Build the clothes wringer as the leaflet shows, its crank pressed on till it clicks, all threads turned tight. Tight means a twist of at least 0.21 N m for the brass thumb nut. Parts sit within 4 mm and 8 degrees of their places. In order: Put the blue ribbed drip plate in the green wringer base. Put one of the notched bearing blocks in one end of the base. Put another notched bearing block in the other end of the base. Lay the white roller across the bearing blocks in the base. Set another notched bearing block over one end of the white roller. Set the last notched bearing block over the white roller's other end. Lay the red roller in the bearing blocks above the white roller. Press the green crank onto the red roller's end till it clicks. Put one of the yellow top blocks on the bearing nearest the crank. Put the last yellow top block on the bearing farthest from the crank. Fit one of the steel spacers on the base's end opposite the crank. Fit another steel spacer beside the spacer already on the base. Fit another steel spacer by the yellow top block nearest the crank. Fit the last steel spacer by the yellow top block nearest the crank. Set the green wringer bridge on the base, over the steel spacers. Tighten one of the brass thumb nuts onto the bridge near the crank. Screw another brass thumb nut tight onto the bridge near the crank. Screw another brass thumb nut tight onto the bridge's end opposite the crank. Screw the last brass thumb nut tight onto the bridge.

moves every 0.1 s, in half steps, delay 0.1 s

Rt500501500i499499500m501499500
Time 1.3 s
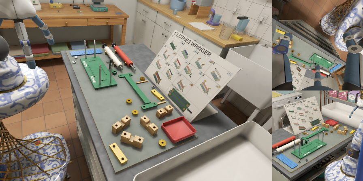C539 R433564359500600500444500583142t500418647i571541647m429541647e357508388

Rt500503499i494496501m506496501
Rt500503499i478487506m522487506
Rt500505499i476487505m524487505
Rt500507500i476487503m524487503
Rt500508501i476487500m524487500
Rt500508501i477486498m523486498
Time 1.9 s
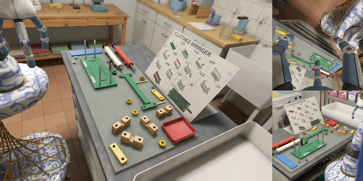C539 R433564359500600500444500583107t500425646i547527652m453527652e357508388

Ri478487496m522487496
Ri481488496m519488496
Ri485492496m515492496
Ri491495498m509495498
hold
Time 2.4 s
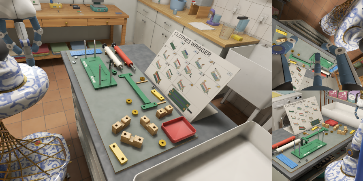C539 R433564359500600500444500583054t500433647i516509648m484509648e357508388

hold
R501500504t500499500
R501506524
R500512550
R499518578500502500500
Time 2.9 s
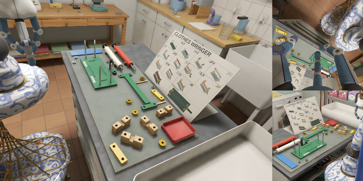C539 R433564361500600499444500583048t500432647i512507647m488507647e356508388

R499524601
R500528613500502500500
R501528614
R501526614503504500500
R500528616
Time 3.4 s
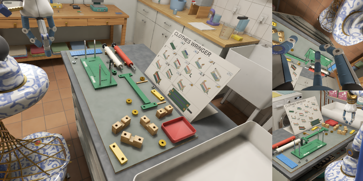C539 R433571386500600498446502584048t500432647i512507647m488507647e351509387

R500528616
R500528616502502499500
R501528614
R501526614503502500500
R501526614503502500500
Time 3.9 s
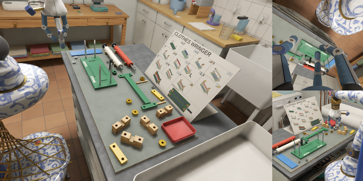C539 R432578416500600498448502585048t500432647i512507647m488507647e356507390

R503528616503504500500
R503528616
R501528617503502500500
R501528617
R503528616503502500500
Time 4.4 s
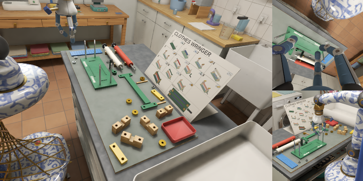C539 R432585446499600498449501586048t500432647i512507647m488507647e369505399

R503528616
R503528616502502499500
R503528616502502499500
R501528617
R501528617504504499500
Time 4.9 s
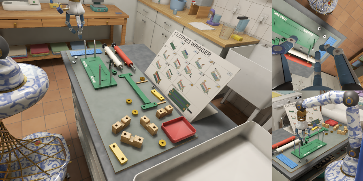C539 R432593477499600498451502587048t500432647i512507647m488507647e385508416

R501530614
R502542609
R504560598502502499500
R503584570
R503602543
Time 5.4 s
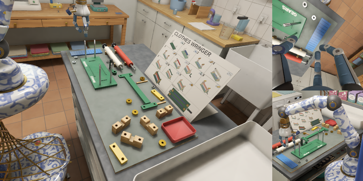C539 R432604505499600498453501588048t500432647i512507647m488507647e397517436

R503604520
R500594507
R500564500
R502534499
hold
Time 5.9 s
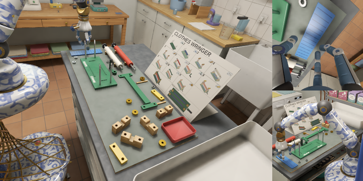C539 R432627511500600498453501588048t500432647i512507647m488507647e403525446

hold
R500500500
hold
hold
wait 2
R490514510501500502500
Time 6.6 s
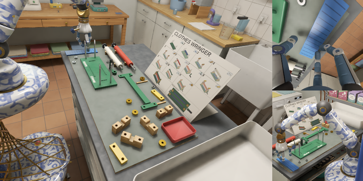C539 R432629511500600499453501588048t500432647i512507647m488507647e403526446

R482528519
R483534518503500500500
R492530509
R498518501
R500508500
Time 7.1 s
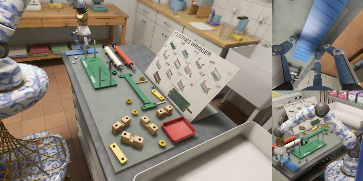C539 R429635514499600500453499588048t500432647i512507647m488507647e404528449

hold
hold
Rt500522502
Rt500522501
Rt500522500i500500499m499500499
Rt500522499m499497499
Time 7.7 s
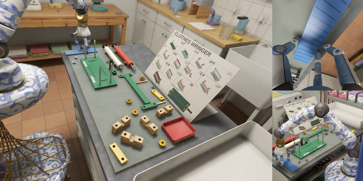C539 R429636514499600501453499588042t500441648i512508647m489509647e404529450

Rt500522498i500494498m499493498
Rt500523498i500490498m499489498
Rt500523497i499488498m502487498
hold
hold
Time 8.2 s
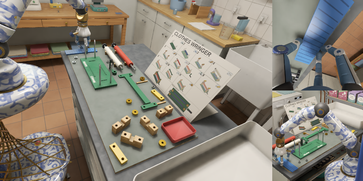C539 R429636514499600500453499588042t500446648i512512647m488512647e404529450

Ri500492499m501490498
Ri500488498
Ri498487498
R498498501i496486497m501489498
R500478500i496486496
R502454499
R500422497
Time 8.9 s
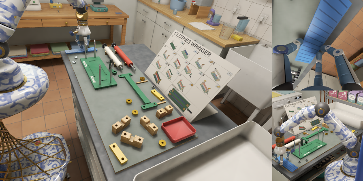C539 R429633514499600501453499588041t500447648i511512648m488512648e403528449

R502398499
R504390492500506500500
R511392482500514500500
R524400462500528500500
R534412446500544500500
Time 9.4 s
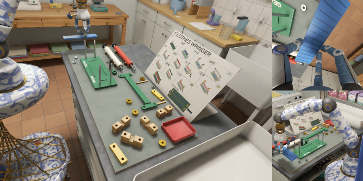C539 R431607511500600501460499591041t500447648i511512648m488512648e399520441

R544428432502556499500
R551442421500564497500
R553452414502568499500
R555460410503570498500
R558470408503572498500
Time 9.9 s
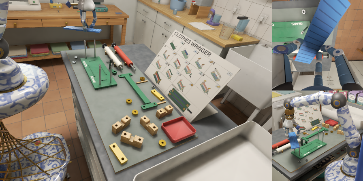C539 R444590492502600503513497599041t500447648i511512648m488512648e394513428

R558476408503572498500
R558486408504570499500
R559494405504570499500
R557510409504566499500
R551530418504560499500
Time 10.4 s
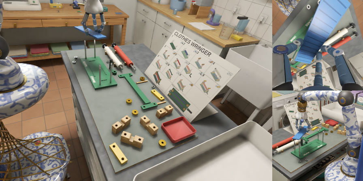C539 R459586467506600504571493570041t500447648i511512648m488512648e391509417

R536562442503542498500
R520590467502524499500
R509606488500510500500
R503610498
R500600500
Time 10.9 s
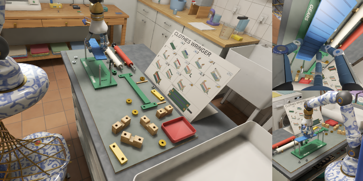C539 R466604457508600505587491548041t500448648i511512648m488512648e395510417

R498586501i491483493
R498556501i489481492
R498528501t500515498i488481491
Rt500516498
R500502500i487481491
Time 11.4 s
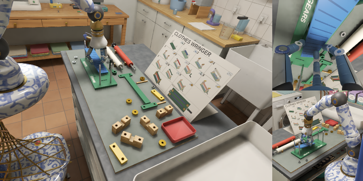C539 R466623457508600504587491548037t500454647i516515650m489501646e402514422

hold
hold
hold
R500518493495502506500
R500536487490502513500
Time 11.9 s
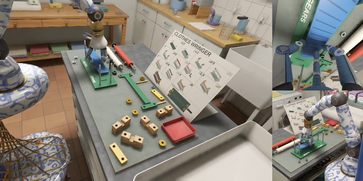C539 R466624456507600504587491548036t500455648i515516650m489501646e402514422

R502538489491502512500
R500528493
R498516497t500517497i489481492
Rt500518497i493487496m499501502
Rt500519497i493487495m500500501
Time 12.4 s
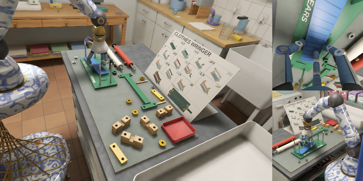C539 R466629455502600500588498547036t500454648i514516649m490501644e407517425

R498514497498500504500
hold
hold
Rt500494500i502501500m494503500
Rt500481499i504502501m495503500
Rt500481499i505502501m495503500
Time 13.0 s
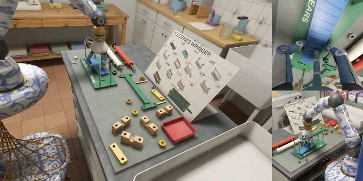C539 R466629455501600500588499547035t500455648i514518648m492501643e407517425

Rt500481498i507502502m495503499
Rt500488498i505500501m495503499
Rt500496500i502497501m494503500
Ri497495500m492504502
Rt500503501i492494499m489506505
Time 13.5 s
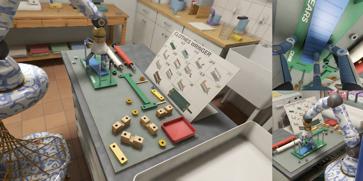C539 R466631454501600499588500547059t500430646i520521650m487504640e408518426

R500502500i490493497m488506505
Ri488493496m489507505
Ri490493496m489508505
Ri494494497m489509505
Ri499495498m490509504
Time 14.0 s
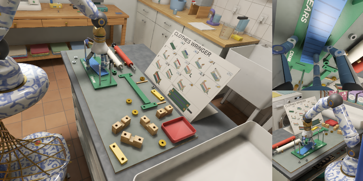C539 R466630455501600499588500547057t500433647i512518649m481506641e408517426

Ri503496499m490509504
R500498500i507497500m490509504
R500482503i510497501m491507504
R500472513501492502500i511499501m493503503
R497472530501480502500t500501500i505501501m501498502
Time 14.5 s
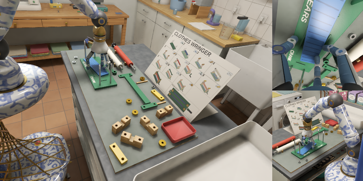C539 R466629455501600499588500547065t500433647i517515648m472515645e407517425

R498480537501476502500t500502500i500500499m506496501
R497488530501480502500i498498498m508497500
R498494514t500502500
Ri500498499m504500500
hold
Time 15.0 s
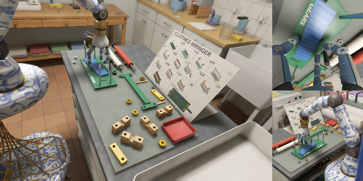C539 R466624461500600500580500560062t500435647i521514647m476512646e407517426

R500500503500498500500
R499498508500496500500
R499498508500496500500
hold
hold
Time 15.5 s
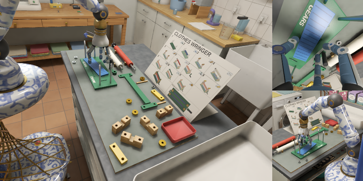C539 R465624463500600500579500562060t500436647i521513647m478513647e407517426

Ri499499500m502499500
Rt500496500i495496501m505497501
Rm505497501
Ri494496500m506497501
Ri494496499m507496499
Rm505497499
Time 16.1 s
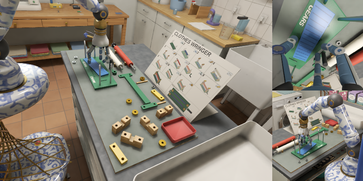C539 R465624463500600500579500562055t500432647i516509648m483510648e407517426

hold
hold
hold
hold
R500516500500498500500
R499530498
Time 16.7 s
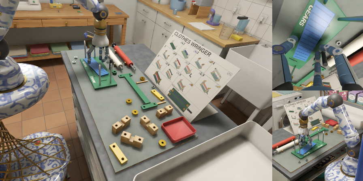C539 R465624463500600500578500562048t500432647i512507647m488507647e407517426

R499534498
R499528498
R499516498
hold
R500500500i500501500
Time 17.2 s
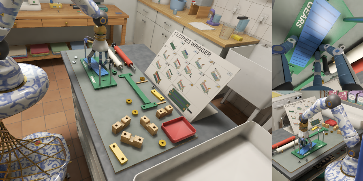C539 R465631462499600500578500563048t500432647i512506647m488507647e409519428

hold
Rt500514500
Rt500522501
Rt500522501
Rt500522499
Rt500522499i501494500m501493499
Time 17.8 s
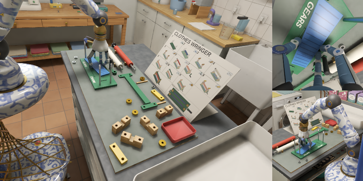C539 R465631462500600500578500563043t500443648i511510647m488510647e409519428

Rt500523498i501489499m501488498
Rt500523497i498487498m504486496
Ri496486496m506485494
Ri494485495m507485494
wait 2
R501486492502504499500
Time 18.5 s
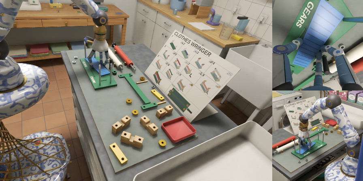C539 R465631462500600500578500563042t500446648i511512648m489512647e409519428

R503472480502510496500
R505466464504520492500
R509470456507526490500
R507478462507522492500
R503488480502512496500
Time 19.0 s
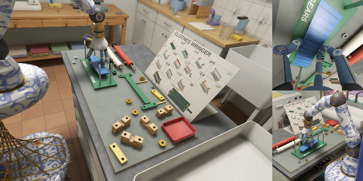C539 R467624455506600504586493550040t500447648i510511648m490511647e404515423

R502494493
R502498499
R500500500500500500500
hold
hold
hold
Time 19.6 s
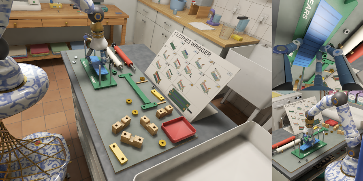C539 R467623454507600504588492547039t500447648i510511648m490511647e402514421

R502518499499502506500
R503534500498504511500
R504536502498502511500
R500526500
R499512498
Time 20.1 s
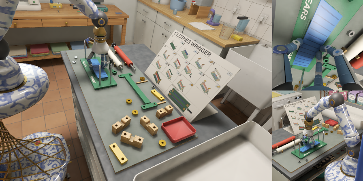C539 R467629454501600503589498546039t500447648i510511648m490511647e407517424

hold
hold
Rt500485498i505503499m495503499
Rt500481497
Rt500481497
Ri507503500m492503500
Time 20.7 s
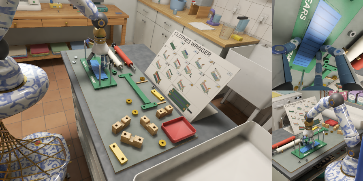C539 R467630454501600503589497546043t500442647i511511646m489511646e408517424

R500500500t500502501i507501501m493501501
Rt500507502i506500501m494499501
Rt500508502i503499500
hold
Rm499499500
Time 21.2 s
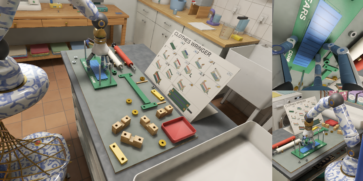C539 R467631454501600503589498546061t500434647i521513647m480513647e408517424

Rt500501500i501499500
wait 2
R502478499t500511500
R504452495t500517500
R512426483t500516500
R524410472t500512500
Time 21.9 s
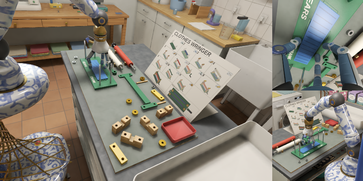C539 R468626453501600503589497546053t500445647i521512647m479512647e406516423

R532402466t500512500
R535404461t500513500
R545418451500496500500t500513500
R556436438498492501500t500513500
R566464428497490500500t500503498i496498498m504498498
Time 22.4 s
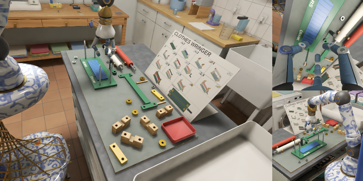C539 R476602444501600504588497547039t500466647i521512647m479512647e402513416

R572492420497488500500t500503499i500501500m499500500
R572516420497486500500t500503500i501501500m499501500
R572530423497484500500
R570540424497484500500
R568548424497484500500
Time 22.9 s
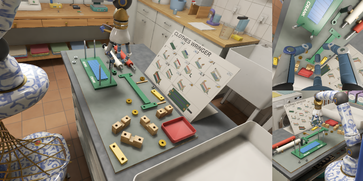C539 R495601424500600502582499557034t500474647i521512646m479512646e415518413

R566552428497484500500
R565554430499484498500
R562556433499486498500
R556556438499486498500
R542542453499490498500
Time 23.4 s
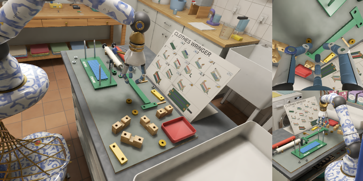C539 R512614405499600501573500568034t500475647i522513646m478513646e433532406

R528528471499494498500
R513512488
R505504496
hold
hold
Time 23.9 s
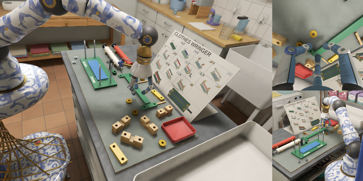C539 R519621398500600501569500572034t500475647i522513646m478513646e439539403

B501496497
B502485489
B504472479
B505462472
B505461471
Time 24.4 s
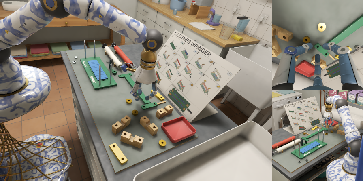C539 R524621385500600500572500569034t500475647i522513646m478513646e443539396

B504469476
B502483487
hold
hold
hold
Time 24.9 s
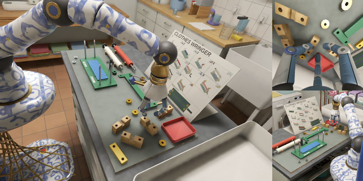C539 R530621368500600501576500565034t500475647i522513646m478513646e452539380

hold
hold
hold
Rt500492500i496497501m504497501
hold
Rt500492499i495497500m505497500
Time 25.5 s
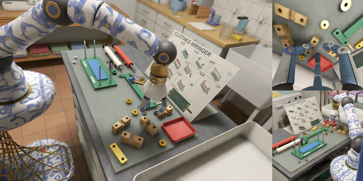C539 R530621368500600500576500565034t500473647i521512647m479512647e452539381

Rt500493500i496498499m504498499
hold
Rm502499500
hold
hold
hold
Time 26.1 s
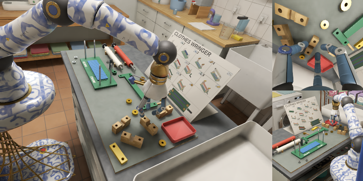C539 R530621368500600500576500565033t500462647i516509646m485509647e452539381

R500514500
R500528503
R500536503
R498536501
R500532500
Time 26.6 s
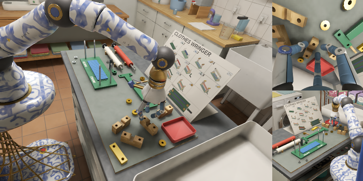C539 R530627368500600500576500565033t500462647i516509646m485509647e453540381

R500524500
R500512500
R500504500
hold
hold
Rt500509500i496498500m505497500
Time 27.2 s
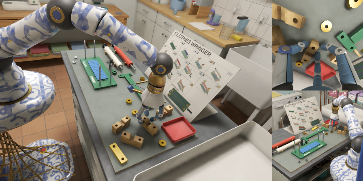C539 R530631368500600501576500565033t500462647i516509646m485509647e454542381

hold
Rt500509500i496498501
Rt500506500i497498500
Rt500508499i496497500m503498499
Rt500511498i496495499m503497498
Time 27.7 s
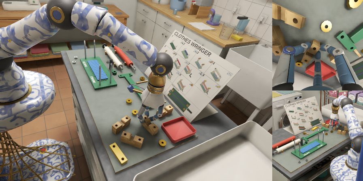C539 R530631368500600500576500565022t500471648i512508647m489507647e454542381

Rt500512496i495494498m504495497
Rt500513495i495492497m504493496
Rt500511495i495490496m504491496
Ri496489495m504489495
hold
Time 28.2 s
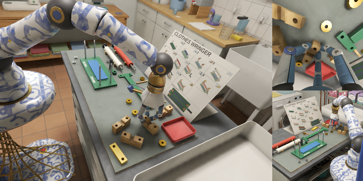C539 R530631368500600501576500565020t500473647i510508648m490508647e454542381

hold
R492480509500510500500
R483460523501524502500
R465442544500546500500
R452436559498566501500
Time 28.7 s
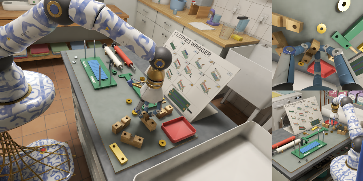C539 R528626371500600501583500555019t500471647i510506647m490506646e452539382

R444432568498574501500
R443432571501576502500
R443436571501578502500
R440440573500578503500
R440448576500578503500
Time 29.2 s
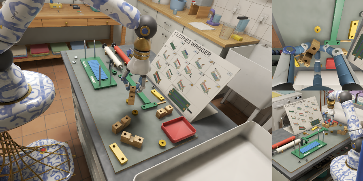C539 R513609389500600500600500490019t500471647i510506647m490506646e437524394

R438454577500578503500
R435458580500578500500
R435464580500576500500
R438468574500572503500
R447474566500564503500
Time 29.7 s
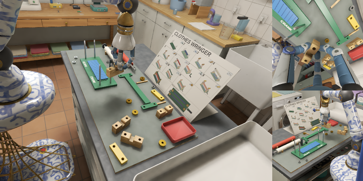C539 R496597410500600499570500428019t500471647i510506647m490505646e419515401

R462482546501544502500
R479488526500524500500
hold
R500500503501502502500
R500500500501500502500
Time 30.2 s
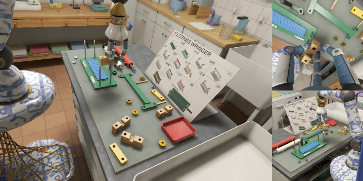C539 R489594418499600499547500412019t500471647i510506647m490505646e412512403

hold
R500500500
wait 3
R492506509504498502500
R482510516506498505500
R482510516505498504500
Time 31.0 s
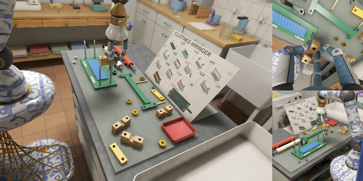C539 R489595419498600501548501412019t500471647i510506647m490505646e412512403

R488508511504498502500
R494508505
R498508501
R500512500
R500514500
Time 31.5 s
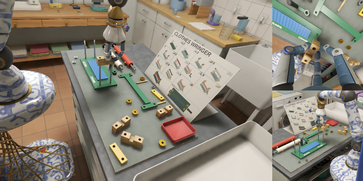C539 R486597422496600504549505413019t500471647i510506647m490505646e411512403

R500510500
hold
hold
hold
R500518500
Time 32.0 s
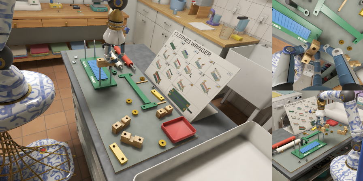C539 R486599422496600504549505413019t500471647i510506647m490505646e412512403

R500542500
R500568500
R500584500
R500590500
R500586500
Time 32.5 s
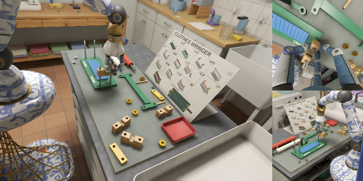C539 R486615422496600504549505413019t500471647i510506647m490505646e416514406

R500564500
R500538500
R500516500
R500506500
hold
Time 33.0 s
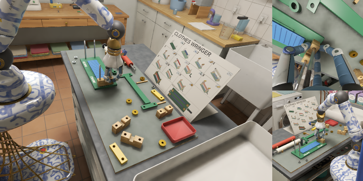C539 R486627422496600504549505413019t500471647i510506647m490505646e422518409

hold
Rt500491500i504502500m496502500
Rt500492500
Rt500492499
Rt500493500i504503500m496502500
Rt500497500i503502500
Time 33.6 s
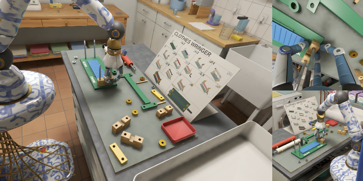C539 R486627422496600504549505413030t500462647i513508647m486507646e422518409

Rt500501500i501501500m499501501
hold
hold
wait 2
R500484497t500505500i514508500m487508500
R502464496t500499500i519510500m482511500
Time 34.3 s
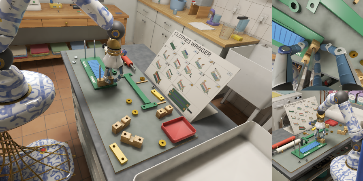C539 R486627422496600504549505413033t500462647i515509646m484509647e422518409

R500434497t500492500i521512500m479513500
R500408500t500485500i519511500m481511500
R502392499t500489500
R510390493
R531408479497492500500
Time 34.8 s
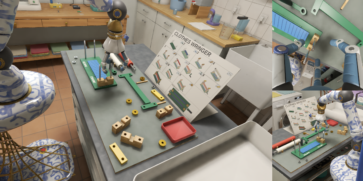C539 R486605421497600504549505413080t500451647i542524647m459524647e415513404

R555436463496482498500
R577482452494470495500
R586520445490460493500
R592540443487454492500
R591546441487452492500
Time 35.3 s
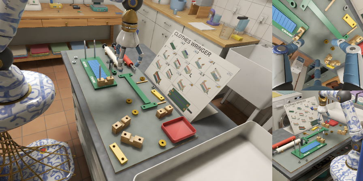C539 R504598410500600498568498427083t500450647i543525647m457525647e422517404

R591546441487452492500
R591546441485454494500
R592546440486454495500
R594546441485452496500
R591546441484452495500
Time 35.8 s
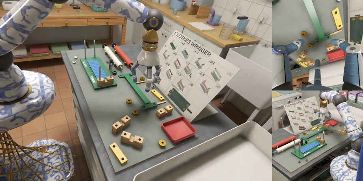C539 R528609394507599488592489462083t500450647i543525647m457525647e441530402

R589546442482454496500
R589544442483456498500
R584542446484458499500
R566534458487466500500
R544522472490478497500
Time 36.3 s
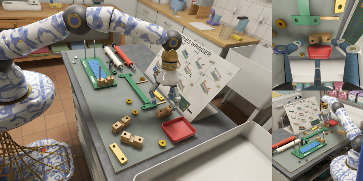C539 R550620380514597478599486502083t500450647i543525647m457525647e459551395

R522512486496490498500
R508504497499496498500
hold
hold
Rt500490500i508505500m501500500
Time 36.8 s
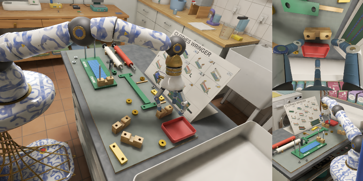C539 R554622377516596477598486510083t500450647i543525647m457525647e463559393

hold
Ri507504500
hold
hold
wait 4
R500514500498500501500
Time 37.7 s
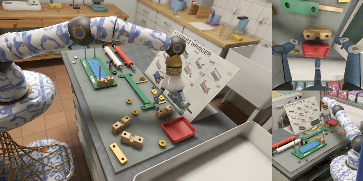C539 R554622377516596477598486510096t500441647i551530647m458525647e462559393

R500528500
R501534502
R500528500
R500516500
hold
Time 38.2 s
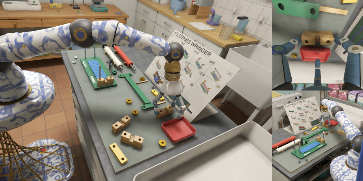C539 R554629377516596476599486510096t500441647i551530647m458525647e463561393

hold
hold
Rt500507500i490494500
hold
Ri490494500
Rt500504500i491494500
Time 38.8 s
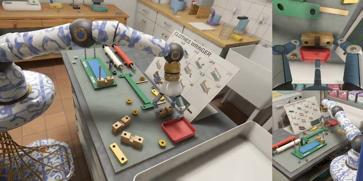C539 R554629377516596476599486510088t500445647i545527647m458525647e463561393

Rt500506499i491493499
Rt500509499i492492499
Rt500510499i493490499
Rt500512499i494488499
Rt500513499
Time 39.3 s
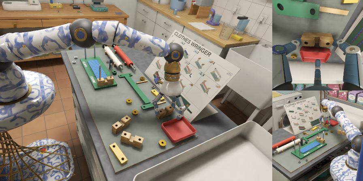C539 R554629377516596476599486510086t500446646i542527647m458525647e463561393

hold
hold
R498476501
R494452505
R471440527
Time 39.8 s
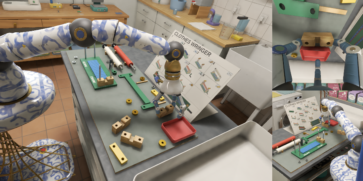C539 R554626378516596476599486510086t500448646i544527647m458525647e463560393

R443440554500502500500
R425442570
R422448572500504500500
R423452571
R422452572500504503500e431438542
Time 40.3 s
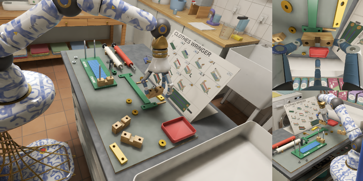C539 R538612392517596476599485509086t500448646i544527647m458525647e449539402

R420452573
R420452573500504503500
R422452572
R422452572500504500500
R421458575
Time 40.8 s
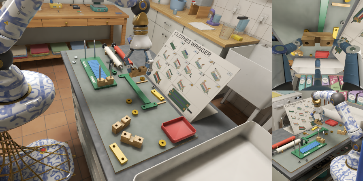C539 R518599411516595475599485507086t500448646i544527647m458525647e431524411

R418464577500504503500
R418472577500504503500
R416480579
R415488580501504502500
R415494580
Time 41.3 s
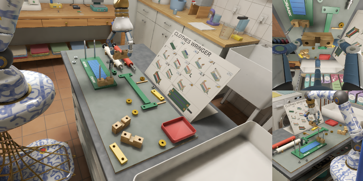C539 R496591431515595474599485504086t500448646i544527647m458525647e415516413

R415498580500504503500
R416500579
R415504580500504500500
R415504580
R414504578501502502500
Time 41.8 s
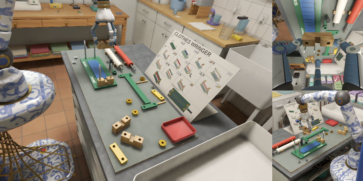C539 R473591452515595473599485501086t500448646i544527647m458525647e405513415

R418506577500502503500
R424506572501504502500
R433504564
R453502541
R476500521
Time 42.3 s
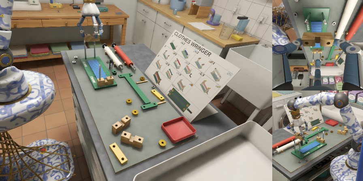C539 R453592471514595473599485499086t500448646i544527647m458525647e400514421

R492500509
hold
hold
hold
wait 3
R497502510501500502500
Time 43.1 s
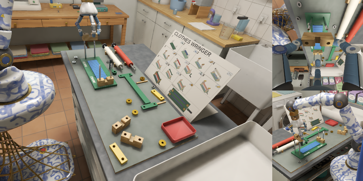C539 R451593473514595474599486499086t500448646i544527647m458525647e399515422

R493506518504498502500
R492506516
R494506509
R498506504
R500508500
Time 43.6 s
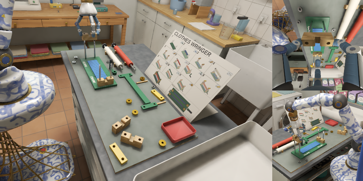C539 R450594476513596475599486499086t500448646i544527647m458525647e399515423

R500512500
R500514500
R500510500
hold
hold
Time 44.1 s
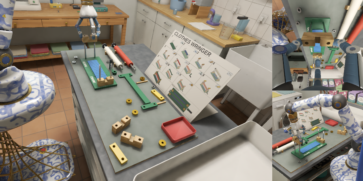C539 R450597476513596475599486499086t500448646i544527647m458525647e399516424

hold
R500518500
R500540500
R500568500
R500586500
R498592501503498500500
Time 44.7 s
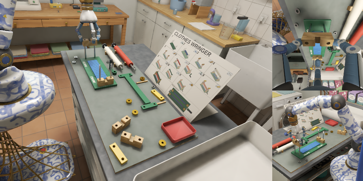C539 R450605476513596475599486499086t500448646i544527647m458525647e400517426

R498584501
R500562500
R500540500
R500518500
hold
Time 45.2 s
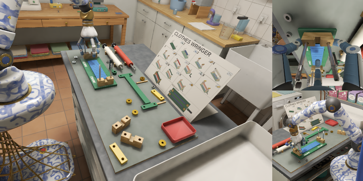C539 R449624476513596476599487500086t500448646i544527647m458525647e402522432

hold
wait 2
Rt500489500i509505500
Rt500486499
Rt500486498i510506499
R499500498t500495499i505503499
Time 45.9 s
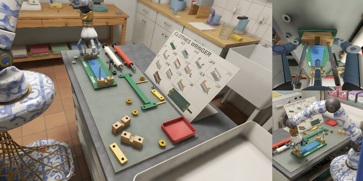C539 R449625476513596476599487500095t500440646i549530647m458525647e403522432

Rt500503501i501500500
R500500500t500506502i499498500
Rt500505501i498498500
hold
Ri499499500
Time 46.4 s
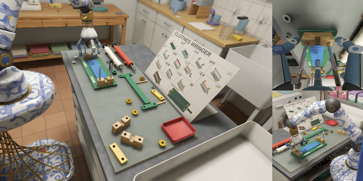C539 R449625476513596476599487500097t500440647i552531647m458525647e402522432

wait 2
R500482500t500507500i496497500m505497500
R500458500t500512500i491494500m509494500
R499426498t500513500i490494500m509494500
R503402500t500509500i490494500m504497500
R517394509502494503500t500510500i490494500m503498500
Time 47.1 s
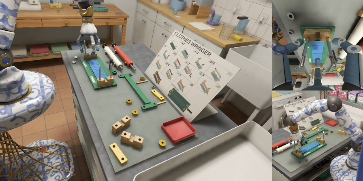C539 R449616476513596477599487500078t500451647i545526647m465520647e401519429

R537402519503486508500t500510500i490494500
R567420535508476511500t500507499i495497499m508496498
R588448546512468516500t500515497i485492496m518490494
R592496548515462516500t500521494i475486491m526485489
R589542548516460515500t500500501i500500501m494503502
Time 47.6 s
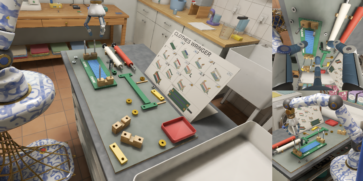C539 R461594483508598484599494516054t500462646i532518646m474515645e408520428

R580578542517462512500t500493502
R565594533514468509500t500489503
R544598522512476506500
R526594515508486504500
R513568508506494501500i501501500
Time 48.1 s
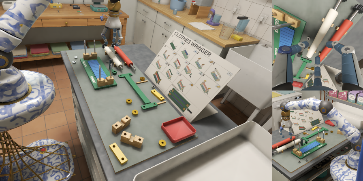C539 R478609492500600497591501542055t500463646i530517646m470517647e425534435

R507538502
R502514499
hold
hold
hold
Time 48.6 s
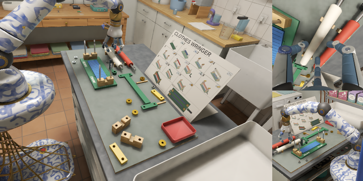C539 R481622494500600500589500546058t500463646i532518647m468518647e427538436

hold
R500516500500498500500
R500530500
R500540500
R498540501
R498536501
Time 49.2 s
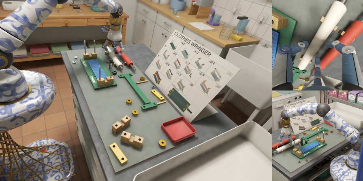C539 R481628494499600500588501547058t500463646i532518647m468518647e428539437

R498530501
R500516500
R500504500
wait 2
Rt500508502i492495500m508495500
Rt500511501
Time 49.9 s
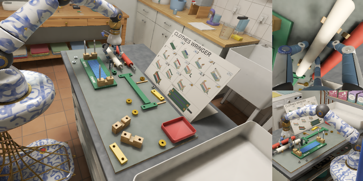C539 R481633494500600500588500547058t500463646i532518647m468518647e429541438

Rt500517497i492495500m509495500
Rt500519494i492495500m509495499
Rt500521492i493494500m509494498
Rt500521492i493492499m510491497
Rt500521490i492487496m509487495
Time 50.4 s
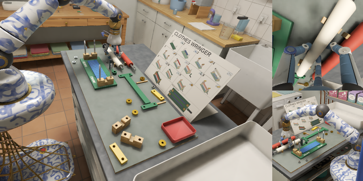C539 R480634494499600500588501547041t500474647i524517648m476517648e429541438

Rt500521490i492484495m507484495
Rm507484495
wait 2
R500478500
R499454498
R498422497
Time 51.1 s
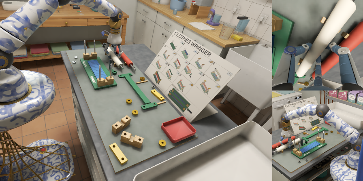C539 R480631494499600500588501547039t500474647i523517648m477517648e429541438

R497400492
R490394477
R483400458
R474414439
R469426426
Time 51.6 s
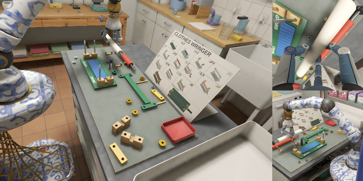C539 R478607488500600500588500547039t500474647i523517648m477517648e424530431

R464440417
R462450411
R460466405
R459480403
R463500415
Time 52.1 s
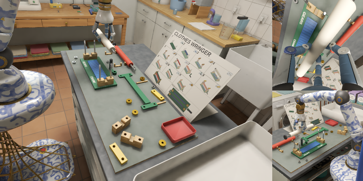C539 R469595465500600501588499547039t500474647i523517648m477517648e411514413

R469516433
R483520461
R494512485
R499504498
R500500500
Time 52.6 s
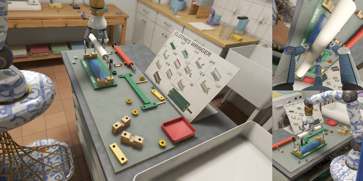C539 R464598453500600500588500547039t500474647i523517648m477517648e404509404

hold
hold
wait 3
R496518498
R493540498500498503500
R496560498
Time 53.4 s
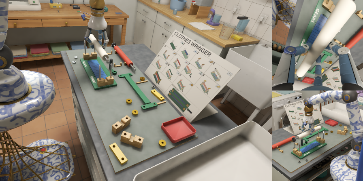C539 R463600453500600500588500547039t500474647i523517648m477517648e404510404

R499572498500500500500
R500578500
R498574501e520516530
R499562498
R499546498
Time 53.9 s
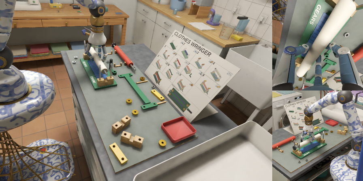C539 R463620453499600500588501547039t500474647i523517648m477517648e410513410

R499530498
R499522498
R499510498
hold
R500500500
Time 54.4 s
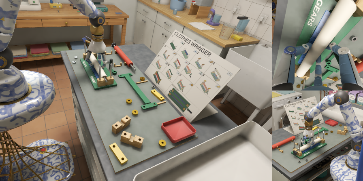C539 R463628453499600500588501547039t500474647i523517648m478517648e412515413

hold
R500504500t500516493i494489497m507492497
Rt500506498i498496499m502496499
R500502500t500499500i501500500m499500500
Rt500498500i502500500m498500500
Rt500498500i503501500m497501500
Rt500498500i503501500m497501500
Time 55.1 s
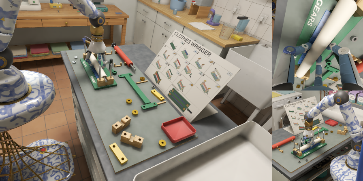C539 R463629453499600500588501547040t500473647i523518648m478518648e413515413

Rt500495500i507502500m494502500
Rt500490500i509503499m491502499
Rt500492500i507501499m492501499
Ri504500499
Ri501499499m498499500
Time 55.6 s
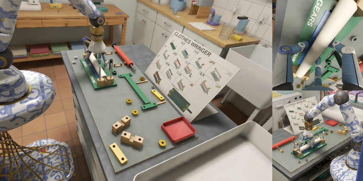C539 R463629453499600500588501548058t500463647i532520648m469520647e413515413

hold
R500496500
R500476500
R500452497
R505426486
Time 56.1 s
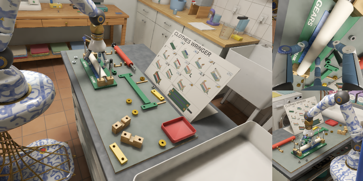C539 R463625453499600500588501548060t500462647i533519647m467519647e412515413

R513410475
R523406457500498500500
R530414444498494501500
R540434427498490501500
R547454414500486500500
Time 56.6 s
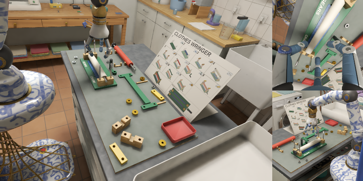C539 R468603443499600500587501550060t500462647i533519647m467519647e405510403

R551472406500484500500
R552482403498482501500
R552490403498480501500
R553490404499480498500
R552494403499480498500
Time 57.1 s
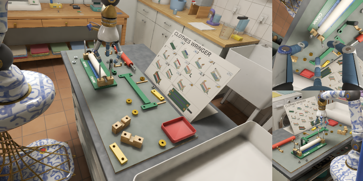C539 R482597418498600501577501563060t500462647i533519647m467519647e407509397

R552496403499480498500
R552506403499480498500
R552516403499480498500
R551524406500480500500
R550530407500480500500
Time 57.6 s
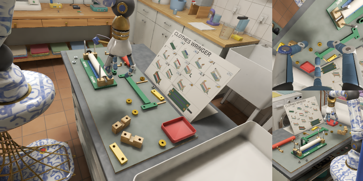C539 R496599393499600501564500577060t500462647i533519647m467519647e417512393

R548538408499480498500
R548542411499480498500
R548546411499480498500
R546550412499480498500
R546550415499480498500
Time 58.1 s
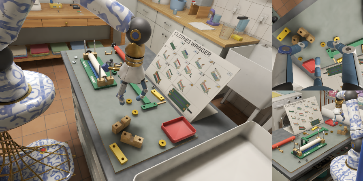C539 R509609368498600501549500587060t500462647i533519647m467519647e432520386

R547550417499480498500
R547548417499480498500
R544546422498482497500
R534534442498486497500
R521522464499492498500
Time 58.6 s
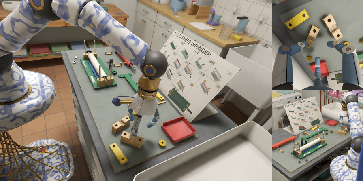C539 R520622347498600501533500594060t500462647i533519647m467519647e447534374

R509510483
hold
hold
hold
hold
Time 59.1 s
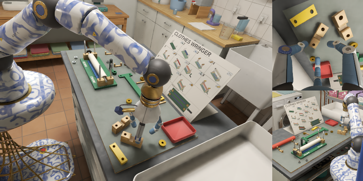C539 R522624343499600500531500595060t500462647i533519647m467519647e450538371

Rt500501500i494496500m506496500
Ri496498502m504498502
Ri496498502m504498502
Ri496498501m505498501
Ri494496500m506496500
Ri494496499m507496499
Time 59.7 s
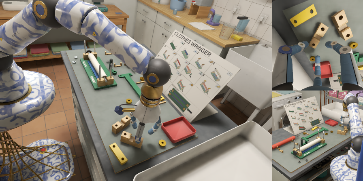C539 R522624344499600500531500595053t500463647i528517649m472516649e450538371

Ri494496499m507496499
Ri494496499m507496499
Ri494496499m507496499
Ri494497499m505497499
hold
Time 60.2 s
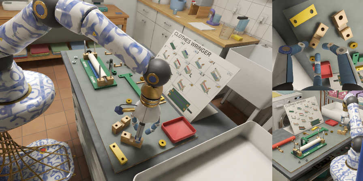C539 R522624344499600500531500595038t500463647i519511647m482510648e450538371

hold
R500514500i499499500
R501528502500498500500
R501532502
R500526500
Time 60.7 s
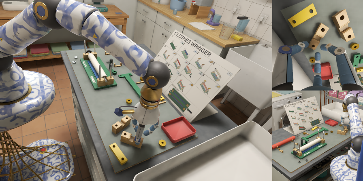C539 R522627344499600500531500595032t500463647i515509647m485509647e450539371

R500516500
hold
hold
hold
Rt500509500i495498500m505497500
hold
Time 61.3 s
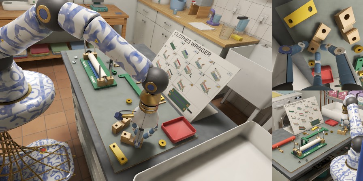C539 R522631344499600500530500595032t500463647i515509647m485509647e451540371

Rt500509500i496498500
Rt500506499m503498499
Rt500509498i498498499m504496498
Rt500511497i497496499m505495497
Rt500513496i496495498m506493496
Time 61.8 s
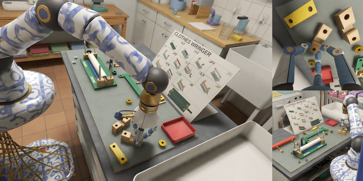C539 R522631344499600500530500595021t500472647i511508647m489508647e451540371

Rt500513496i495493497m506491496
Ri495491497m505490496
hold
hold
R496478501
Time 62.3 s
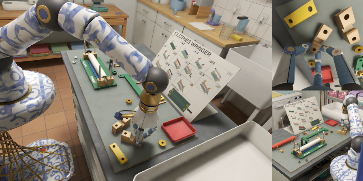C539 R522631344499600500530500595019t500472647i510507648m490507647e451540371

R489452506e482476513
R477434525502494499500
R463428548500488500500
R459438571500482500500
R459454591500478500500
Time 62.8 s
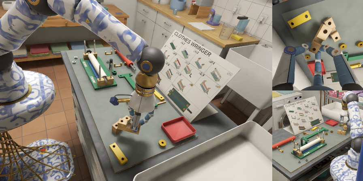C539 R517617351500600500525500597019t500472648i510507648m490507647e445532375

R458466600501474502500
R458466600500474503500
R459466601500474500500
R461466600500474500500
R459466601501472502500
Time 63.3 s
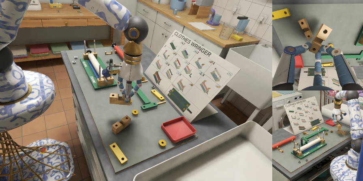C539 R506608377501600500502500600019t500472648i510507648m490507647e430519385

R459466599501474502500
R458468600501474502500
R459468599501474502500
R461466600501474502500
R459466599501474502500
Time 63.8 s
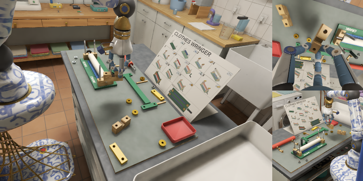C539 R495599403500600500478500597019t500472648i510507648m490507647e418513391

R458468600500474500500
R459470599500474500500
R463482591501476502500
R470496576501480502500
R481508545501488502500
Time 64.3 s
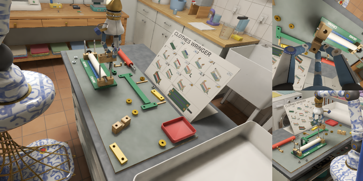C539 R484592428500600500456500590019t500472648i510507648m490507647e411510396

R493512518
R500508503
R500504500
hold
hold
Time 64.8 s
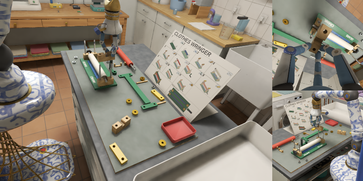C539 R482594432500600500453500588019t500472648i510507648m490507647e412511397

hold
R502502483497500502500
R504506469495502506500
R505508471
R504506482498502504500
R501506492
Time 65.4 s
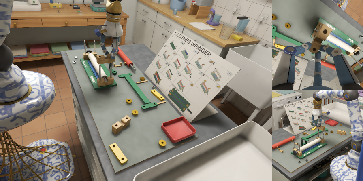C539 R483595428497600498454500589019t500472648i510507648m490507647e413511397

R500508497
R500512500
R498514501
R500510500
hold
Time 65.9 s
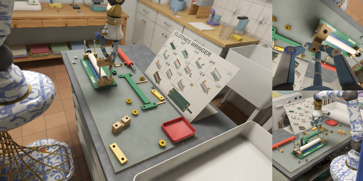C539 R483598427496600498454500589019t500472648i510507648m490507647e414512397

hold
hold
R500520500
R500544500
R500570500
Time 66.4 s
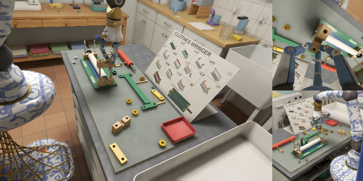C539 R483601427496600498454500589019t500472648i510507648m490507647e415512397

R498580501
R497568500
R497544500
R499520498
R500506500
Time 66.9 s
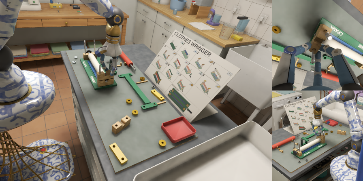C539 R483617427496600498454500589019t500472648i510507648m490507647e420514399

hold
hold
Rt500492500i504502500m496502500
Rt500493499
Rt500494498
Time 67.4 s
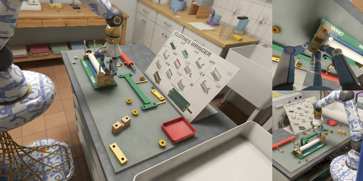C539 R483618427496600498454500589022t500469647i511508647m489508647e420515399

Rt500492499i504502500m496502500
R500500500t500495500i502501500m498501500
Rt500498501i501500500m499500500
Ri500499499m500499500
Rt500501500
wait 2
R498486501
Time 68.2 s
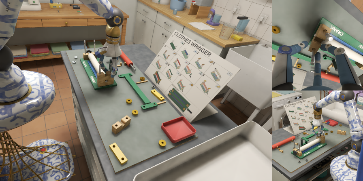C539 R483618427496600498454500589032t500462647i514509647m485509647e420515399

R500468503
R500440503
R500418497
R505406484500498500500
R513414465
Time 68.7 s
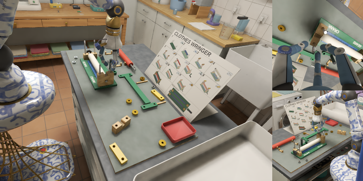C539 R483606427496600498454500589032t500462647i514509647m485509647e416512398

R524456436501492502500
R531504416501486502500
R534536406500484500500
R534548406500484497500
R533550407500484497500
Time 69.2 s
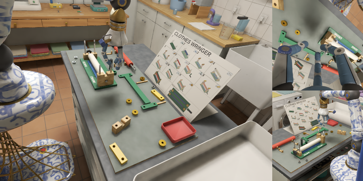C539 R489599410496600498446499584032t500462647i514509647m485509647e416512392

R534550409502484499500
R534550409502484499500
R532550410500484497500e538520481
R532550410500484497500
R533548412500484497500
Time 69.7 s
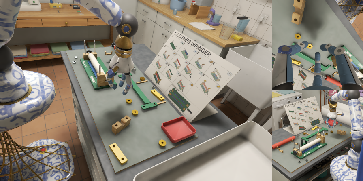C539 R498612386497600500434498575032t500462647i514509647m485509647e425516386

R530544417500486497500
R525538431500488497500
R516524455499492498500
R507512477
R502504493
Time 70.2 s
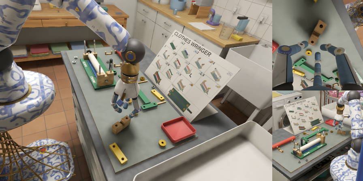C539 R506623367498600501426498567032t500462647i514509647m485509647e435523379

R500502500499500498500
R500500500
hold
hold
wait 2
R500516500
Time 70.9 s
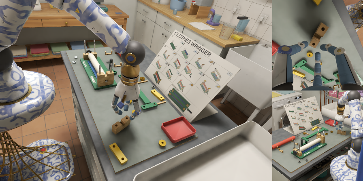C539 R506623366499600500426499567032t500462647i514509647m485509647e435523378

R500532500
R500536500502502499500
R500528500
R499516498
R500506500
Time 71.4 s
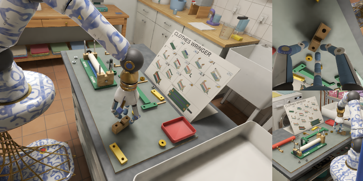C539 R506629366499600501426499567032t500462647i514509647m485509647e437525378

hold
hold
Rt500509500i496497500m504497500
hold
Rt500509500
Rt500507500i498499500m503498500
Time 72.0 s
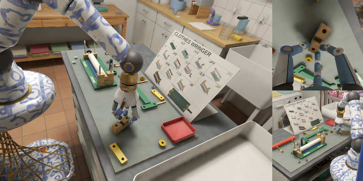C539 R506631366499600501426499567024t500468647i512507647m488507647e438525378

Rt500510499i497499500m504497499
Rt500511498i496497499m505496498
Rt500512497i495495498m506494497
Rt500512496i495493497m506491496
Rt500511495i496491496m505489495
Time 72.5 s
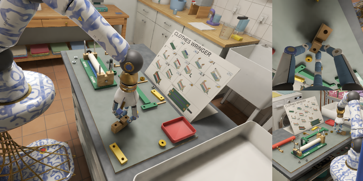C539 R506631366500600501426499567020t500473648i510508648m490509648e437525378

Rt500510495i497490496
hold
hold
R496478505
R494452515
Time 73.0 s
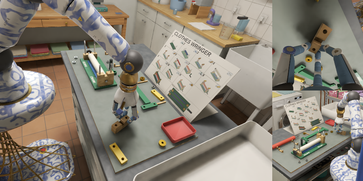C539 R506631366499600501426499567018t500471647i510506647m491506647e438525378

R484432535
R475424557500502500500
R465430577500506500500
R459442589500508500500
R459450594500508500500
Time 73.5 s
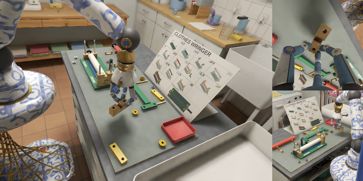C539 R501615377500600500428500569018t500471647i510506647m491506646e427517383

R459452594500508503500
R459452594501508502500
R457452593501508502500
R456452594501508502500
R457452595501508502500
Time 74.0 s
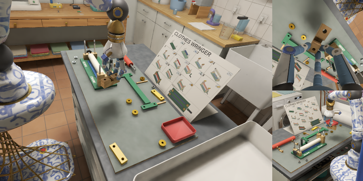C539 R490602402500600500433500574018t500471647i510506647m491506646e413511389

R457456595501508502500
R458462597501508502500
R457470598501508502500
R455478602501508502500
R453486603501508502500
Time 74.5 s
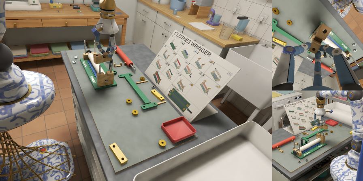C539 R478591427500600500439500579018t500471647i510506647m491506646e406509394

R455494602500508500500
R455498602500508500500
R453502603503508500500
R453504603503508500500
R453506603501508502500
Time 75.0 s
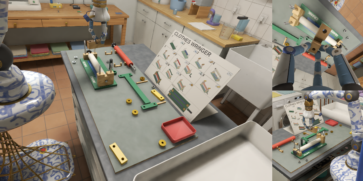C539 R465589455500600500445500584018t500471647i510506647m491506646e406510400

R453508603501508502500
R455508602502508499500
R457506593502506499500
R463504581501506502500
R476502554
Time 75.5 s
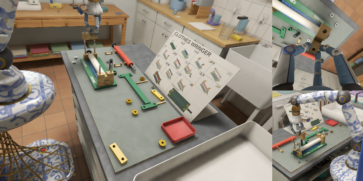C539 R453591481500600499451501587018t500471647i510506647m491506646e411514413

R488500527
R496498508
R500500503502500499500
hold
hold
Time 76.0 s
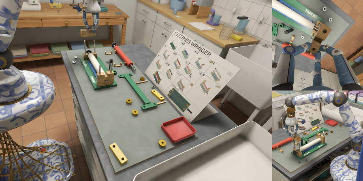C539 R449591489500600500453500588018t500471647i510506647m491506646e412517417

hold
hold
hold
R504512492497502502500
R510522487494504502500
R510522487494504502500
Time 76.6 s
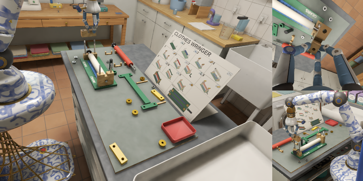C539 R450592489499600499453500588018t500471647i510506647m491506646e412517418

R508516491
R504512495498502501500
R502510499
R500512500
R500514500
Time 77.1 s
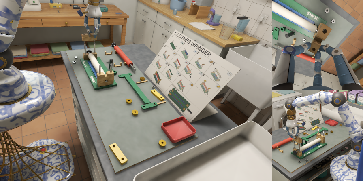C539 R451597487498600496455502589018t500471647i510506647m491506646e414518419

R500510500
hold
hold
hold
R499520498
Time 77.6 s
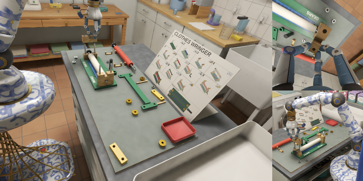C539 R451599487498600496455502589018t500471647i510506647m491506646e414518419

R499544498
R500570500500498500500
R500582500
R502574499e507514520
R502550499
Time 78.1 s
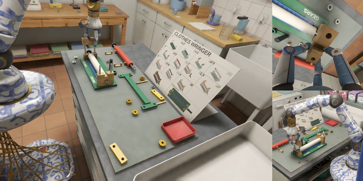C539 R451614486498600496455503589009t500477645i508501645m494501644e416520421

R498520501t500491504i502506502m496506503
Rt500487505m495512505
Rt500485504m495512504
Rt500497501m497504502
Rt500504499m500498500
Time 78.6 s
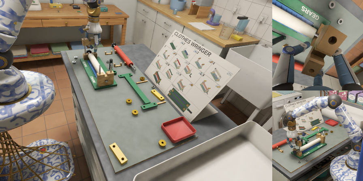C539 R451618486498600496454503589024t500466649i510505646m489510648e417522423

Rt500507498m501496499
hold
Rt500497499i504503500m495501500
Rt500492500m496502500
Rt500491500i504503501
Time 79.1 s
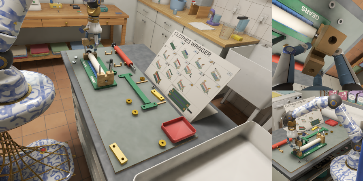C539 R451618486498600496455502589022t500470647i512507646m487507647e417522423

Ri503501500m499501499
hold
Ri501500500
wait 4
R496490501502498499500
R494478502503494498500
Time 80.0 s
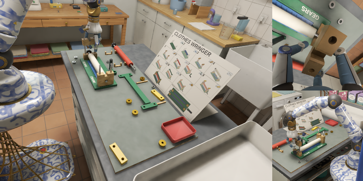C539 R451618486498600496454502589032t500463647i515509647m486509646e417522423

R494464502505496496500
R497456500505498494500
R499454498507500492500
R499454498505500494500
R500460500504500495500
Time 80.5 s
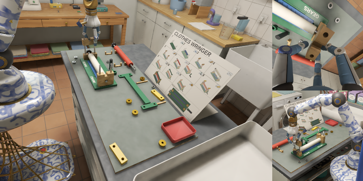C539 R450609487503600501452501588032t500463647i515509647m486509646e412517419

R500470500504500495500
R499482498
R499494498
hold
hold
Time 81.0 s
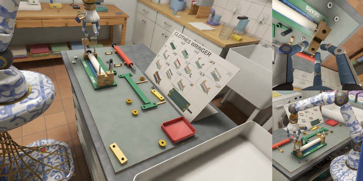C539 R450602487506600503452500588032t500463647i515509647m486509646e409515416

Rt500509500i495498500m504497500
hold
Rt500509500i496498500
Rt500508499m502499500
Rt500511498i499499500m503499500
Rt500513497i498498499m504497500
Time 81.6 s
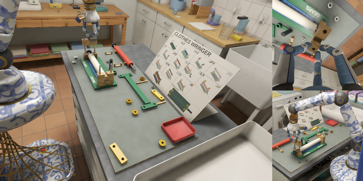C539 R450602487506600503453500588022t500470648i511507647m489507647e409515416

Rt500515495i497496498m504496499
Rt500515494i496494497m504494498
Ri495493497m503493497
Ri495492496m501493497
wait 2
R503498500503500508500
R506496495505500514500
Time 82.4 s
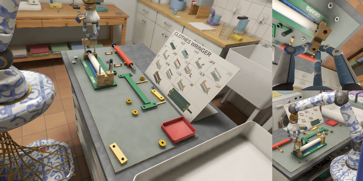C539 R450602486506600503452500588019t500472647i510507646m490507647e409515416

R508494494505500514500
R505496496503500510500t500502499i501498500m500499499
R502498499t500503498i502497500m500497499
Rt500505498i502495500m500496499
Rt500508497i502494500m500495499
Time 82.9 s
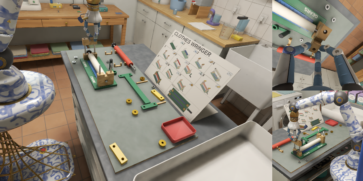C539 R451602486497600506453493588020t500471647i510507647m490507647e412516415

R502500499t500510497i501493500m501493499
Rt500513496i500492499m501492499
hold
hold
Rt500502499i499499498m500499499
Rt500504499i499498498m499498498
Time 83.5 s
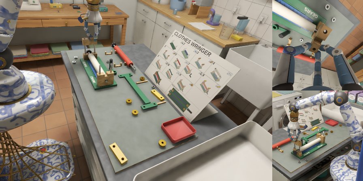C539 R451602486497600506453493588020t500472647i511507648m490507647e412516415

Rt500506499i499497498m498497499
R500502500t500508498i499495498m498495499
R500510500497500502500t500510497i498493498m499493499
R500524503495500504500t500512496i498492498m499492499
R500546503
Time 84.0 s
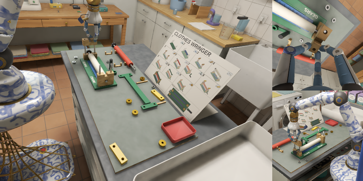C539 R451603486496600505453494588020t500472647i510507646m489507646e413516416

R500562500500500503500
R500560500t500504498i501498500m502499500
R500546500t500505497i501497500m503498499
R499524498t500507497i501496500m503497499
R499508498t500510496i500494499m503495498
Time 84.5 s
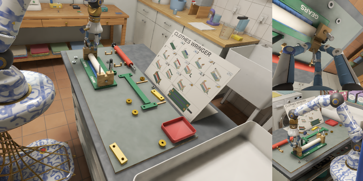C539 R451617486494600504453494588020t500471647i511507647m490508647e417520419

Rt500511496i499493498m502493498
Rt500513496i498492498m501492498
Rt500491500i502501500m496502500
Rt500492499i504502500
Ri504503500m496503500
Rt500493500i505503500m497503500
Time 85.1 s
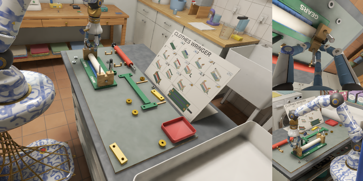C539 R451617486494600504453494588025t500466646i512508647m488508647e417520419

Rt500497500i501500500m499501500
Rt500499501m499499500
hold
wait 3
R500492503t500505500i514507500m486507500
R498478504t500501500i517510500m483510500
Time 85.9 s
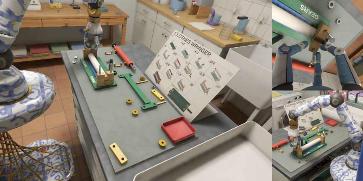C539 R451617486494600504453494588032t500462647i515509647m485509647e417520419

R498450504
R502426503499496498500
R526424508499478498500
R552436516500456497500
R573458523500438497500m499500500
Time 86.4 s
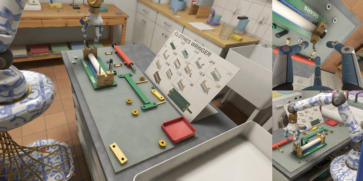C539 R453604487495600503448495585057t500463647i531519647m469519647e416518418

R581476524502430496500
R581502524501426494500
R577522522501424494500
R571542521499424496500
R566554520499424496500
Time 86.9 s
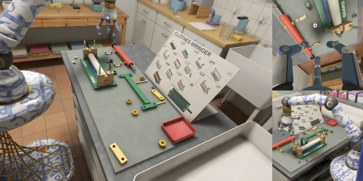C539 R473600493497600502408496538058t500463647i531519647m468519647e429530425

R563566520499424496500
R560572520502426496500
R555572516500432497500
R548562514500440497500
R531542511500458497500
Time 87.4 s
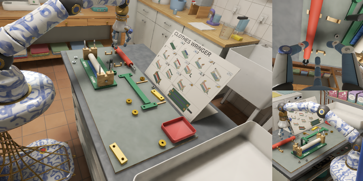C539 R489616498498600500404498473058t500463647i532519647m468519647e441549433

R518522507500478497500
R507508502500492497500
hold
R500500500
hold
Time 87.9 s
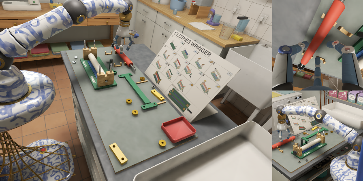C539 R493622500499600500411499454058t500463647i531519647m468519647e443557436

hold
hold
hold
R500514500
R499530498
R500540497
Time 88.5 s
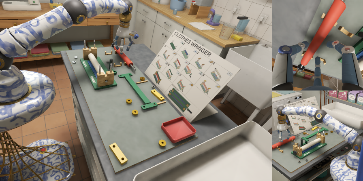C539 R493624500500600500411499454058t500463647i531519647m468519647e443557436

R502540499
R500536500501498502500
R498528501
R500514500
R500504500
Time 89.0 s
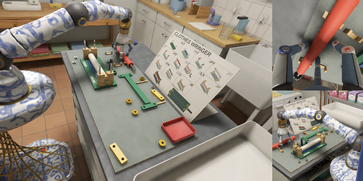C539 R493633499499600500412499453058t500463647i531519647m468519647e445559435

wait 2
Rt500509502i492495500m508495500
Rt500512501
Rt500517497i491494500m508495500
Rt500520493i491494499m508495500
Rt500523490i491492498m508493499
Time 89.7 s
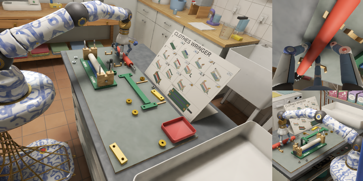C539 R493633499499600500412499453044t500471648i525516648m474516647e445559435

Rt500523489i490489495m509491497
Rt500523489i491486495m509487495
Rt500523489i493484495m508485495
Ri493484495m507484495
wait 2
R499472498
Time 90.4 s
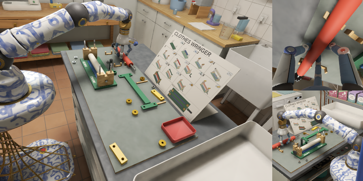C539 R494634500499600500412499453038t500474647i522516648m477516648e445559435

R495446494
R482420473
R468406451
R460398437
R455402434
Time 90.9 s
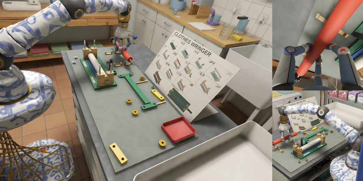C539 R490620495499600500412499453038t500474647i522516648m477516648e442547429

R451410432500500500500
R449414426
R444424420
R439440413
R436464406
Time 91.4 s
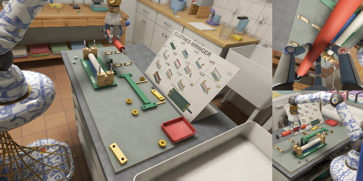C539 R478598476500600501412500453038t500474647i522516648m477516648e429523411

R435484404
R438504409
R448518424
R469522453
R488518481
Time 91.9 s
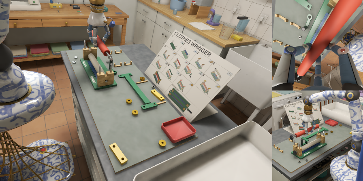C539 R462596453500600501412500453038t500474647i522516648m477516648e408510395

hold
R500500500
hold
hold
hold
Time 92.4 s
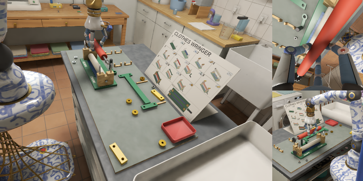C539 R460599451499600500412500453038t500474647i522516648m477516648e407509395

R502518499
R504540499
R504562499
R502568499
R500562500
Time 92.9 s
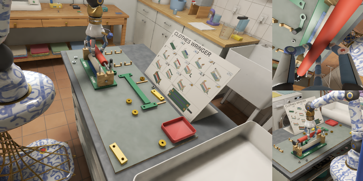C539 R461609451499600500412499453038t500474647i522516648m477516648e411510396

R500546500
R499532498
R499522498
R500510500
hold
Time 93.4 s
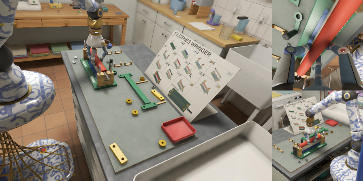C539 R461620451499600500412499453038t500474647i522516648m477516648e417513398

hold
R500502500t500517493i493492497m507492497
Rt500506498i498496499m502496499
Rt500499500i501500500m499500500
Rt500498500i502500500m498500500
Rt500498500i503500500m497500500
Rt500498500i503501500m497501500
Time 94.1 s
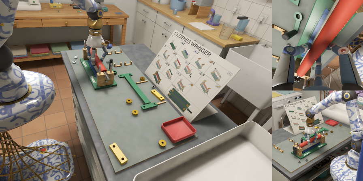C539 R461620451499600500412500453041t500472647i522517648m477517648e417513398

Rt500495500i507502500m493502500
Rt500490500i512504499m489504499
Rt500492500i508502499m492502499
Rm496501499
Ri501499500
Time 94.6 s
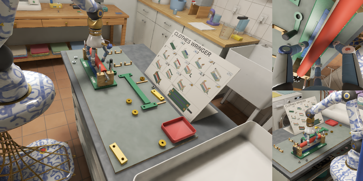C539 R461620451499600500412500453060t500463647i533520647m467520647e417513398

Ri500499500m500499500
R500496500
R500480500
R504460499500498500500
R527446499504494505500
R556446500506490511500
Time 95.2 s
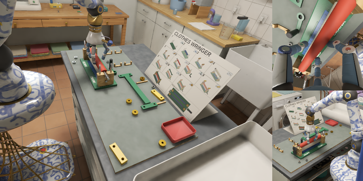C539 R462615451499600501412500452061t500462647i533519647m467519647e415512397

R584472501509486518500
R595504503510484520500e606556485
R590540499512486519500e623578467
R574564499512488516500e619590458
R547574499509492508500e587576469
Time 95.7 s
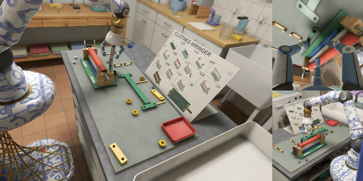C539 R483614452483598508420491441061t500462647i533519647m467519647e435523393

R524572502505496504500e554552484
R507550502e527530492
R502526499e514516492
Re508508491
R500502500
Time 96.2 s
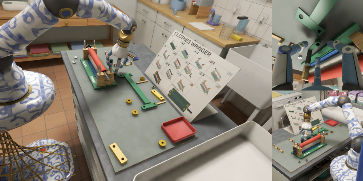C539 R487627452479597511422490439060t500462647i533519647m467519647e449536388

hold
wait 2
Rt500506500i494497500m506497500
Rt500512500i490494500m510494500
Rt500512500i489493500m511494500
Rt500505499i493496498m507496498
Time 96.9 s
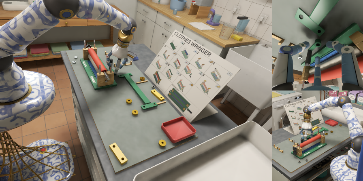C539 R487627452480597511422491439050t500468647i529517647m471517647e450537387

Rt500502500i498499500m502499500
Rt500504499i495497498m505497498
R498508501t500511496i487493495m513493495e508510494
R498524501t500502499i498499499m502499499e516522488
R500534500t500497502i503502502m497502502e520528487
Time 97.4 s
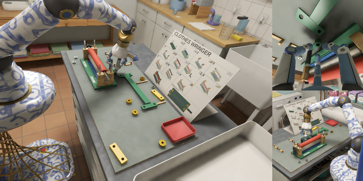C539 R487628452480597511422491439027t500478645i518510645m482511645e450537387

R500532500e517524489
R500522500t500497501e512516493
R500510500
hold
hold
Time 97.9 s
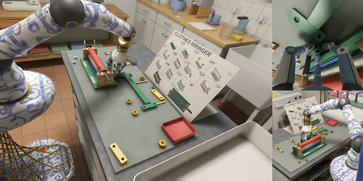C539 R487635452480597511422491439033t500475647i521512647m479512647e454542385

Rt500502500i498498500m503498500
R500500500t500504500i496497500m505497500
Rt500504500i495497500
Rt500504500i495497500m505497500
Rt500504500i495497500m501500500
Rt500504501i495497500
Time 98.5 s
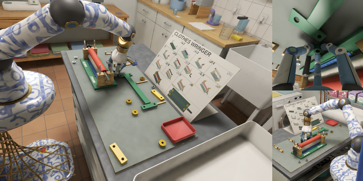C539 R487635452480597511422491439023t500479646i516509647m483510647e454542385

Rt500501500i498499499m503498499
Rt500507496i490494494m513493494
Rt500514492i481489487m521488487
Rt500519490i476486483m525485483
R499496498t500518491m524486484
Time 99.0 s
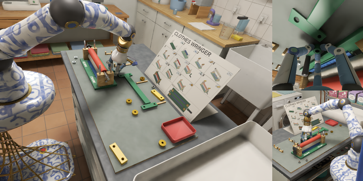C539 R487635452480597511422491439018t500482646i514508646m485509647e454542385

R494476495i477487485
R486452491i478487486e485480481
R478426484e476470468
R475406477t500515492i481487488m523489486e462456466
R475398464499500498500t500517491i479486486m525488484e452448466
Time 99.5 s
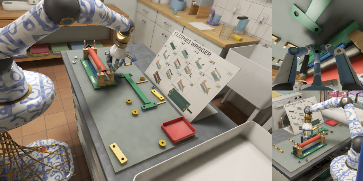C539 R485626450480597511421491439017t500482646i513508646m485507646e451538381

R482400451496498495500e455456457
R495410434494498492500e459470446
R503424418493500490500e465484434
R509442406492500489500e466492428
R513456398490500487500e469502423
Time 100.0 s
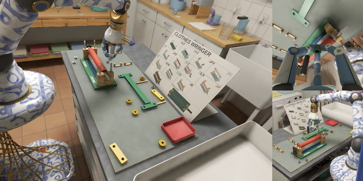C539 R482601435487599508421494439017t500482646i513508646m485508646e439528368

R514472396492500486500e474512419
R514484399493500488500e470510427
R510494420494500492500e479512446
R507498450495500494500e493518460
R505500476
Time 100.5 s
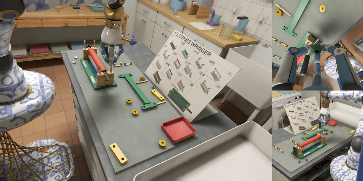C539 R485594410499600502421500439017t500482646i513508646m485508646e431529349

hold
hold
hold
Ri479485486m525488484 B500499500
B500493500
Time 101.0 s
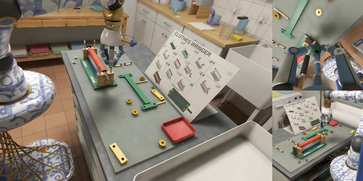C539 R486594407500600501421501439017t500482646i513508646m485508646e431531347

B500482500
B500470500
B500460500
B500455499
B501456499
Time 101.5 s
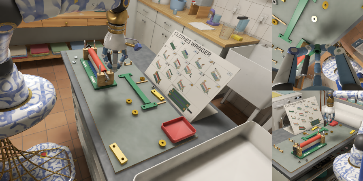C539 R490594399500600501421501439017t500482646i514508646m486508646e436531337

B501461500
B500469500
B500481500
hold
hold
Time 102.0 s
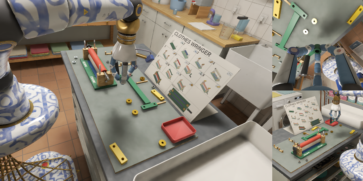C539 R500594380500600501421501439017t500482646i514508646m486508646e445531320

hold
hold
hold
hold
R497502502505514504500
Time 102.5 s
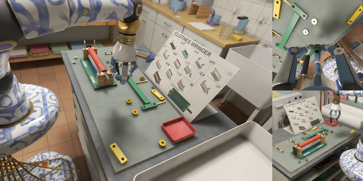C539 R500594381500600501421501439017t500482646i514508646m486508646e445531320

R496506505512530506500
R496512508517546509500
R493516510521558514500
R492516513522564519500
R492516513521566521500
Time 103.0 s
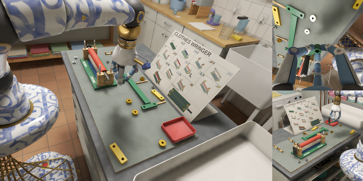C539 R499597383495599513406500466017t500482646i514508646m486508646e443531318

R492516513521564524500
R494518512521564527500
R494518512519564531500
R491518512517562535500
R491518512515560536500
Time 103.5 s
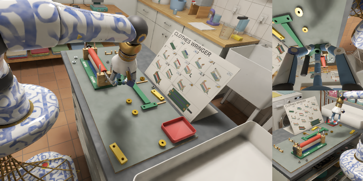C539 R497601387486592536405477523017t500482646i514508646m486508646e442533315

R492518513515558539500
R492516513514556542500
R492518513514554545500
R492518513512552546500
R492518513510550550500
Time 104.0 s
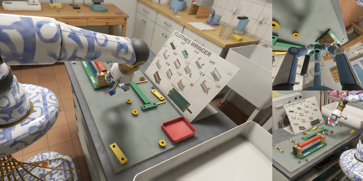C539 R495605391479581554439446557017t500482646i514508646m486508646e443536311

R492518513510548553500t499518490i479486486m524488485
R492518513508546554500
R492518513508544557500
R492518513506540558500
R492520513508538560500
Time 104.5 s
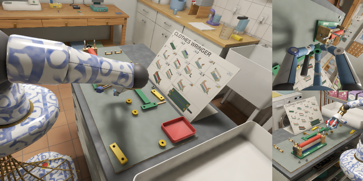C539 R492610395471562573507425566017t500483646i514508646m486508646e446542309

R492520513506534561500
R492518513506532564500
R492518513504530565500
R491520514504526565500
R491520514504522565500
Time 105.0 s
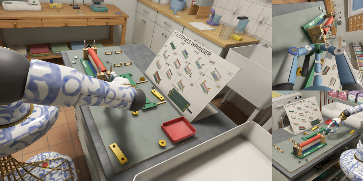C539 R490615400467540586565444551017t500483645i514508646m486508646e451549307

R492518513503518563500
R493514510501514554500
R496508508501508534500
R498504504501504517500
R498502501500502507500
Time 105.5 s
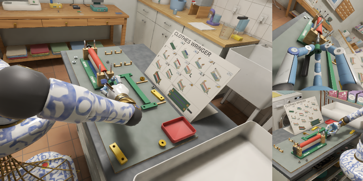C539 R488619403465520591591483539017t500483645i514508646m486508646e457557308

hold
hold
hold
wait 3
R494498509503500498500
R488498517506500495500e497512490
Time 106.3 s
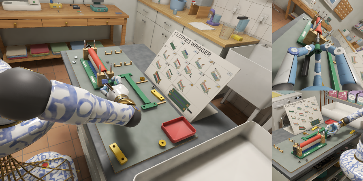C539 R488619403465519592591486538017t500483645i514508646m486508646e457558308

R488498517506500495500
R493498510
R494500512
R492500513
R494500509
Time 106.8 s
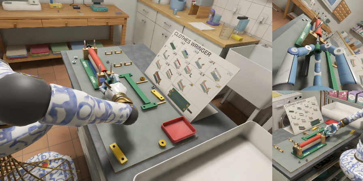C539 R486619407465517592591482537017t500483645i514508646m486509646e457560306

hold
hold
R500498500
hold
hold
R494498509499502498500
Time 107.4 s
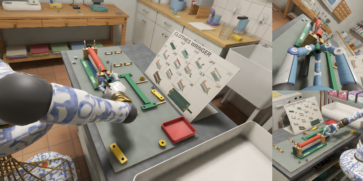C539 R485619408465517592591482537017t500483645i514508646m486509646e457560307

R490498520
R487498522
R491498517
R494498509
hold
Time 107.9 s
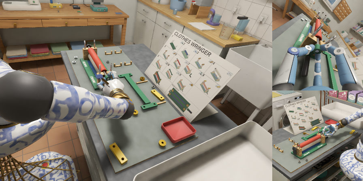C539 R483619412466517593591482537017t500483645i514508646m486509646e457559307

hold
hold
R502500496
R504500492500498500500
R504498492
hold
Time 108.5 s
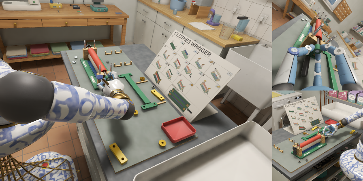C539 R484619411466517592591482537017t500483645i514508646m486509646e458559307

R500498497
hold
Rt500513494i484489490m518490489
Rt500505498i494496497m507496497
Rt500499500i501500500m500501500
Ri501501500m499501500
Rt500499500i502501500
Rt500498499m499501499
Rt500494500i506503500m495504500
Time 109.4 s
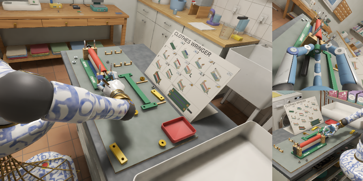C539 R484619411466517592591482537022t500480646i516509646m483509647e457559307

Rt500493500i506504500m494504499
Rt500496501m495503500
Ri503502500
R502500496
R510498480
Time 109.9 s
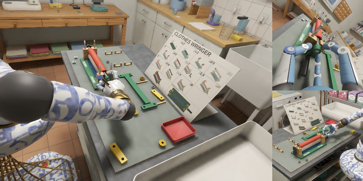C539 R484619411465517592591482537036t500474646i522513646m477513646e457559307

R519496458494500499500
R524500432477500490500
R524504409458498481500
R522506400447498477500
R523508397445496474500
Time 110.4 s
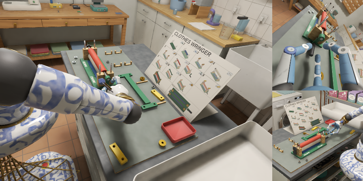C539 R489620394468538587589482541036t500474646i522513646m477513646e452550308

R523510397443496475500
R523510397443496475500
R523510397441494475500
R521510399441494475500
R522510400442494476500
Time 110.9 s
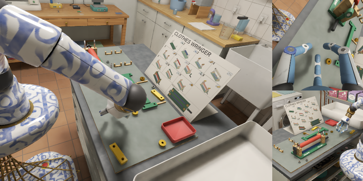C539 R495624366479581555584486553036t500474646i522513646m477513646e442529319

R522512400442494476500
R522512403443494478500e481468545
R519510410447496480500e486474538
R515508431458496484500e491482532
R510506457472496489500
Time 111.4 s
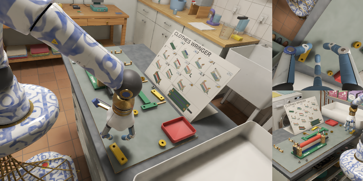C539 R501628340496599510580497560036t500474646i522513646m477513646e436520330

R504504479484498495500
hold
hold
hold
Rt500491500i496497501m504498501
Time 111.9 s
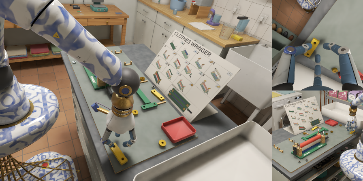C539 R502628336499600501579500562036t500474646i522513646m477513646e436519334

hold
Rt500491500i496497501m504497501
Rt500495500i495497499m506496499
hold
hold
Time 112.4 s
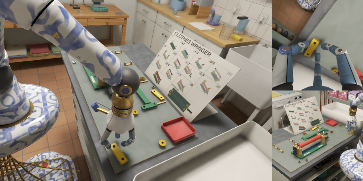C539 R502628336499600500579500562036t500464647i518510647m482510647e436519334

hold
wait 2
R501514502
R500530503
R500534503
R497528502502502499500
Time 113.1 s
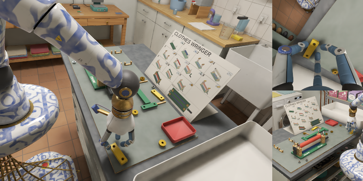C539 R502631336499600501579500562032t500463647i515509646m485508646e437520333

R500516503
hold
R500500500
hold
hold
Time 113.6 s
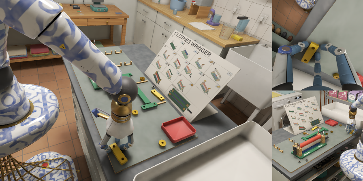C539 R502635337500600501579499561032t500463647i515509646m485508646e439521332

hold
Rt500509500i496498500m504498500
hold
Rt500509500i496498500m504498500
Rt500506500i496498500
Rt500508499i496497500m504497500
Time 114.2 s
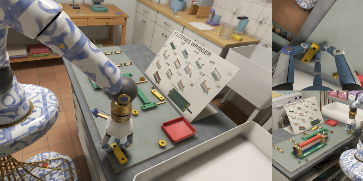C539 R502635337500600501579499561023t500470647i512508647m488507647e439521332

Rt500511498i496496500m504496499
Rt500512497i496494499m504495499
Rt500513496i496492497m504493498
Rt500512495i497490496m504491496
Rt500511495i499491497m502491496
hold
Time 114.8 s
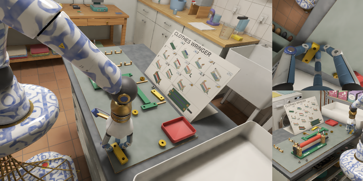C539 R502635337500600501579499561019t500473648i510508648m490507648e439521332

hold
R498482514500508500500
R494464532500520500500
R488448560499538498500
R483444583500554500500
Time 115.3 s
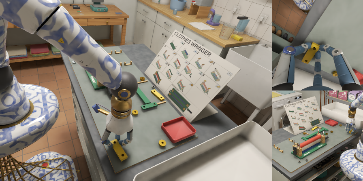C539 R502632340500600501583499555020t500472647i511507648m490507647e437519335

R483442596500562500500
R482442599500566500500
R481442600501566502500
R481444600501566502500
R482450602501566502500
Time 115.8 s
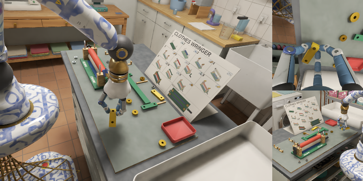C539 R497617364500600500600500504020t500472647i511507648m490507647e428511351

R479456604502566499500
R478462607502564499500
R479466609502564499500
R481470610501566502500
R479472609501566502500
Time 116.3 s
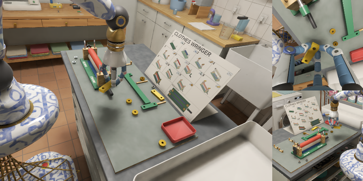C539 R492606389501600499588499452020t500472647i511507648m490507647e423509361

R480476603503560500500
R482480589502552499500e517506519
R489486558502536499500
R496492531502520499500
R497496512
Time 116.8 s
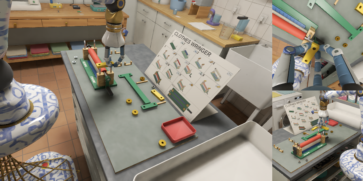C539 R486600416500600499550499413020t500472647i511507648m490507647e426510366

R500498503501502502500
hold
hold
hold
hold
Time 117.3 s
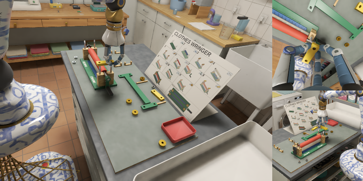C539 R486599417500600500547500412020t500472647i511507648m490507647e427511367

R500502500
hold
R500500500
hold
R500500503
R498502514503500498500
R498506524505500496500
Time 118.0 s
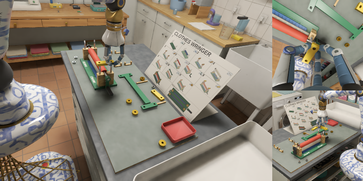C539 R486599418500600500547500412020t500472647i511507648m490507647e427511367

R498506524503498498500
R499504516502498499500
R500504507
R500508503
R500512500
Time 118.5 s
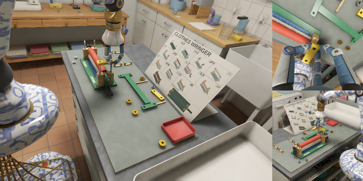C539 R486601422502600502548501412020t500472647i511507648m490507647e428511368

R500514500
R500510500
hold
hold
hold
R499524498
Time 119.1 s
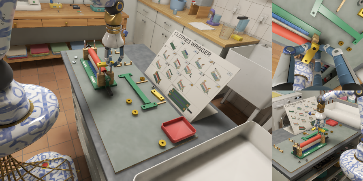C539 R486603422502600502548501412020t500472647i511507648m490507647e429512368

R499548498
R502552499
R502542499503500500500
R500524500
hold
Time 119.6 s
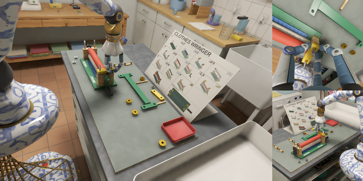C539 R486613422501600503548502412019t500472647i511507648m490507647e433513369

hold
Rt500491500i502501500m496502500
Rt500493499i503502500
Rt500493499i504503500
Rt500491499m496502500
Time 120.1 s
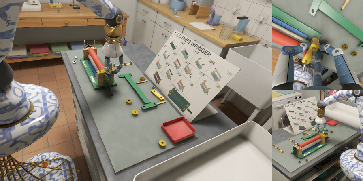C539 R486614422501600503548502412025t500466647i512507648m488508646e433513369

Rt500495500i500500501m499501500
Ri498499500m501500500
Rt500502500i499499499m500499500
hold
Rt500502500i501500499
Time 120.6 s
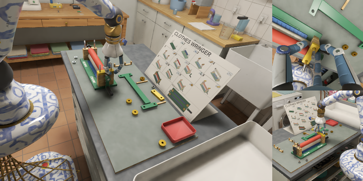C539 R486614422501600503548502412032t500460646i513508648m486509647e433513369

hold
hold
R500486497
R500468497
R502442499
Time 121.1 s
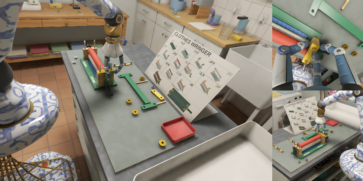C539 R486613422501600503548502412031t500462646i514508647m486508647e432513369

R504426499498496501500i501500500
R529442495497478500500
R557476489497458500500
R582514486497444500500
R592536483497434500500e584544491
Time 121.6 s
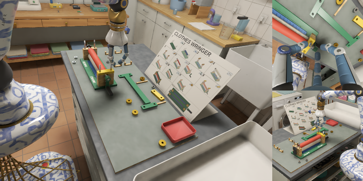C539 R492600421501600503561501421032t500462646i515508647m486508647e432513368

R595546483499430498500e589554488
R595546483499430498500
R595546483499430498500
R595546483499430498500
R595548483499430498500
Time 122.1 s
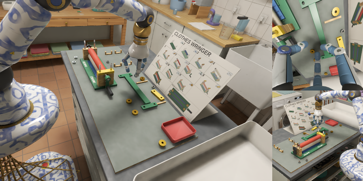C539 R516611416500600502596501471032t500462646i515508647m486508647e454527366

R595546483499430498500
R596546485499430498500
R595546486499430498500
R586542487498436497500
R573536490498446497500
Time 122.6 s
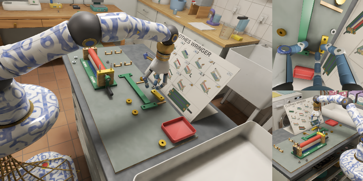C539 R542623412498600501594501534032t500462646i515508647m486508647e472551370

R548522494499464498500
R525512496499482498500
hold
R503500500499498498500
hold
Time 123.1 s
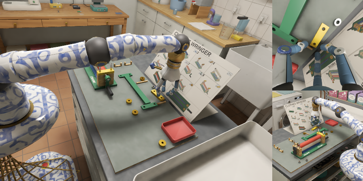C539 R553628410499600500581501559032t500462646i515508647m486508647e478569379

hold
R500500500
hold
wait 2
R500516500
R501530502
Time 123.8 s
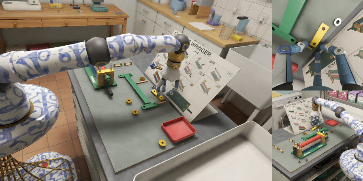C539 R553629410499600500581501559032t500462646i515508647m486508647e478570379

R503534500
R501528502502500499500
R500516500
hold
hold
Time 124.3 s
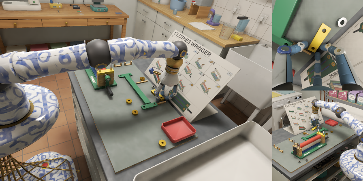C539 R553636410500600500581500559032t500462646i515508647m486508647e478571377

Rt500508501i495497500m504498500
hold
Rt500509500m504498500
Rt500506500
Rt500510498m503498499
Rt500512497i498498498m503496499
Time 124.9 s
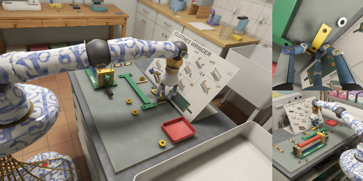C539 R553636410500600500581500559022t500470647i511507647m489507647e478570377

Rt500514496i497497497m504494498
Rt500514495i497495497m504492497
Ri497492497m505490496
Rt500512495i497490497m505488495
hold
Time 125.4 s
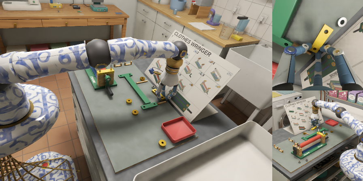C539 R553636410500600500581500559020t500473647i510509647m489508648e478570377

hold
R498476501
R494452505500498500500
R466446528500486500500
R436454554501474502500e477418473
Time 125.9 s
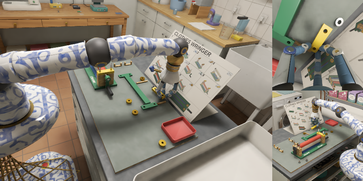C539 R553631410500600500581500559019t500472647i510507647m490507647e478569378

R415462567501466502500
R410466571500464500500
R412470572500464500500
R412468572501464502500
R412468572501464502500
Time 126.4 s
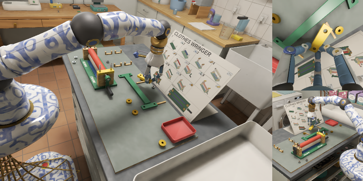C539 R532621427500600500560499580019t500472647i510507647m490507647e470548374

R412470572500464503500
R412470572500464503500
R413470571501464502500e479478521
R413468571501464502500e478482524
R412470572500464500500e477486530
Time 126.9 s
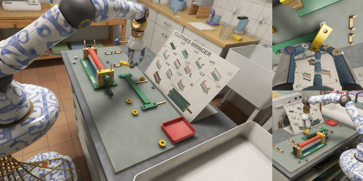C539 R509613446500600501531499595019t500472647i510507647m490507647e462539379

R413470574500464500500
R413470571501464502500
R413468571501464502500
R413468571500464500500
R413470571500464500500
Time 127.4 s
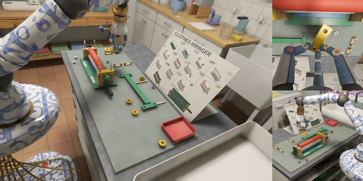C539 R486605465500600501498499600019t500472647i510507647m490507647e456536389

R413470571501466502500
R412470572501466502500
R413472571500464500500e472518562
R420484566500466500500
R432498556500472500500
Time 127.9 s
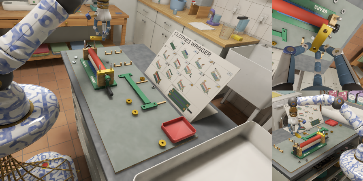C539 R465597482499600501469499595019t500472647i510507647m490507647e448537403

R458510534500482500500
R482514513
R498510501
hold
hold
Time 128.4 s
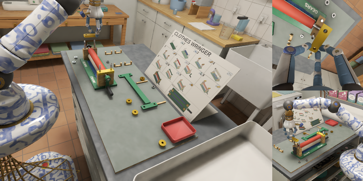C539 R453598492499600500453500588019t500472647i510507647m490507647e444541410

hold
hold
R496504485
R493510470498502501500
R494510472
R497508482
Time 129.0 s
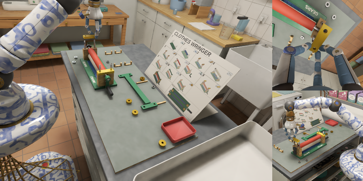C539 R452599489499600500454500589019t500472647i510507647m490507647e445539407

R500508493
R500508497
R500512500
R500514500
R499510498
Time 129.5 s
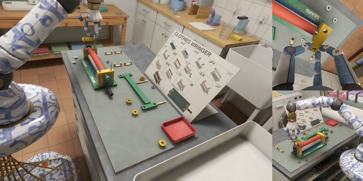C539 R451602487499600500454500589019t500472647i510507647m490507647e446538405

hold
hold
hold
R500524500499500498500
R500546500
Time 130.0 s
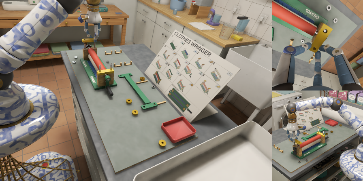C539 R451604486499600500454500589019t500472647i510507647m490507647e447538405

R501552502499498498500
R502542499
R499524498
hold
R500500500
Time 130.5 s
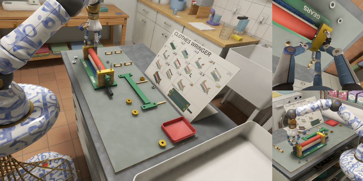C539 R451614486500600499453501588019t500472647i510507647m490507647e448540406

hold
Rt500491500i504503500m496502500
Rt500493499
Rt500493499
Rt500491499i505503500m496503500
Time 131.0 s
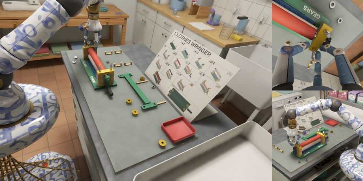C539 R451614486500600499453501588027t500466647i512508646m487508647e448540406

Rt500495500i506502501m499501500
Ri506502502
Rt500501501m501499500
Ri502500502
Ri499499501
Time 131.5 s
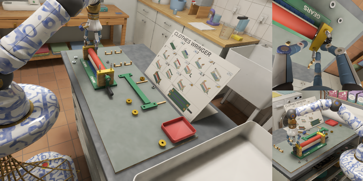C539 R452614486500600499453501589033t500460647i515509646m486509647e448540406

Ri498498501
Ri497498501
Ri498499501
Ri500501500
R500498500t500504499i499499499m495502500
R500486500t500510499e503502500
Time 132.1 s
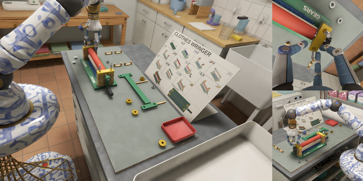C539 R451614486500600499453501588030t500461647i512507647m486509647e448540406

R500470503t500513500
R504446502500502500500t500512500
R513428498500506500500t500500499i505503499m502499499
R545442486500522500500t500505500i508504500m500501500
R579476478500540500500m499500500
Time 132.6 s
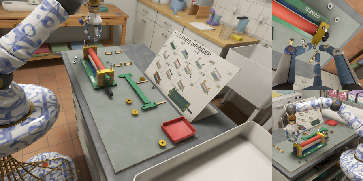C539 R452604487500600499455501589024t500474647i512507646m482511647e447539406

R589522478501546502500m499500500
R575558480503544500500
R552584486502532499500
R533594490500520500500e530532497
R516592495500512500500e526532501
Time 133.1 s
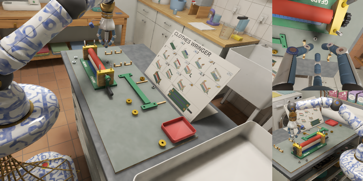C539 R471611482499600500489500599027t500478647i519510646m482510646e452542403

R508578497e518524501
R502550499e510514503
R500524500e506508501
R500508500
hold
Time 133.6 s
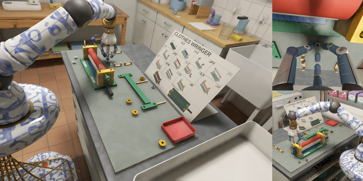C539 R473628481499600500494500600027t500478647i519511647m482510646e457548403

hold
hold
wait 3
R500514500
R500530500
R498534501
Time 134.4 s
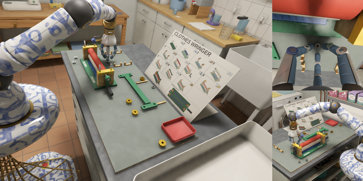C539 R473630481499600500494500600027t500478647i519511647m482510646e457548403

R497528500
R499516498
hold
hold
R500498500
hold
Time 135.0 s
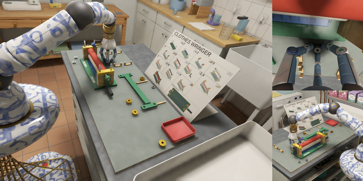C539 R473635481499600500494500600027t500478647i519511647m482510646e458550404

hold
Rt500506500i496498500m504498500
hold
Rt500506500i496498500m504498500
Rt500506500i496498500m504498500
Rt500506500i496498500m504498500
Rt500504500i495498500m504498500
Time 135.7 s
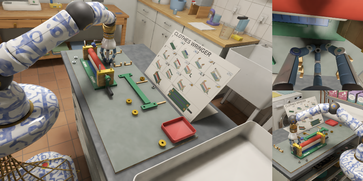C539 R473635481499600500494500600016t500485647i515508647m486508647e458550404

Rt500503498i495497498m504497498
Rt500508495i489493493m510494494
Rt500513492i484490489m516491489
Rm516492490
R500488500
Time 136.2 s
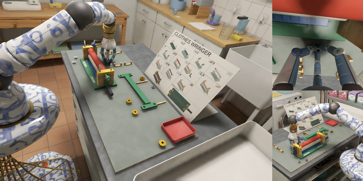C539 R473635481499600500494500600011t500488646i513508646m487507646e458550404

R500468500i484490490
R500442500
R499418498
R494402499499500498500
R488396501499502498500e479470496
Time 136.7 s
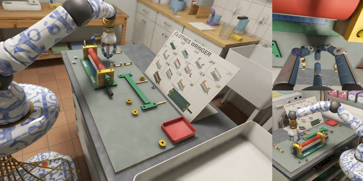C539 R473624481499600500494500600011t500488646i513508646m488507646e455545403

R474402505500508500500
R455414507500514500500
R438434507500516500500
R429462509500518500500
R442486506498516501500
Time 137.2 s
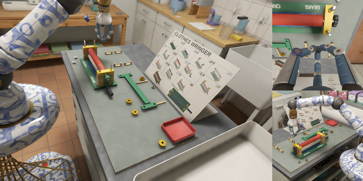C539 R464601482500600500502500600011t500488646i513508646m488507646e448536402

R464496505498510501500t500511494m515494492
R484500502500506500500
R496500501501502502500
hold
hold
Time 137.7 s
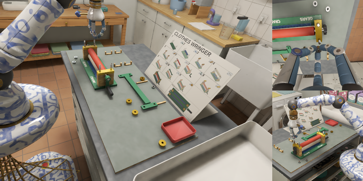C539 R455599483500600500511500599011t500488646i514507646m488507646e444533402

hold
hold
R500500500
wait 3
R492508499498500501500
R483514498500500503500
R486514501500500503500
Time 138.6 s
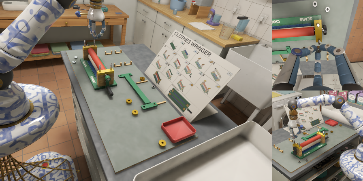C539 R455599483499600500511501599011t500488646i514507646m488507646e444534403

R494510499
R500510500
R500512500
R500508500
hold
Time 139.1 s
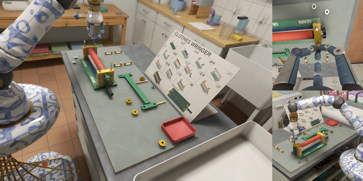C539 R453603483498600499511501599011t500488646i514507646m488507646e445534403

hold
R499518498i483491490
R499536498
R502538499
R502530499
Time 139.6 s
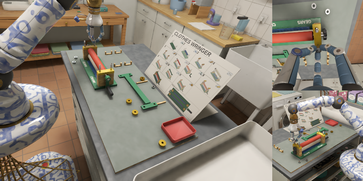C539 R453607483498600499511501599011t500488646i513508646m488507646e445535403

R500518500
hold
hold
Rt500508496i487493492m511495494
Rt500503499i495497498m504498498
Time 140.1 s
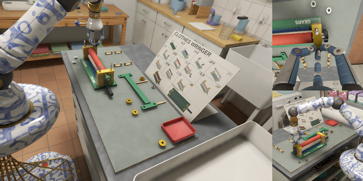C539 R453611483498600499511501599011t500489646i513508646m488507646e446536403

Rt500499500i501500500m499500500
Rt500499500i501501500m499501500
Rt500498500i501501500m499501500
Rt500498500i502501500m499501500
Rt500493500i505502500m495503500
Ri504502500
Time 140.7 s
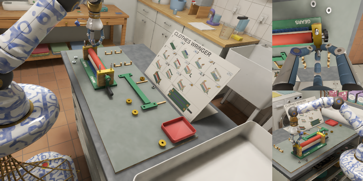C539 R453611483498600499511501599017t500486647i516509647m486508646e446536403

Rt500495500i502501500m497502500
hold
R500496500
R500476500e502500496
R496454498500498500500
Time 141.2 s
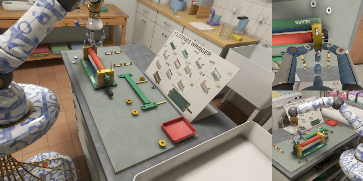C539 R453611483498600499511501599026t500479647i519511647m482511646e446536403

R478436497501492502500
R450430498500482500500
R426454496500468500500
R412492497500458500500
R418538497502458499500
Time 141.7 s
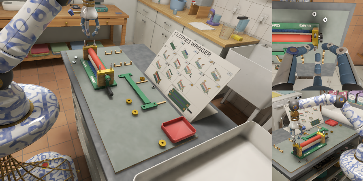C539 R444597483498600500498500600026t500479647i519511647m482511646e442531401

R430572498502460499500
R445592497500466500500e512520516
R456596498500472500500
R470592500500480500500
R483580498500488500500
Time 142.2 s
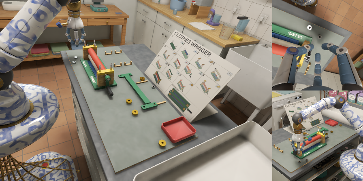C539 R426615482499600500465500594026t500479647i519511647m482511646e442533404

R494554499
R497528500
hold
R502502499
hold
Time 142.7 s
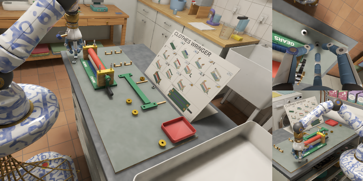C539 R424628482499600500460500592026t500479647i519511647m482511646e443537407

hold
hold
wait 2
R500516500
R500530500
R499534498
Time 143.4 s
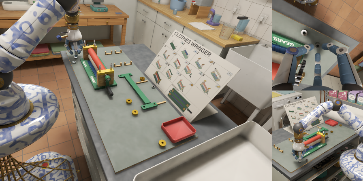C539 R424630482499600500460500592026t500479647i519511647m482511646e443537408

R499528498
R500516500
R500506500
hold
hold
Rt500503500i497499500m501499501
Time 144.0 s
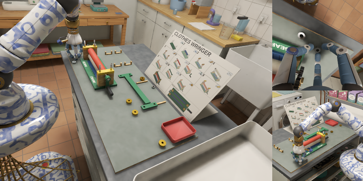C539 R424635482499600500460500592026t500479647i519511647m482511646e444539409

Rt500505500i495498500m503498501
Rt500505500i495498500
Rt500505500i495497500m505497500
Rt500505500i495497500m505497500
Rt500505500i495497500m505497500
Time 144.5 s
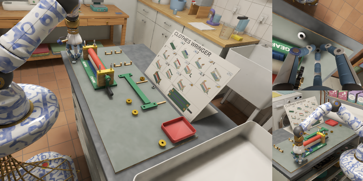C539 R424635482499600500460500592016t500485647i514508647m486509647e444539409

Rt500502499i496498498m504497498
Rt500507496i490494494m510494494
Rt500512493i484491489m516491489
Rt500513493i484490489m517491489
R500496500
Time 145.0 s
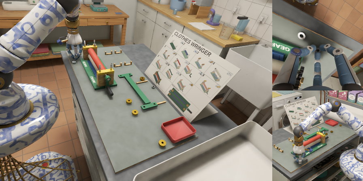C539 R424635482499600500460500592012t500487646i512507647m488507646e444539409

R498480494m515492491
R496460485e500480477
R497434477500498500500e498466464
R502414473500494500500e493460455
R513402480500482500500e495464456
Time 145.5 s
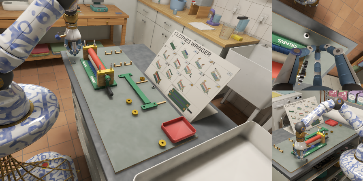C539 R423625478499600500459499591011t500487646i513507646m488507646e443535405

R527402489500470500500e501476464
R543406500500458500500e509490478
R552416508498450501500
R552436513497448500500
R547460512499454498500
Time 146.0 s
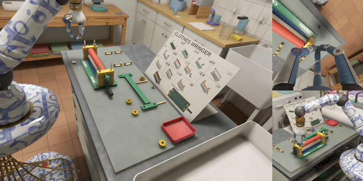C539 R433601478499600501431499572011t500487646i513507646m488507646e444530396

R529486508500472500500
R512502503500490500500
R501508502m515493492
hold
hold
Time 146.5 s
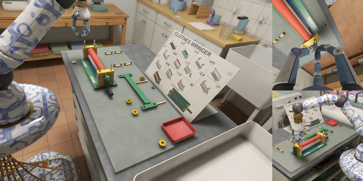C539 R438598479499600500420499559011t500487646i513507646m488507646e446532398

hold
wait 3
R508504494497500500500
R516508491496500501500
R516510491496500501500
R510508493
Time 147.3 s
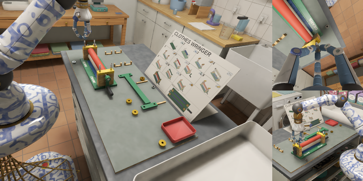C539 R440600478498600498420500560011t500487646i513507646m488507646e447533398

R503506498
R502506499
R500510500
R500512500
R500508500
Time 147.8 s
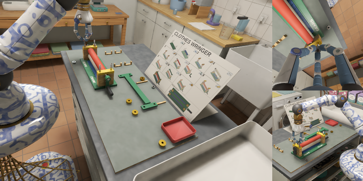C539 R441602477499600498420500560011t500487646i513507646m488507646e448533397

hold
hold
R499518498498500501500
R499536498
R500540500
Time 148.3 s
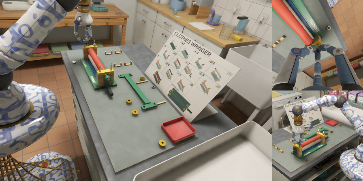C539 R440605477498600497420500560011t500487646i512507646m488507646e448534398

R500532500
R500518500e511510502
Re509508498
hold
hold
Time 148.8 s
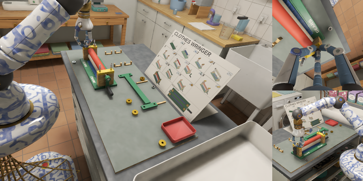C539 R441611477498600497420500560011t500487646i513507646m488507646e451537399

Rt501509495i487493493m512495494
Rt500503498i495498498m504498498
Rt500499500i501500500m499500500
Rt500499500i501500500m499500500
Rt500498500i501501500m499501500
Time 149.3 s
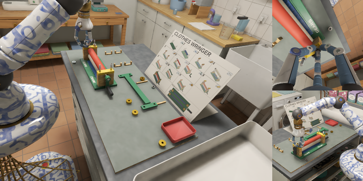C539 R441611477498600497420500560015t500486646i514508647m487508647e451537399

Rt500498500i502501500m498501500
Rt500494500i504503500m495503500
hold
Rm497502500
hold
R499496498
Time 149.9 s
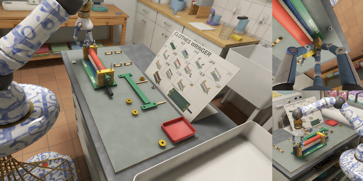C539 R441611477498600497420500560026t500479646i518511647m482511647e451537399

R499476498
R499450498
R486424491
R471422482
R462484476
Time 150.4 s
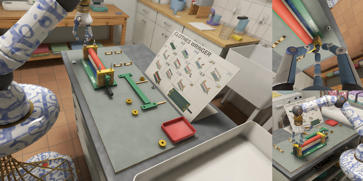C539 R440602476498600497420500560026t500479646i518511647m482511647e448533397

R461560475503500500500
R463602475e517506489
R465608477503500500500e517514499
R469600479e513516508
R473586481502498499500e508514511
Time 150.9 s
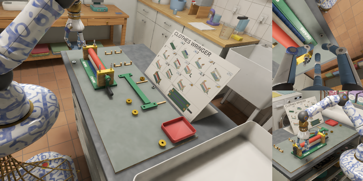C539 R430614470498600499420500560027t500479646i518511647m482511647e448531394

R482556486
R491530494
R496510498
hold
hold
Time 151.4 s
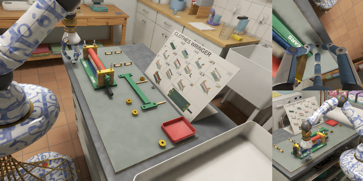C539 R425628467499600499419500559027t500479646i518511647m482511647e449533396

R500500500
hold
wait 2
R500514500502502499500
R501530502
R501534502
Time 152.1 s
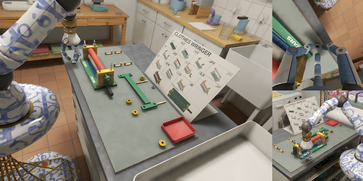C539 R425630467499600500420500560027t500479646i518511647m482511647e449534396

R500528500501500502500
R499516498
R500506500
hold
hold
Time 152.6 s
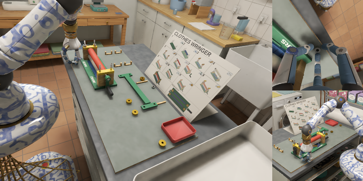C539 R425635468499600500420499560027t500479646i518511647m482511647e450536398

Rt500502501i497498500m503498500
Rt500504501i495497500m505497500
Rt500505500
Rt500506500i495497500m505497500
Rt500506500i495497500m505497500
Rt500503500i495497500m505497500
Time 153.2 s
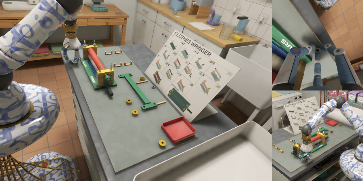C539 R425635467499600500420499560015t500485647i514508647m487508647e450536398

Rt500505497i493496496m506496496
Rt500509495i487492492m512493492
R502498499t500514492i483490488m517490488
R507476492
R515452484i484491490m516491490
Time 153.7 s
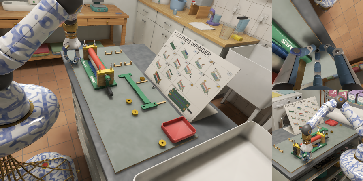C539 R425634467499600500420499560011t500486647i512507647m488507646e450536398

R527426472
R537410462e495462431
R547410449e497462420
R557418439e496466415
R566430432e495470414
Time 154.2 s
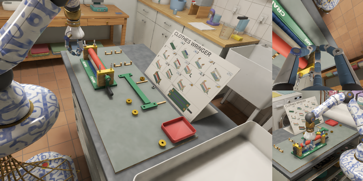C539 R435614458499600501420498560011t500486646i512507647m488507646e449527383

R572442426e492478413
R575454420e493484415
R577464419e496492418
R580474417e501500422
R580482417
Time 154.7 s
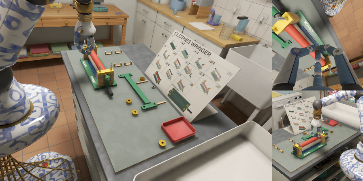C539 R454601438499600502420498559011t500486646i512507647m488507646e447521360

R576488422
R566492432m515490490
R545496453
R523498475
R508500491
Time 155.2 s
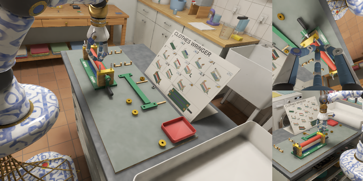C539 R470598422499600502420498559011t500486646i512507647m488507646e447523344

hold
hold
hold
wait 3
R503504490497500500500
R505508484496500501500
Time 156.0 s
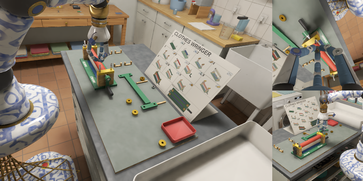C539 R471598421499600501420499560011t500486646i511507646m488507646e447523343

R505510484
R504508489497500500500
R502506496
R500506500
R500510500
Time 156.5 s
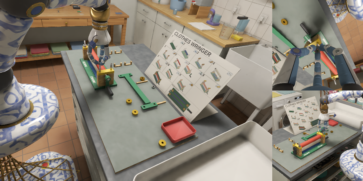C539 R472600418499600498420500559011t500486646i511507646m488507646e447523343

R500512500
R500508500
hold
hold
R500518500
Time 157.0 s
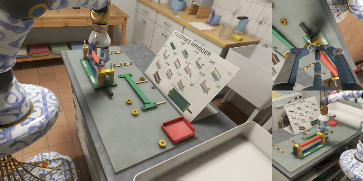C539 R472603418499600498420500560011t500486646i511507646m488507646e448524343

R500536500
R500540500501498502500
R499532498e516514498
R499518498e510510497
hold
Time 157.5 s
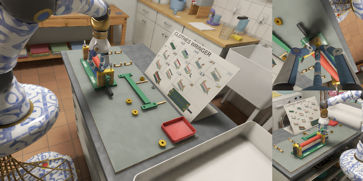C539 R472610418498600499419500559011t500486646i511507646m488507646e451526343

hold
Rt500510495i489493493m512492493
R500500500t500503499i496498498m504497498
Rt500499500i501500500m499500500
Rt500499500i501501500m499501500
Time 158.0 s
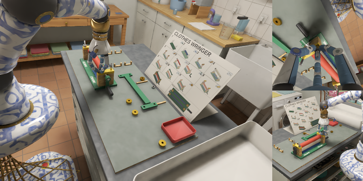C539 R472611418499600499419500559013t500485647i512507647m487507646e451526343

Rt500498500i501501500m499501500
Rt500498500i502501500m498501500
Rt500495500i505503500m495503500
hold
Ri504502500
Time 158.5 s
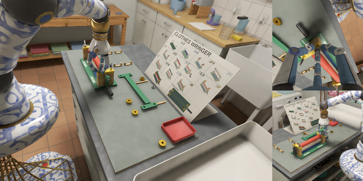C539 R472611418499600499419500559022t500481647i516510647m484510646e451526343

hold
R500496500
R500474500
R503448500
R517422502
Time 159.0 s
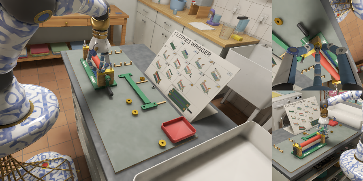C539 R472607418499600499419500559027t500479647i519511647m481511647e450526343

R539416505
R568456511
R594508514500500500500e553538527
R606544517e566552530
R608556516e564556534
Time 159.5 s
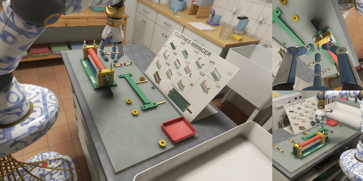C539 R485596420498600499419499559027t500479647i519511647m481511647e453527346

R603560517500502497500e558558536
R603560517e553564537
R605560516502500496500
R605562516
R605562516
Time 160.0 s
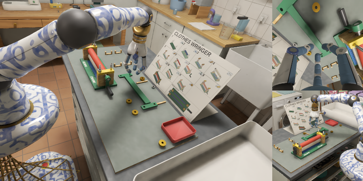C539 R515613425498600500420498560027t500479647i519511647m481511647e469544356

R602560515
R598556516
R585550513502500496500
R557534509
R531518504499500496500
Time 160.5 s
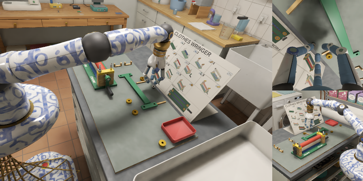C539 R539627428498600501420498560027t500479647i519511647m481511647e477564374

R512506503
R504504502
hold
hold
hold
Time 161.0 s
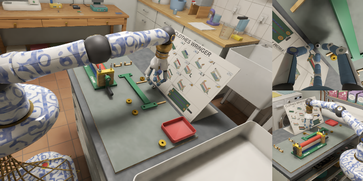C539 R542628429500600500420499560027t500479647i519511647m481511647e477567379

hold
R500500500
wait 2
R500516500
R500530503
R500534503
R500528503
R500518500
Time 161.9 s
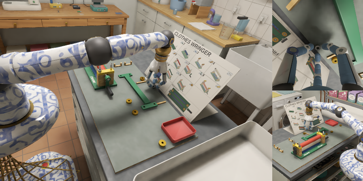C539 R542633429500600500420499560027t500479647i519511647m481511647e478569379

hold
hold
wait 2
Rt500503500i497498500m503498500
Rt500506500i495497500m504497500
Rm504497500
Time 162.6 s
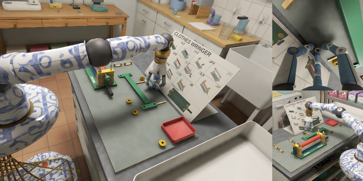C539 R542636429500600500420499560024t500480647i518510647m482510647e478570378

Rt500506500i495497500m505497500
Rt500506500i495497500m505498500
Rt500506500i495497500m505498500
Rt500503498i495497497m505497497
Rt500508495i489493493m511493493
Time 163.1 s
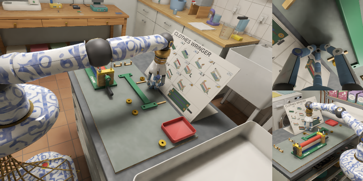C539 R542635429500600500420499560014t500487648i513508648m486508648e478570378

Rt500512492i483490488m517490489
Rt500513493
R497496500
R489476498i484492491
R476452498500502500500i484493491e497468477
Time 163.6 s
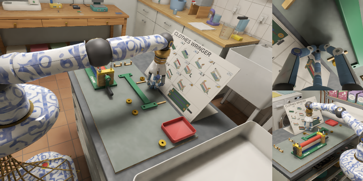C539 R542635429500600500420500560011t500488646i512506646m487507647e478570378

R459426496500510500500e491448462
R444410495501520502500
R425408494501536502500
R411418492500552503500
R403430491500562503500
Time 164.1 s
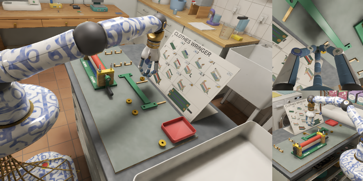C539 R530617429500600501429499571011t500488646i512506646m487507647e474554368

R397438490500568503500
R392450489500570503500e441420459
R387460490500568503500e436426466
R393470491500564503500e432430474
R404478493500556503500e435440484
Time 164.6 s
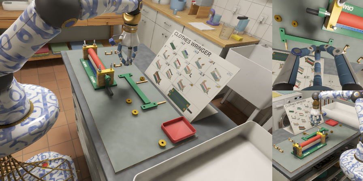C539 R500601426501600500487500599011t500488646i512506646m487507647e459532356

R434488495500538503500i484494491m516490490
R463494498500522503500
R487496500
hold
R500500500501500502500
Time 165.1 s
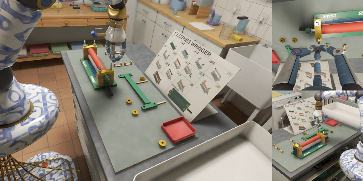C539 R487598425500600500511500599011t500488646i511507646m486507647e448522354

hold
hold
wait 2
R486506495
R475514494499500498500
R479512496
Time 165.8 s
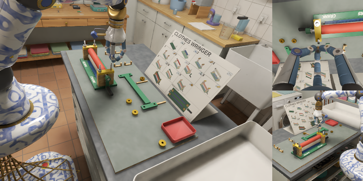C539 R487599425499600501511500599011t500488646i511507646m486507647e448522354

R492510499
R500510500
R500512500
R500508500t500511494m518491489
hold
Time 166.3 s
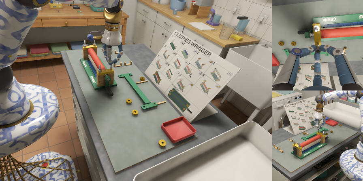C539 R484602424500600500511500599011t500488646i511507646m486507647e447521354

hold
hold
R500518500
R500536500
R500540500
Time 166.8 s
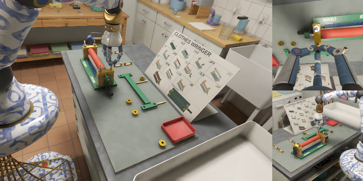C539 R484603424500600500511500599011t500488646i511507646m487507647e447521354

R500532500
R500518500
hold
hold
hold
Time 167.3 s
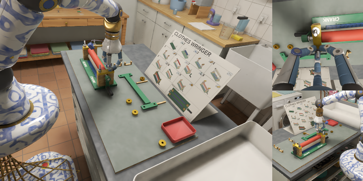C539 R484611424500600500511500599011t500488646i511507646m487507646e450523354

Rt500506497i492496496m509495495
R500500500498500501500t500499500i499500500m501500500
Ri501500500m499500500
R500500500500500500500t500499500i501501500m499501500
Rt500499500i501501500m498501500
Rt500498500i502502500m498501500
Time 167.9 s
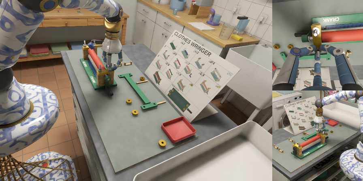C539 R484611424500600499511501599015t500486646i513508647m485508647e450523355

Rt500491500i508504500m493504500
Rt500486500i514507500m489507500
Rt500483500i517509500m488508500
Ri511506500
Ri505503500
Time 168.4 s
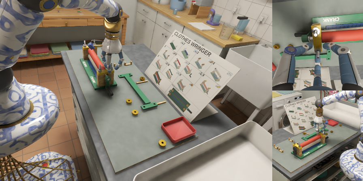C539 R484611424500600500511501599041t500472647i525514647m475514647e450523355

Ri501500500
R500488500
R500468500e494496495
R513450498500508500500e494496495
R538444497500520500500
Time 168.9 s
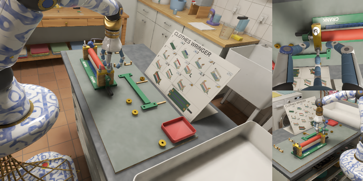C539 R484608424500600500511501599052t500466647i530517647m470517647e449523354

R565458496500536500500
R586488495500552500500
R592522493500562500500
R585554493500564500500
R572576493500562497500
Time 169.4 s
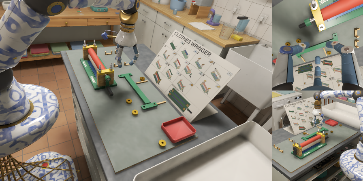C539 R501602423499600500546501589052t500466647i530517647m470517647e454526358

R564586494500560497500e542544516
R555584496500554497500e539546515
R548578497500546497500e534542515
R533558497500536497500
R519534498502522499500
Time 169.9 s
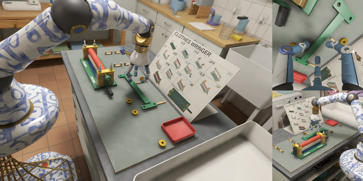C539 R517623421498600500584501555052t500466647i530517647m470517647e465538363

R509516498
hold
R500500500499500498500
hold
hold
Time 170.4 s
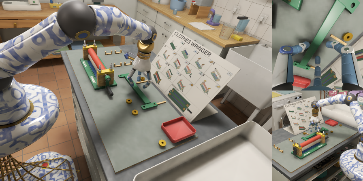C539 R520627421499600500589501546052t500466647i530517647m470517647e467541364

hold
R498514501
R498530501
R500534500503500500500
R500526500
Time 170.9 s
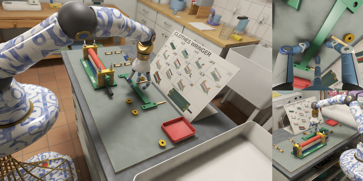C539 R520630421499600500589501546052t500466647i530517647m470517647e467542365

R499514498
hold
hold
hold
Rt500508501i495497501m505497501
hold
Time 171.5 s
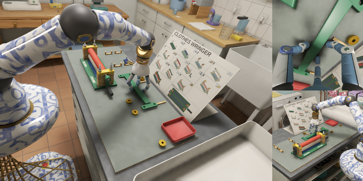C539 R520634421499600501589500546052t500466647i530517647m471517647e468543364

Rt500508500i494497500m506496500
Rt500508499i493496499m507496499
Rt500512498i494497499
R500500500t500512497i493496499m508495498
Rt500514495i494494498m507493497
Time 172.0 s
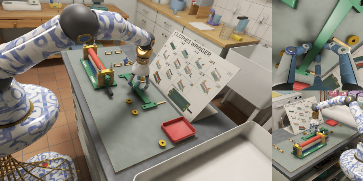C539 R520634421499600501589500546037t500475648i522515647m478515648e468543364

Rt500514494i494492498m507490497
Ri494489497m505488497
Rt500513493i495488496m505488496
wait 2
R494478502
R488452507
R474424515
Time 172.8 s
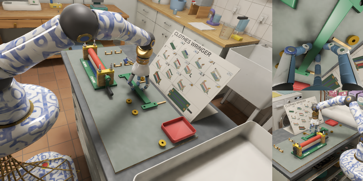C539 R520634421499600501589500546034t500475647i521513647m479513647e468542364

R459406521
R445402530e458452501
R435408534
R429418536
R426422538501500502500
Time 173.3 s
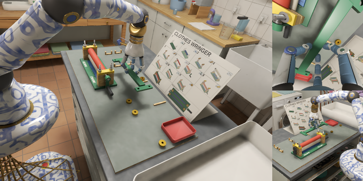C539 R508611428500600501589500546034t500474647i521513647m479513647e458530365

R419430542
R414440545502500503500
R408456547e463474511
R405472550
R402488549501500502500
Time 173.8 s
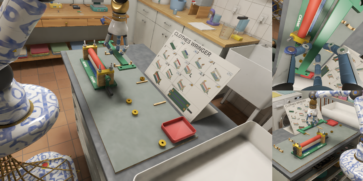C539 R486594439499600502589500546034t500474647i521513647m479513647e446520368

R402498552
R409506546502500503500
R423512538
R451508525
R474502515
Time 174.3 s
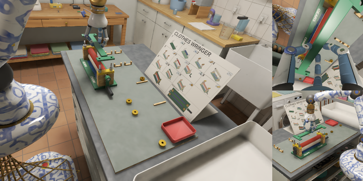C539 R462595451498600503589500546034t500474647i521513647m479513647e438516373

R491500504
hold
hold
hold
hold
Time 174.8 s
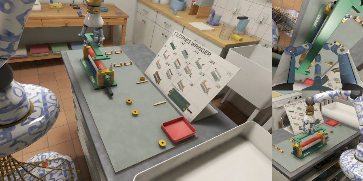C539 R459596453497600503589501546034t500474647i521513647m479513647e437516374

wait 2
R515508496
R530518493500498500500
R528518491
R516512495
R505506496
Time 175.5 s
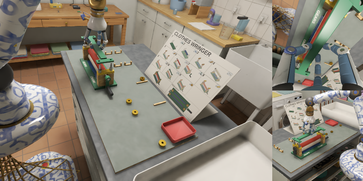C539 R463599452497600504588501547034t500474647i521513647m479513647e440518374

R502504499e508504497
R502502499
R500504500
R500506500
R499508498
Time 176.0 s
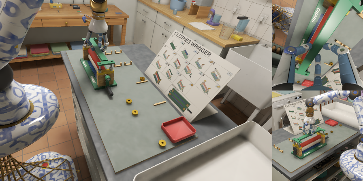C539 R464601452497600503588501547034t500474647i521513647m479513647e441519374

R499506498
hold
hold
R500496500
R500498500
R500508500
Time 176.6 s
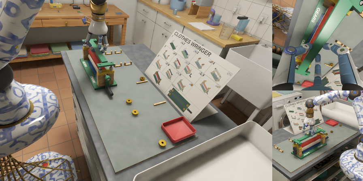C539 R464603452497600504588501547034t500474647i521513647m479513647e442519374

R500520500502500499500
R500522500
R499516498
hold
hold
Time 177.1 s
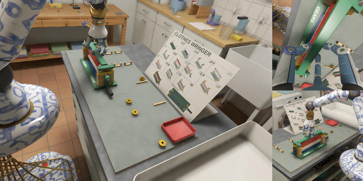C539 R464607452498600504588500547034t500474647i521513647m480513647e443520374

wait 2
R500500500t500502500i499499500m504494498
R502496499t500501500m501497499
R505480494t500500499i501500500m499500500
R513464480499496498500t500500499i501500500m498501500
R534462452499490498500t500500499i502501500
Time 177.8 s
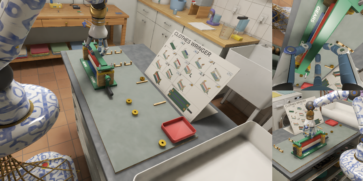C539 R464606451498600504588500547035t500472648i521513647m480513647e442519374

R555472423497482500500t500494500i506503500m494504500e494490446
R567480409498480501500t500493500i508504500m492504500e498492441
R569482405499480498500e495494444
R567488404499478498500i504502499
R567496404497478500500
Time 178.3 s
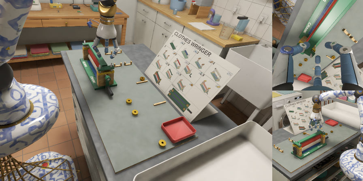C539 R478599433498600504580499560050t500467647i528517647m472517647e440516361

R567510406497478500500
R565522408496478498500
R564534409496478498500e525520453
R563542412499478498500
R563550414499478498500
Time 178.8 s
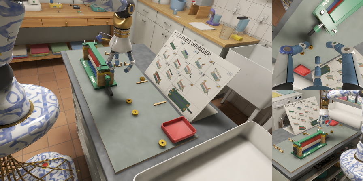C539 R496602408499600502566499575053t500466647i530517646m470517647e442519349

R560556417497480500500
R557560419497480500500
R556562422499480498500e536540458
R551562431498482497500e534542462
R539562445498486497500
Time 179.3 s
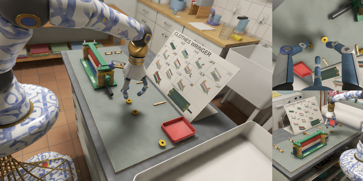C539 R510616388498600501552500585053t500466647i530517646m470517647e452528337

R521546469499492498500
R509526488
hold
R500502500
hold
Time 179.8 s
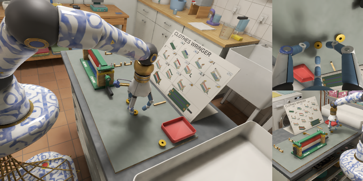C539 R517628378499600501545500589053t500466647i530517646m470517647e456534333

hold
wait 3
R500516503t500505500i496498500m505497500
R500532503
R501536502t500505500i496498500m505497500
R501528502500498500500t500504500i497498500m504498500
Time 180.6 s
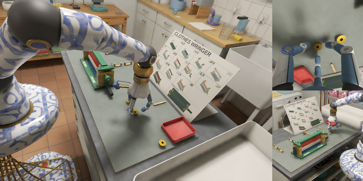C539 R517631378500600500545500589046t500469647i527516646m473516647e457535334

R500516503i497498500
Rt500503499i497497499m505497498
Rt500501500i499499500m501499500
Rt500502500i498498500m503498499
Ri500500501m500499501
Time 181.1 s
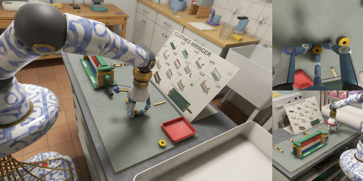C539 R517635379499600500544500590036t500474646i523513646m479513646e459537334

Rt500504500i497498500m503498500
Rt500504500i496498500m503498500
Rt500504500i496498500m504498500
Rt500504500i496498500m504498500
Rt500505500i496498500m504498500
Rt500499500i496498500m499500500
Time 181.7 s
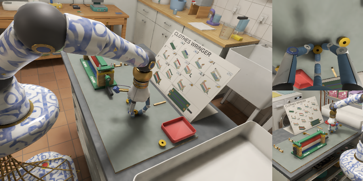C539 R517635379500600500544500590025t500480647i519511646m483510647e459537334

Rt500501499i499499499m502499499
Rt500506497i493496496m508495496
Rt500511496i490494495m513493494
R500496500i490494495
R497476502502494499500i490494495
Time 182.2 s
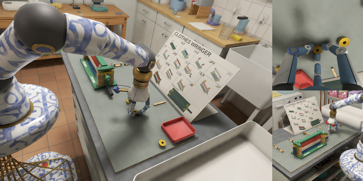C539 R517635379499600500544500590022t500481646i517510646m484509646e459537334

R490454507502484499500
R473436521500452500500i489494495e476478491
R457428535498420501500e473480488
R450424540500404500500t500510496i488493494m512492494e472480489
R446426541500400500500t500511495i486492493m514491492e473482488
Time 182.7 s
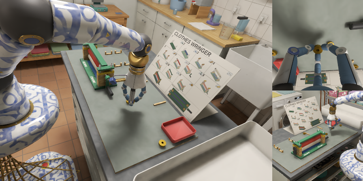C539 R511621384500600501504499600022t500481646i517510646m484510646e454532332

R446426541500398500500t500512494i485491492m515490491e479486489
R447428543500400500500e486492491
R444436545500400503500e494498492
R439448549500400503500m515491492e502504493
R436462551500400500500e509510496
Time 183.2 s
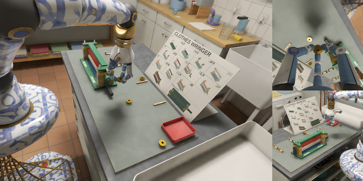C539 R496602395500600501423500564021t500482646i517510646m485509646e448529329

R431476555500400500500
R428486557500400500500
R428494560500402500500
R430500556501408502500
R438504550500420503500
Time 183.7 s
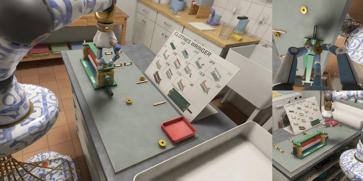C539 R478597410501600501402501478021t500482646i517510646m485509646e452532331

R458502534500446500500
R478500517500472500500
R491500504501490502500
hold
hold
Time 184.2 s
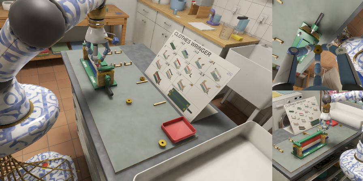C539 R470598416500600502416501446021t500482646i517510646m485509646e457535335

hold
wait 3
R510506510497500500500
R518514517
R515514514497500500500
R505510504
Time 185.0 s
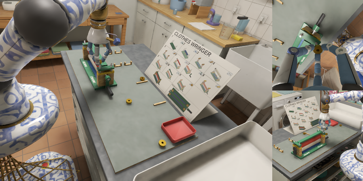C539 R472599418500600500416500446021t500482646i517510646m485509646e459535337

R499510498
R500512500
R500508500
hold
hold
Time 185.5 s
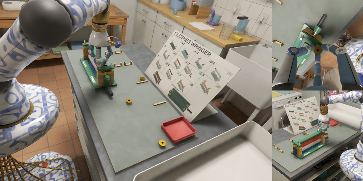C539 R472602418500600500416500446021t500482646i517510646m485509646e459536338

hold
R500504500503500500500
R502510499e508512491
R500510497501502502500
R500508500500508500500
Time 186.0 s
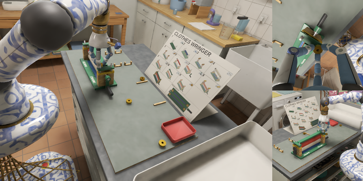C539 R472604418500600501416500446021t500482646i517510646m485509646e460537337

R500504500500530500500
R502500499500558500500
R502500499500586500500
R502500499500606500500
R502500499500616500500
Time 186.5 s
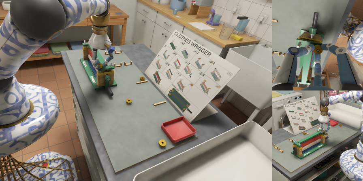C539 R472605418500600501400500492021t500482646i517510646m485509646e456532338

R502500499500618500500e451454522
R502500499500618500500i484491491m515491492
R500500497500618500500
R500500497500616500500
R499500498500616500500
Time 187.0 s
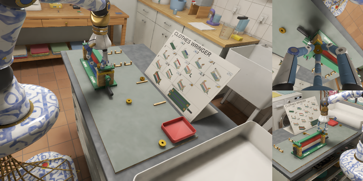C539 R472605418500600501446499584021t500482646i517509646m485510646e443520345

R499500498500618500500e453470533
R499500498500618500500
R499498498500616500500
R500498500500616500500
R500500500502618499500
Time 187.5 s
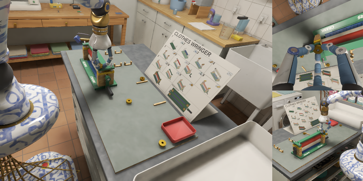C539 R472605418500600500538500593021t500482646i517509646m485509646e430512355

R500498500502618499500e474490522
R497498500500616500500
R498500501501616502500
R498498501500618500500
R498498501500618500500
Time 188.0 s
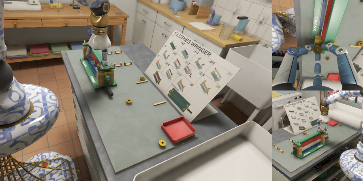C539 R472605417499600501600501501021t500482646i517509646m485509646e423509361

R500498503500616500500
R500498503502616499500
R501498502500616500500
R501498502500618500500
R501498502500618500500i483492491
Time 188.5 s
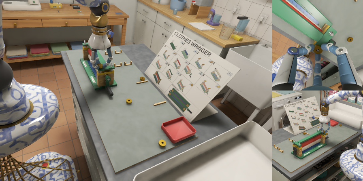C539 R472605418499600500549501413021t500482646i517509646m485509646e420508364

R501498502500610500500
R501498502500570500500
hold
hold
hold
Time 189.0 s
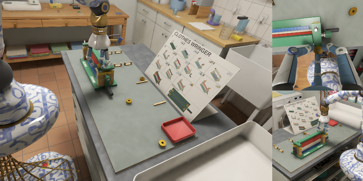C539 R472605418499600500488500401021t500482646i517510646m485509646e419508366

R503498500500496500500t500506497i491496496m508495496e505500494
R504498499499486498500t500499500i499500500m501500500e505500494
R504496499499458498500i501500500m499500500
R502496499500430500500t500498500i502500500m499500500
R502498499500406500500t500498500i502500500m500501499
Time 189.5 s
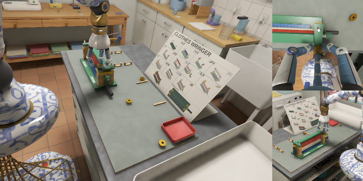C539 R472605418500600500508500400025t500480646i518511646m481510647e419508365

R500498500500390500500t500497500i503501500m499501499
R500498500500384500500t500495500i504502500m495504499e509502488
R500500500500384500500m495504500
R502500499500384500500m496503500
R500500500500384500500m499501500
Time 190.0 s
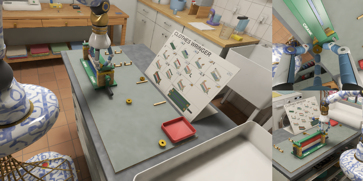C539 R472604418500600501588500452035t500475646i522512646m478513646e421509363

R500500500500384500500e515504486
R500502500499384498500
R500502500499386498500e521506481
R500502500498392501500
R502500499498430501500
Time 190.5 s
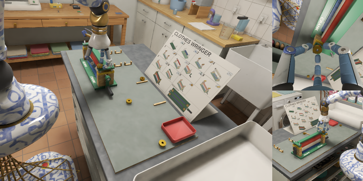C539 R472605418500600501585499553036t500474646i522513646m477514646e424509360

R499500498500474500500
hold
hold
Rt500502500i498499500m501499500
Rt500504500i496498500m503498500
hold
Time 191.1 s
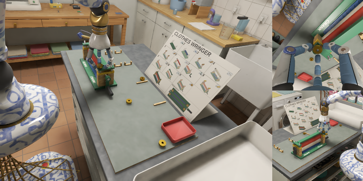C539 R472605418500600501572499569036t500474646i522513646m477514646e426510358

Rt500504500i496498500m503498500
Rt500504500i496498500m503498500
Rm503498500
Ri501500500m503498500
Rt500502499i496497498m503498499
Rt500505498i492496496m506496497
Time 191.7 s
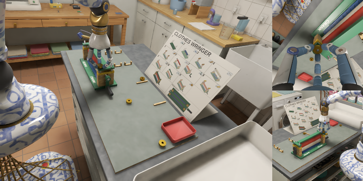C539 R472605418500600501572499569024t500480646i517510646m482510646e426510358

Rt500506497i491495496m507496496
R500500500500506500500t500507497i490494495m508495496
R500500500500532500500t500507497i490494495m509495496
R500500500500564503500
R500500500501588502500
R500500500500600500500t500508497i489494495m509494496
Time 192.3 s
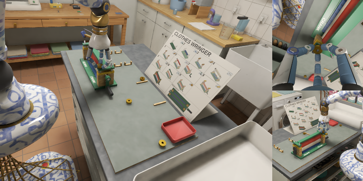C539 R472605418499600500590501543022t500481646i517509646m483510646e425510359

R500500500500604500500t500509496i487493494m510493495
R501500502500606500500t500510495i485492492m512492493
R500500500500606500500t500511495
R500500500500606500500
R500498500500606500500e495500504
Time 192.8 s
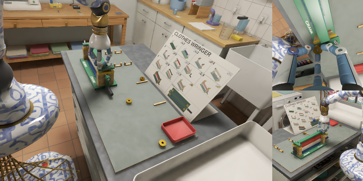C539 R472605418499600501587501451021t500481646i516509646m484510645e422509363

R500498500500606500500
R500500500500606500500
R500498500500606500500
R500498500498604501500
R500500500498604501500
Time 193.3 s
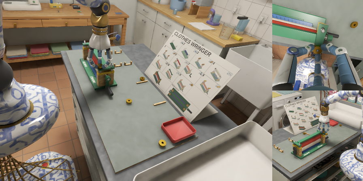C539 R472605418499600501510501400021t500481646i516509646m483510645e420508365

R500498500500606500500
R503498500499600498500
R502500499499564498500
R502500499500524500500t500508496i486493493m508493495
Rt500507497i488494494m507494496
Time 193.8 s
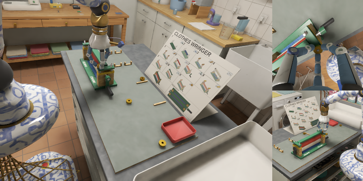C539 R472605418499600501439500421021t500482645i517509646m484510645e418508367

Rt500508496i486493493m509493495
Rt500507497i489494495m508495496
R502498499497496500500t500502499i496498499m503498499
R502496499497486500500t500499500i501500500m500501500
R500496500499460498500t500499500m499501500
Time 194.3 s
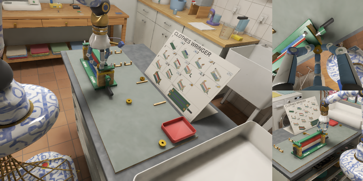C539 R472605418499600500440499420023t500481645i517510646m482510646e419508367

R499496498500432500500t500498500i502501500
R499498498500406500500t500498500i502501500m499501500
R500498500500392500500t500497500i503501500m498501500e508500491
R500498500500384500500
R502500499501382502500t500498500i502501500
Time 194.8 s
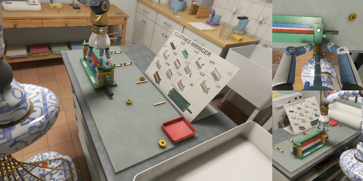C539 R472604418500600500511500401029t500478646i520511646m481512646e419508366

R500500500498382501500t500498500i502501500m498501500
R500500500498382501500t500498501i502501500m498501501
R500500500500382500500t500498501m498501501
R500500500501382502500e512504486
R500498500500382500500t500499500
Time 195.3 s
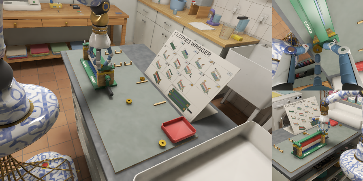C539 R472604418500600500593500463035t500475647i523513646m478513646e421508364

R502500499500382500500m499500500
R500500500498382501500
R500500500498382501500e523506480
R500500500500382503500
R500500500501384502500
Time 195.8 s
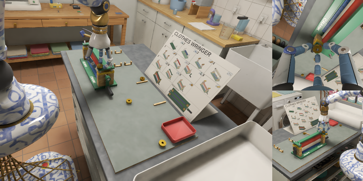C539 R472604418500600500576500564036t500474647i523513646m477513647e424509360

R500500500500382500500e528512474
R500500500500382500500
R500500500498382501500
R500500500498384501500e545524463
R500500500500384500500
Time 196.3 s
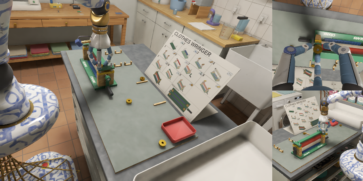C539 R472604418500600500479500598036t500474647i523513646m477513647e432513353

R500500500501382502500
R500500500500382500500
R500502500500382500500
R499502498498382501500e557548469
R500502500498390501500
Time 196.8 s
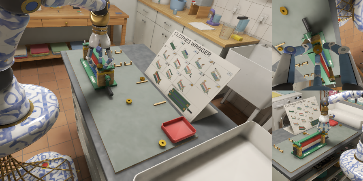C539 R472604418500600501404500528036t500474647i523513646m477513647e445522343

R501502502500432500500
R498500501500474500500
hold
hold
Rt500503500i498499500m502499500
Rt500505500i496498500m504498500
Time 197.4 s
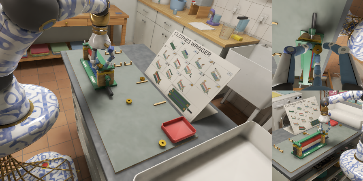C539 R472604418500600500401500487036t500474647i523513646m477513647e453528340

Rt500505500m504498500
Rt500505500i496498500m504498500
Rt500501500i498499500m502499500
Rt500504499i495497498m505497498
Rt500508496i490495495m510494495
Rt500507497i492496496m509495496
R500500500500506500500t500507497i491495496m510495496
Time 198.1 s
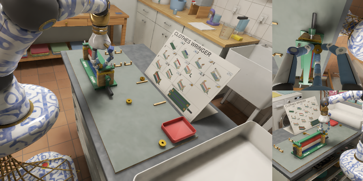C539 R472604418500600500401500487023t500481646i517510646m483510646e453528340

R500500500500534500500t500507497m510494495
R499500498503566500500i490494496
R500500497502594499500t500508497i490495495
R500500497500612500500t500509496i489495495m510494495
R500500500500620500500t500510496i488494494m512493494e451460532
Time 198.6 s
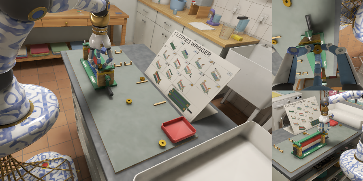C539 R472605418500600501404499529022t500481646i517509646m483510646e447523342

R500500500500620500500t500511495i486493493m514492493
R499500498500620500500m513491493
R499500498500620500500
R500500500500620500500
R500500500500620500500
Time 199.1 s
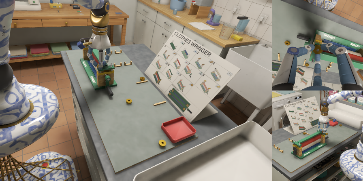C539 R472605418500600501482499598021t500482646i517509645m484509646e433513352

R500498500500620500500e468488527
R500498500500620500500
R500500500500620500500
R500500500500620500500
R500498500502620499500
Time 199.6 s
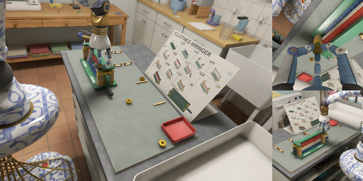C539 R472605418499600500579500561021t500482646i517509645m484509645e425510360

R500498500502620499500
R500498500500620500500
R501500502500620500500
R501498502500620500500
R500498500500622500500
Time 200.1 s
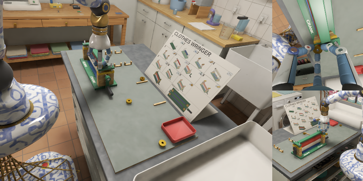C539 R472605418499600500590501457021t500482646i516509645m483509646e421509364

R500498500500622500500m514493493e497498502
R500498500500620500500
R502498499500620500500
R502498499500612500500
R502498499500572500500
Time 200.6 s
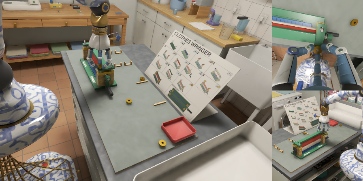C539 R472605418499600500503500400021t500482646i517509645m484509646e419508366

R502498499500528500500
Ri484493492
R502500499
Rt500508497i488494494m510494495
R503498498499494498500t500503499i496498498m503498498
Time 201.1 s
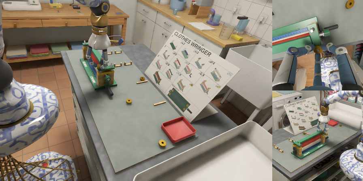C539 R472605418499600501471501404021t500482645i517509646m485509646e419508366

R503498498499486498500t500499500i501500500m499500500
R502498499497460500500t500499500i501501500m500501500
R502496499498430501500t500498500i502501500m500501500
R500496500500406500500t500498500i503501500m500501500
R500498500500392500500t500496499i504502500m497502499
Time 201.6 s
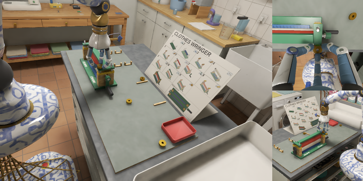C539 R472605418500600500507500400026t500479646i519510646m482511646e419508366

R500500500500386500500i503501500e510502490
R500500500498384501500t500497500m497502500
R500500497500384500500t500498501i501501500m498501501
R500498500500384500500t500498501m498501501
R500498500500384500500
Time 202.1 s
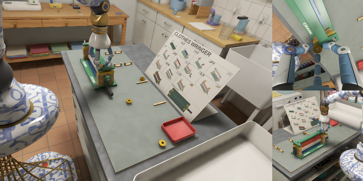C539 R472604418500600500584500446034t500475646i522512646m479512646e420508364

R500500500498384501500e515504486
R500500500498384501500
R500500500500384500500i500501500
R500500500500384500500e517504482
R500500500498384501500
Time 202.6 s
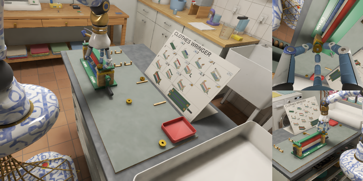C539 R472604418500600500582500557036t500474646i523513646m478513647e423509361

R500500500498384501500
R500500500500384500500e528512474
R500500500500384500500
R502500499498384501500
R500500500498386501500e545524463
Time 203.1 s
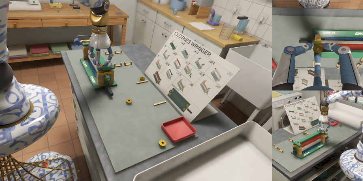C539 R472604418500600500491500600036t500474646i523513646m478513647e430512354

R498500501500386500500
R500500500500384500500
R500500500498384501500
R500500500498384501500
R500500500500384500500
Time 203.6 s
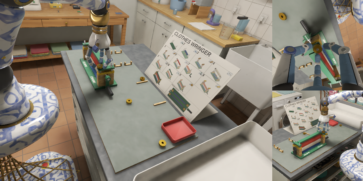C539 R472604418500600500409500541036t500474646i523513646m478513647e442519345

R500500500500386500500e555550470
R500500500500386500500
R500502500500384500500
R499502498498384501500
R500502500498384501500
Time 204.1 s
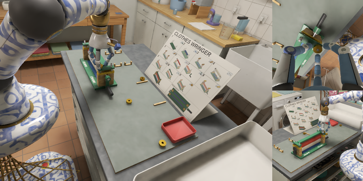C539 R472604418500600501420501441036t500474646i523513646m478513647e456532338

R498502501500392500500
R500502500500432500500
R500500500500474500500
hold
hold
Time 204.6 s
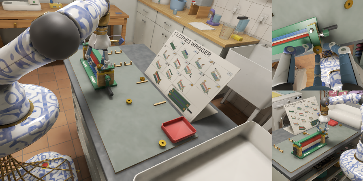C539 R472604418500600501470501405036t500474646i523513646m478513647e464541336

Rt500502500i499499500m502499500
Rt500504500i497498500m504498500
hold
Rt500504500i497498500m504497500
Rt500504500i497498500m504498500
Ri497498500m503498500
Rt500501500m503498499
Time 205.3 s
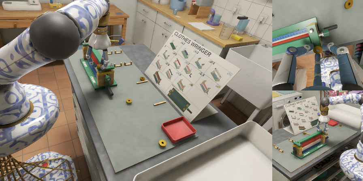C539 R472604418500600501469501405026t500479646i519511646m482511647e463541336

Rt500504498i495497497m507496496
Rt500507496i491495495m511493494
Rt500508496i491495495m511493494
R500500500500506500500m511494495
R500500500500534500500
R500500500500566500500e482474503
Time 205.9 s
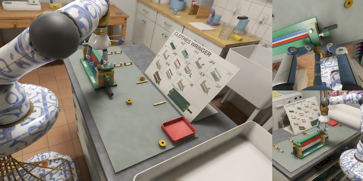C539 R472605418500600501465501406022t500481645i517509645m484510646e463541336

R500500500500590500500m511493494
R502500499500606500500i490496496
R499500498500612500500t500508497i489495495m512492494
R499500498500614500500t500510496i487494494m513491493
R500500500500614500500t500511495m514491492
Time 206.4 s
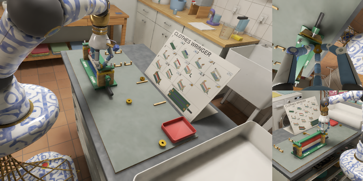C539 R472605418500600501405500468022t500481646i517509645m484509646e455531339

R500500500500614500500
R499500498500614500500
R499500498500614500500e451462528
R499500498500612500500
R499500498500612500500
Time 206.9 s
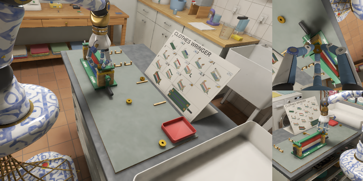C539 R472605418500600501424499565021t500481645i517509645m484509646e442519346

R499498498500614500500
R500498500500614500500
R498500501500614500500e463482533
R498500501500614500500
R498498501500612500500
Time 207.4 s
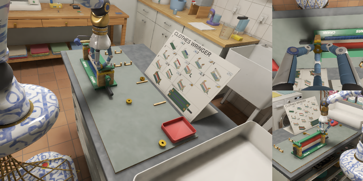C539 R472605418499600500518500598021t500481645i517509645m484509646e430512355

R498498501500612500500
R500500500500612500500
R500500500500614500500
R498498501499614498500e487496512
R498498501499614498500
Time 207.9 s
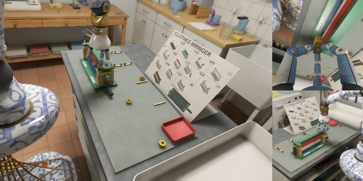C539 R472605418499600500594501535021t500481645i517509645m484509646e423509361

R500498500500612500500
R501498502502614499500
R501500502502614499500
R500498500500614500500
R500498500500614500500
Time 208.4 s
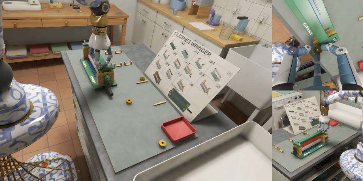C539 R472605418500600501578501437021t500481645i516509645m484509646e420508364

R500498500500614500500
R500498500500614500500
R501500502500614500500
R500498500500614500500
R502498499500606500500
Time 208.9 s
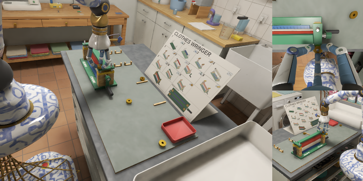C539 R472605418499600500485500401021t500482645i517509645m485509646e419508366

R502500499500568500500t500508496i488495494m511493494
Rt500507497i490496495m509494495
Rt500508496i488495494m510492494
Rt500510495i486495493m512491493
Rt500508497i489496495m509493495
R502496499498496501500t500503499i496499499m503498499
R502494499497484500500t500499500i501500500m499500500
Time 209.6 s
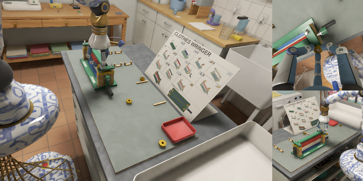C539 R472605418500600501448500415021t500482645i518509645m485510646e418508367

R502496499497452500500t500499500i501501500m499501500e507500492
R500498500500420500500t500498500i502501500m499501500
R500500500501404502500i502501500
R500500500501400502500i501500500m500501499
R500500500500400500500m499501499
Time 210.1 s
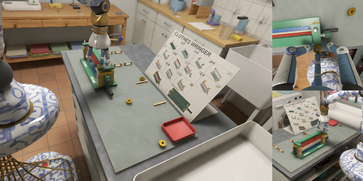C539 R472605418500600500496500400026t500479646i519510646m482511646e419508366

R500502500500400500500t500498500i501501500m497501500
R500504500500400500500
R500504500498404501500e513504490
R499504498498414501500t500499501i501501501
R500504500501430502500t500499501
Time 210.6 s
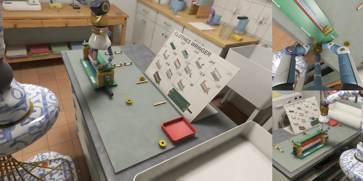C539 R472605418500600499576500435030t500477646i521511646m480512646e421509365

R500502500501458502500i500501501
R500500500500484500500
Rm499500501
hold
Rt500503500i497499500m502499500
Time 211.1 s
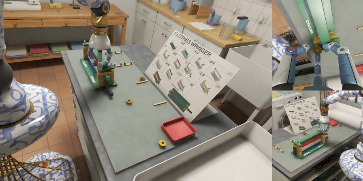C539 R472606418500600500594500465032t500476647i521512647m480512646e422509364

Rt500505500i495497500m505497500
Rt500505500
Rt500505500i496498500m504497500
Rt500505498i494496497m507496497
Rt500510495i486492492m514492492
R500500500500506500500t500512493i483490490m517491490
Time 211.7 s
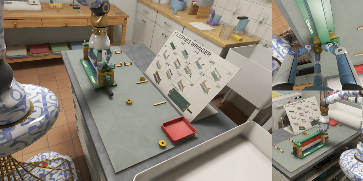C539 R472606418499600500593500464023t500481647i517510647m482510647e422509364

R500500500500536500500t500511494i485492491m515492491
R500500500503570500500t500512494i484491491m516492491
R500498500502584499500i482492490m516490491
R500498500500582500500t500515493i478491488m517487489
R501498502500570500500t500517491i475491485m518484487
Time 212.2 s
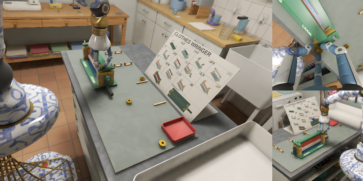C539 R472606418499600501571501430021t500482646i518507646m486512646e420509365

R500498500500558500500t500512494i480497490m512485491
R499498498500552500500t500514493i477499489m514481489
R499498498500552500500t500516492i474499487m516478487
R499498498500552500500t500518490i472498485m518476484
R499498498500548500500m517476484
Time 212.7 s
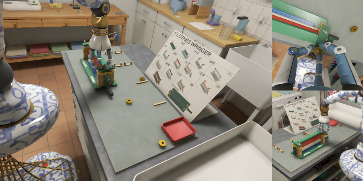C539 R472606418499600501524501403020t500483645i517503645m487514645e420508366

R499498498500532500500i471499485m517475484
Ri471500485m516474484
hold
R500500500t501517491i470501485m516473484
hold
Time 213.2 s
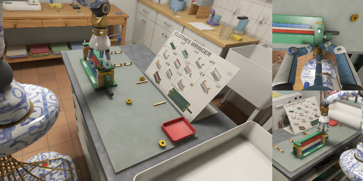C539 R472606418499600501502501400019t500483645i517503645m486513645e419508366

Rt501517491i470502485m516474484
hold
Rt501517491i469503485
Rt501515492i474498486m515478486
Rt500506497i490498496m508492496
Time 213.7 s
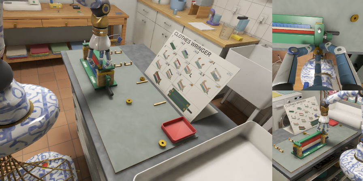C539 R472606418499600501502501400019t500483645i517505645m484510646e420508366

Rt500499500i500499500m501501500
Ri501501500m500501500
Rt500498500i501502500m499501500
Rt500497500i501502499m498500499
Rt500495501i503504500m496502500
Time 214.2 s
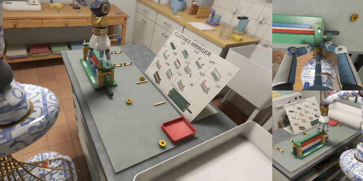C539 R472606418499600500502500400024t500482645i520505646m483513646e419508366

Rt500492501i504506500m495501500
Rt500490502i503507501m496501501
Rt500490503i501505501
R501498502t500490503
R501480502t500489503m499500500
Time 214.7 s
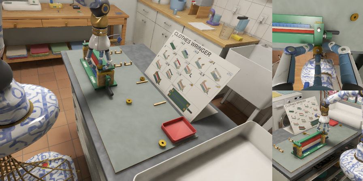C539 R472606418499600500502500400033t500478645i523513646m478514646e419508366

R504458502500498500500t500489503
R521458479500482500500t500496501
R544476452500462500500t500504500
R564502432500448500500t500506499
R574522422500438500500
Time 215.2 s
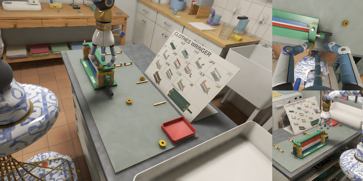C539 R477599413499600501515501401040t500469648i523513647m478514646e417508365

R575532418500434500500
R576534415499434498500
R575534418499434498500e556520465
R575534418499432498500
R575536418499432498500
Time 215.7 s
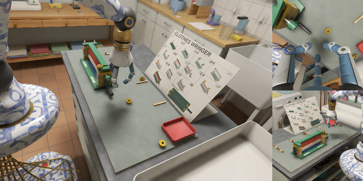C539 R498607390499600501571501430037t500473647i523513647m478514646e430511358

R575536418500434497500
R575534418500434497500
R575534418499434498500
R575534418499434498500e559552445
R575534418499432498500
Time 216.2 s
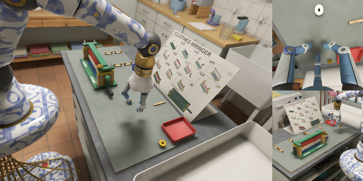C539 R519617368499600501599501483037t500473647i523513647m478514646e445521347

R575534418499432498500
R575534420499434498500
R570532424499438498500
R565528430500444497500
R547520452500460497500
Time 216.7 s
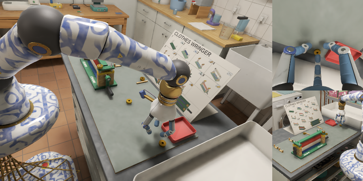C539 R538626347499600501591501541037t500473647i523513647m478514646e460538334

R526510475499476498500
R511502492
hold
hold
hold
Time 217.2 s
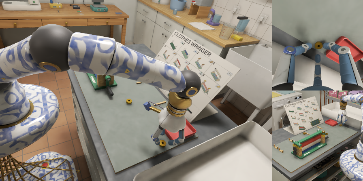C539 R543628341499600501584500554037t500473647i523513647m478514646e465546331

hold
R500500500
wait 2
R502516503500498500500
R505530504
R505534504500498500500
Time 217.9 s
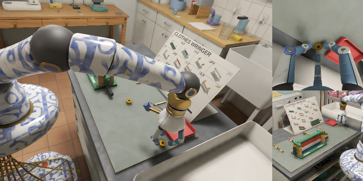C539 R543630342500600501584500555037t500473647i523513647m478514646e465546331

R502528503
R501516502
Re500506493
hold
hold
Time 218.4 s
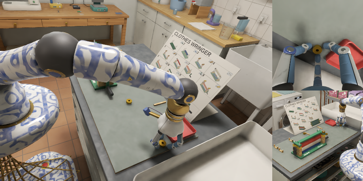C539 R544635342500600501583500556037t500473647i523513647m478514646e467549331

Rt500503500i498499500m502498500
Rt500505500i496498500m504497500
Rt500505500i496498500
Rt500505500i496498500m504498500
Rt500505500i496497500m504498500
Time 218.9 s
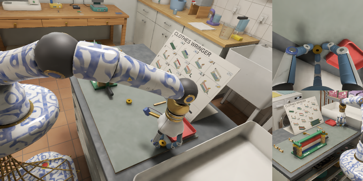C539 R544635342500600501583500555028t500478647i520511647m481511646e467549331

Rt500505500i496497500m504498500
Rt500501500i495497500m500499500
Rt500505498i494497497m506496497
Rt500510495i488493493m512493493
hold
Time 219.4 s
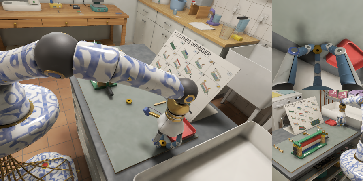C539 R544635342500600501583500555023t500481647i516510647m482510647e467549331

R498496501i490494494
R493478508m511493495
R486458518500496500500
R471440537500474500500
R456434558500450500500
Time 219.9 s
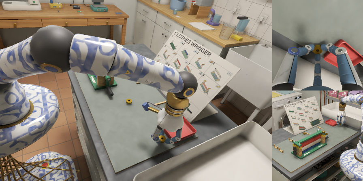C539 R542629345500600501581500558022t500481647i516510646m483510646e465546331

R444440572500426500500t500510495i489493494m512493494
R439450579500410500500t500511495i488492494m513492493
R438454580498402501500t500512494i486491492m515491492e466462501
R437456583500400503500t500513494i485490492m516490492
R437456583500400503500
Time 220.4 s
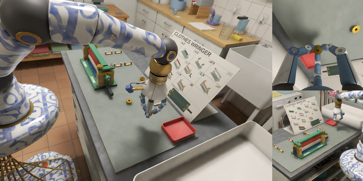C539 R527615364501600500521500598021t500482646i516510646m484510646e455533333

R436458584501400502500
R436462584501400502500e480482503
R434466585501400502500e488490501
R435472587500402503500e496494505
R433478586500402503500e502498509
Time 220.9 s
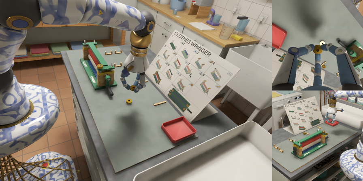C539 R510605386501600500435500576021t500482646i516510646m484510646e448526335

R434482588501402502500e508504511
R434484588501400502500e515508514
R434486588501400502500e522512519
R433488586501404502500e528516524
R438488580500412500500
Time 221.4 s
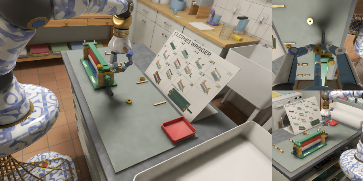C539 R492600409500600500400500496021t500482646i516510646m484510646e451527339

R446490568500422500500
R465492547501448502500
R481494525501474502500
R494496509501490502500
hold
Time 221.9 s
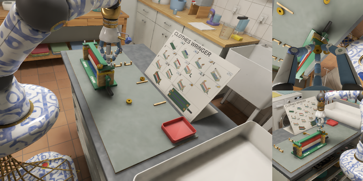C539 R482598422500600500414500448021t500482646i516510646m484510646e456530345

R500500500
hold
Ri486490492m515490491
R502500499
hold
R500500500
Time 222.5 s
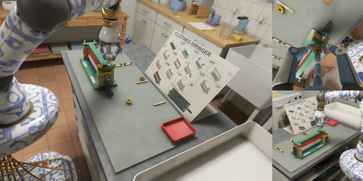C539 R482598422500600501415500448021t500482646i516509646m484510646e456530345

hold
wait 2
R510506507502500499500
R520510513503500498500
R516512511
R505510504
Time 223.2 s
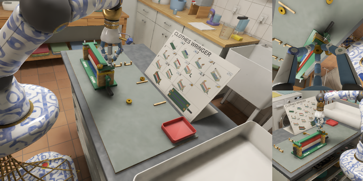C539 R484599424500600502415501448021t500482646i516509646m484510646e457531346

R499510498
R499512498
hold
hold
R500500500
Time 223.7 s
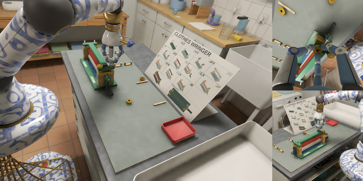C539 R485602424501600502415502448021t500482646i516509646m484510646e458532346

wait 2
R500504500
R500510500498500501500
R501512502497502502500
R501508502498508501500
R500504500500530500500
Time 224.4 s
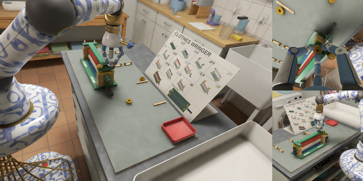C539 R485604424500600501414500448021t500482646i516509646m484510646e459533347

R502500499500558500500
R500500500500584500500e477474513
R500500500500602500500
R500500500500610500500
R499500498500612500500
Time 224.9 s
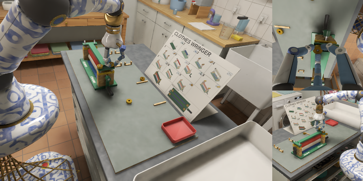C539 R485605425500600501400500504021t500482646i517509646m484510646e454527350

R499500498500612500500m514489492e464472522
R499500498500612500500
R499500498500610500500
R499500498500610500500
R499500498500612500500e474482522
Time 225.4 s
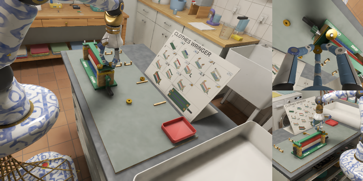C539 R485605424500600501442499582021t500482646i517509646m484510646e445520356

R498500501500612500500
R498500501500612500500
R498500501502610499500
R498500501502610499500
R498500501500612500500
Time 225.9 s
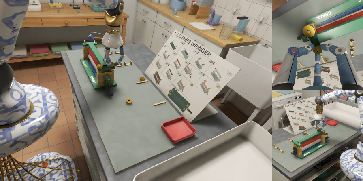C539 R485605424500600500548500588021t500482646i516509646m484510646e438515363

R498500501500612500500
R498500501502610499500e488496511
R500500503502610499500
R500500503501612502500
R500500503502612499500
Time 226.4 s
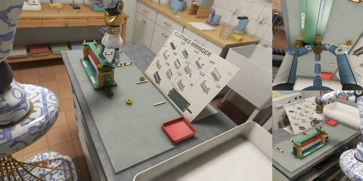C539 R485605424500600500600500505021t500482646i517509646m484509646e434514367

R501500504502612499500i482492491m512491492
R502500503502612499500
R502500503500612500500
R501500502500612500500
R501500502500612500500i485491492m515492492
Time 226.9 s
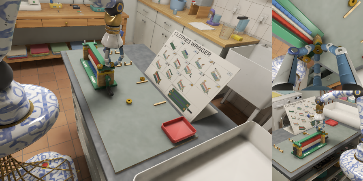C539 R484605424500600500557500418021t500482646i516509646m483508646e430513371

R503500500500610500500
R502500499500604500500
R502500499500566497500
R502500499499526498500
R502500499500504500500m516493492
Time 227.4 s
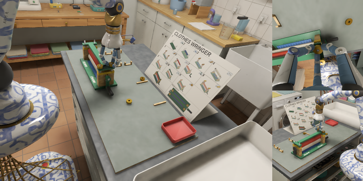C539 R484605425500600500472500404021t500482646i517509646m483508646e428512374

hold
hold
R502498499500494500500t500509496i488493494m512495495
R502498499500486500500t500503498i496497498m504498498e507500492
R502496499500460500500t500499500i501500500m499500500
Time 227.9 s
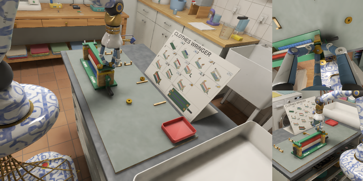C539 R484605425500600500471500404021t500482646i517509646m483508646e428512374

R502496499500430500500t500499500i501500500m499501500
R500496500500406500500t500499500i502501500
R500498500498392501500t500498500i502501500m500502500
R499498498498386501500t500494500i505502500m496503500
R499500498500384500500t500494500i504502500m496503500
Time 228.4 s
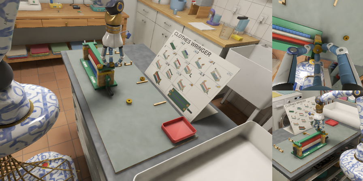C539 R485605424500600500535500407027t500479647i519511647m481510646e430512372

R499500498500384500500e512504483
R500500500500384500500
R503500500500384500500
R500502500500384500500m500501500
R500502500498384501500
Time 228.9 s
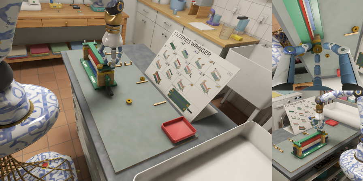C539 R485605424500600500599500485037t500473647i523513647m477512646e432513368

R500502500498392501500e519508483
R500502500501432502500
R500500500501474502500
R498498501500496500500
hold
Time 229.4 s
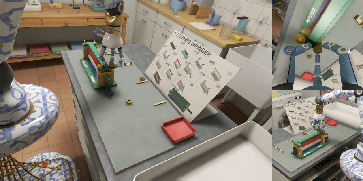C539 R485605424499600501584500555037t500473647i523513647m477513646e436515365

Rt500503500i497499500m502499500
Rt500505500i496498500m504498500
Rt500505500i496498500
Rt500505500i496497500m504498500
R500500500t500504500i497498500m504498500
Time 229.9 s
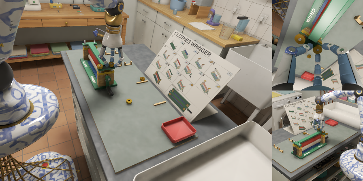C539 R485605424500600500584500555029t500477647i519511647m480512646e436514365

Rt500504498i495497498m504497498
Rt500508496i490494495m510494495
Rt500512494i484491491m515491492
R500500500500506500500t500512495
R500500500500534500500
R500500500500566500500
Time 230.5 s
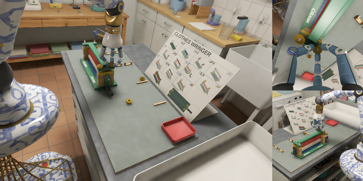C539 R485605424500600500585500553021t500481646i516509646m484510646e436515365

R500500500500592500500
R500500500500606500500
R500500500500614500500
R500500500500616500500
R500500500500616500500
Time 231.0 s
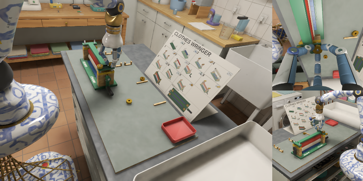C539 R485605424499600500597501475021t500481646i516509646m484510646e432513369

R500500500499616498500e490496507
R500500500499616498500
R500500500500616500500
R500500500500616500500
R500500500500616500500
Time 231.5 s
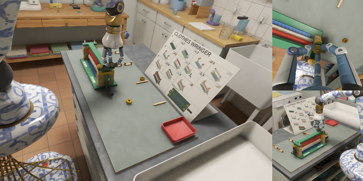C539 R485605424499600500525500403021t500481646i516509646m484510646e430513372

R500500500499616498500
R500500500499608498500
R500500500500568500500
R500500500500526500500t500509496i488493494m510491494
Rt500508497i489494495m509493496
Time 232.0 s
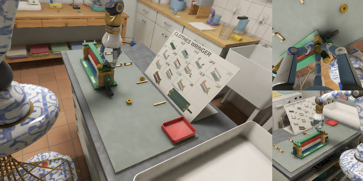C539 R484605424499600500438499421021t500481646i516509646m484510645e427512375

Rt500507497i490495495m508494496
hold
Rt500505498i493496497m506496497
R500498500500496500500t500502499i498499499m502499499
R500498500500484500500t500499500i501500500m499500500
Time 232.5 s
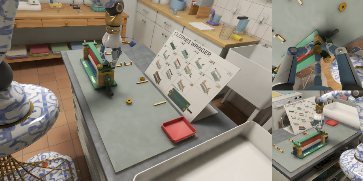C539 R484605424499600500437499422022t500481646i517509646m484510646e427512375

R500496500500458500500t500499500i501501500m499501500
R500496500500430500500t500498500i501500500m499501500
R500498500500404500500t500498500i502501500m498501500e509500486
R500498500500390500500t500495500i504502500m497502500
R499498498500384500500i504502499m496502500
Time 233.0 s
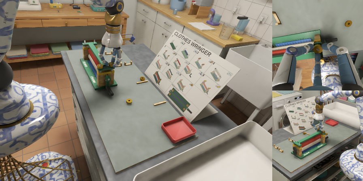C539 R485605425500600500490500400028t500478646i519511647m481511646e428512373

R500498500500382500500i503502500
R500500500501382502500
R502500499501382502500t500499500
R502500499500384500500e512504483
R500500500500384500500
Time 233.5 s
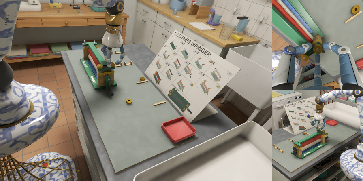C539 R485604424499600500583501444036t500474646i523513646m478513646e431513370

R500500500500382500500m499500501
R500500500500382500500
R500500500500384500500e517506482
R500500500500384500500
R500500500500382500500
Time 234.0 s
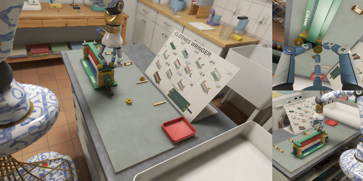C539 R485604424500600500589500545037t500474646i523513646m477513647e434514366

R500500500500382500500e521510479
R500500500500384500500
R500500500500384500500
R498500501500382500500
R500500500500382500500e532518473
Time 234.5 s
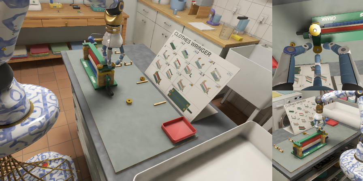C539 R484604425500600501503499600037t500473646i523513646m477513647e439516361

R500500497500382500500
R502500499500384500500
R500500500500384500500
R500502500500384500500e539532473
R499502498500382500500
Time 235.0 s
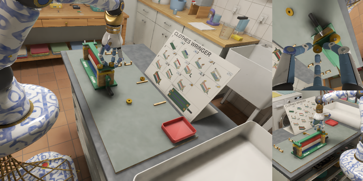C539 R485604424499600501414499551037t500473646i523513646m477513647e447521354

R500502500500394500500
R498502501499436498500
R500500500499476498500
R500500500500496500500
R500500500
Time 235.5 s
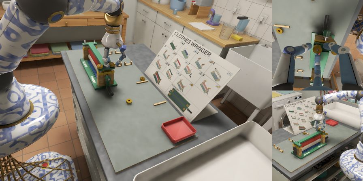C539 R484604424500600501400500491037t500473646i523513646m477513647e454527350

Rt500503500i497499500m504498500
Rt500504500i496498500m505497500
Rt500504500m505497500
Rt500504500i496497500m505498499
Rt500504500i496498500
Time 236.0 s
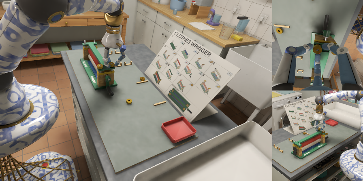C539 R484605424499600501400500492028t500478646i519511646m481510647e454527350

Rt500502499i497498498m504498498
Rt500505497i493496496m509495496
Rt500508496i490494494m512493494
R500498500500508500500i491495496
R502500499500536500500i491495496
R502500499500568500500
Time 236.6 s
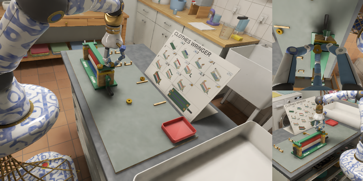C539 R485605425499600501400499497022t500480645i516509645m484509646e454527350

R499500498500594500500t500508497i489494495m512492494e475476517
R499500498500608500500i488494494m513492493
R499500498500612500500t500510495i487493493m514491492
R499498498500614500500m515491492
R499498498501614502500
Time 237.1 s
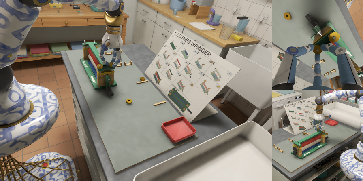C539 R485605425500600501435499576021t500480645i516509645m484509646e447521355

R499498498501614502500t500510496
R499498498498614501500
R499498498498614501500e479490521
R499498498500612500500
R497498500500612500500
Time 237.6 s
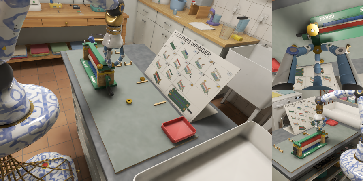C539 R485605425499600501533500595021t500481645i516509645m484509646e439516362

R497498500500614500500
R497498500500614500500
R497498500500614500500
R498498501500614500500
R498498501500612500500
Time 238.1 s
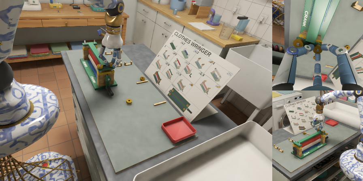C539 R485605424500600500598500520021t500481645i516509645m484509646e434514367

R498498501501612502500e492496509
R500498503500614500500i484493493
R500498503500614500500
R500498503500614500500
R500498500500614500500
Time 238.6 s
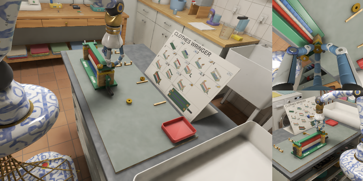C539 R484605424499600500568501426021t500481645i517509646m485508646e431513370

R500498500500614500500
R500498500500614500500
R500498500500612500500
R500498500500602500500
R500498500500564500500
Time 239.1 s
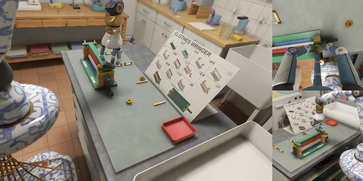C539 R484605424499600501472500404021t500481646i517509646m485508646e428512374

Rm514494492
R502498499
hold
Rt500509496i487495494m512493494
R502498499500496500500t500504499i494498498m505497498
R502496499497490500500t500499500i501500500m500501500
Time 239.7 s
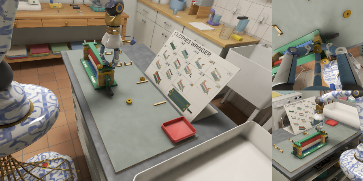C539 R484605424499600501455500411021t500481646i517509646m485509646e427512374

R500496500497468500500t500499500i501500500m499501500e507502492
R500496500500438500500t500498500i502501500m499501500
R500496497501410502500t500498500i502501500
R500498500500394500500t500496500i503502500m498502500
R500500500500386500500i503502500m496503500
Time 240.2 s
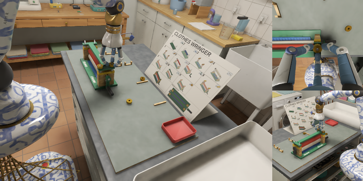C539 R485605424499600500505500400027t500478646i520511646m483510646e429512373

R500500500500384500500
R500498500500384500500t500499500i502501500m496502500
R500498500500384500500t500499500i501501500e514504485
R500500500500384500500
R500500500501384502500
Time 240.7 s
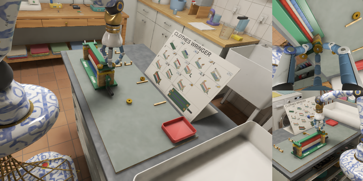C539 R485604424500600500590500455035t500474646i522513646m478513646e431513370

R498500501500384503500
R500500500498384501500
R502500499500384500500e518506481
R499500498500384500500
R499500498500384500500
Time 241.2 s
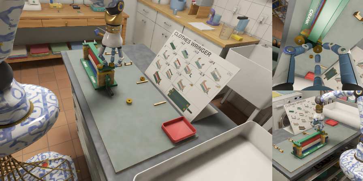C539 R485604425499600500583500556036t500474646i523513646m477513646e435514366

R498500501500384500500
R500500500500384500500e526512478
R502500499498384501500
R502500499498384501500
R498500501501384502500
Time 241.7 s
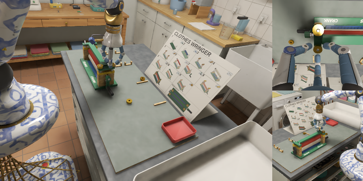C539 R485604424500600500491500600036t500474646i523513646m477513646e440516361

R500500500501384502500e531520471
R500500500500384500500
R500500500500384500500
R500500500500384500500e537530472
R500500500500384500500
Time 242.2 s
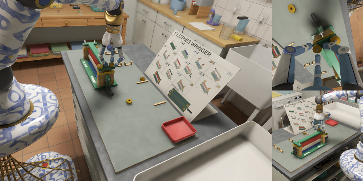C539 R484604424499600500409499541036t500474646i523513646m477513646e448522354

R500500500500384500500
R500500500500384500500
R500502500500384500500e539542478
R500502500500384500500
R500502500500388500500
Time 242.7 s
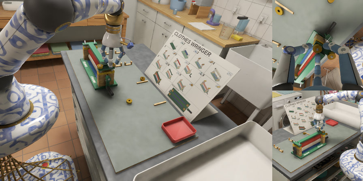C539 R485604424500600501420500440036t500474646i523513646m477513646e458531348

R500502500500424500500
R500502500500468500500
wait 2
Ri499500500m501500500
Rt500504500i496498500m504498500
hold
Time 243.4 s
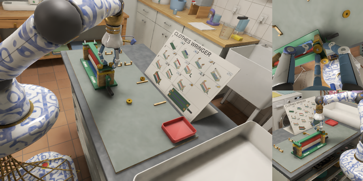C539 R485604424500600501454500411036t500474646i522513646m477513646e462537346

Ri496498500
Rt500504500i496498500m503498500
Rt500499500i499499500m500499500
Rt500504499i495497498m505497498
Rt500508496i489493494m511494495
R500500500500502500500t500507497i491495495m509495496
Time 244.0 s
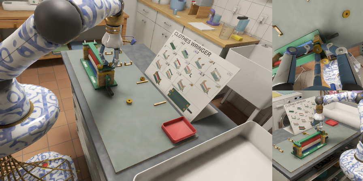C539 R485605424500600501454500411026t500478646i517510646m482510646e462537346

R500500500500526500500t500506497i491495495
R500500500500558500500t500507497m508496496e486482505
R499500498500590500500i491495496
R499500498500610500500i490494495m509495496
R500498500500618500500t500509497i488494495m510494495
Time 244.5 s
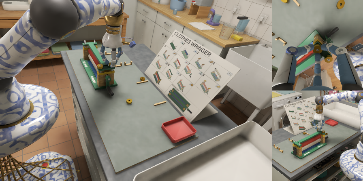C539 R485605424499600501424500435022t500480645i516509645m484509645e460533347

R500498500500620500500t500510496i487493493m512494494
R499498498500620500500t500511496i486492493m513493494e464466522
R499500498500620500500
R499500498500622500500t500511495
R499498498500622500500
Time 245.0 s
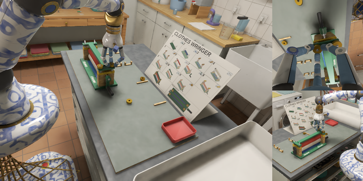C539 R485605425499600501404499526021t500480646i516509645m484508645e450523353

R499498498500620500500
R499498498498620501500e471482525
R499500498498620501500
R499500498500620500500i487491493m514494493
R497498500500620500500
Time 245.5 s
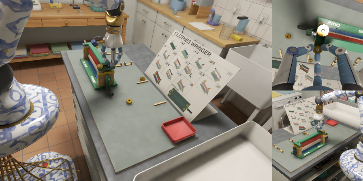C539 R485605425499600500491500600021t500481645i516510646m484509645e441517360

R497498500500620500500
R497500500500620500500
R497500500500620500500e486492515
R497498500500622500500
R497498500500620500500
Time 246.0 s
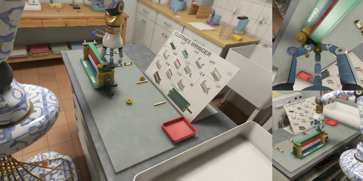C539 R485605424499600500584500553021t500481645i516510646m484510645e435514366

R498498501500620500500
R498500501500620500500
R498498501500620500500
R498498501500620500500t500509496i485492492m513492493
R500500500500620500500
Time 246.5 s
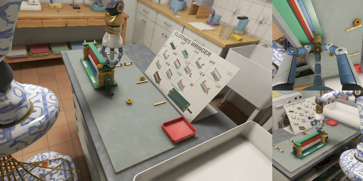C539 R485605424499600500586501449021t500481645i517509646m485510645e431513370

R500498500500622500500
R500498500500622500500e495500506
R500498500500620500500
R500498500500620500500
R500498500500618500500
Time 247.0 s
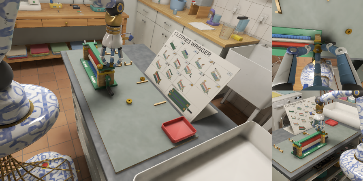C539 R485605424499600500493500400021t500481645i516509646m485509645e429512373

R499500498500582500500
R499500498500534500500
hold
hold
R500496500497494500500t500506497i490496495m507495496
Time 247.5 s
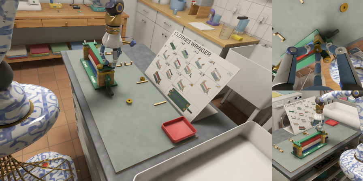C539 R484605425499600501440500420021t500480646i517508646m485509645e427512374

R500494500497484500500t500501499i498499499m501499499
R500496500500452500500t500499500i501500500m500501500
R499498498500418500500t500498500i502500500m499501500
R500500500500400500500t500497500i502501500m498502500
R500502500500396500500t500498500i502501500
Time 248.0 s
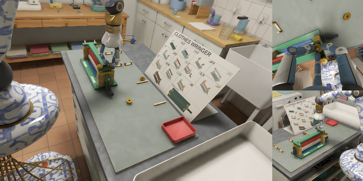C539 R484605424500600500469499405023t500480645i518509646m485509645e428512374

R500504500500396500500e513504488
R500504500498400501500t500499501i502501500m498501501
R502504499498412501500
R500504500501428502500
R500502500501458502500m498501500
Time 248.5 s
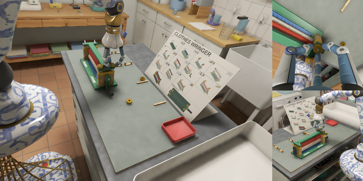C539 R485605424500600499556499417029t500477646i521511646m482511646e430513372

Rt500499500i500501500m498501500
R500500500500498500500
hold
Rt500502500i498499500m501499500
Rt500504500i496498500m503498500
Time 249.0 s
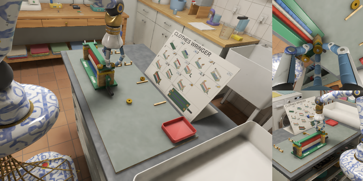C539 R485606424499600500570500429031t500476646i521512646m480512646e431513371

hold
Rt500504500i496498500m503498500
Rt500504501i500501500m503498501
Rt500503499i495497498m503498499
Rt500508496i487493494m510494495
Rt500513493i480489489m517490490
R499500498500506500500t500513493m516490490
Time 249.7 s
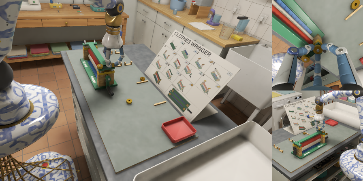C539 R485606425499600500570500429022t500481646i517510646m484510646e431513371

R499500498500536500500
R499500498502570499500t500513493i480490489m517490490
R499498498502584499500t500515492i477490487m518488488
R499498498500582500500t500517491i473492485m519484486
R500498500500570500500t500518490i470493483m518482485
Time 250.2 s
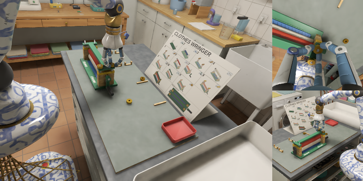C539 R484606424499600500529500404021t500482645i520504646m488513645e429513372

R500498500500560500500i469495483m517480486
R500498500500554500500m516479486
R500498500500550500500i469496483m514478486
R500498500500538500500
R500498500500524500500i473491484m514478486
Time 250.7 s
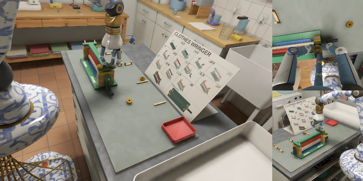C539 R484606424499600500479500402020t500482645i516509645m489513644e428512374

R500498500500518500500
R500498500500518500500
R500498500500518500500m514477486
R500498500500518500500
hold
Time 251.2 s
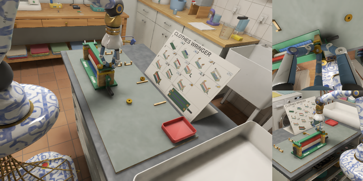C539 R484606424500600500463500407020t500481645i516509645m488512645e428512374

Rt501519490m513476486
hold
hold
Rt500510496i486495494m508488494
Rt500501500i500500501m501500500
Rt500499500i501500500m500501500
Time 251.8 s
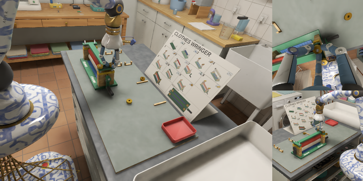C539 R484606424500600500461500408021t500481646i516509646m488512645e427512374

Rt500499500i501501500m499500500
Rt500498499i501501499m498500499
Rt500498499i501502499m497500499
Rt500497499i502502499m496500499
Rt500498500m497500500
Ri502501501m497500501
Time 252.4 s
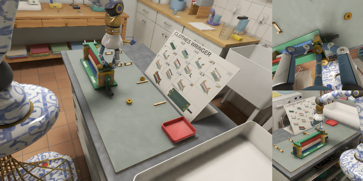C539 R484606424500600500460500408029t500477645i519511645m484514644e428512374

Rt500499501i502501501m496500502
R500488497t500498501i502501501m496500502
R504468495500496500500m496499501
R519460475500480500500
R542468450500454500500i501501500e511498474
R558488434500436500500m499500500
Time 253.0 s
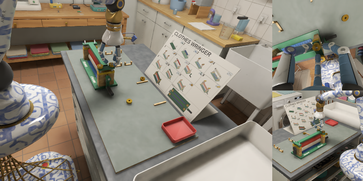C539 R486601422500600500466500406035t500474646i522512646m478513646e426512373

R558514431500428500500
R550538440500426500500
R546558448499426498500
R542572453499426498500
R539580455499428498500
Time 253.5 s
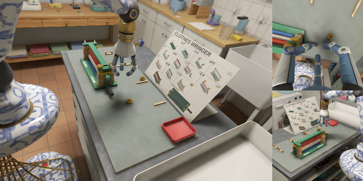C539 R499604408499600501522501402036t500474646i523513646m478513646e435514367

R534582459500432500500
R529576463500436500500
R522558473499450498500e539526478
R512534483499472498500e524516485
R507514492500488500500
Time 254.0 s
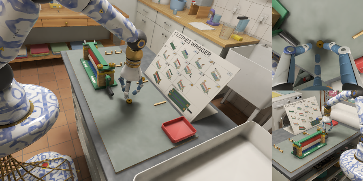C539 R508625397499600500574501433036t500474646i523513646m478513646e447521362

hold
R500500500
hold
hold
R500500500
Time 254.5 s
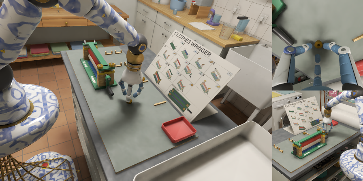C539 R509628395499600500580501440036t500474646i523513646m478513646e449522361

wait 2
R501516502502498499500
R503530500
R503534500499498498500
R503528500
R500518500
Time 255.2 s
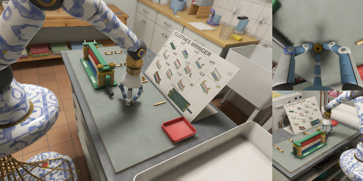C539 R510634396500600500581500441036t500474646i523513646m478513646e451524362

hold
hold
R500498500
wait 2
Rt500504500i496498500m504498500
hold
Rt500504500i496498500m504498500
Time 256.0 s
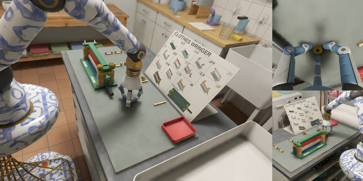C539 R510635396500600500581500441035t500475646i522513646m478513646e452525362

Rt500504500i496497500m504498500
Rt500504500i496497500m504498500
Rt500504500i496497500m504497500
Rt500501500i499499500m501499500
Rt500505497i493496496m507496496
Rt500510495i487492493m513492493
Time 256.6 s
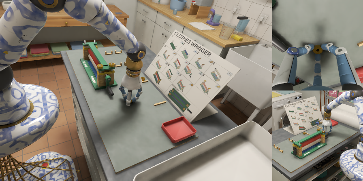C539 R510635396500600500581500441024t500480647i517510647m483510647e452525362

Rt500513494i483490491m516491491
R500486500i484491491
R500464500
R497436502502494499500
R492410509500484500500i485490491m515493492
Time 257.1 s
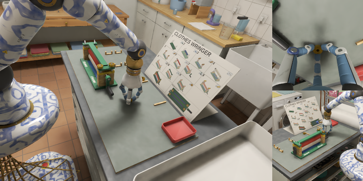C539 R510632396500600500581500441021t500481646i516510646m484509646e450524362

R482402526500462500500
R468414547498434501500
R459432561498414501500
R455446569500404503500e483490501
R453454571501400502500e490494500
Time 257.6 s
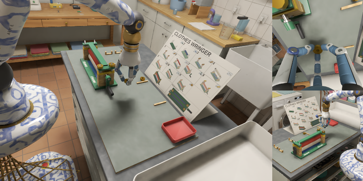C539 R504610404501600500598499481021t500481646i516510646m484509646e440517362

R452458569501398502500e492496503
R450458570500400500500e494498509
R453458571500400500500
R453460571500400500500
R453462571498400501500
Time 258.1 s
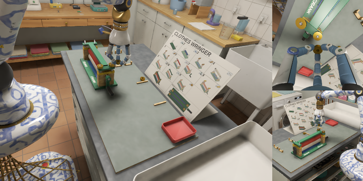C539 R491598423500600501574499567021t500481646i516510646m484509646e438515364

R450470573498400501500
R450478573501400502500e526516518
R450488573501400502500
R450498573501400502500
R448506577500400500500m516494492
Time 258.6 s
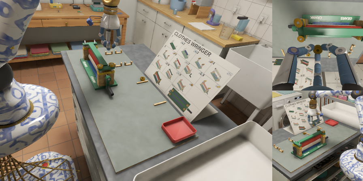C539 R478591442499600501492499600021t500481646i516510646m484509646e442518369

R448510577502400499500
R448512577503400500500
R448514577501400502500e534544555
R448516577500400500500e529546561
R448516577502400499500e517546565
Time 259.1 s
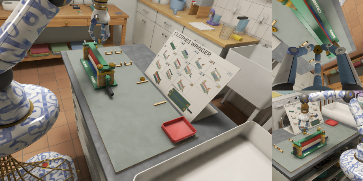C539 R464594462499600500416499554021t500482646i517510646m485509646e451527382

R448514574502404499500e508544564
R454514568503414500500
R466510551503434500500
R479504529502460499500
R490500513502480499500
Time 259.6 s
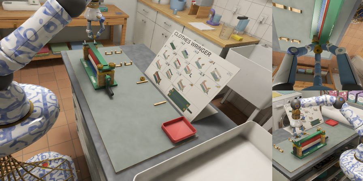C539 R452598480498600500403498477021t500482646i517510646m485509646e453538398

hold
hold
hold
R500500500
hold
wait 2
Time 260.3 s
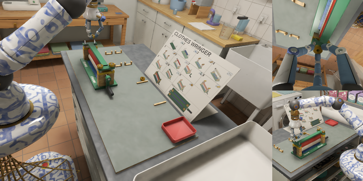C539 R451598482499600501405499468021t500482646i517510646m485509646e452539400

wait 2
R508508507499500498500
R515518514498500497500
R514518512
R506510505
R502508499
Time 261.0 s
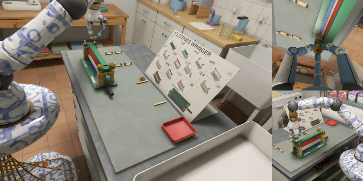C539 R453601484500600500405500468021t500482646i517510646m485509646e452541402

R500512500
hold
R499502498
hold
hold
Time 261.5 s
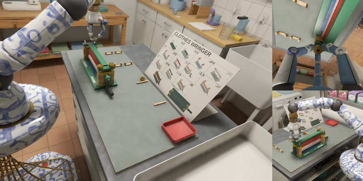C539 R453603484500600500405500468021t500482646i517510646m485509646e453542402

R500506500
R500512500500500503500
R500512500500502503500
R502508499500508500500
R500502500500532500500
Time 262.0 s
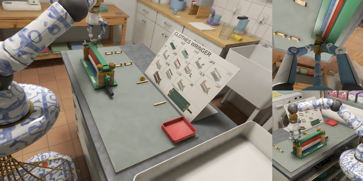C539 R453605484499600500405499469021t500482646i517509646m485509646e453543402

R500500497500558500500
R500502497500586500500e490488497
R500500497500606500500
R499500498500616500500
R499500498499618498500i483492492m514492493
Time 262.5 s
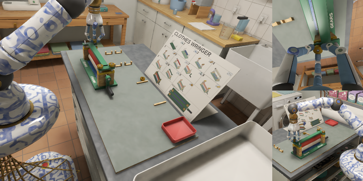C539 R453605484499600500407499537021t500482646i517509646m485510646e451540402

R499500498500618500500e481482502
R499500498500618500500
R499500498500618500500
R499500498500618500500
R499500498500618500500e481486502
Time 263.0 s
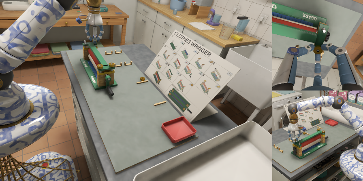C539 R453605484499600500489500599021t500482646i516510646m484509646e445535403

R499500498500618500500
R497500500500618500500
R498500501500618500500
R498500501499618498500
R498500501499618498500e479492506
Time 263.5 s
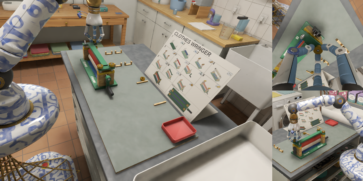C539 R453605484499600499582501557021t500482646i516510646m484510646e439531404

R498500501502618499500
R500500500502618499500t501511495i484490491m515492492
R500500500500618500500
R500500500500616500500
R500500500500616500500
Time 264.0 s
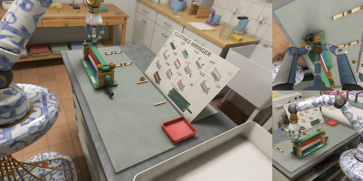C539 R453606484499600499589501455021t500482646i517510646m485509646e433529406

R501500502500618500500e485498506
R501500502500618500500
R500500500499610498500
R500500500499570498500
hold
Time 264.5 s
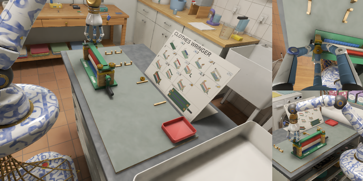C539 R453606484499600499509499400021t500482646i517510646m485509646e428528408

R500498500500504500500
hold
hold
R502498499502496499500t501508496i487493493m511495494
R502498499503486500500t500503499i495498498m504498498
R502496499503460500500t500499500i501500500m500501500
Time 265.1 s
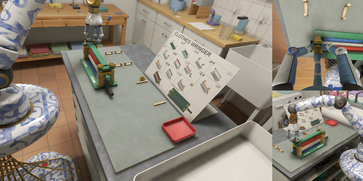C539 R453606484499600499505499400021t500482646i517510646m485509646e427527408

R502496499500432500500t500499500m499501500
R502496499499408498500t500498500i502500500
R502498499500396500500t500498500i502501500m499501500
R500498500500390500500t500495500i505502500m496503500e526506491
R499500498500388500500t500495500m495503500
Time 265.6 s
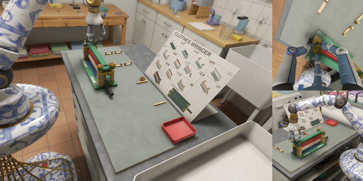C539 R453605484500600500564500424026t500479646i518511647m482510647e430528407

R500500500500386500500
R500500500500386500500m498501500
R500500500500388500500
R500500500500388500500
R500500500500388500500e525512493
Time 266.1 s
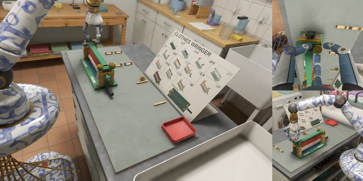C539 R453605484499600500599501516036t500474646i523513647m477513647e436529405

R500500500500388500500
R500500500500388500500
R500500500499386498500
R500502500499386498500e525516493
R500502500500396500500
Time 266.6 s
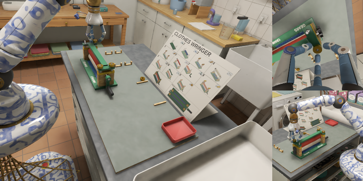C539 R453605484500600500537500593036t500474646i523513647m477513647e441532403

R502502499500434500500
R499500498500474500500
hold
hold
Rt500502500i497499500m502499500
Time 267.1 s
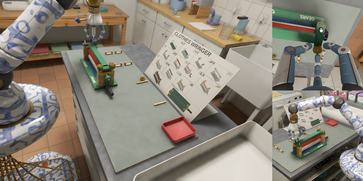C539 R453605484499600501488499599036t500474646i523513647m477513647e445534403

Rt500504500i495498500m504498500
Rt500504500
Rt500504500i496497500m504497500
Rt500504500i497498500m504498500
Rt500503499i495497498m505497498
Rt500507497i490494495m509495495
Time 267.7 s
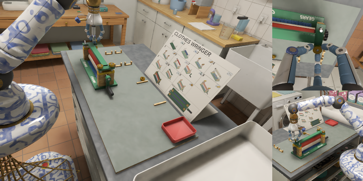C539 R453605484499600501488499599025t500479647i517510647m482510647e445534403

R500500500t500511494i485491491m515491491
R500500500500506500500t500512495
R500500500500534500500t500511495
R500500500498564501500t500507497i491495496m509495496
R500500500498588501500i490496496
R500500500500600500500i489496495m509493496
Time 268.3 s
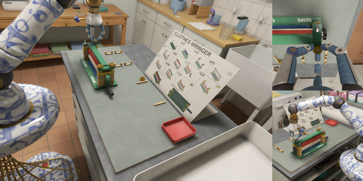C539 R453605484499600500511500599022t500481645i516508646m484510645e443534403

R500500500500606500500
R500500500500606500500t500509496i487494493m510492494e484492502
R500500500500606500500t500510496i486493493m512491493
R500500500500606500500t500511495i485493492m513491492
R500500500500606500500m513491493
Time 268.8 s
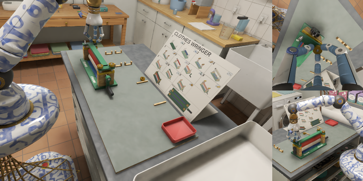C539 R453605484499600500587501549022t500481645i516508645m484510645e438531405

R500498500500606500500
R499498498499604498500
R499500498499604498500e485492504
R500498500500606500500
R500498500500606500500
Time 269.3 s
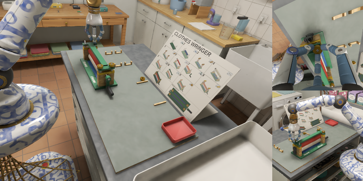C539 R453606484499600499590501457021t500481645i516508645m484510645e433529406

R499498498500606500500
R499498498502606499500
R499498498499606498500
R500498500499598498500i485494493m512490493
R500498500500562500500
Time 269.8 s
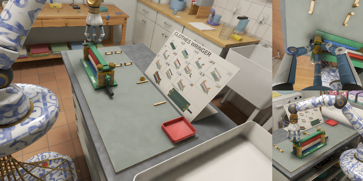C539 R453606484499600500515500401021t500481645i516508645m484510645e428527408

R499498498500524500500
Rt500509496i487495494m510492494
Rt500507497i490497496m508494496
Rt500505498i492497497m506495497
R500498500502496499500t500502499i497499499m502498499
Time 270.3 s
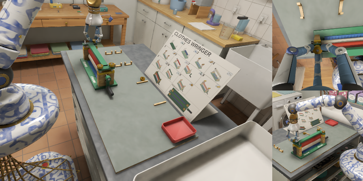C539 R453606484499600499488499401022t500480646i516509646m483509646e426527409

R500496500502486499500t500500499i500500499m499500500
R500496500500460500500t500499500i501500500m499500500
R500496500500432500500t500498500i501500500m499501500e517504492
R500498500500408500500t500498500i502501500m499502500
R500498500500394500500t500497500i503501499m498502499
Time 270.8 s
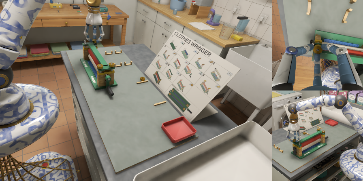C539 R453605484500600500524500403027t500478646i518511646m481510646e428527408

R500498500500388500500
R500500500500386500500i503501500m498501500
R499500498500386500500t500498501i502502501m498501501
R500500500500386500500i502502501m498502501e526508491
R502498499500386500500t500498501
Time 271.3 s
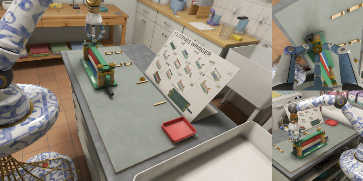C539 R453605484500600500595500470033t500475646i521512646m479512646e432528406

R502500499500386500500
R500500500500386500500
R500500500500386500500
R500500500500386500500e526514495
R500500500499386498500
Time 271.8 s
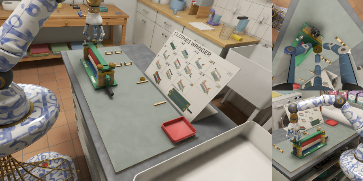C539 R453605484499600501574500567036t500474647i522513646m478513646e438530404

R500500500499388498500
R500500500500388500500
R500500500500386500500
R500500500500386500500e525518496
R499500498500386500500
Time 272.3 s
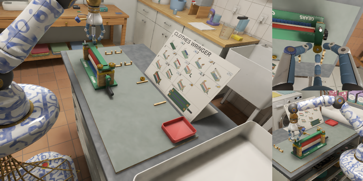C539 R453605484500600501480499598036t500474647i522513646m478513646e444534403

R500498500500386500500
R499500498499386498500
R500500500499386498500e523522500
R500500500500386500500
R500502500500386500500
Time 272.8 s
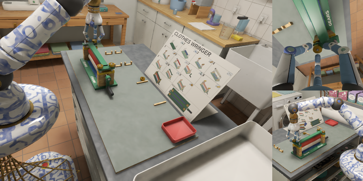C539 R453604484499600500405499532036t500474647i522513646m478513646e450539402

R499502498500388500500
R500502500500394500500e518522501
R500500500500432500500
hold
hold
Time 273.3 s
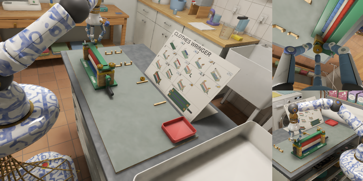C539 R453605484499600500412499453036t500474647i522513646m478513646e454544402

hold
R500500500500500500500t500503500i498499500m502499500
R500500500t500505500i496497500m504498500
Rt500505500
Rt500505500i496497500m504498500
Rt500501500i500499500m500499500
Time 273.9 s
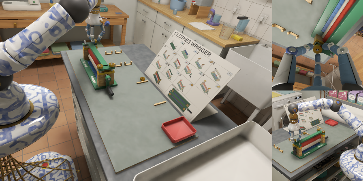C539 R453605484499600500412499453029t500478647i519511646m481512646e454544402

Rt500504498i496497498m504497498
Rt500507497i492495496m508495496
Rt500505497i494497497m506497497
R500500500500506500500t500506498i493496497m506497498
R500500500500534500500t500507497i491495496m507496497
R500500500499566498500t500509497i490495496m509495496
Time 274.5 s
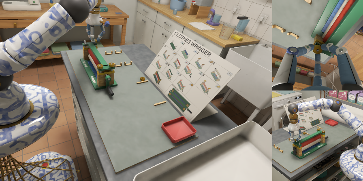C539 R453605484499600500410499457023t500481646i517509646m484510645e454544402

R500500500499592498500t500508497m508494496
R500500500500606500500i489495495m509493495e486484501
R500500500502614499500t500510496i487494494m510492495
R500500500500616500500t500511495i485493493m512492494
R500500500500616500500t500511495i485493492m513491493
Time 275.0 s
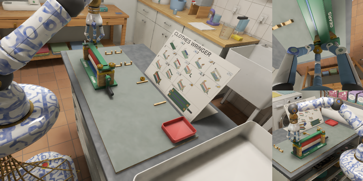C539 R453605484500600500410500543022t500482646i517509646m484510645e450539402

R500500500500616500500e483484501
R500500500502616499500
R500500500503616500500
R500500500501614502500
R500500500500614500500
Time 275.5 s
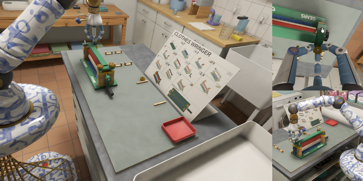C539 R453605484500600500483500599021t500481646i517509645m484509645e445534403

R500500500500616500500e481490505
R497500502501616502500i482495492m510490493
R498500501501616502500
R500500500502616499500
R500498500502616499500
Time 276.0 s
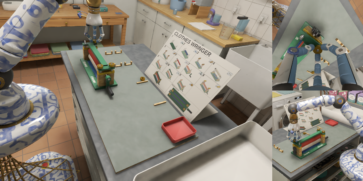C539 R453605484499600500583501556021t500482646i517509645m484509645e439531404

R500498500500616500500
R500498500500616500500e484494505
R500498500500616500500
R500498500502616499500
R502498499502614499500
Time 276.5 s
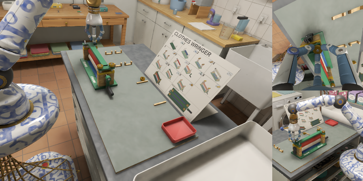C539 R453606484499600500589500455021t500482646i516509645m484509645e433529406

R500498497500614500500
R499498498500616500500
R499498498500616500500
R499498498500608500500
R500498500500568500500
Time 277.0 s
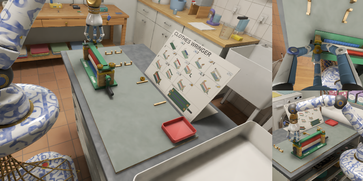C539 R453606484499600500506500400021t500482646i516509645m484509645e427527408

R500498500500526500500
Rt500509496i488495495m512493494
Rt500507497i491496496m509494495
hold
Ri490496496
R499498498
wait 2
R499496498500496500500t500504499i495498498m505497498
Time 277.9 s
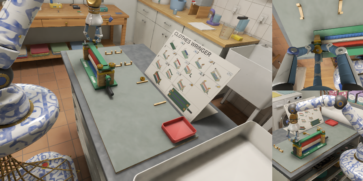C539 R453606484499600500485500401022t500481646i516510646m483509645e426527409

R499494498500486497500t500501500i499500500m501500500
R499494498500460497500t500499500i501500500m499501500e511500494
R499496498500432500500t500499500i502501500m499501500
R500498500498406501500t500498499i502501499m498501499
R500498500498390501500t500498499i503501500m497502500
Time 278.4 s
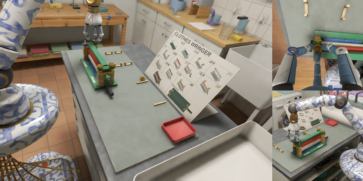C539 R453605484500600500513500401025t500479647i518511646m482510646e428527407

R500498500500384500500t500497500i503502500m497502500
R500498500500382500500t500496500i503502500
R500500500500382500500m498501501
R500500500500382500500t500498500i502501500m498501501e527508492
R502500499500382500500
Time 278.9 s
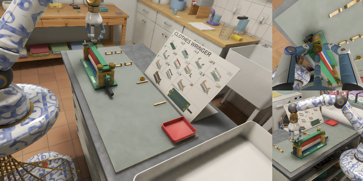C539 R453604484500600500592500461034t500475646i521513646m479512646e432528406

R502500499500382500500i501500501
R500500500497382500500
R500500500497382500500
R500500500500382500500m500501500e527514492
R499500498500382500500
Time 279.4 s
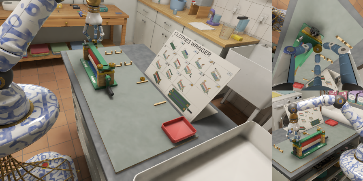C539 R453604484500600500578500563036t500474646i523513647m477513646e438531404

R502500499500382500500
R500500500498380501500t500499500
R500500500499380498500
R500500500499382498500e525518496
R500500500500382500500
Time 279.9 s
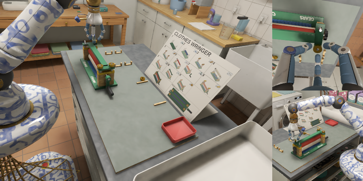C539 R453604484500600500481500598037t500474646i523513647m478513646e444534403

R500500500498382501500
R499498498500382500500
R500500500499382498500e524522499
R500500500499382498500
R500500500500382500500
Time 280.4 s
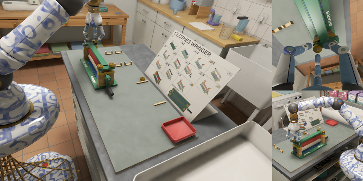C539 R453604484500600500404500529037t500473646i523513647m478513646e450539402

R500500500500382500500
R500500500500382500500
R500502500499382498500e518526504
R500500500499382498500
R500500500500382500500
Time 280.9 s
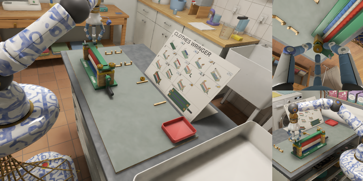C539 R453604484500600501429500430037t500473646i523513647m478513646e455545402

R500502500500390500500
R499502498500430500500
R499500498500472500500
hold
hold
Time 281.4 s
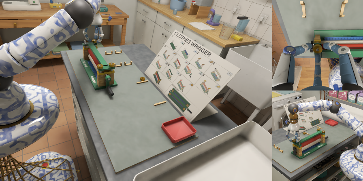C539 R453605484500600501496501400037t500473646i523513647m478513646e458548402

Rt500502500i497499500m502499500
R500500500t500504500i495497500m504497500
hold
Rt500504500i495497499m504497500
Rt500504500m504498500
Rt500504500i498499500
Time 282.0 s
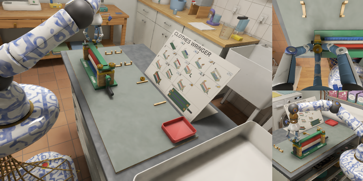C539 R453605484500600501496501400027t500477646i518510647m481511646e458548402

Rt500502499i495497498m503498498
Rt500505498i491495496m507496496
R500500500500506500500t500507496i488493493m510494494e504506505
R500500500498534501500
R500502500498566501500t500507497i488494494
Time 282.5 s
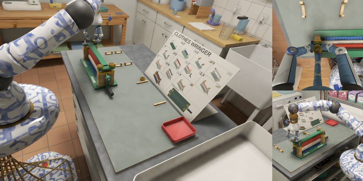C539 R453605484499600501491500400022t500480646i517509646m484509645e458549402

R500500500500594500500m510494495
R500500500500610500500t500508497i487495494e487482500
R500500500500618500500t500509496i485494493m512492494
R498500501500620500500t500510495m513492493
R500500500499620498500i484493492m513491493e483480501
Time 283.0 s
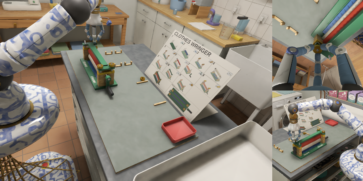C539 R453605484499600500416499446021t500481645i516508646m484509645e455545402

R500500500500620500500t500509496i484494492
R500500500500620500500
R500500500500620500500
R500500500500620500500e481484502
R500500500500618500500
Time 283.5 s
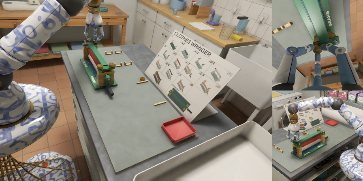C539 R453605484499600500414499550021t500481645i516508645m484509645e450539402

R500500500500618500500
R500500500500620500500
R500500500500620500500
R500500500500620500500e481488505
R502500499500620500500
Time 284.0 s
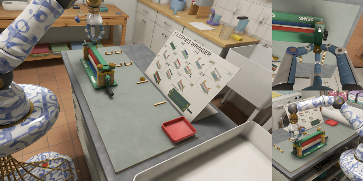C539 R453605484499600500504500600021t500481645i516508645m484509645e444534403

R502500499500618500500
R500500500500618500500
R500500500500620500500
R499498498500620500500e481490505
R499500498499620498500
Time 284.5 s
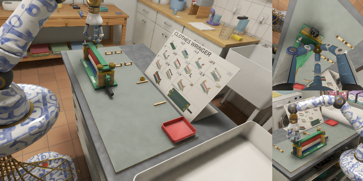C539 R453605484499600500591501542021t500481645i516508645m484509645e438531405

R499500498500620500500
R499500498502620499500
R499500498502618499500i484495492
R499500498500618500500
R499500498500620500500e485496506
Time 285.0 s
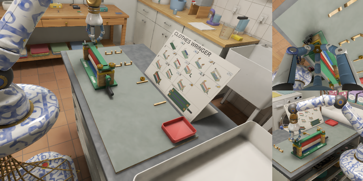C539 R453605484499600500580500440021t500481645i516508645m484509645e432528406

R500500500500620500500
R499500498500618500500
R497500500499612498500
R498500501499572498500i482498493m512488493
R498500501500528500500
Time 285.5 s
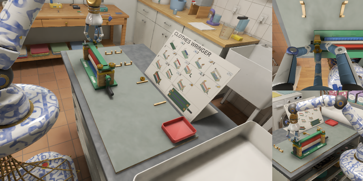C539 R453605484500600499489499401020t500482644i517505645m486512645e427527408

Rt500505498i483502494m508486494
Rt500499500i491504497m503489496
Rt500497501i498499499m502497498
R498504504500494500500t500495502i501500500m500498499
R498502504500480500500t500493503i505503502m495501501
R498502504500444500500t500491503i508505502m492503502
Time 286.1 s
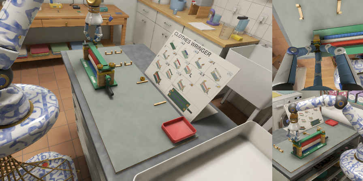C539 R453605483500600500485500401015t500485643i513507644m487509644e426527408

R500504503498406501500t500494502i508504502m492503502
R503504500500386503500i509502502
R503502500501382502500i507501502e527504489
R500500497500382500500i502500501
R499498498500384500500i499500500
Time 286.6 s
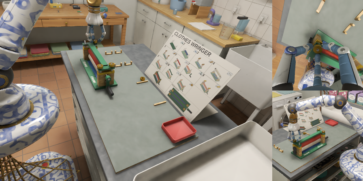C539 R453605484499600499560500420033t500476646i522512647m479512646e430528407

R500500500500384500500
R500500500501384502500
R500502500501384502500e527510492
R500504500500388500500
R502506499500404500500
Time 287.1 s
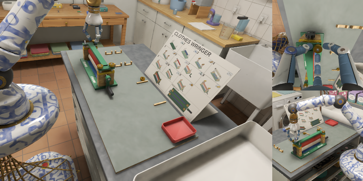C539 R453605484499600500599501513033t500476646i522512647m479512646e436530405

R500504500500426500500
R500502500500456500500
hold
hold
R500500500
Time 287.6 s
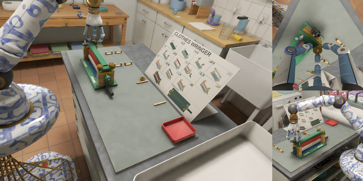C539 R453606484499600500577501564033t500476646i522512647m479512646e439531404

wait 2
Rt500505500i495497500m504498500
hold
Rt500505500
Rt500504500i496498500m504498500
Rt500504498i495497497m505497498
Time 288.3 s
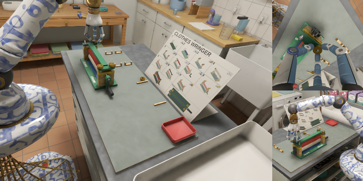C539 R453606484499600500577501564025t500480647i518510647m482511647e439531404

Rt500511494i485491491m514491492
Rt500518490i476486484m523486485
Rt500520489i475486484m524486484
R499498498500520500500
R499498498500554500500m523486485
R500498500500578500500i476486484m522485485e491496502
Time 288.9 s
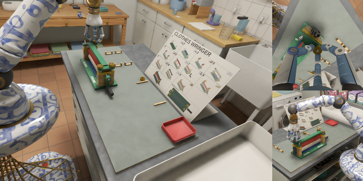C539 R453606484499600500580501559020t500482645i515509646m485510645e438531405

R500498500500584500500m520483485
R500498500500578500500
R498498501500564500500i473490484m517480486
R498498501500548500500
R500498503500532500500i471493484m516478486
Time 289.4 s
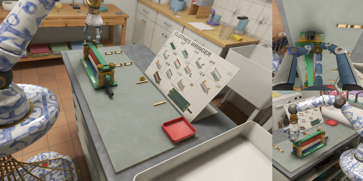C539 R453606484499600499600501497021t500482646i518505646m488513645e435530405

R501498502500522500500
R501498502500518500500
R500498500500518500500i472496485m519480485
R499498498502518499500
R500498497502524499500i472498485m519479484
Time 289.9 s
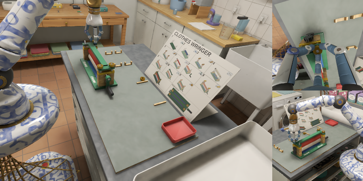C539 R453606484499600499597501475019t500483645i517503645m485511645e434530406

R500498497500538500500
R500498497500538500500i471500485m519477484
R500498497500522500500
Ri470503485m517474484
hold
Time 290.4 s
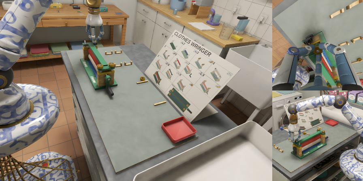C539 R453606484499600500588501453019t500483645i517502645m486513645e432529406

R499498498500500500500t501518491i469504485m516473484
hold
Rt501517491i469506485m516472484
hold
R500500497
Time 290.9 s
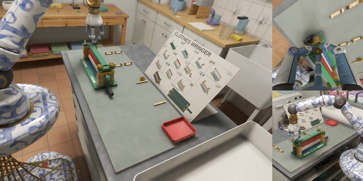C539 R453606484499600500588501453019t500484645i516503645m484512646e432529406

R499498498500500500500
Rt501517491i470505485m518473482
hold
hold
Rt501515492i474499486m521478483
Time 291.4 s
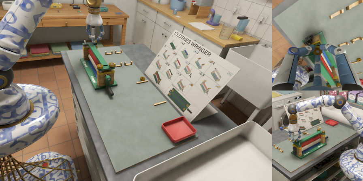C539 R453606485499600500589501454019t500484645i515506645m482510646e432529407

Rt500507497i489498495m509488494
Rt500499500i500499500m500500501
Ri500501500m499500500
R499500498t500499500i500502500m498500500
Rt500498500i500502500m497500500
Rt500497500i501503500m496500500
Ri501502499m495500500
Ri501502499m494500500
hold
Rm493500501
R500484497i500499500
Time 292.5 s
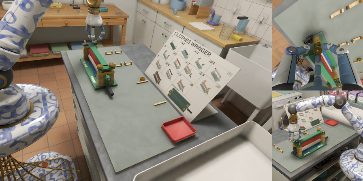C539 R453606484499600500588501453028t500479646i519509645m480513645e432529407

R502460496m493499502
R520442487500496500500i500500501m496499501
R545436476500490500500t500498500i502502501m502500500
R568464464500474500500t500497501i502503501m504500500
R582508456500458500500
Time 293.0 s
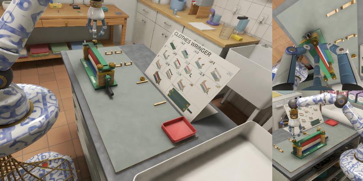C539 R457596482499600500590501456032t500478646i520509646m474512647e433527404

R589540452500448500500t500498501i501502501
R591548451500446500500m501500500
R591548451500446500500i501501500
R591548451499448498500
R591548451499448498500e553530474
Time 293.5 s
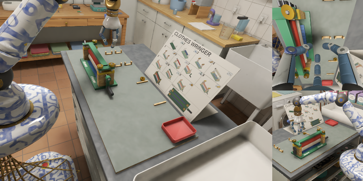C539 R480603470499600500600501499034t500475647i521512647m478512647e444530397

R591548451502446499500
R591548451502446499500
R589548452500446500500
R589548452499446498500
R589548452499446498500
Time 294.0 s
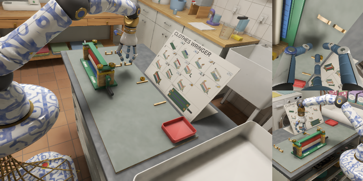C539 R504616457499600501589501546034t500475647i522512646m478512647e458539392

R583544454500450497500
R574540459502456499500
R554528469500468500500
R532516483499480498500
R512506496
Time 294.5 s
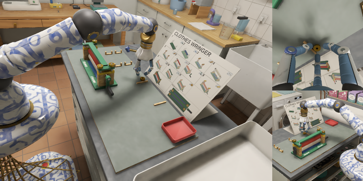C539 R525627446498600501563501578034t500475647i522512646m478512647e468552389

hold
hold
hold
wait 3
R503516500500498500500
R505530504
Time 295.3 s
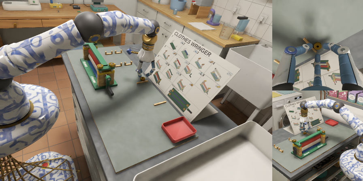C539 R526628445499600500560500580034t500475647i522512646m478512647e468554389

R505534504
R501528502
hold
R500504500
R500500500
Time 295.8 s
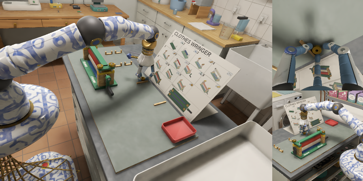C539 R527635446499600500559500581034t500475647i522512646m478512647e470557390

hold
Rt500503500i498499500m503499500
Rt500505500i496498500m505498500
Rt500505500i496498500
Rt500505500i496498500m505497500
Rt500501500i496498500m500499500
Ri496498500
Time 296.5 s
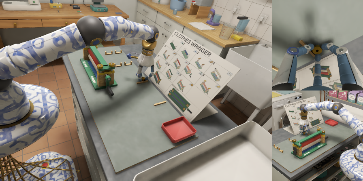C539 R527635446499600500559500580025t500480647i518510646m482511647e470557390

Rt500499499i496498500
Rt500505498i497498498m506496497
Rt500510496i492495495m513493494
Rt500512496i490494494m515493493
R500496500500498500500t500510496m513492494
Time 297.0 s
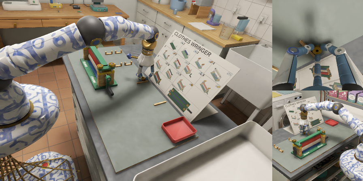C539 R527635446499600500559500580022t500481646i515508646m482510647e470557390

R496476501500494500500
R485456504500484500500
R460442513500452500500i490495495
R433438521500420500500i489495494m513491493e480448477
R419434526500404500500t500511495i487494493m515490492
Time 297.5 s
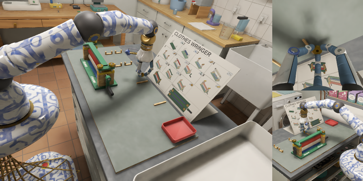C539 R523628447499600500545500589021t500482646i515508646m483511647e467552389

R418434524500400500500t500512494i486493492m516489491
R418436527501400502500t500513494i485493492m517489490
R418438527500400503500
R419438526498400501500
R418440527500400500500e481474492
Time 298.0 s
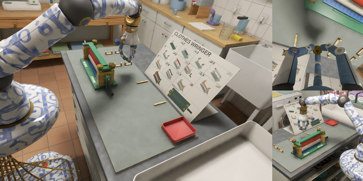C539 R502610454500600501458499591020t500482646i515508645m483511646e461538383

R413448528500400500500e485480494
R411460528498400501500
R409472532498400501500
R406482531501400502500
R403492531501400502500
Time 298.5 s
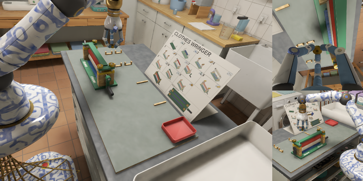C539 R479598461500600500402500522020t500482646i515508645m483511646e456533383

R401498532500400500500e499506516
R400502533498402501500e503514523
R401504532498402501500
R407504530501408502500
R419502526501420502500
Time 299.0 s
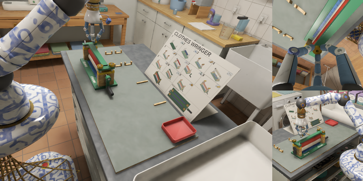C539 R453597470500600500423500436020t500482646i515508645m483511646e454534388

R448500517500448500500
R472498509500472500500
R490498503
R497500500501498502500
hold
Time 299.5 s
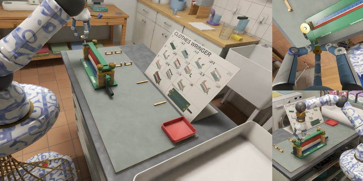C539 R440598474500600501457500410020t500482646i515508645m483511646e453536393

hold
hold
Ri485494493m517488491
hold
hold
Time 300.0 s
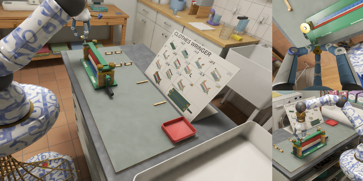C539 R440598474499600501457501410021t500482646i514509646m483510647e454536393

hold
R504504509499500498500
R509510518496500498500
R509512518
R506508511
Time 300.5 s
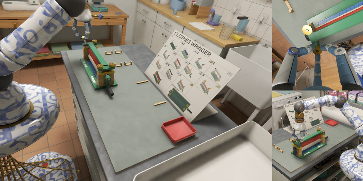C539 R441599476500600499457499410021t500482646i514509646m482510647e453537395

R502504503
R501506502
R500512500
R500512500
R500508500
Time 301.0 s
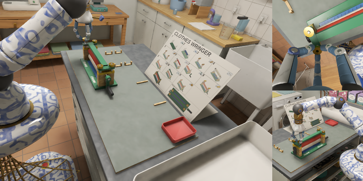C539 R441602477500600499457499410021t500482646i514509646m482510647e453538397

Rt499508497i492495496m514492493
Rt499508497
Rt499508497m515492493
Rt499509496m515491492
hold
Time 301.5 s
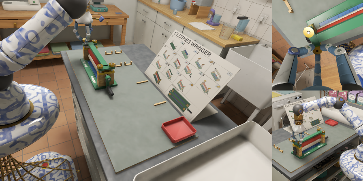C539 R441602477500600499457499410021t500482647i514508646m482511647e454539397

hold
R502500499
hold
hold
R502506499t499511495i489495494m517490491
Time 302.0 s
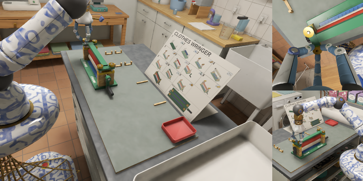C539 R441602477500600499457499410021t500482646i515508646m482511647e454539397

R502512499503500500500t499512494i487494493m518489490
R502512499503502500500t499513494m519488489
R502508499500508500500t499512494i486493493m518489490
R502504499500530500500t499512494e500500500
R502502499500558500500t499512495
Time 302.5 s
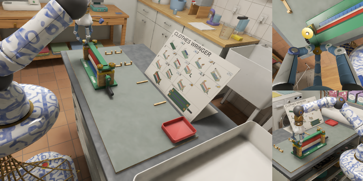C539 R441605477500600500452500412020t500483646i514508646m483511647e454539396

R500502497500586500500
R500502497500604500500
R500502497500612500500
R500502497500614500500e474474499
R499502498500616500500
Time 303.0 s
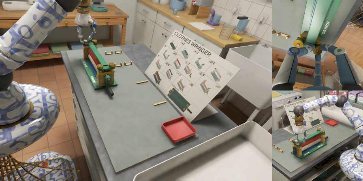C539 R441605477499600500403499477020t500483646i515508646m483512647e450534396

R499502498500616500500t499511495i486495493m517487490
R497502500500614500500
R497502500500614500500e472482503
R497502500500616500500
R498502501500616500500
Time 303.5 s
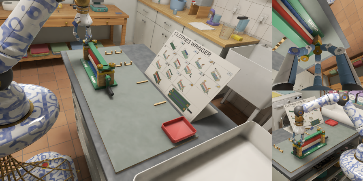C539 R440605477500600500431499572020t500483646i515509646m483511647e442528396

R498500501500614500500
R498502504500614500500
R498502504500614500500
R500502503501614502500
R501500504503614500500e481494505
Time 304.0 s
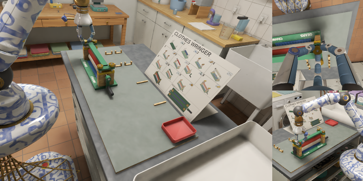C539 R440605477500600500528500596020t500483646i515509646m483511646e434524398

R502502503500614500500
R502502503500614500500
R502500503500614500500
R504500502502614499500
R504502502502614499500
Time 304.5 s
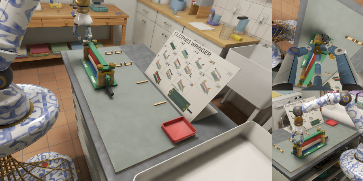C539 R440605478499600500594501535020t500482646i515508646m483511646e428522400

R504502502502614499500
R504500502500614500500
R504500499500614500500t499512494i487496493
R504502499502614499500t499512494
R504500499502614499500t499512495i487496494
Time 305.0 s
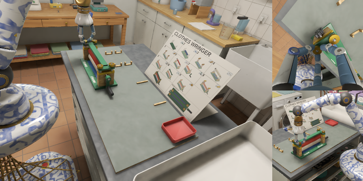C539 R441605478500600499570500429020t500482646i514508645m482510646e422521402

R504500499500606500500t499512495e490498503
R503500500500568500500t499512495
Rt499511495
Rt499511495
Rt499511495
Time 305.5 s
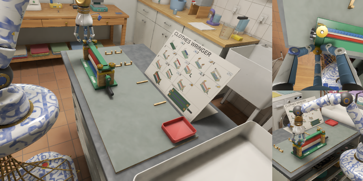C539 R441605478500600500516500401020t500483646i514509646m482511647e420520402

Rt499508496i490496495m514491493
R499500498500494500500t500503499i497499499m505497498
R498498497500486500500t500499500i501500500m499500500
R498498497500460500500t500499500i501501500m499501500
R498498497500432500500t500499500i501501500m499501500
R497498500500406500500t500499500i502501500m498502500
R499498498499392498500t500495499i505503500m495503500
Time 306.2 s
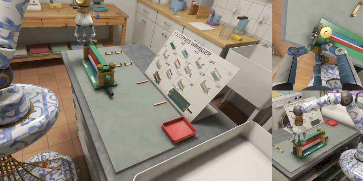C539 R441605477500600500543500410025t500479647i516510646m481512647e420520401

R500498500499386498500t500493499i506503500m496502500
R500498500500384500500t500495500m498501500
R500500500500384500500
R502500499500384500500e527506492
R500500500498386501500
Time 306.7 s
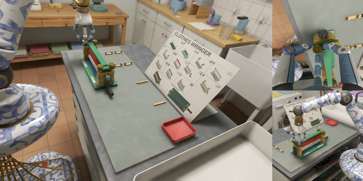C539 R441605477500600500599500490037t500473647i522513646m477514647e425521400

R500502500498386501500
R500502500500384500500
R500502500500392500500
R500502500500432500500
R500500500500474500500
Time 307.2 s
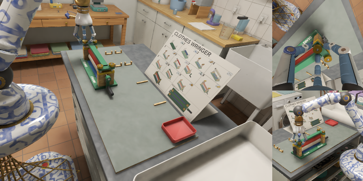C539 R441605477500600500560500580037t500473647i522514646m477513647e431523398

hold
hold
Rt500503500i499498500m503499500
Rt500505500i497497500m504498500
Rt500505500m504497500
Rt500505500i496498500m504497500
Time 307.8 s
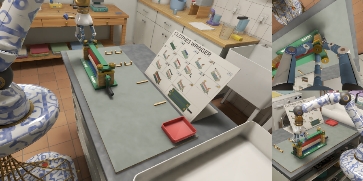C539 R441605477500600500550500586031t500477647i521512646m479512647e431523398

Rt500504500i496498500m504498500
Rt500502499i499500499m502499499
Rt500506497i494497497m507496497
Rt500510495i488493494m512493494
R500500500500504500500t500513494i485491492m514492492
R500500500498532501500t500510495i489493494m511494494
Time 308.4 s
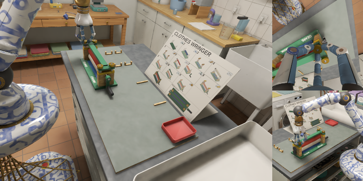C539 R441605477500600500551500586022t500480646i517510645m484509646e431523398

R500500500498566501500t500508497i491495496m508495496e495500504
R500500500498592501500t500507497i491496496
R500500500500604500500t500508497i490496496
R500500500500608500500t500510496i488495495m510493495
R500500500500610500500t500511495i487494493m512492493
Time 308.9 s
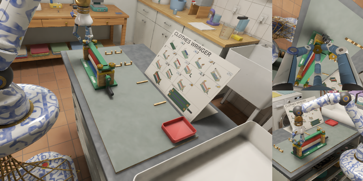C539 R441605477499600499595501532022t500481646i517509645m485509645e429522399

R500500500500612500500i486493493
R500500500499612498500t500511495
R500500500499610498500
R500500500500610500500
R500500500500610500500
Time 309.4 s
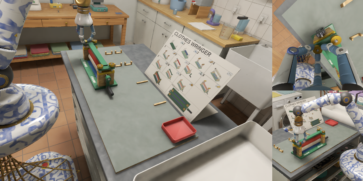C539 R441606477499600499578500437021t500481646i517509645m485509645e423521401

R500500500499612498500
R500498500499612498500
R500498500499604498500e490498503
R502500499500566500500
hold
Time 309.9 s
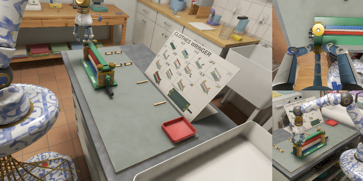C539 R441606477499600499493499400022t500481646i517509645m484509645e418520402

Rt500509496i489495495m510492494
Rt500508497i491496496m509493495
R500498500t500505498i494498498m506495497
R500498500500496497500t500502499i498499499m502499499
R500498500500488497500t500500499i501500500m500501500
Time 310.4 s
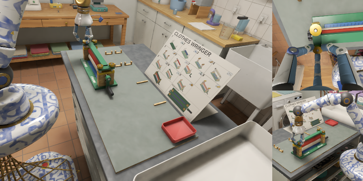C539 R441606477499600499489499401022t500481646i517510645m484509646e418520402

R500496500500460500500t500499500m500501500
R500496500500432500500t500498500i502500500m499501500
R500496500500408500500t500498500i502501500m499501500
R500498500500392500500t500497500i503501500m498502500
R502500499500386500500i501501500m498502499
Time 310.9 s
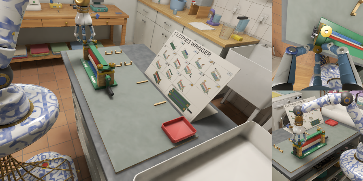C539 R441605477500600500543500410028t500478646i519511646m481511646e420520402

R502500499500384500500t500498500i501501500m498502500
R500498500500384500500t500498500i502501500m498501500
R500498500500384500500i502502501m498501501
R500500500500386500500m498501501e525508493
R500500500498386501500t500499501i501501501
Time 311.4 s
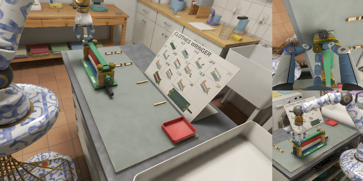C539 R441605477500600500600500493034t500475646i522512646m479513646e424521400

R500500500498386501500
R500500500500384500500t500499500
R500500500500384500500
R500500500500386500500
R500500500500386500500e531510494
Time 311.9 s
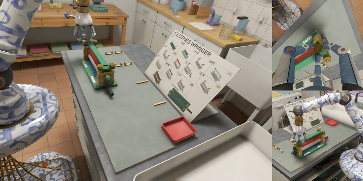C539 R441605477500600500556500583036t500473646i522513647m478513647e430523399

R499498498500386500500
R500500500498384501500
R500500500499384498500
R500500500500384500500
R499500498500386500500e532520496
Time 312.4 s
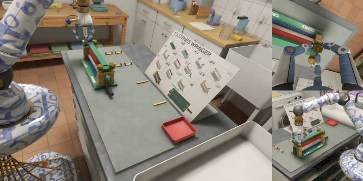C539 R441604478500600500455500590036t500473646i522513647m478513647e438525397

R500500500498386501500
R500500500500386500500
R500500500500384500500
R500502500500384500500
R500502500499384498500e531526501
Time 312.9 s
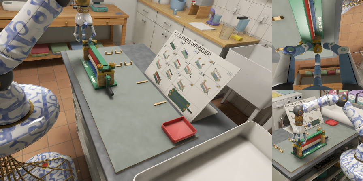C539 R441604477499600500400499506036t500473646i522513647m478513647e445531396

R500502500500394500500
R500500500500432500500
R500500500500474500500
R499500498
hold
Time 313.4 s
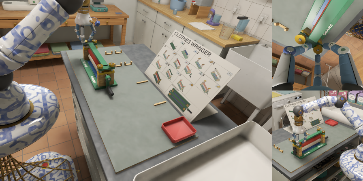C539 R441605478499600500416500446036t500473646i522513647m478513647e451535396

Rt500502500i498499500m502498500
Rt500504500i496497500m504497500
Rt500504500i496497500m504497500
Rt500504500i495497500m505498500
Rt500504500m503498500
Rt500501500i498499499m502499499
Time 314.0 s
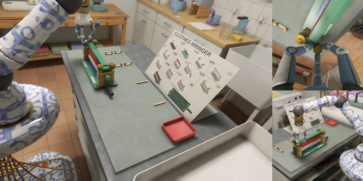C539 R441605477499600500415500447027t500478646i519510647m482510647e451535396

Rt500504498i493496496m507496496
Rt500507497i488494494m512494494
R500500500500506500500
R500500500500534500500m510494495
R500500500500566500500
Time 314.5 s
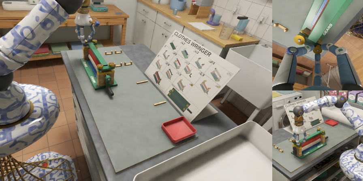C539 R441605477499600500413500450022t500481645i517509646m484510646e451535396

R500500500500590500500
R500500500500606500500t500506497i488494494m510493495
R500500500500614500500t500507497i486494494m512492494e476480501
R500500500500614500500t500508496i485493492m513492493
R502500499500614500500t500509496i484493492m514491493
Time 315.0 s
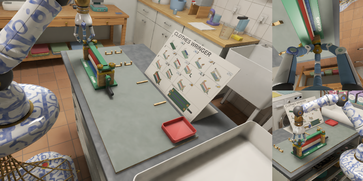C539 R440605477499600500407499536022t500481645i517509646m484509646e445530397

R502500499500614500500m514491492
R500498500500614500500
R502498499500614500500
R502498499502616499500e477488503
R502498499502614499500
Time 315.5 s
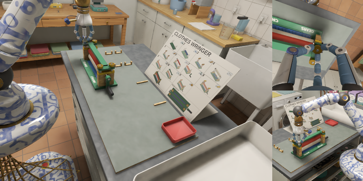C539 R441605477499600500484500599021t500481645i517509646m484509646e437525398

R500498500500614500500
R500498500500614500500
R500498500500614500500
R500498497500614500500
R499498498500616500500
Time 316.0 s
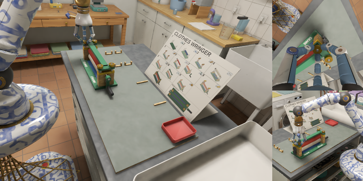C539 R441605477499600499577501563021t500481645i517509646m484509646e430523399

R499498498500614500500
R500498500502614499500
R500498500502614499500
R500498500500614500500e485496504
R500498500500614500500
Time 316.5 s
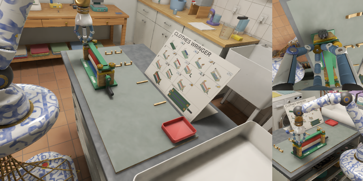C539 R441606477499600500594500465021t500481645i516509646m484509646e424521400

R500498500500614500500
R500498500500614500500
R500498500500616500500
R500498500500608500500t500507497i487496494m511492494
R498498501500568500500t500508496i485497493m513490493
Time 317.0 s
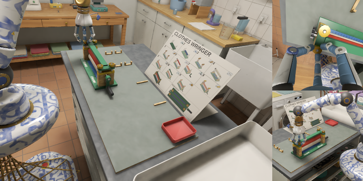C539 R441606477499600500527500404021t500481645i517507646m484510646e419520402

R498498501500526500500t500509496i484496493m514490492
hold
hold
R498498501500494500500t500507497i488497495m511492494
R498496501500486500500t500502499i496499498m504497498
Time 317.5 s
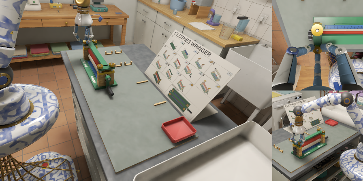C539 R441606477500600500496500400021t500481645i517508645m483509646e418520402

R498496501500460500500t500499500i501500500m499500500
R500496500500430500500t500499500i501500500m499501500
R499496498500404500500t500498500i501499500m499501500
R499498498500390500500t500497500i502500500m499502500e524504492
R500500500499384498500t500497500i503501500m497502500
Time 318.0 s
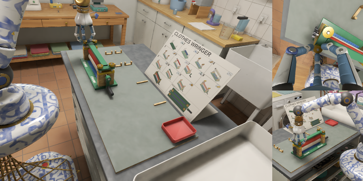C539 R440605477500600500551500414026t500479645i519509646m481510646e419520401

R502500499500382500500m498502500
R500498500498382501500i502502500m497502500
R502498499498382501500t500498501i502502500
R501500502500382500500t500498501i502502500
R500500500500382500500t500498501i501502500
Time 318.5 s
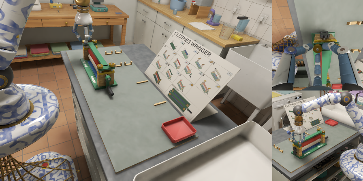C539 R441605477500600499600500493033t500476646i521511646m478513646e425521400

R499500498500382500500t500498500e528508494
R500500500500382500500
R500500500498382501500t500499500
R500500500498382501500
R500500500500382500500
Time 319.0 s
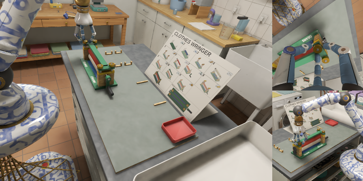C539 R440605477500600499544501590036t500474646i522513646m478513647e431523398

R502500499500382500500
R500500500500382500500e532514496
R500500500498382501500
R500500500498384501500
R500500500500382500500
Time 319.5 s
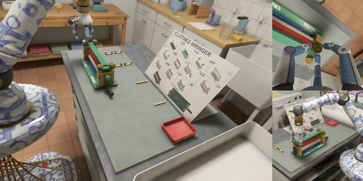C539 R441605477499600500441500581036t500473646i522513646m478513647e439526397

R500498500500382500500e532520496
R500500497500382500500
R500500500500382500500
R498500501500382500500
R500500500500384500500e530528500
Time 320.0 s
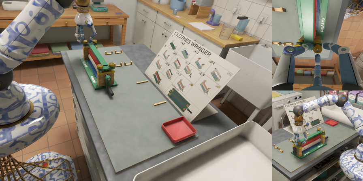C539 R441604477499600500401499487036t500473646i522513646m478513647e447531396

R500500500500382500500
R500500500500382500500
R500500500500382500500
R499502498500382500500e528532504
R500502500500390500500
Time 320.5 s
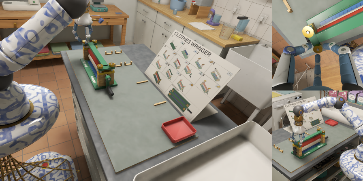C539 R441604477499600500464500407036t500473646i522513646m478513647e454538397

R500502500500430500500
hold
R499500498500496500500
hold
Rt500502500i499499500m502499500
Rt500504500i497498500m504498500
Rt500504500
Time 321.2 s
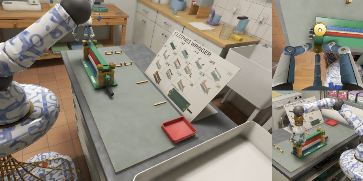C539 R441605477499600500506500400036t500474646i522513646m478513646e457543397

Rt500504500i497498500m504498500
Rt500504500i497498500m504498500
Rt500504500i497498500
Rt500502499i497498499m504498498
Rt500506497i492496496m508495495
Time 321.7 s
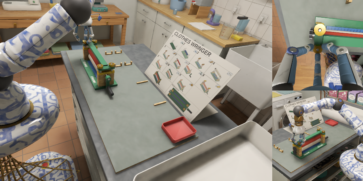C539 R441605477499600500506500400025t500480647i518510646m483510647e457543397

R500500500500506500500t500508496i489494494m511493494
R500500500500534500500
R500500500500566500500
R500500500500594500500i490495496e484480499
R500500500500610500500t500508497
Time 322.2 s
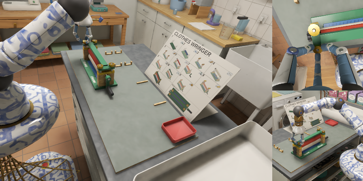C539 R441605477499600500473500404022t500481646i517509645m484510646e456541397

R500500500500618500500t500509496i487494494m512492494
R500500500500620500500t500510495i486493493m513491493
R500500500500622500500t500511495i485493492m514491492
R500500500500622500500i485493493e473478501
R500498500500620500500
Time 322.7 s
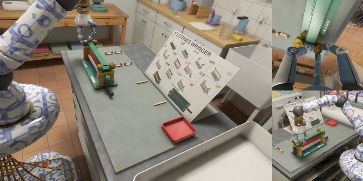C539 R441605477499600500402499479021t500481645i517509645m485509645e449533396

R500498500500620500500
R499500498500620500500
R500500500500620500500m512490493
R500500500500620500500e475484504
R500498500500622500500
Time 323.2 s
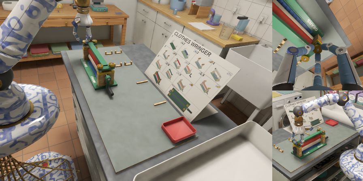C539 R441605477499600500436500577021t500481645i517509645m485509645e440527397

R500498500500622500500
R500500500500620500500
R500498500500620500500
R500498500500620500500
R500498500500620500500
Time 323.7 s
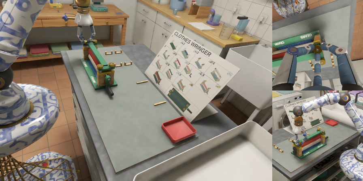C539 R441605477499600499540501592021t500481646i517509645m484509646e433524398

R499498498500620500500
R500498500500620500500e480494503
R500500500500620500500
R500498500500622497500
R499498498500620497500
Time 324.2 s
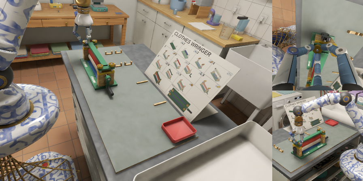C539 R441606477499600499600501506021t500481646i517509645m484509646e427522400

R500498500500620500500
R500498500500620500500
R500498500500622500500
R500498500502620499500
R500498500500620500500e485498504
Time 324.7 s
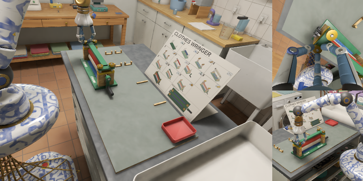C539 R441606477499600499551500414021t500481645i517509645m484509646e421520402

R500500500500612500500t500508496i488496494m512492493
R500500500500572500500t500510496i486495493m513490492
R500500500499528498500i485496493m513488492
R500500500m512487492
Ri485496493m511486492
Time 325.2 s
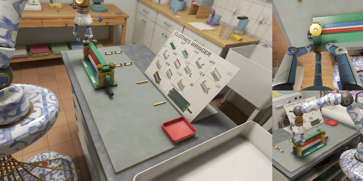C539 R441605477500600500489500401021t500482645i517508645m486511646e417520402

Rt500508497i489497495m509491495
R501498502500494500500t500503499i496499499m503497499
R501496502501482502500t500499500i501500500m500501500
R500496500501448502500i502500500m499500500
R500498500500412500500t500498500i502500500m499500499
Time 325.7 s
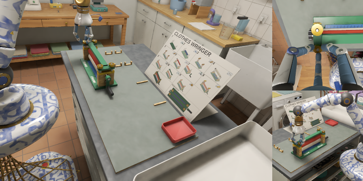C539 R441605477499600500499500400024t500481646i517510646m484512647e418520402

R500500500500392500500t500498500i502500500m498501500
R500500500500388500500t500498500m498501500
R502500499500388500500
R500500500500388500500m499501500e524504492
R500502500500388500500t500499500i501501500m498500500
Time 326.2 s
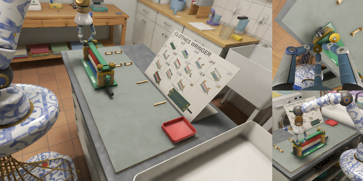C539 R440605477499600499582500443028t500478646i519510646m482513646e421520401

R500504500500390500500t500498500m497500500
R500506500500404500500t500498501i501501501
R500506500501426502500i501501501
R500502500501458502500
Rm499499500
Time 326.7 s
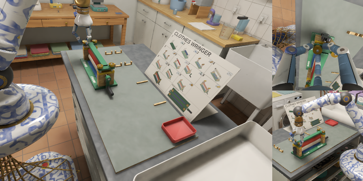C539 R441606477499600500597501523032t500476647i521512647m479513646e427522400

hold
hold
Rt500506500i496498500m503498501
Rm504498500
Rt500506500i495498500m504498500
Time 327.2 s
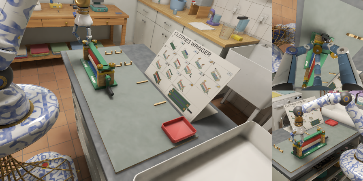C539 R441606477499600500597501525028t500479647i519511647m480511647e427522400

Rt500502499i499500499m501499499
Rt500507497i493496497m507496497
Rt500513493i485491491m516491491
Rt500519490i478487486m523487486
Rt500519490
R502498499500518500500
R502498499499554498500
R502498499499578498500t500520489i476488485m524485484
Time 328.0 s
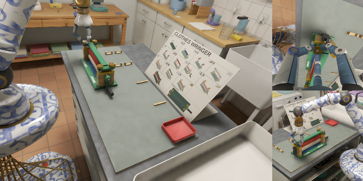C539 R440606477499600500599501516020t500482646i516507645m484510645e427522400

R500498500500584500500i475491485m522484485
R502498499500578500500i473493485m520481485
R502498499500564500500i473495485m519479485
R502498499500556500500i472497485m517478485
R502498499500552500500
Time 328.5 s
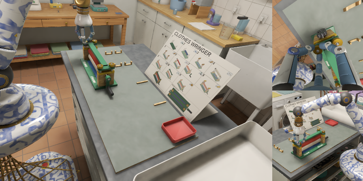C539 R440606477499600499587500451020t500483646i518503645m488514645e423521401

R502498499500544500500i471499485m516476485
R500498497500532500500i470500485m516474485
R500500500500494500500
Ri470501485m515472484
hold
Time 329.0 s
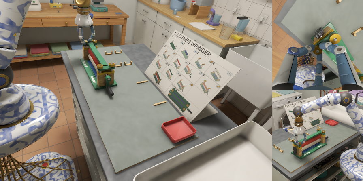C539 R441606478499600500576501436020t500483646i517504645m487514645e421521402

Ri470501485m515472483
hold
Rt501515493i477498489m515479488
Rt500505498i492499497m505493497
Rt500499500i501500500m500501500
Rt500499500i501501500m499500500
Rt500498500i501502500m498500500
Rt500498500i501502500m497500500
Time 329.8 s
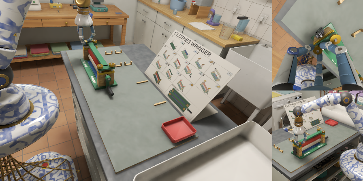C539 R440606478499600499577500436025t500481646i520504645m486516646e422521402

Rt500494500i504505500m494501500
Rt500488500i509510500m488503500
Rt500484500i513512501m484504501
Rt500486500i511510501m486504501
Ri511509501
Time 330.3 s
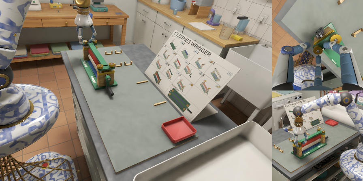C539 R440606478499600499577500436048t500466646i526513645m472518646e422521402

Ri511509501
R504500499i512509502m498500500
Ri513509502
R504498499i514509502
R503480498i514508502
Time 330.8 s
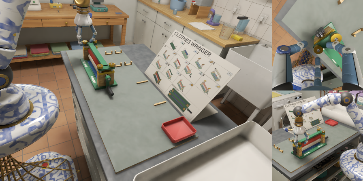C539 R440606477499600500577500436060t500460646i529518645m466520647e421521401

R500454493i514507502
R492430473
R481418449i499498500
R476414435i493495499
R478418439i492495499
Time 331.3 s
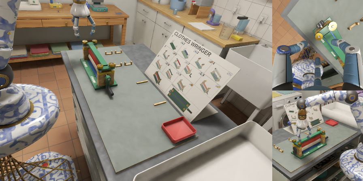C539 R438591470499600500577501436069t500460646i542525647m466520647e418515394

R482438453
R489460468i497498500
R496480485
R499494496500500500500
hold
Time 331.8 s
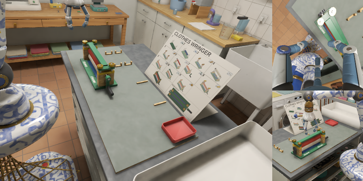C539 R435579461499600500577500436063t500460646i535520647m466520647e411510383

hold
hold
hold
hold
hold
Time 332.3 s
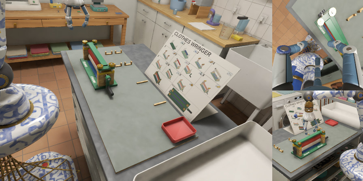C539 R435579461499600500577501436063t500460646i534520647m466520647e411510383

hold
hold
hold
hold
hold
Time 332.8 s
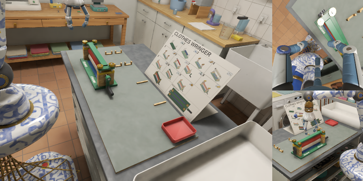C539 R435579461499600500577501436063t500460646i534520647m466520647e411510383

done
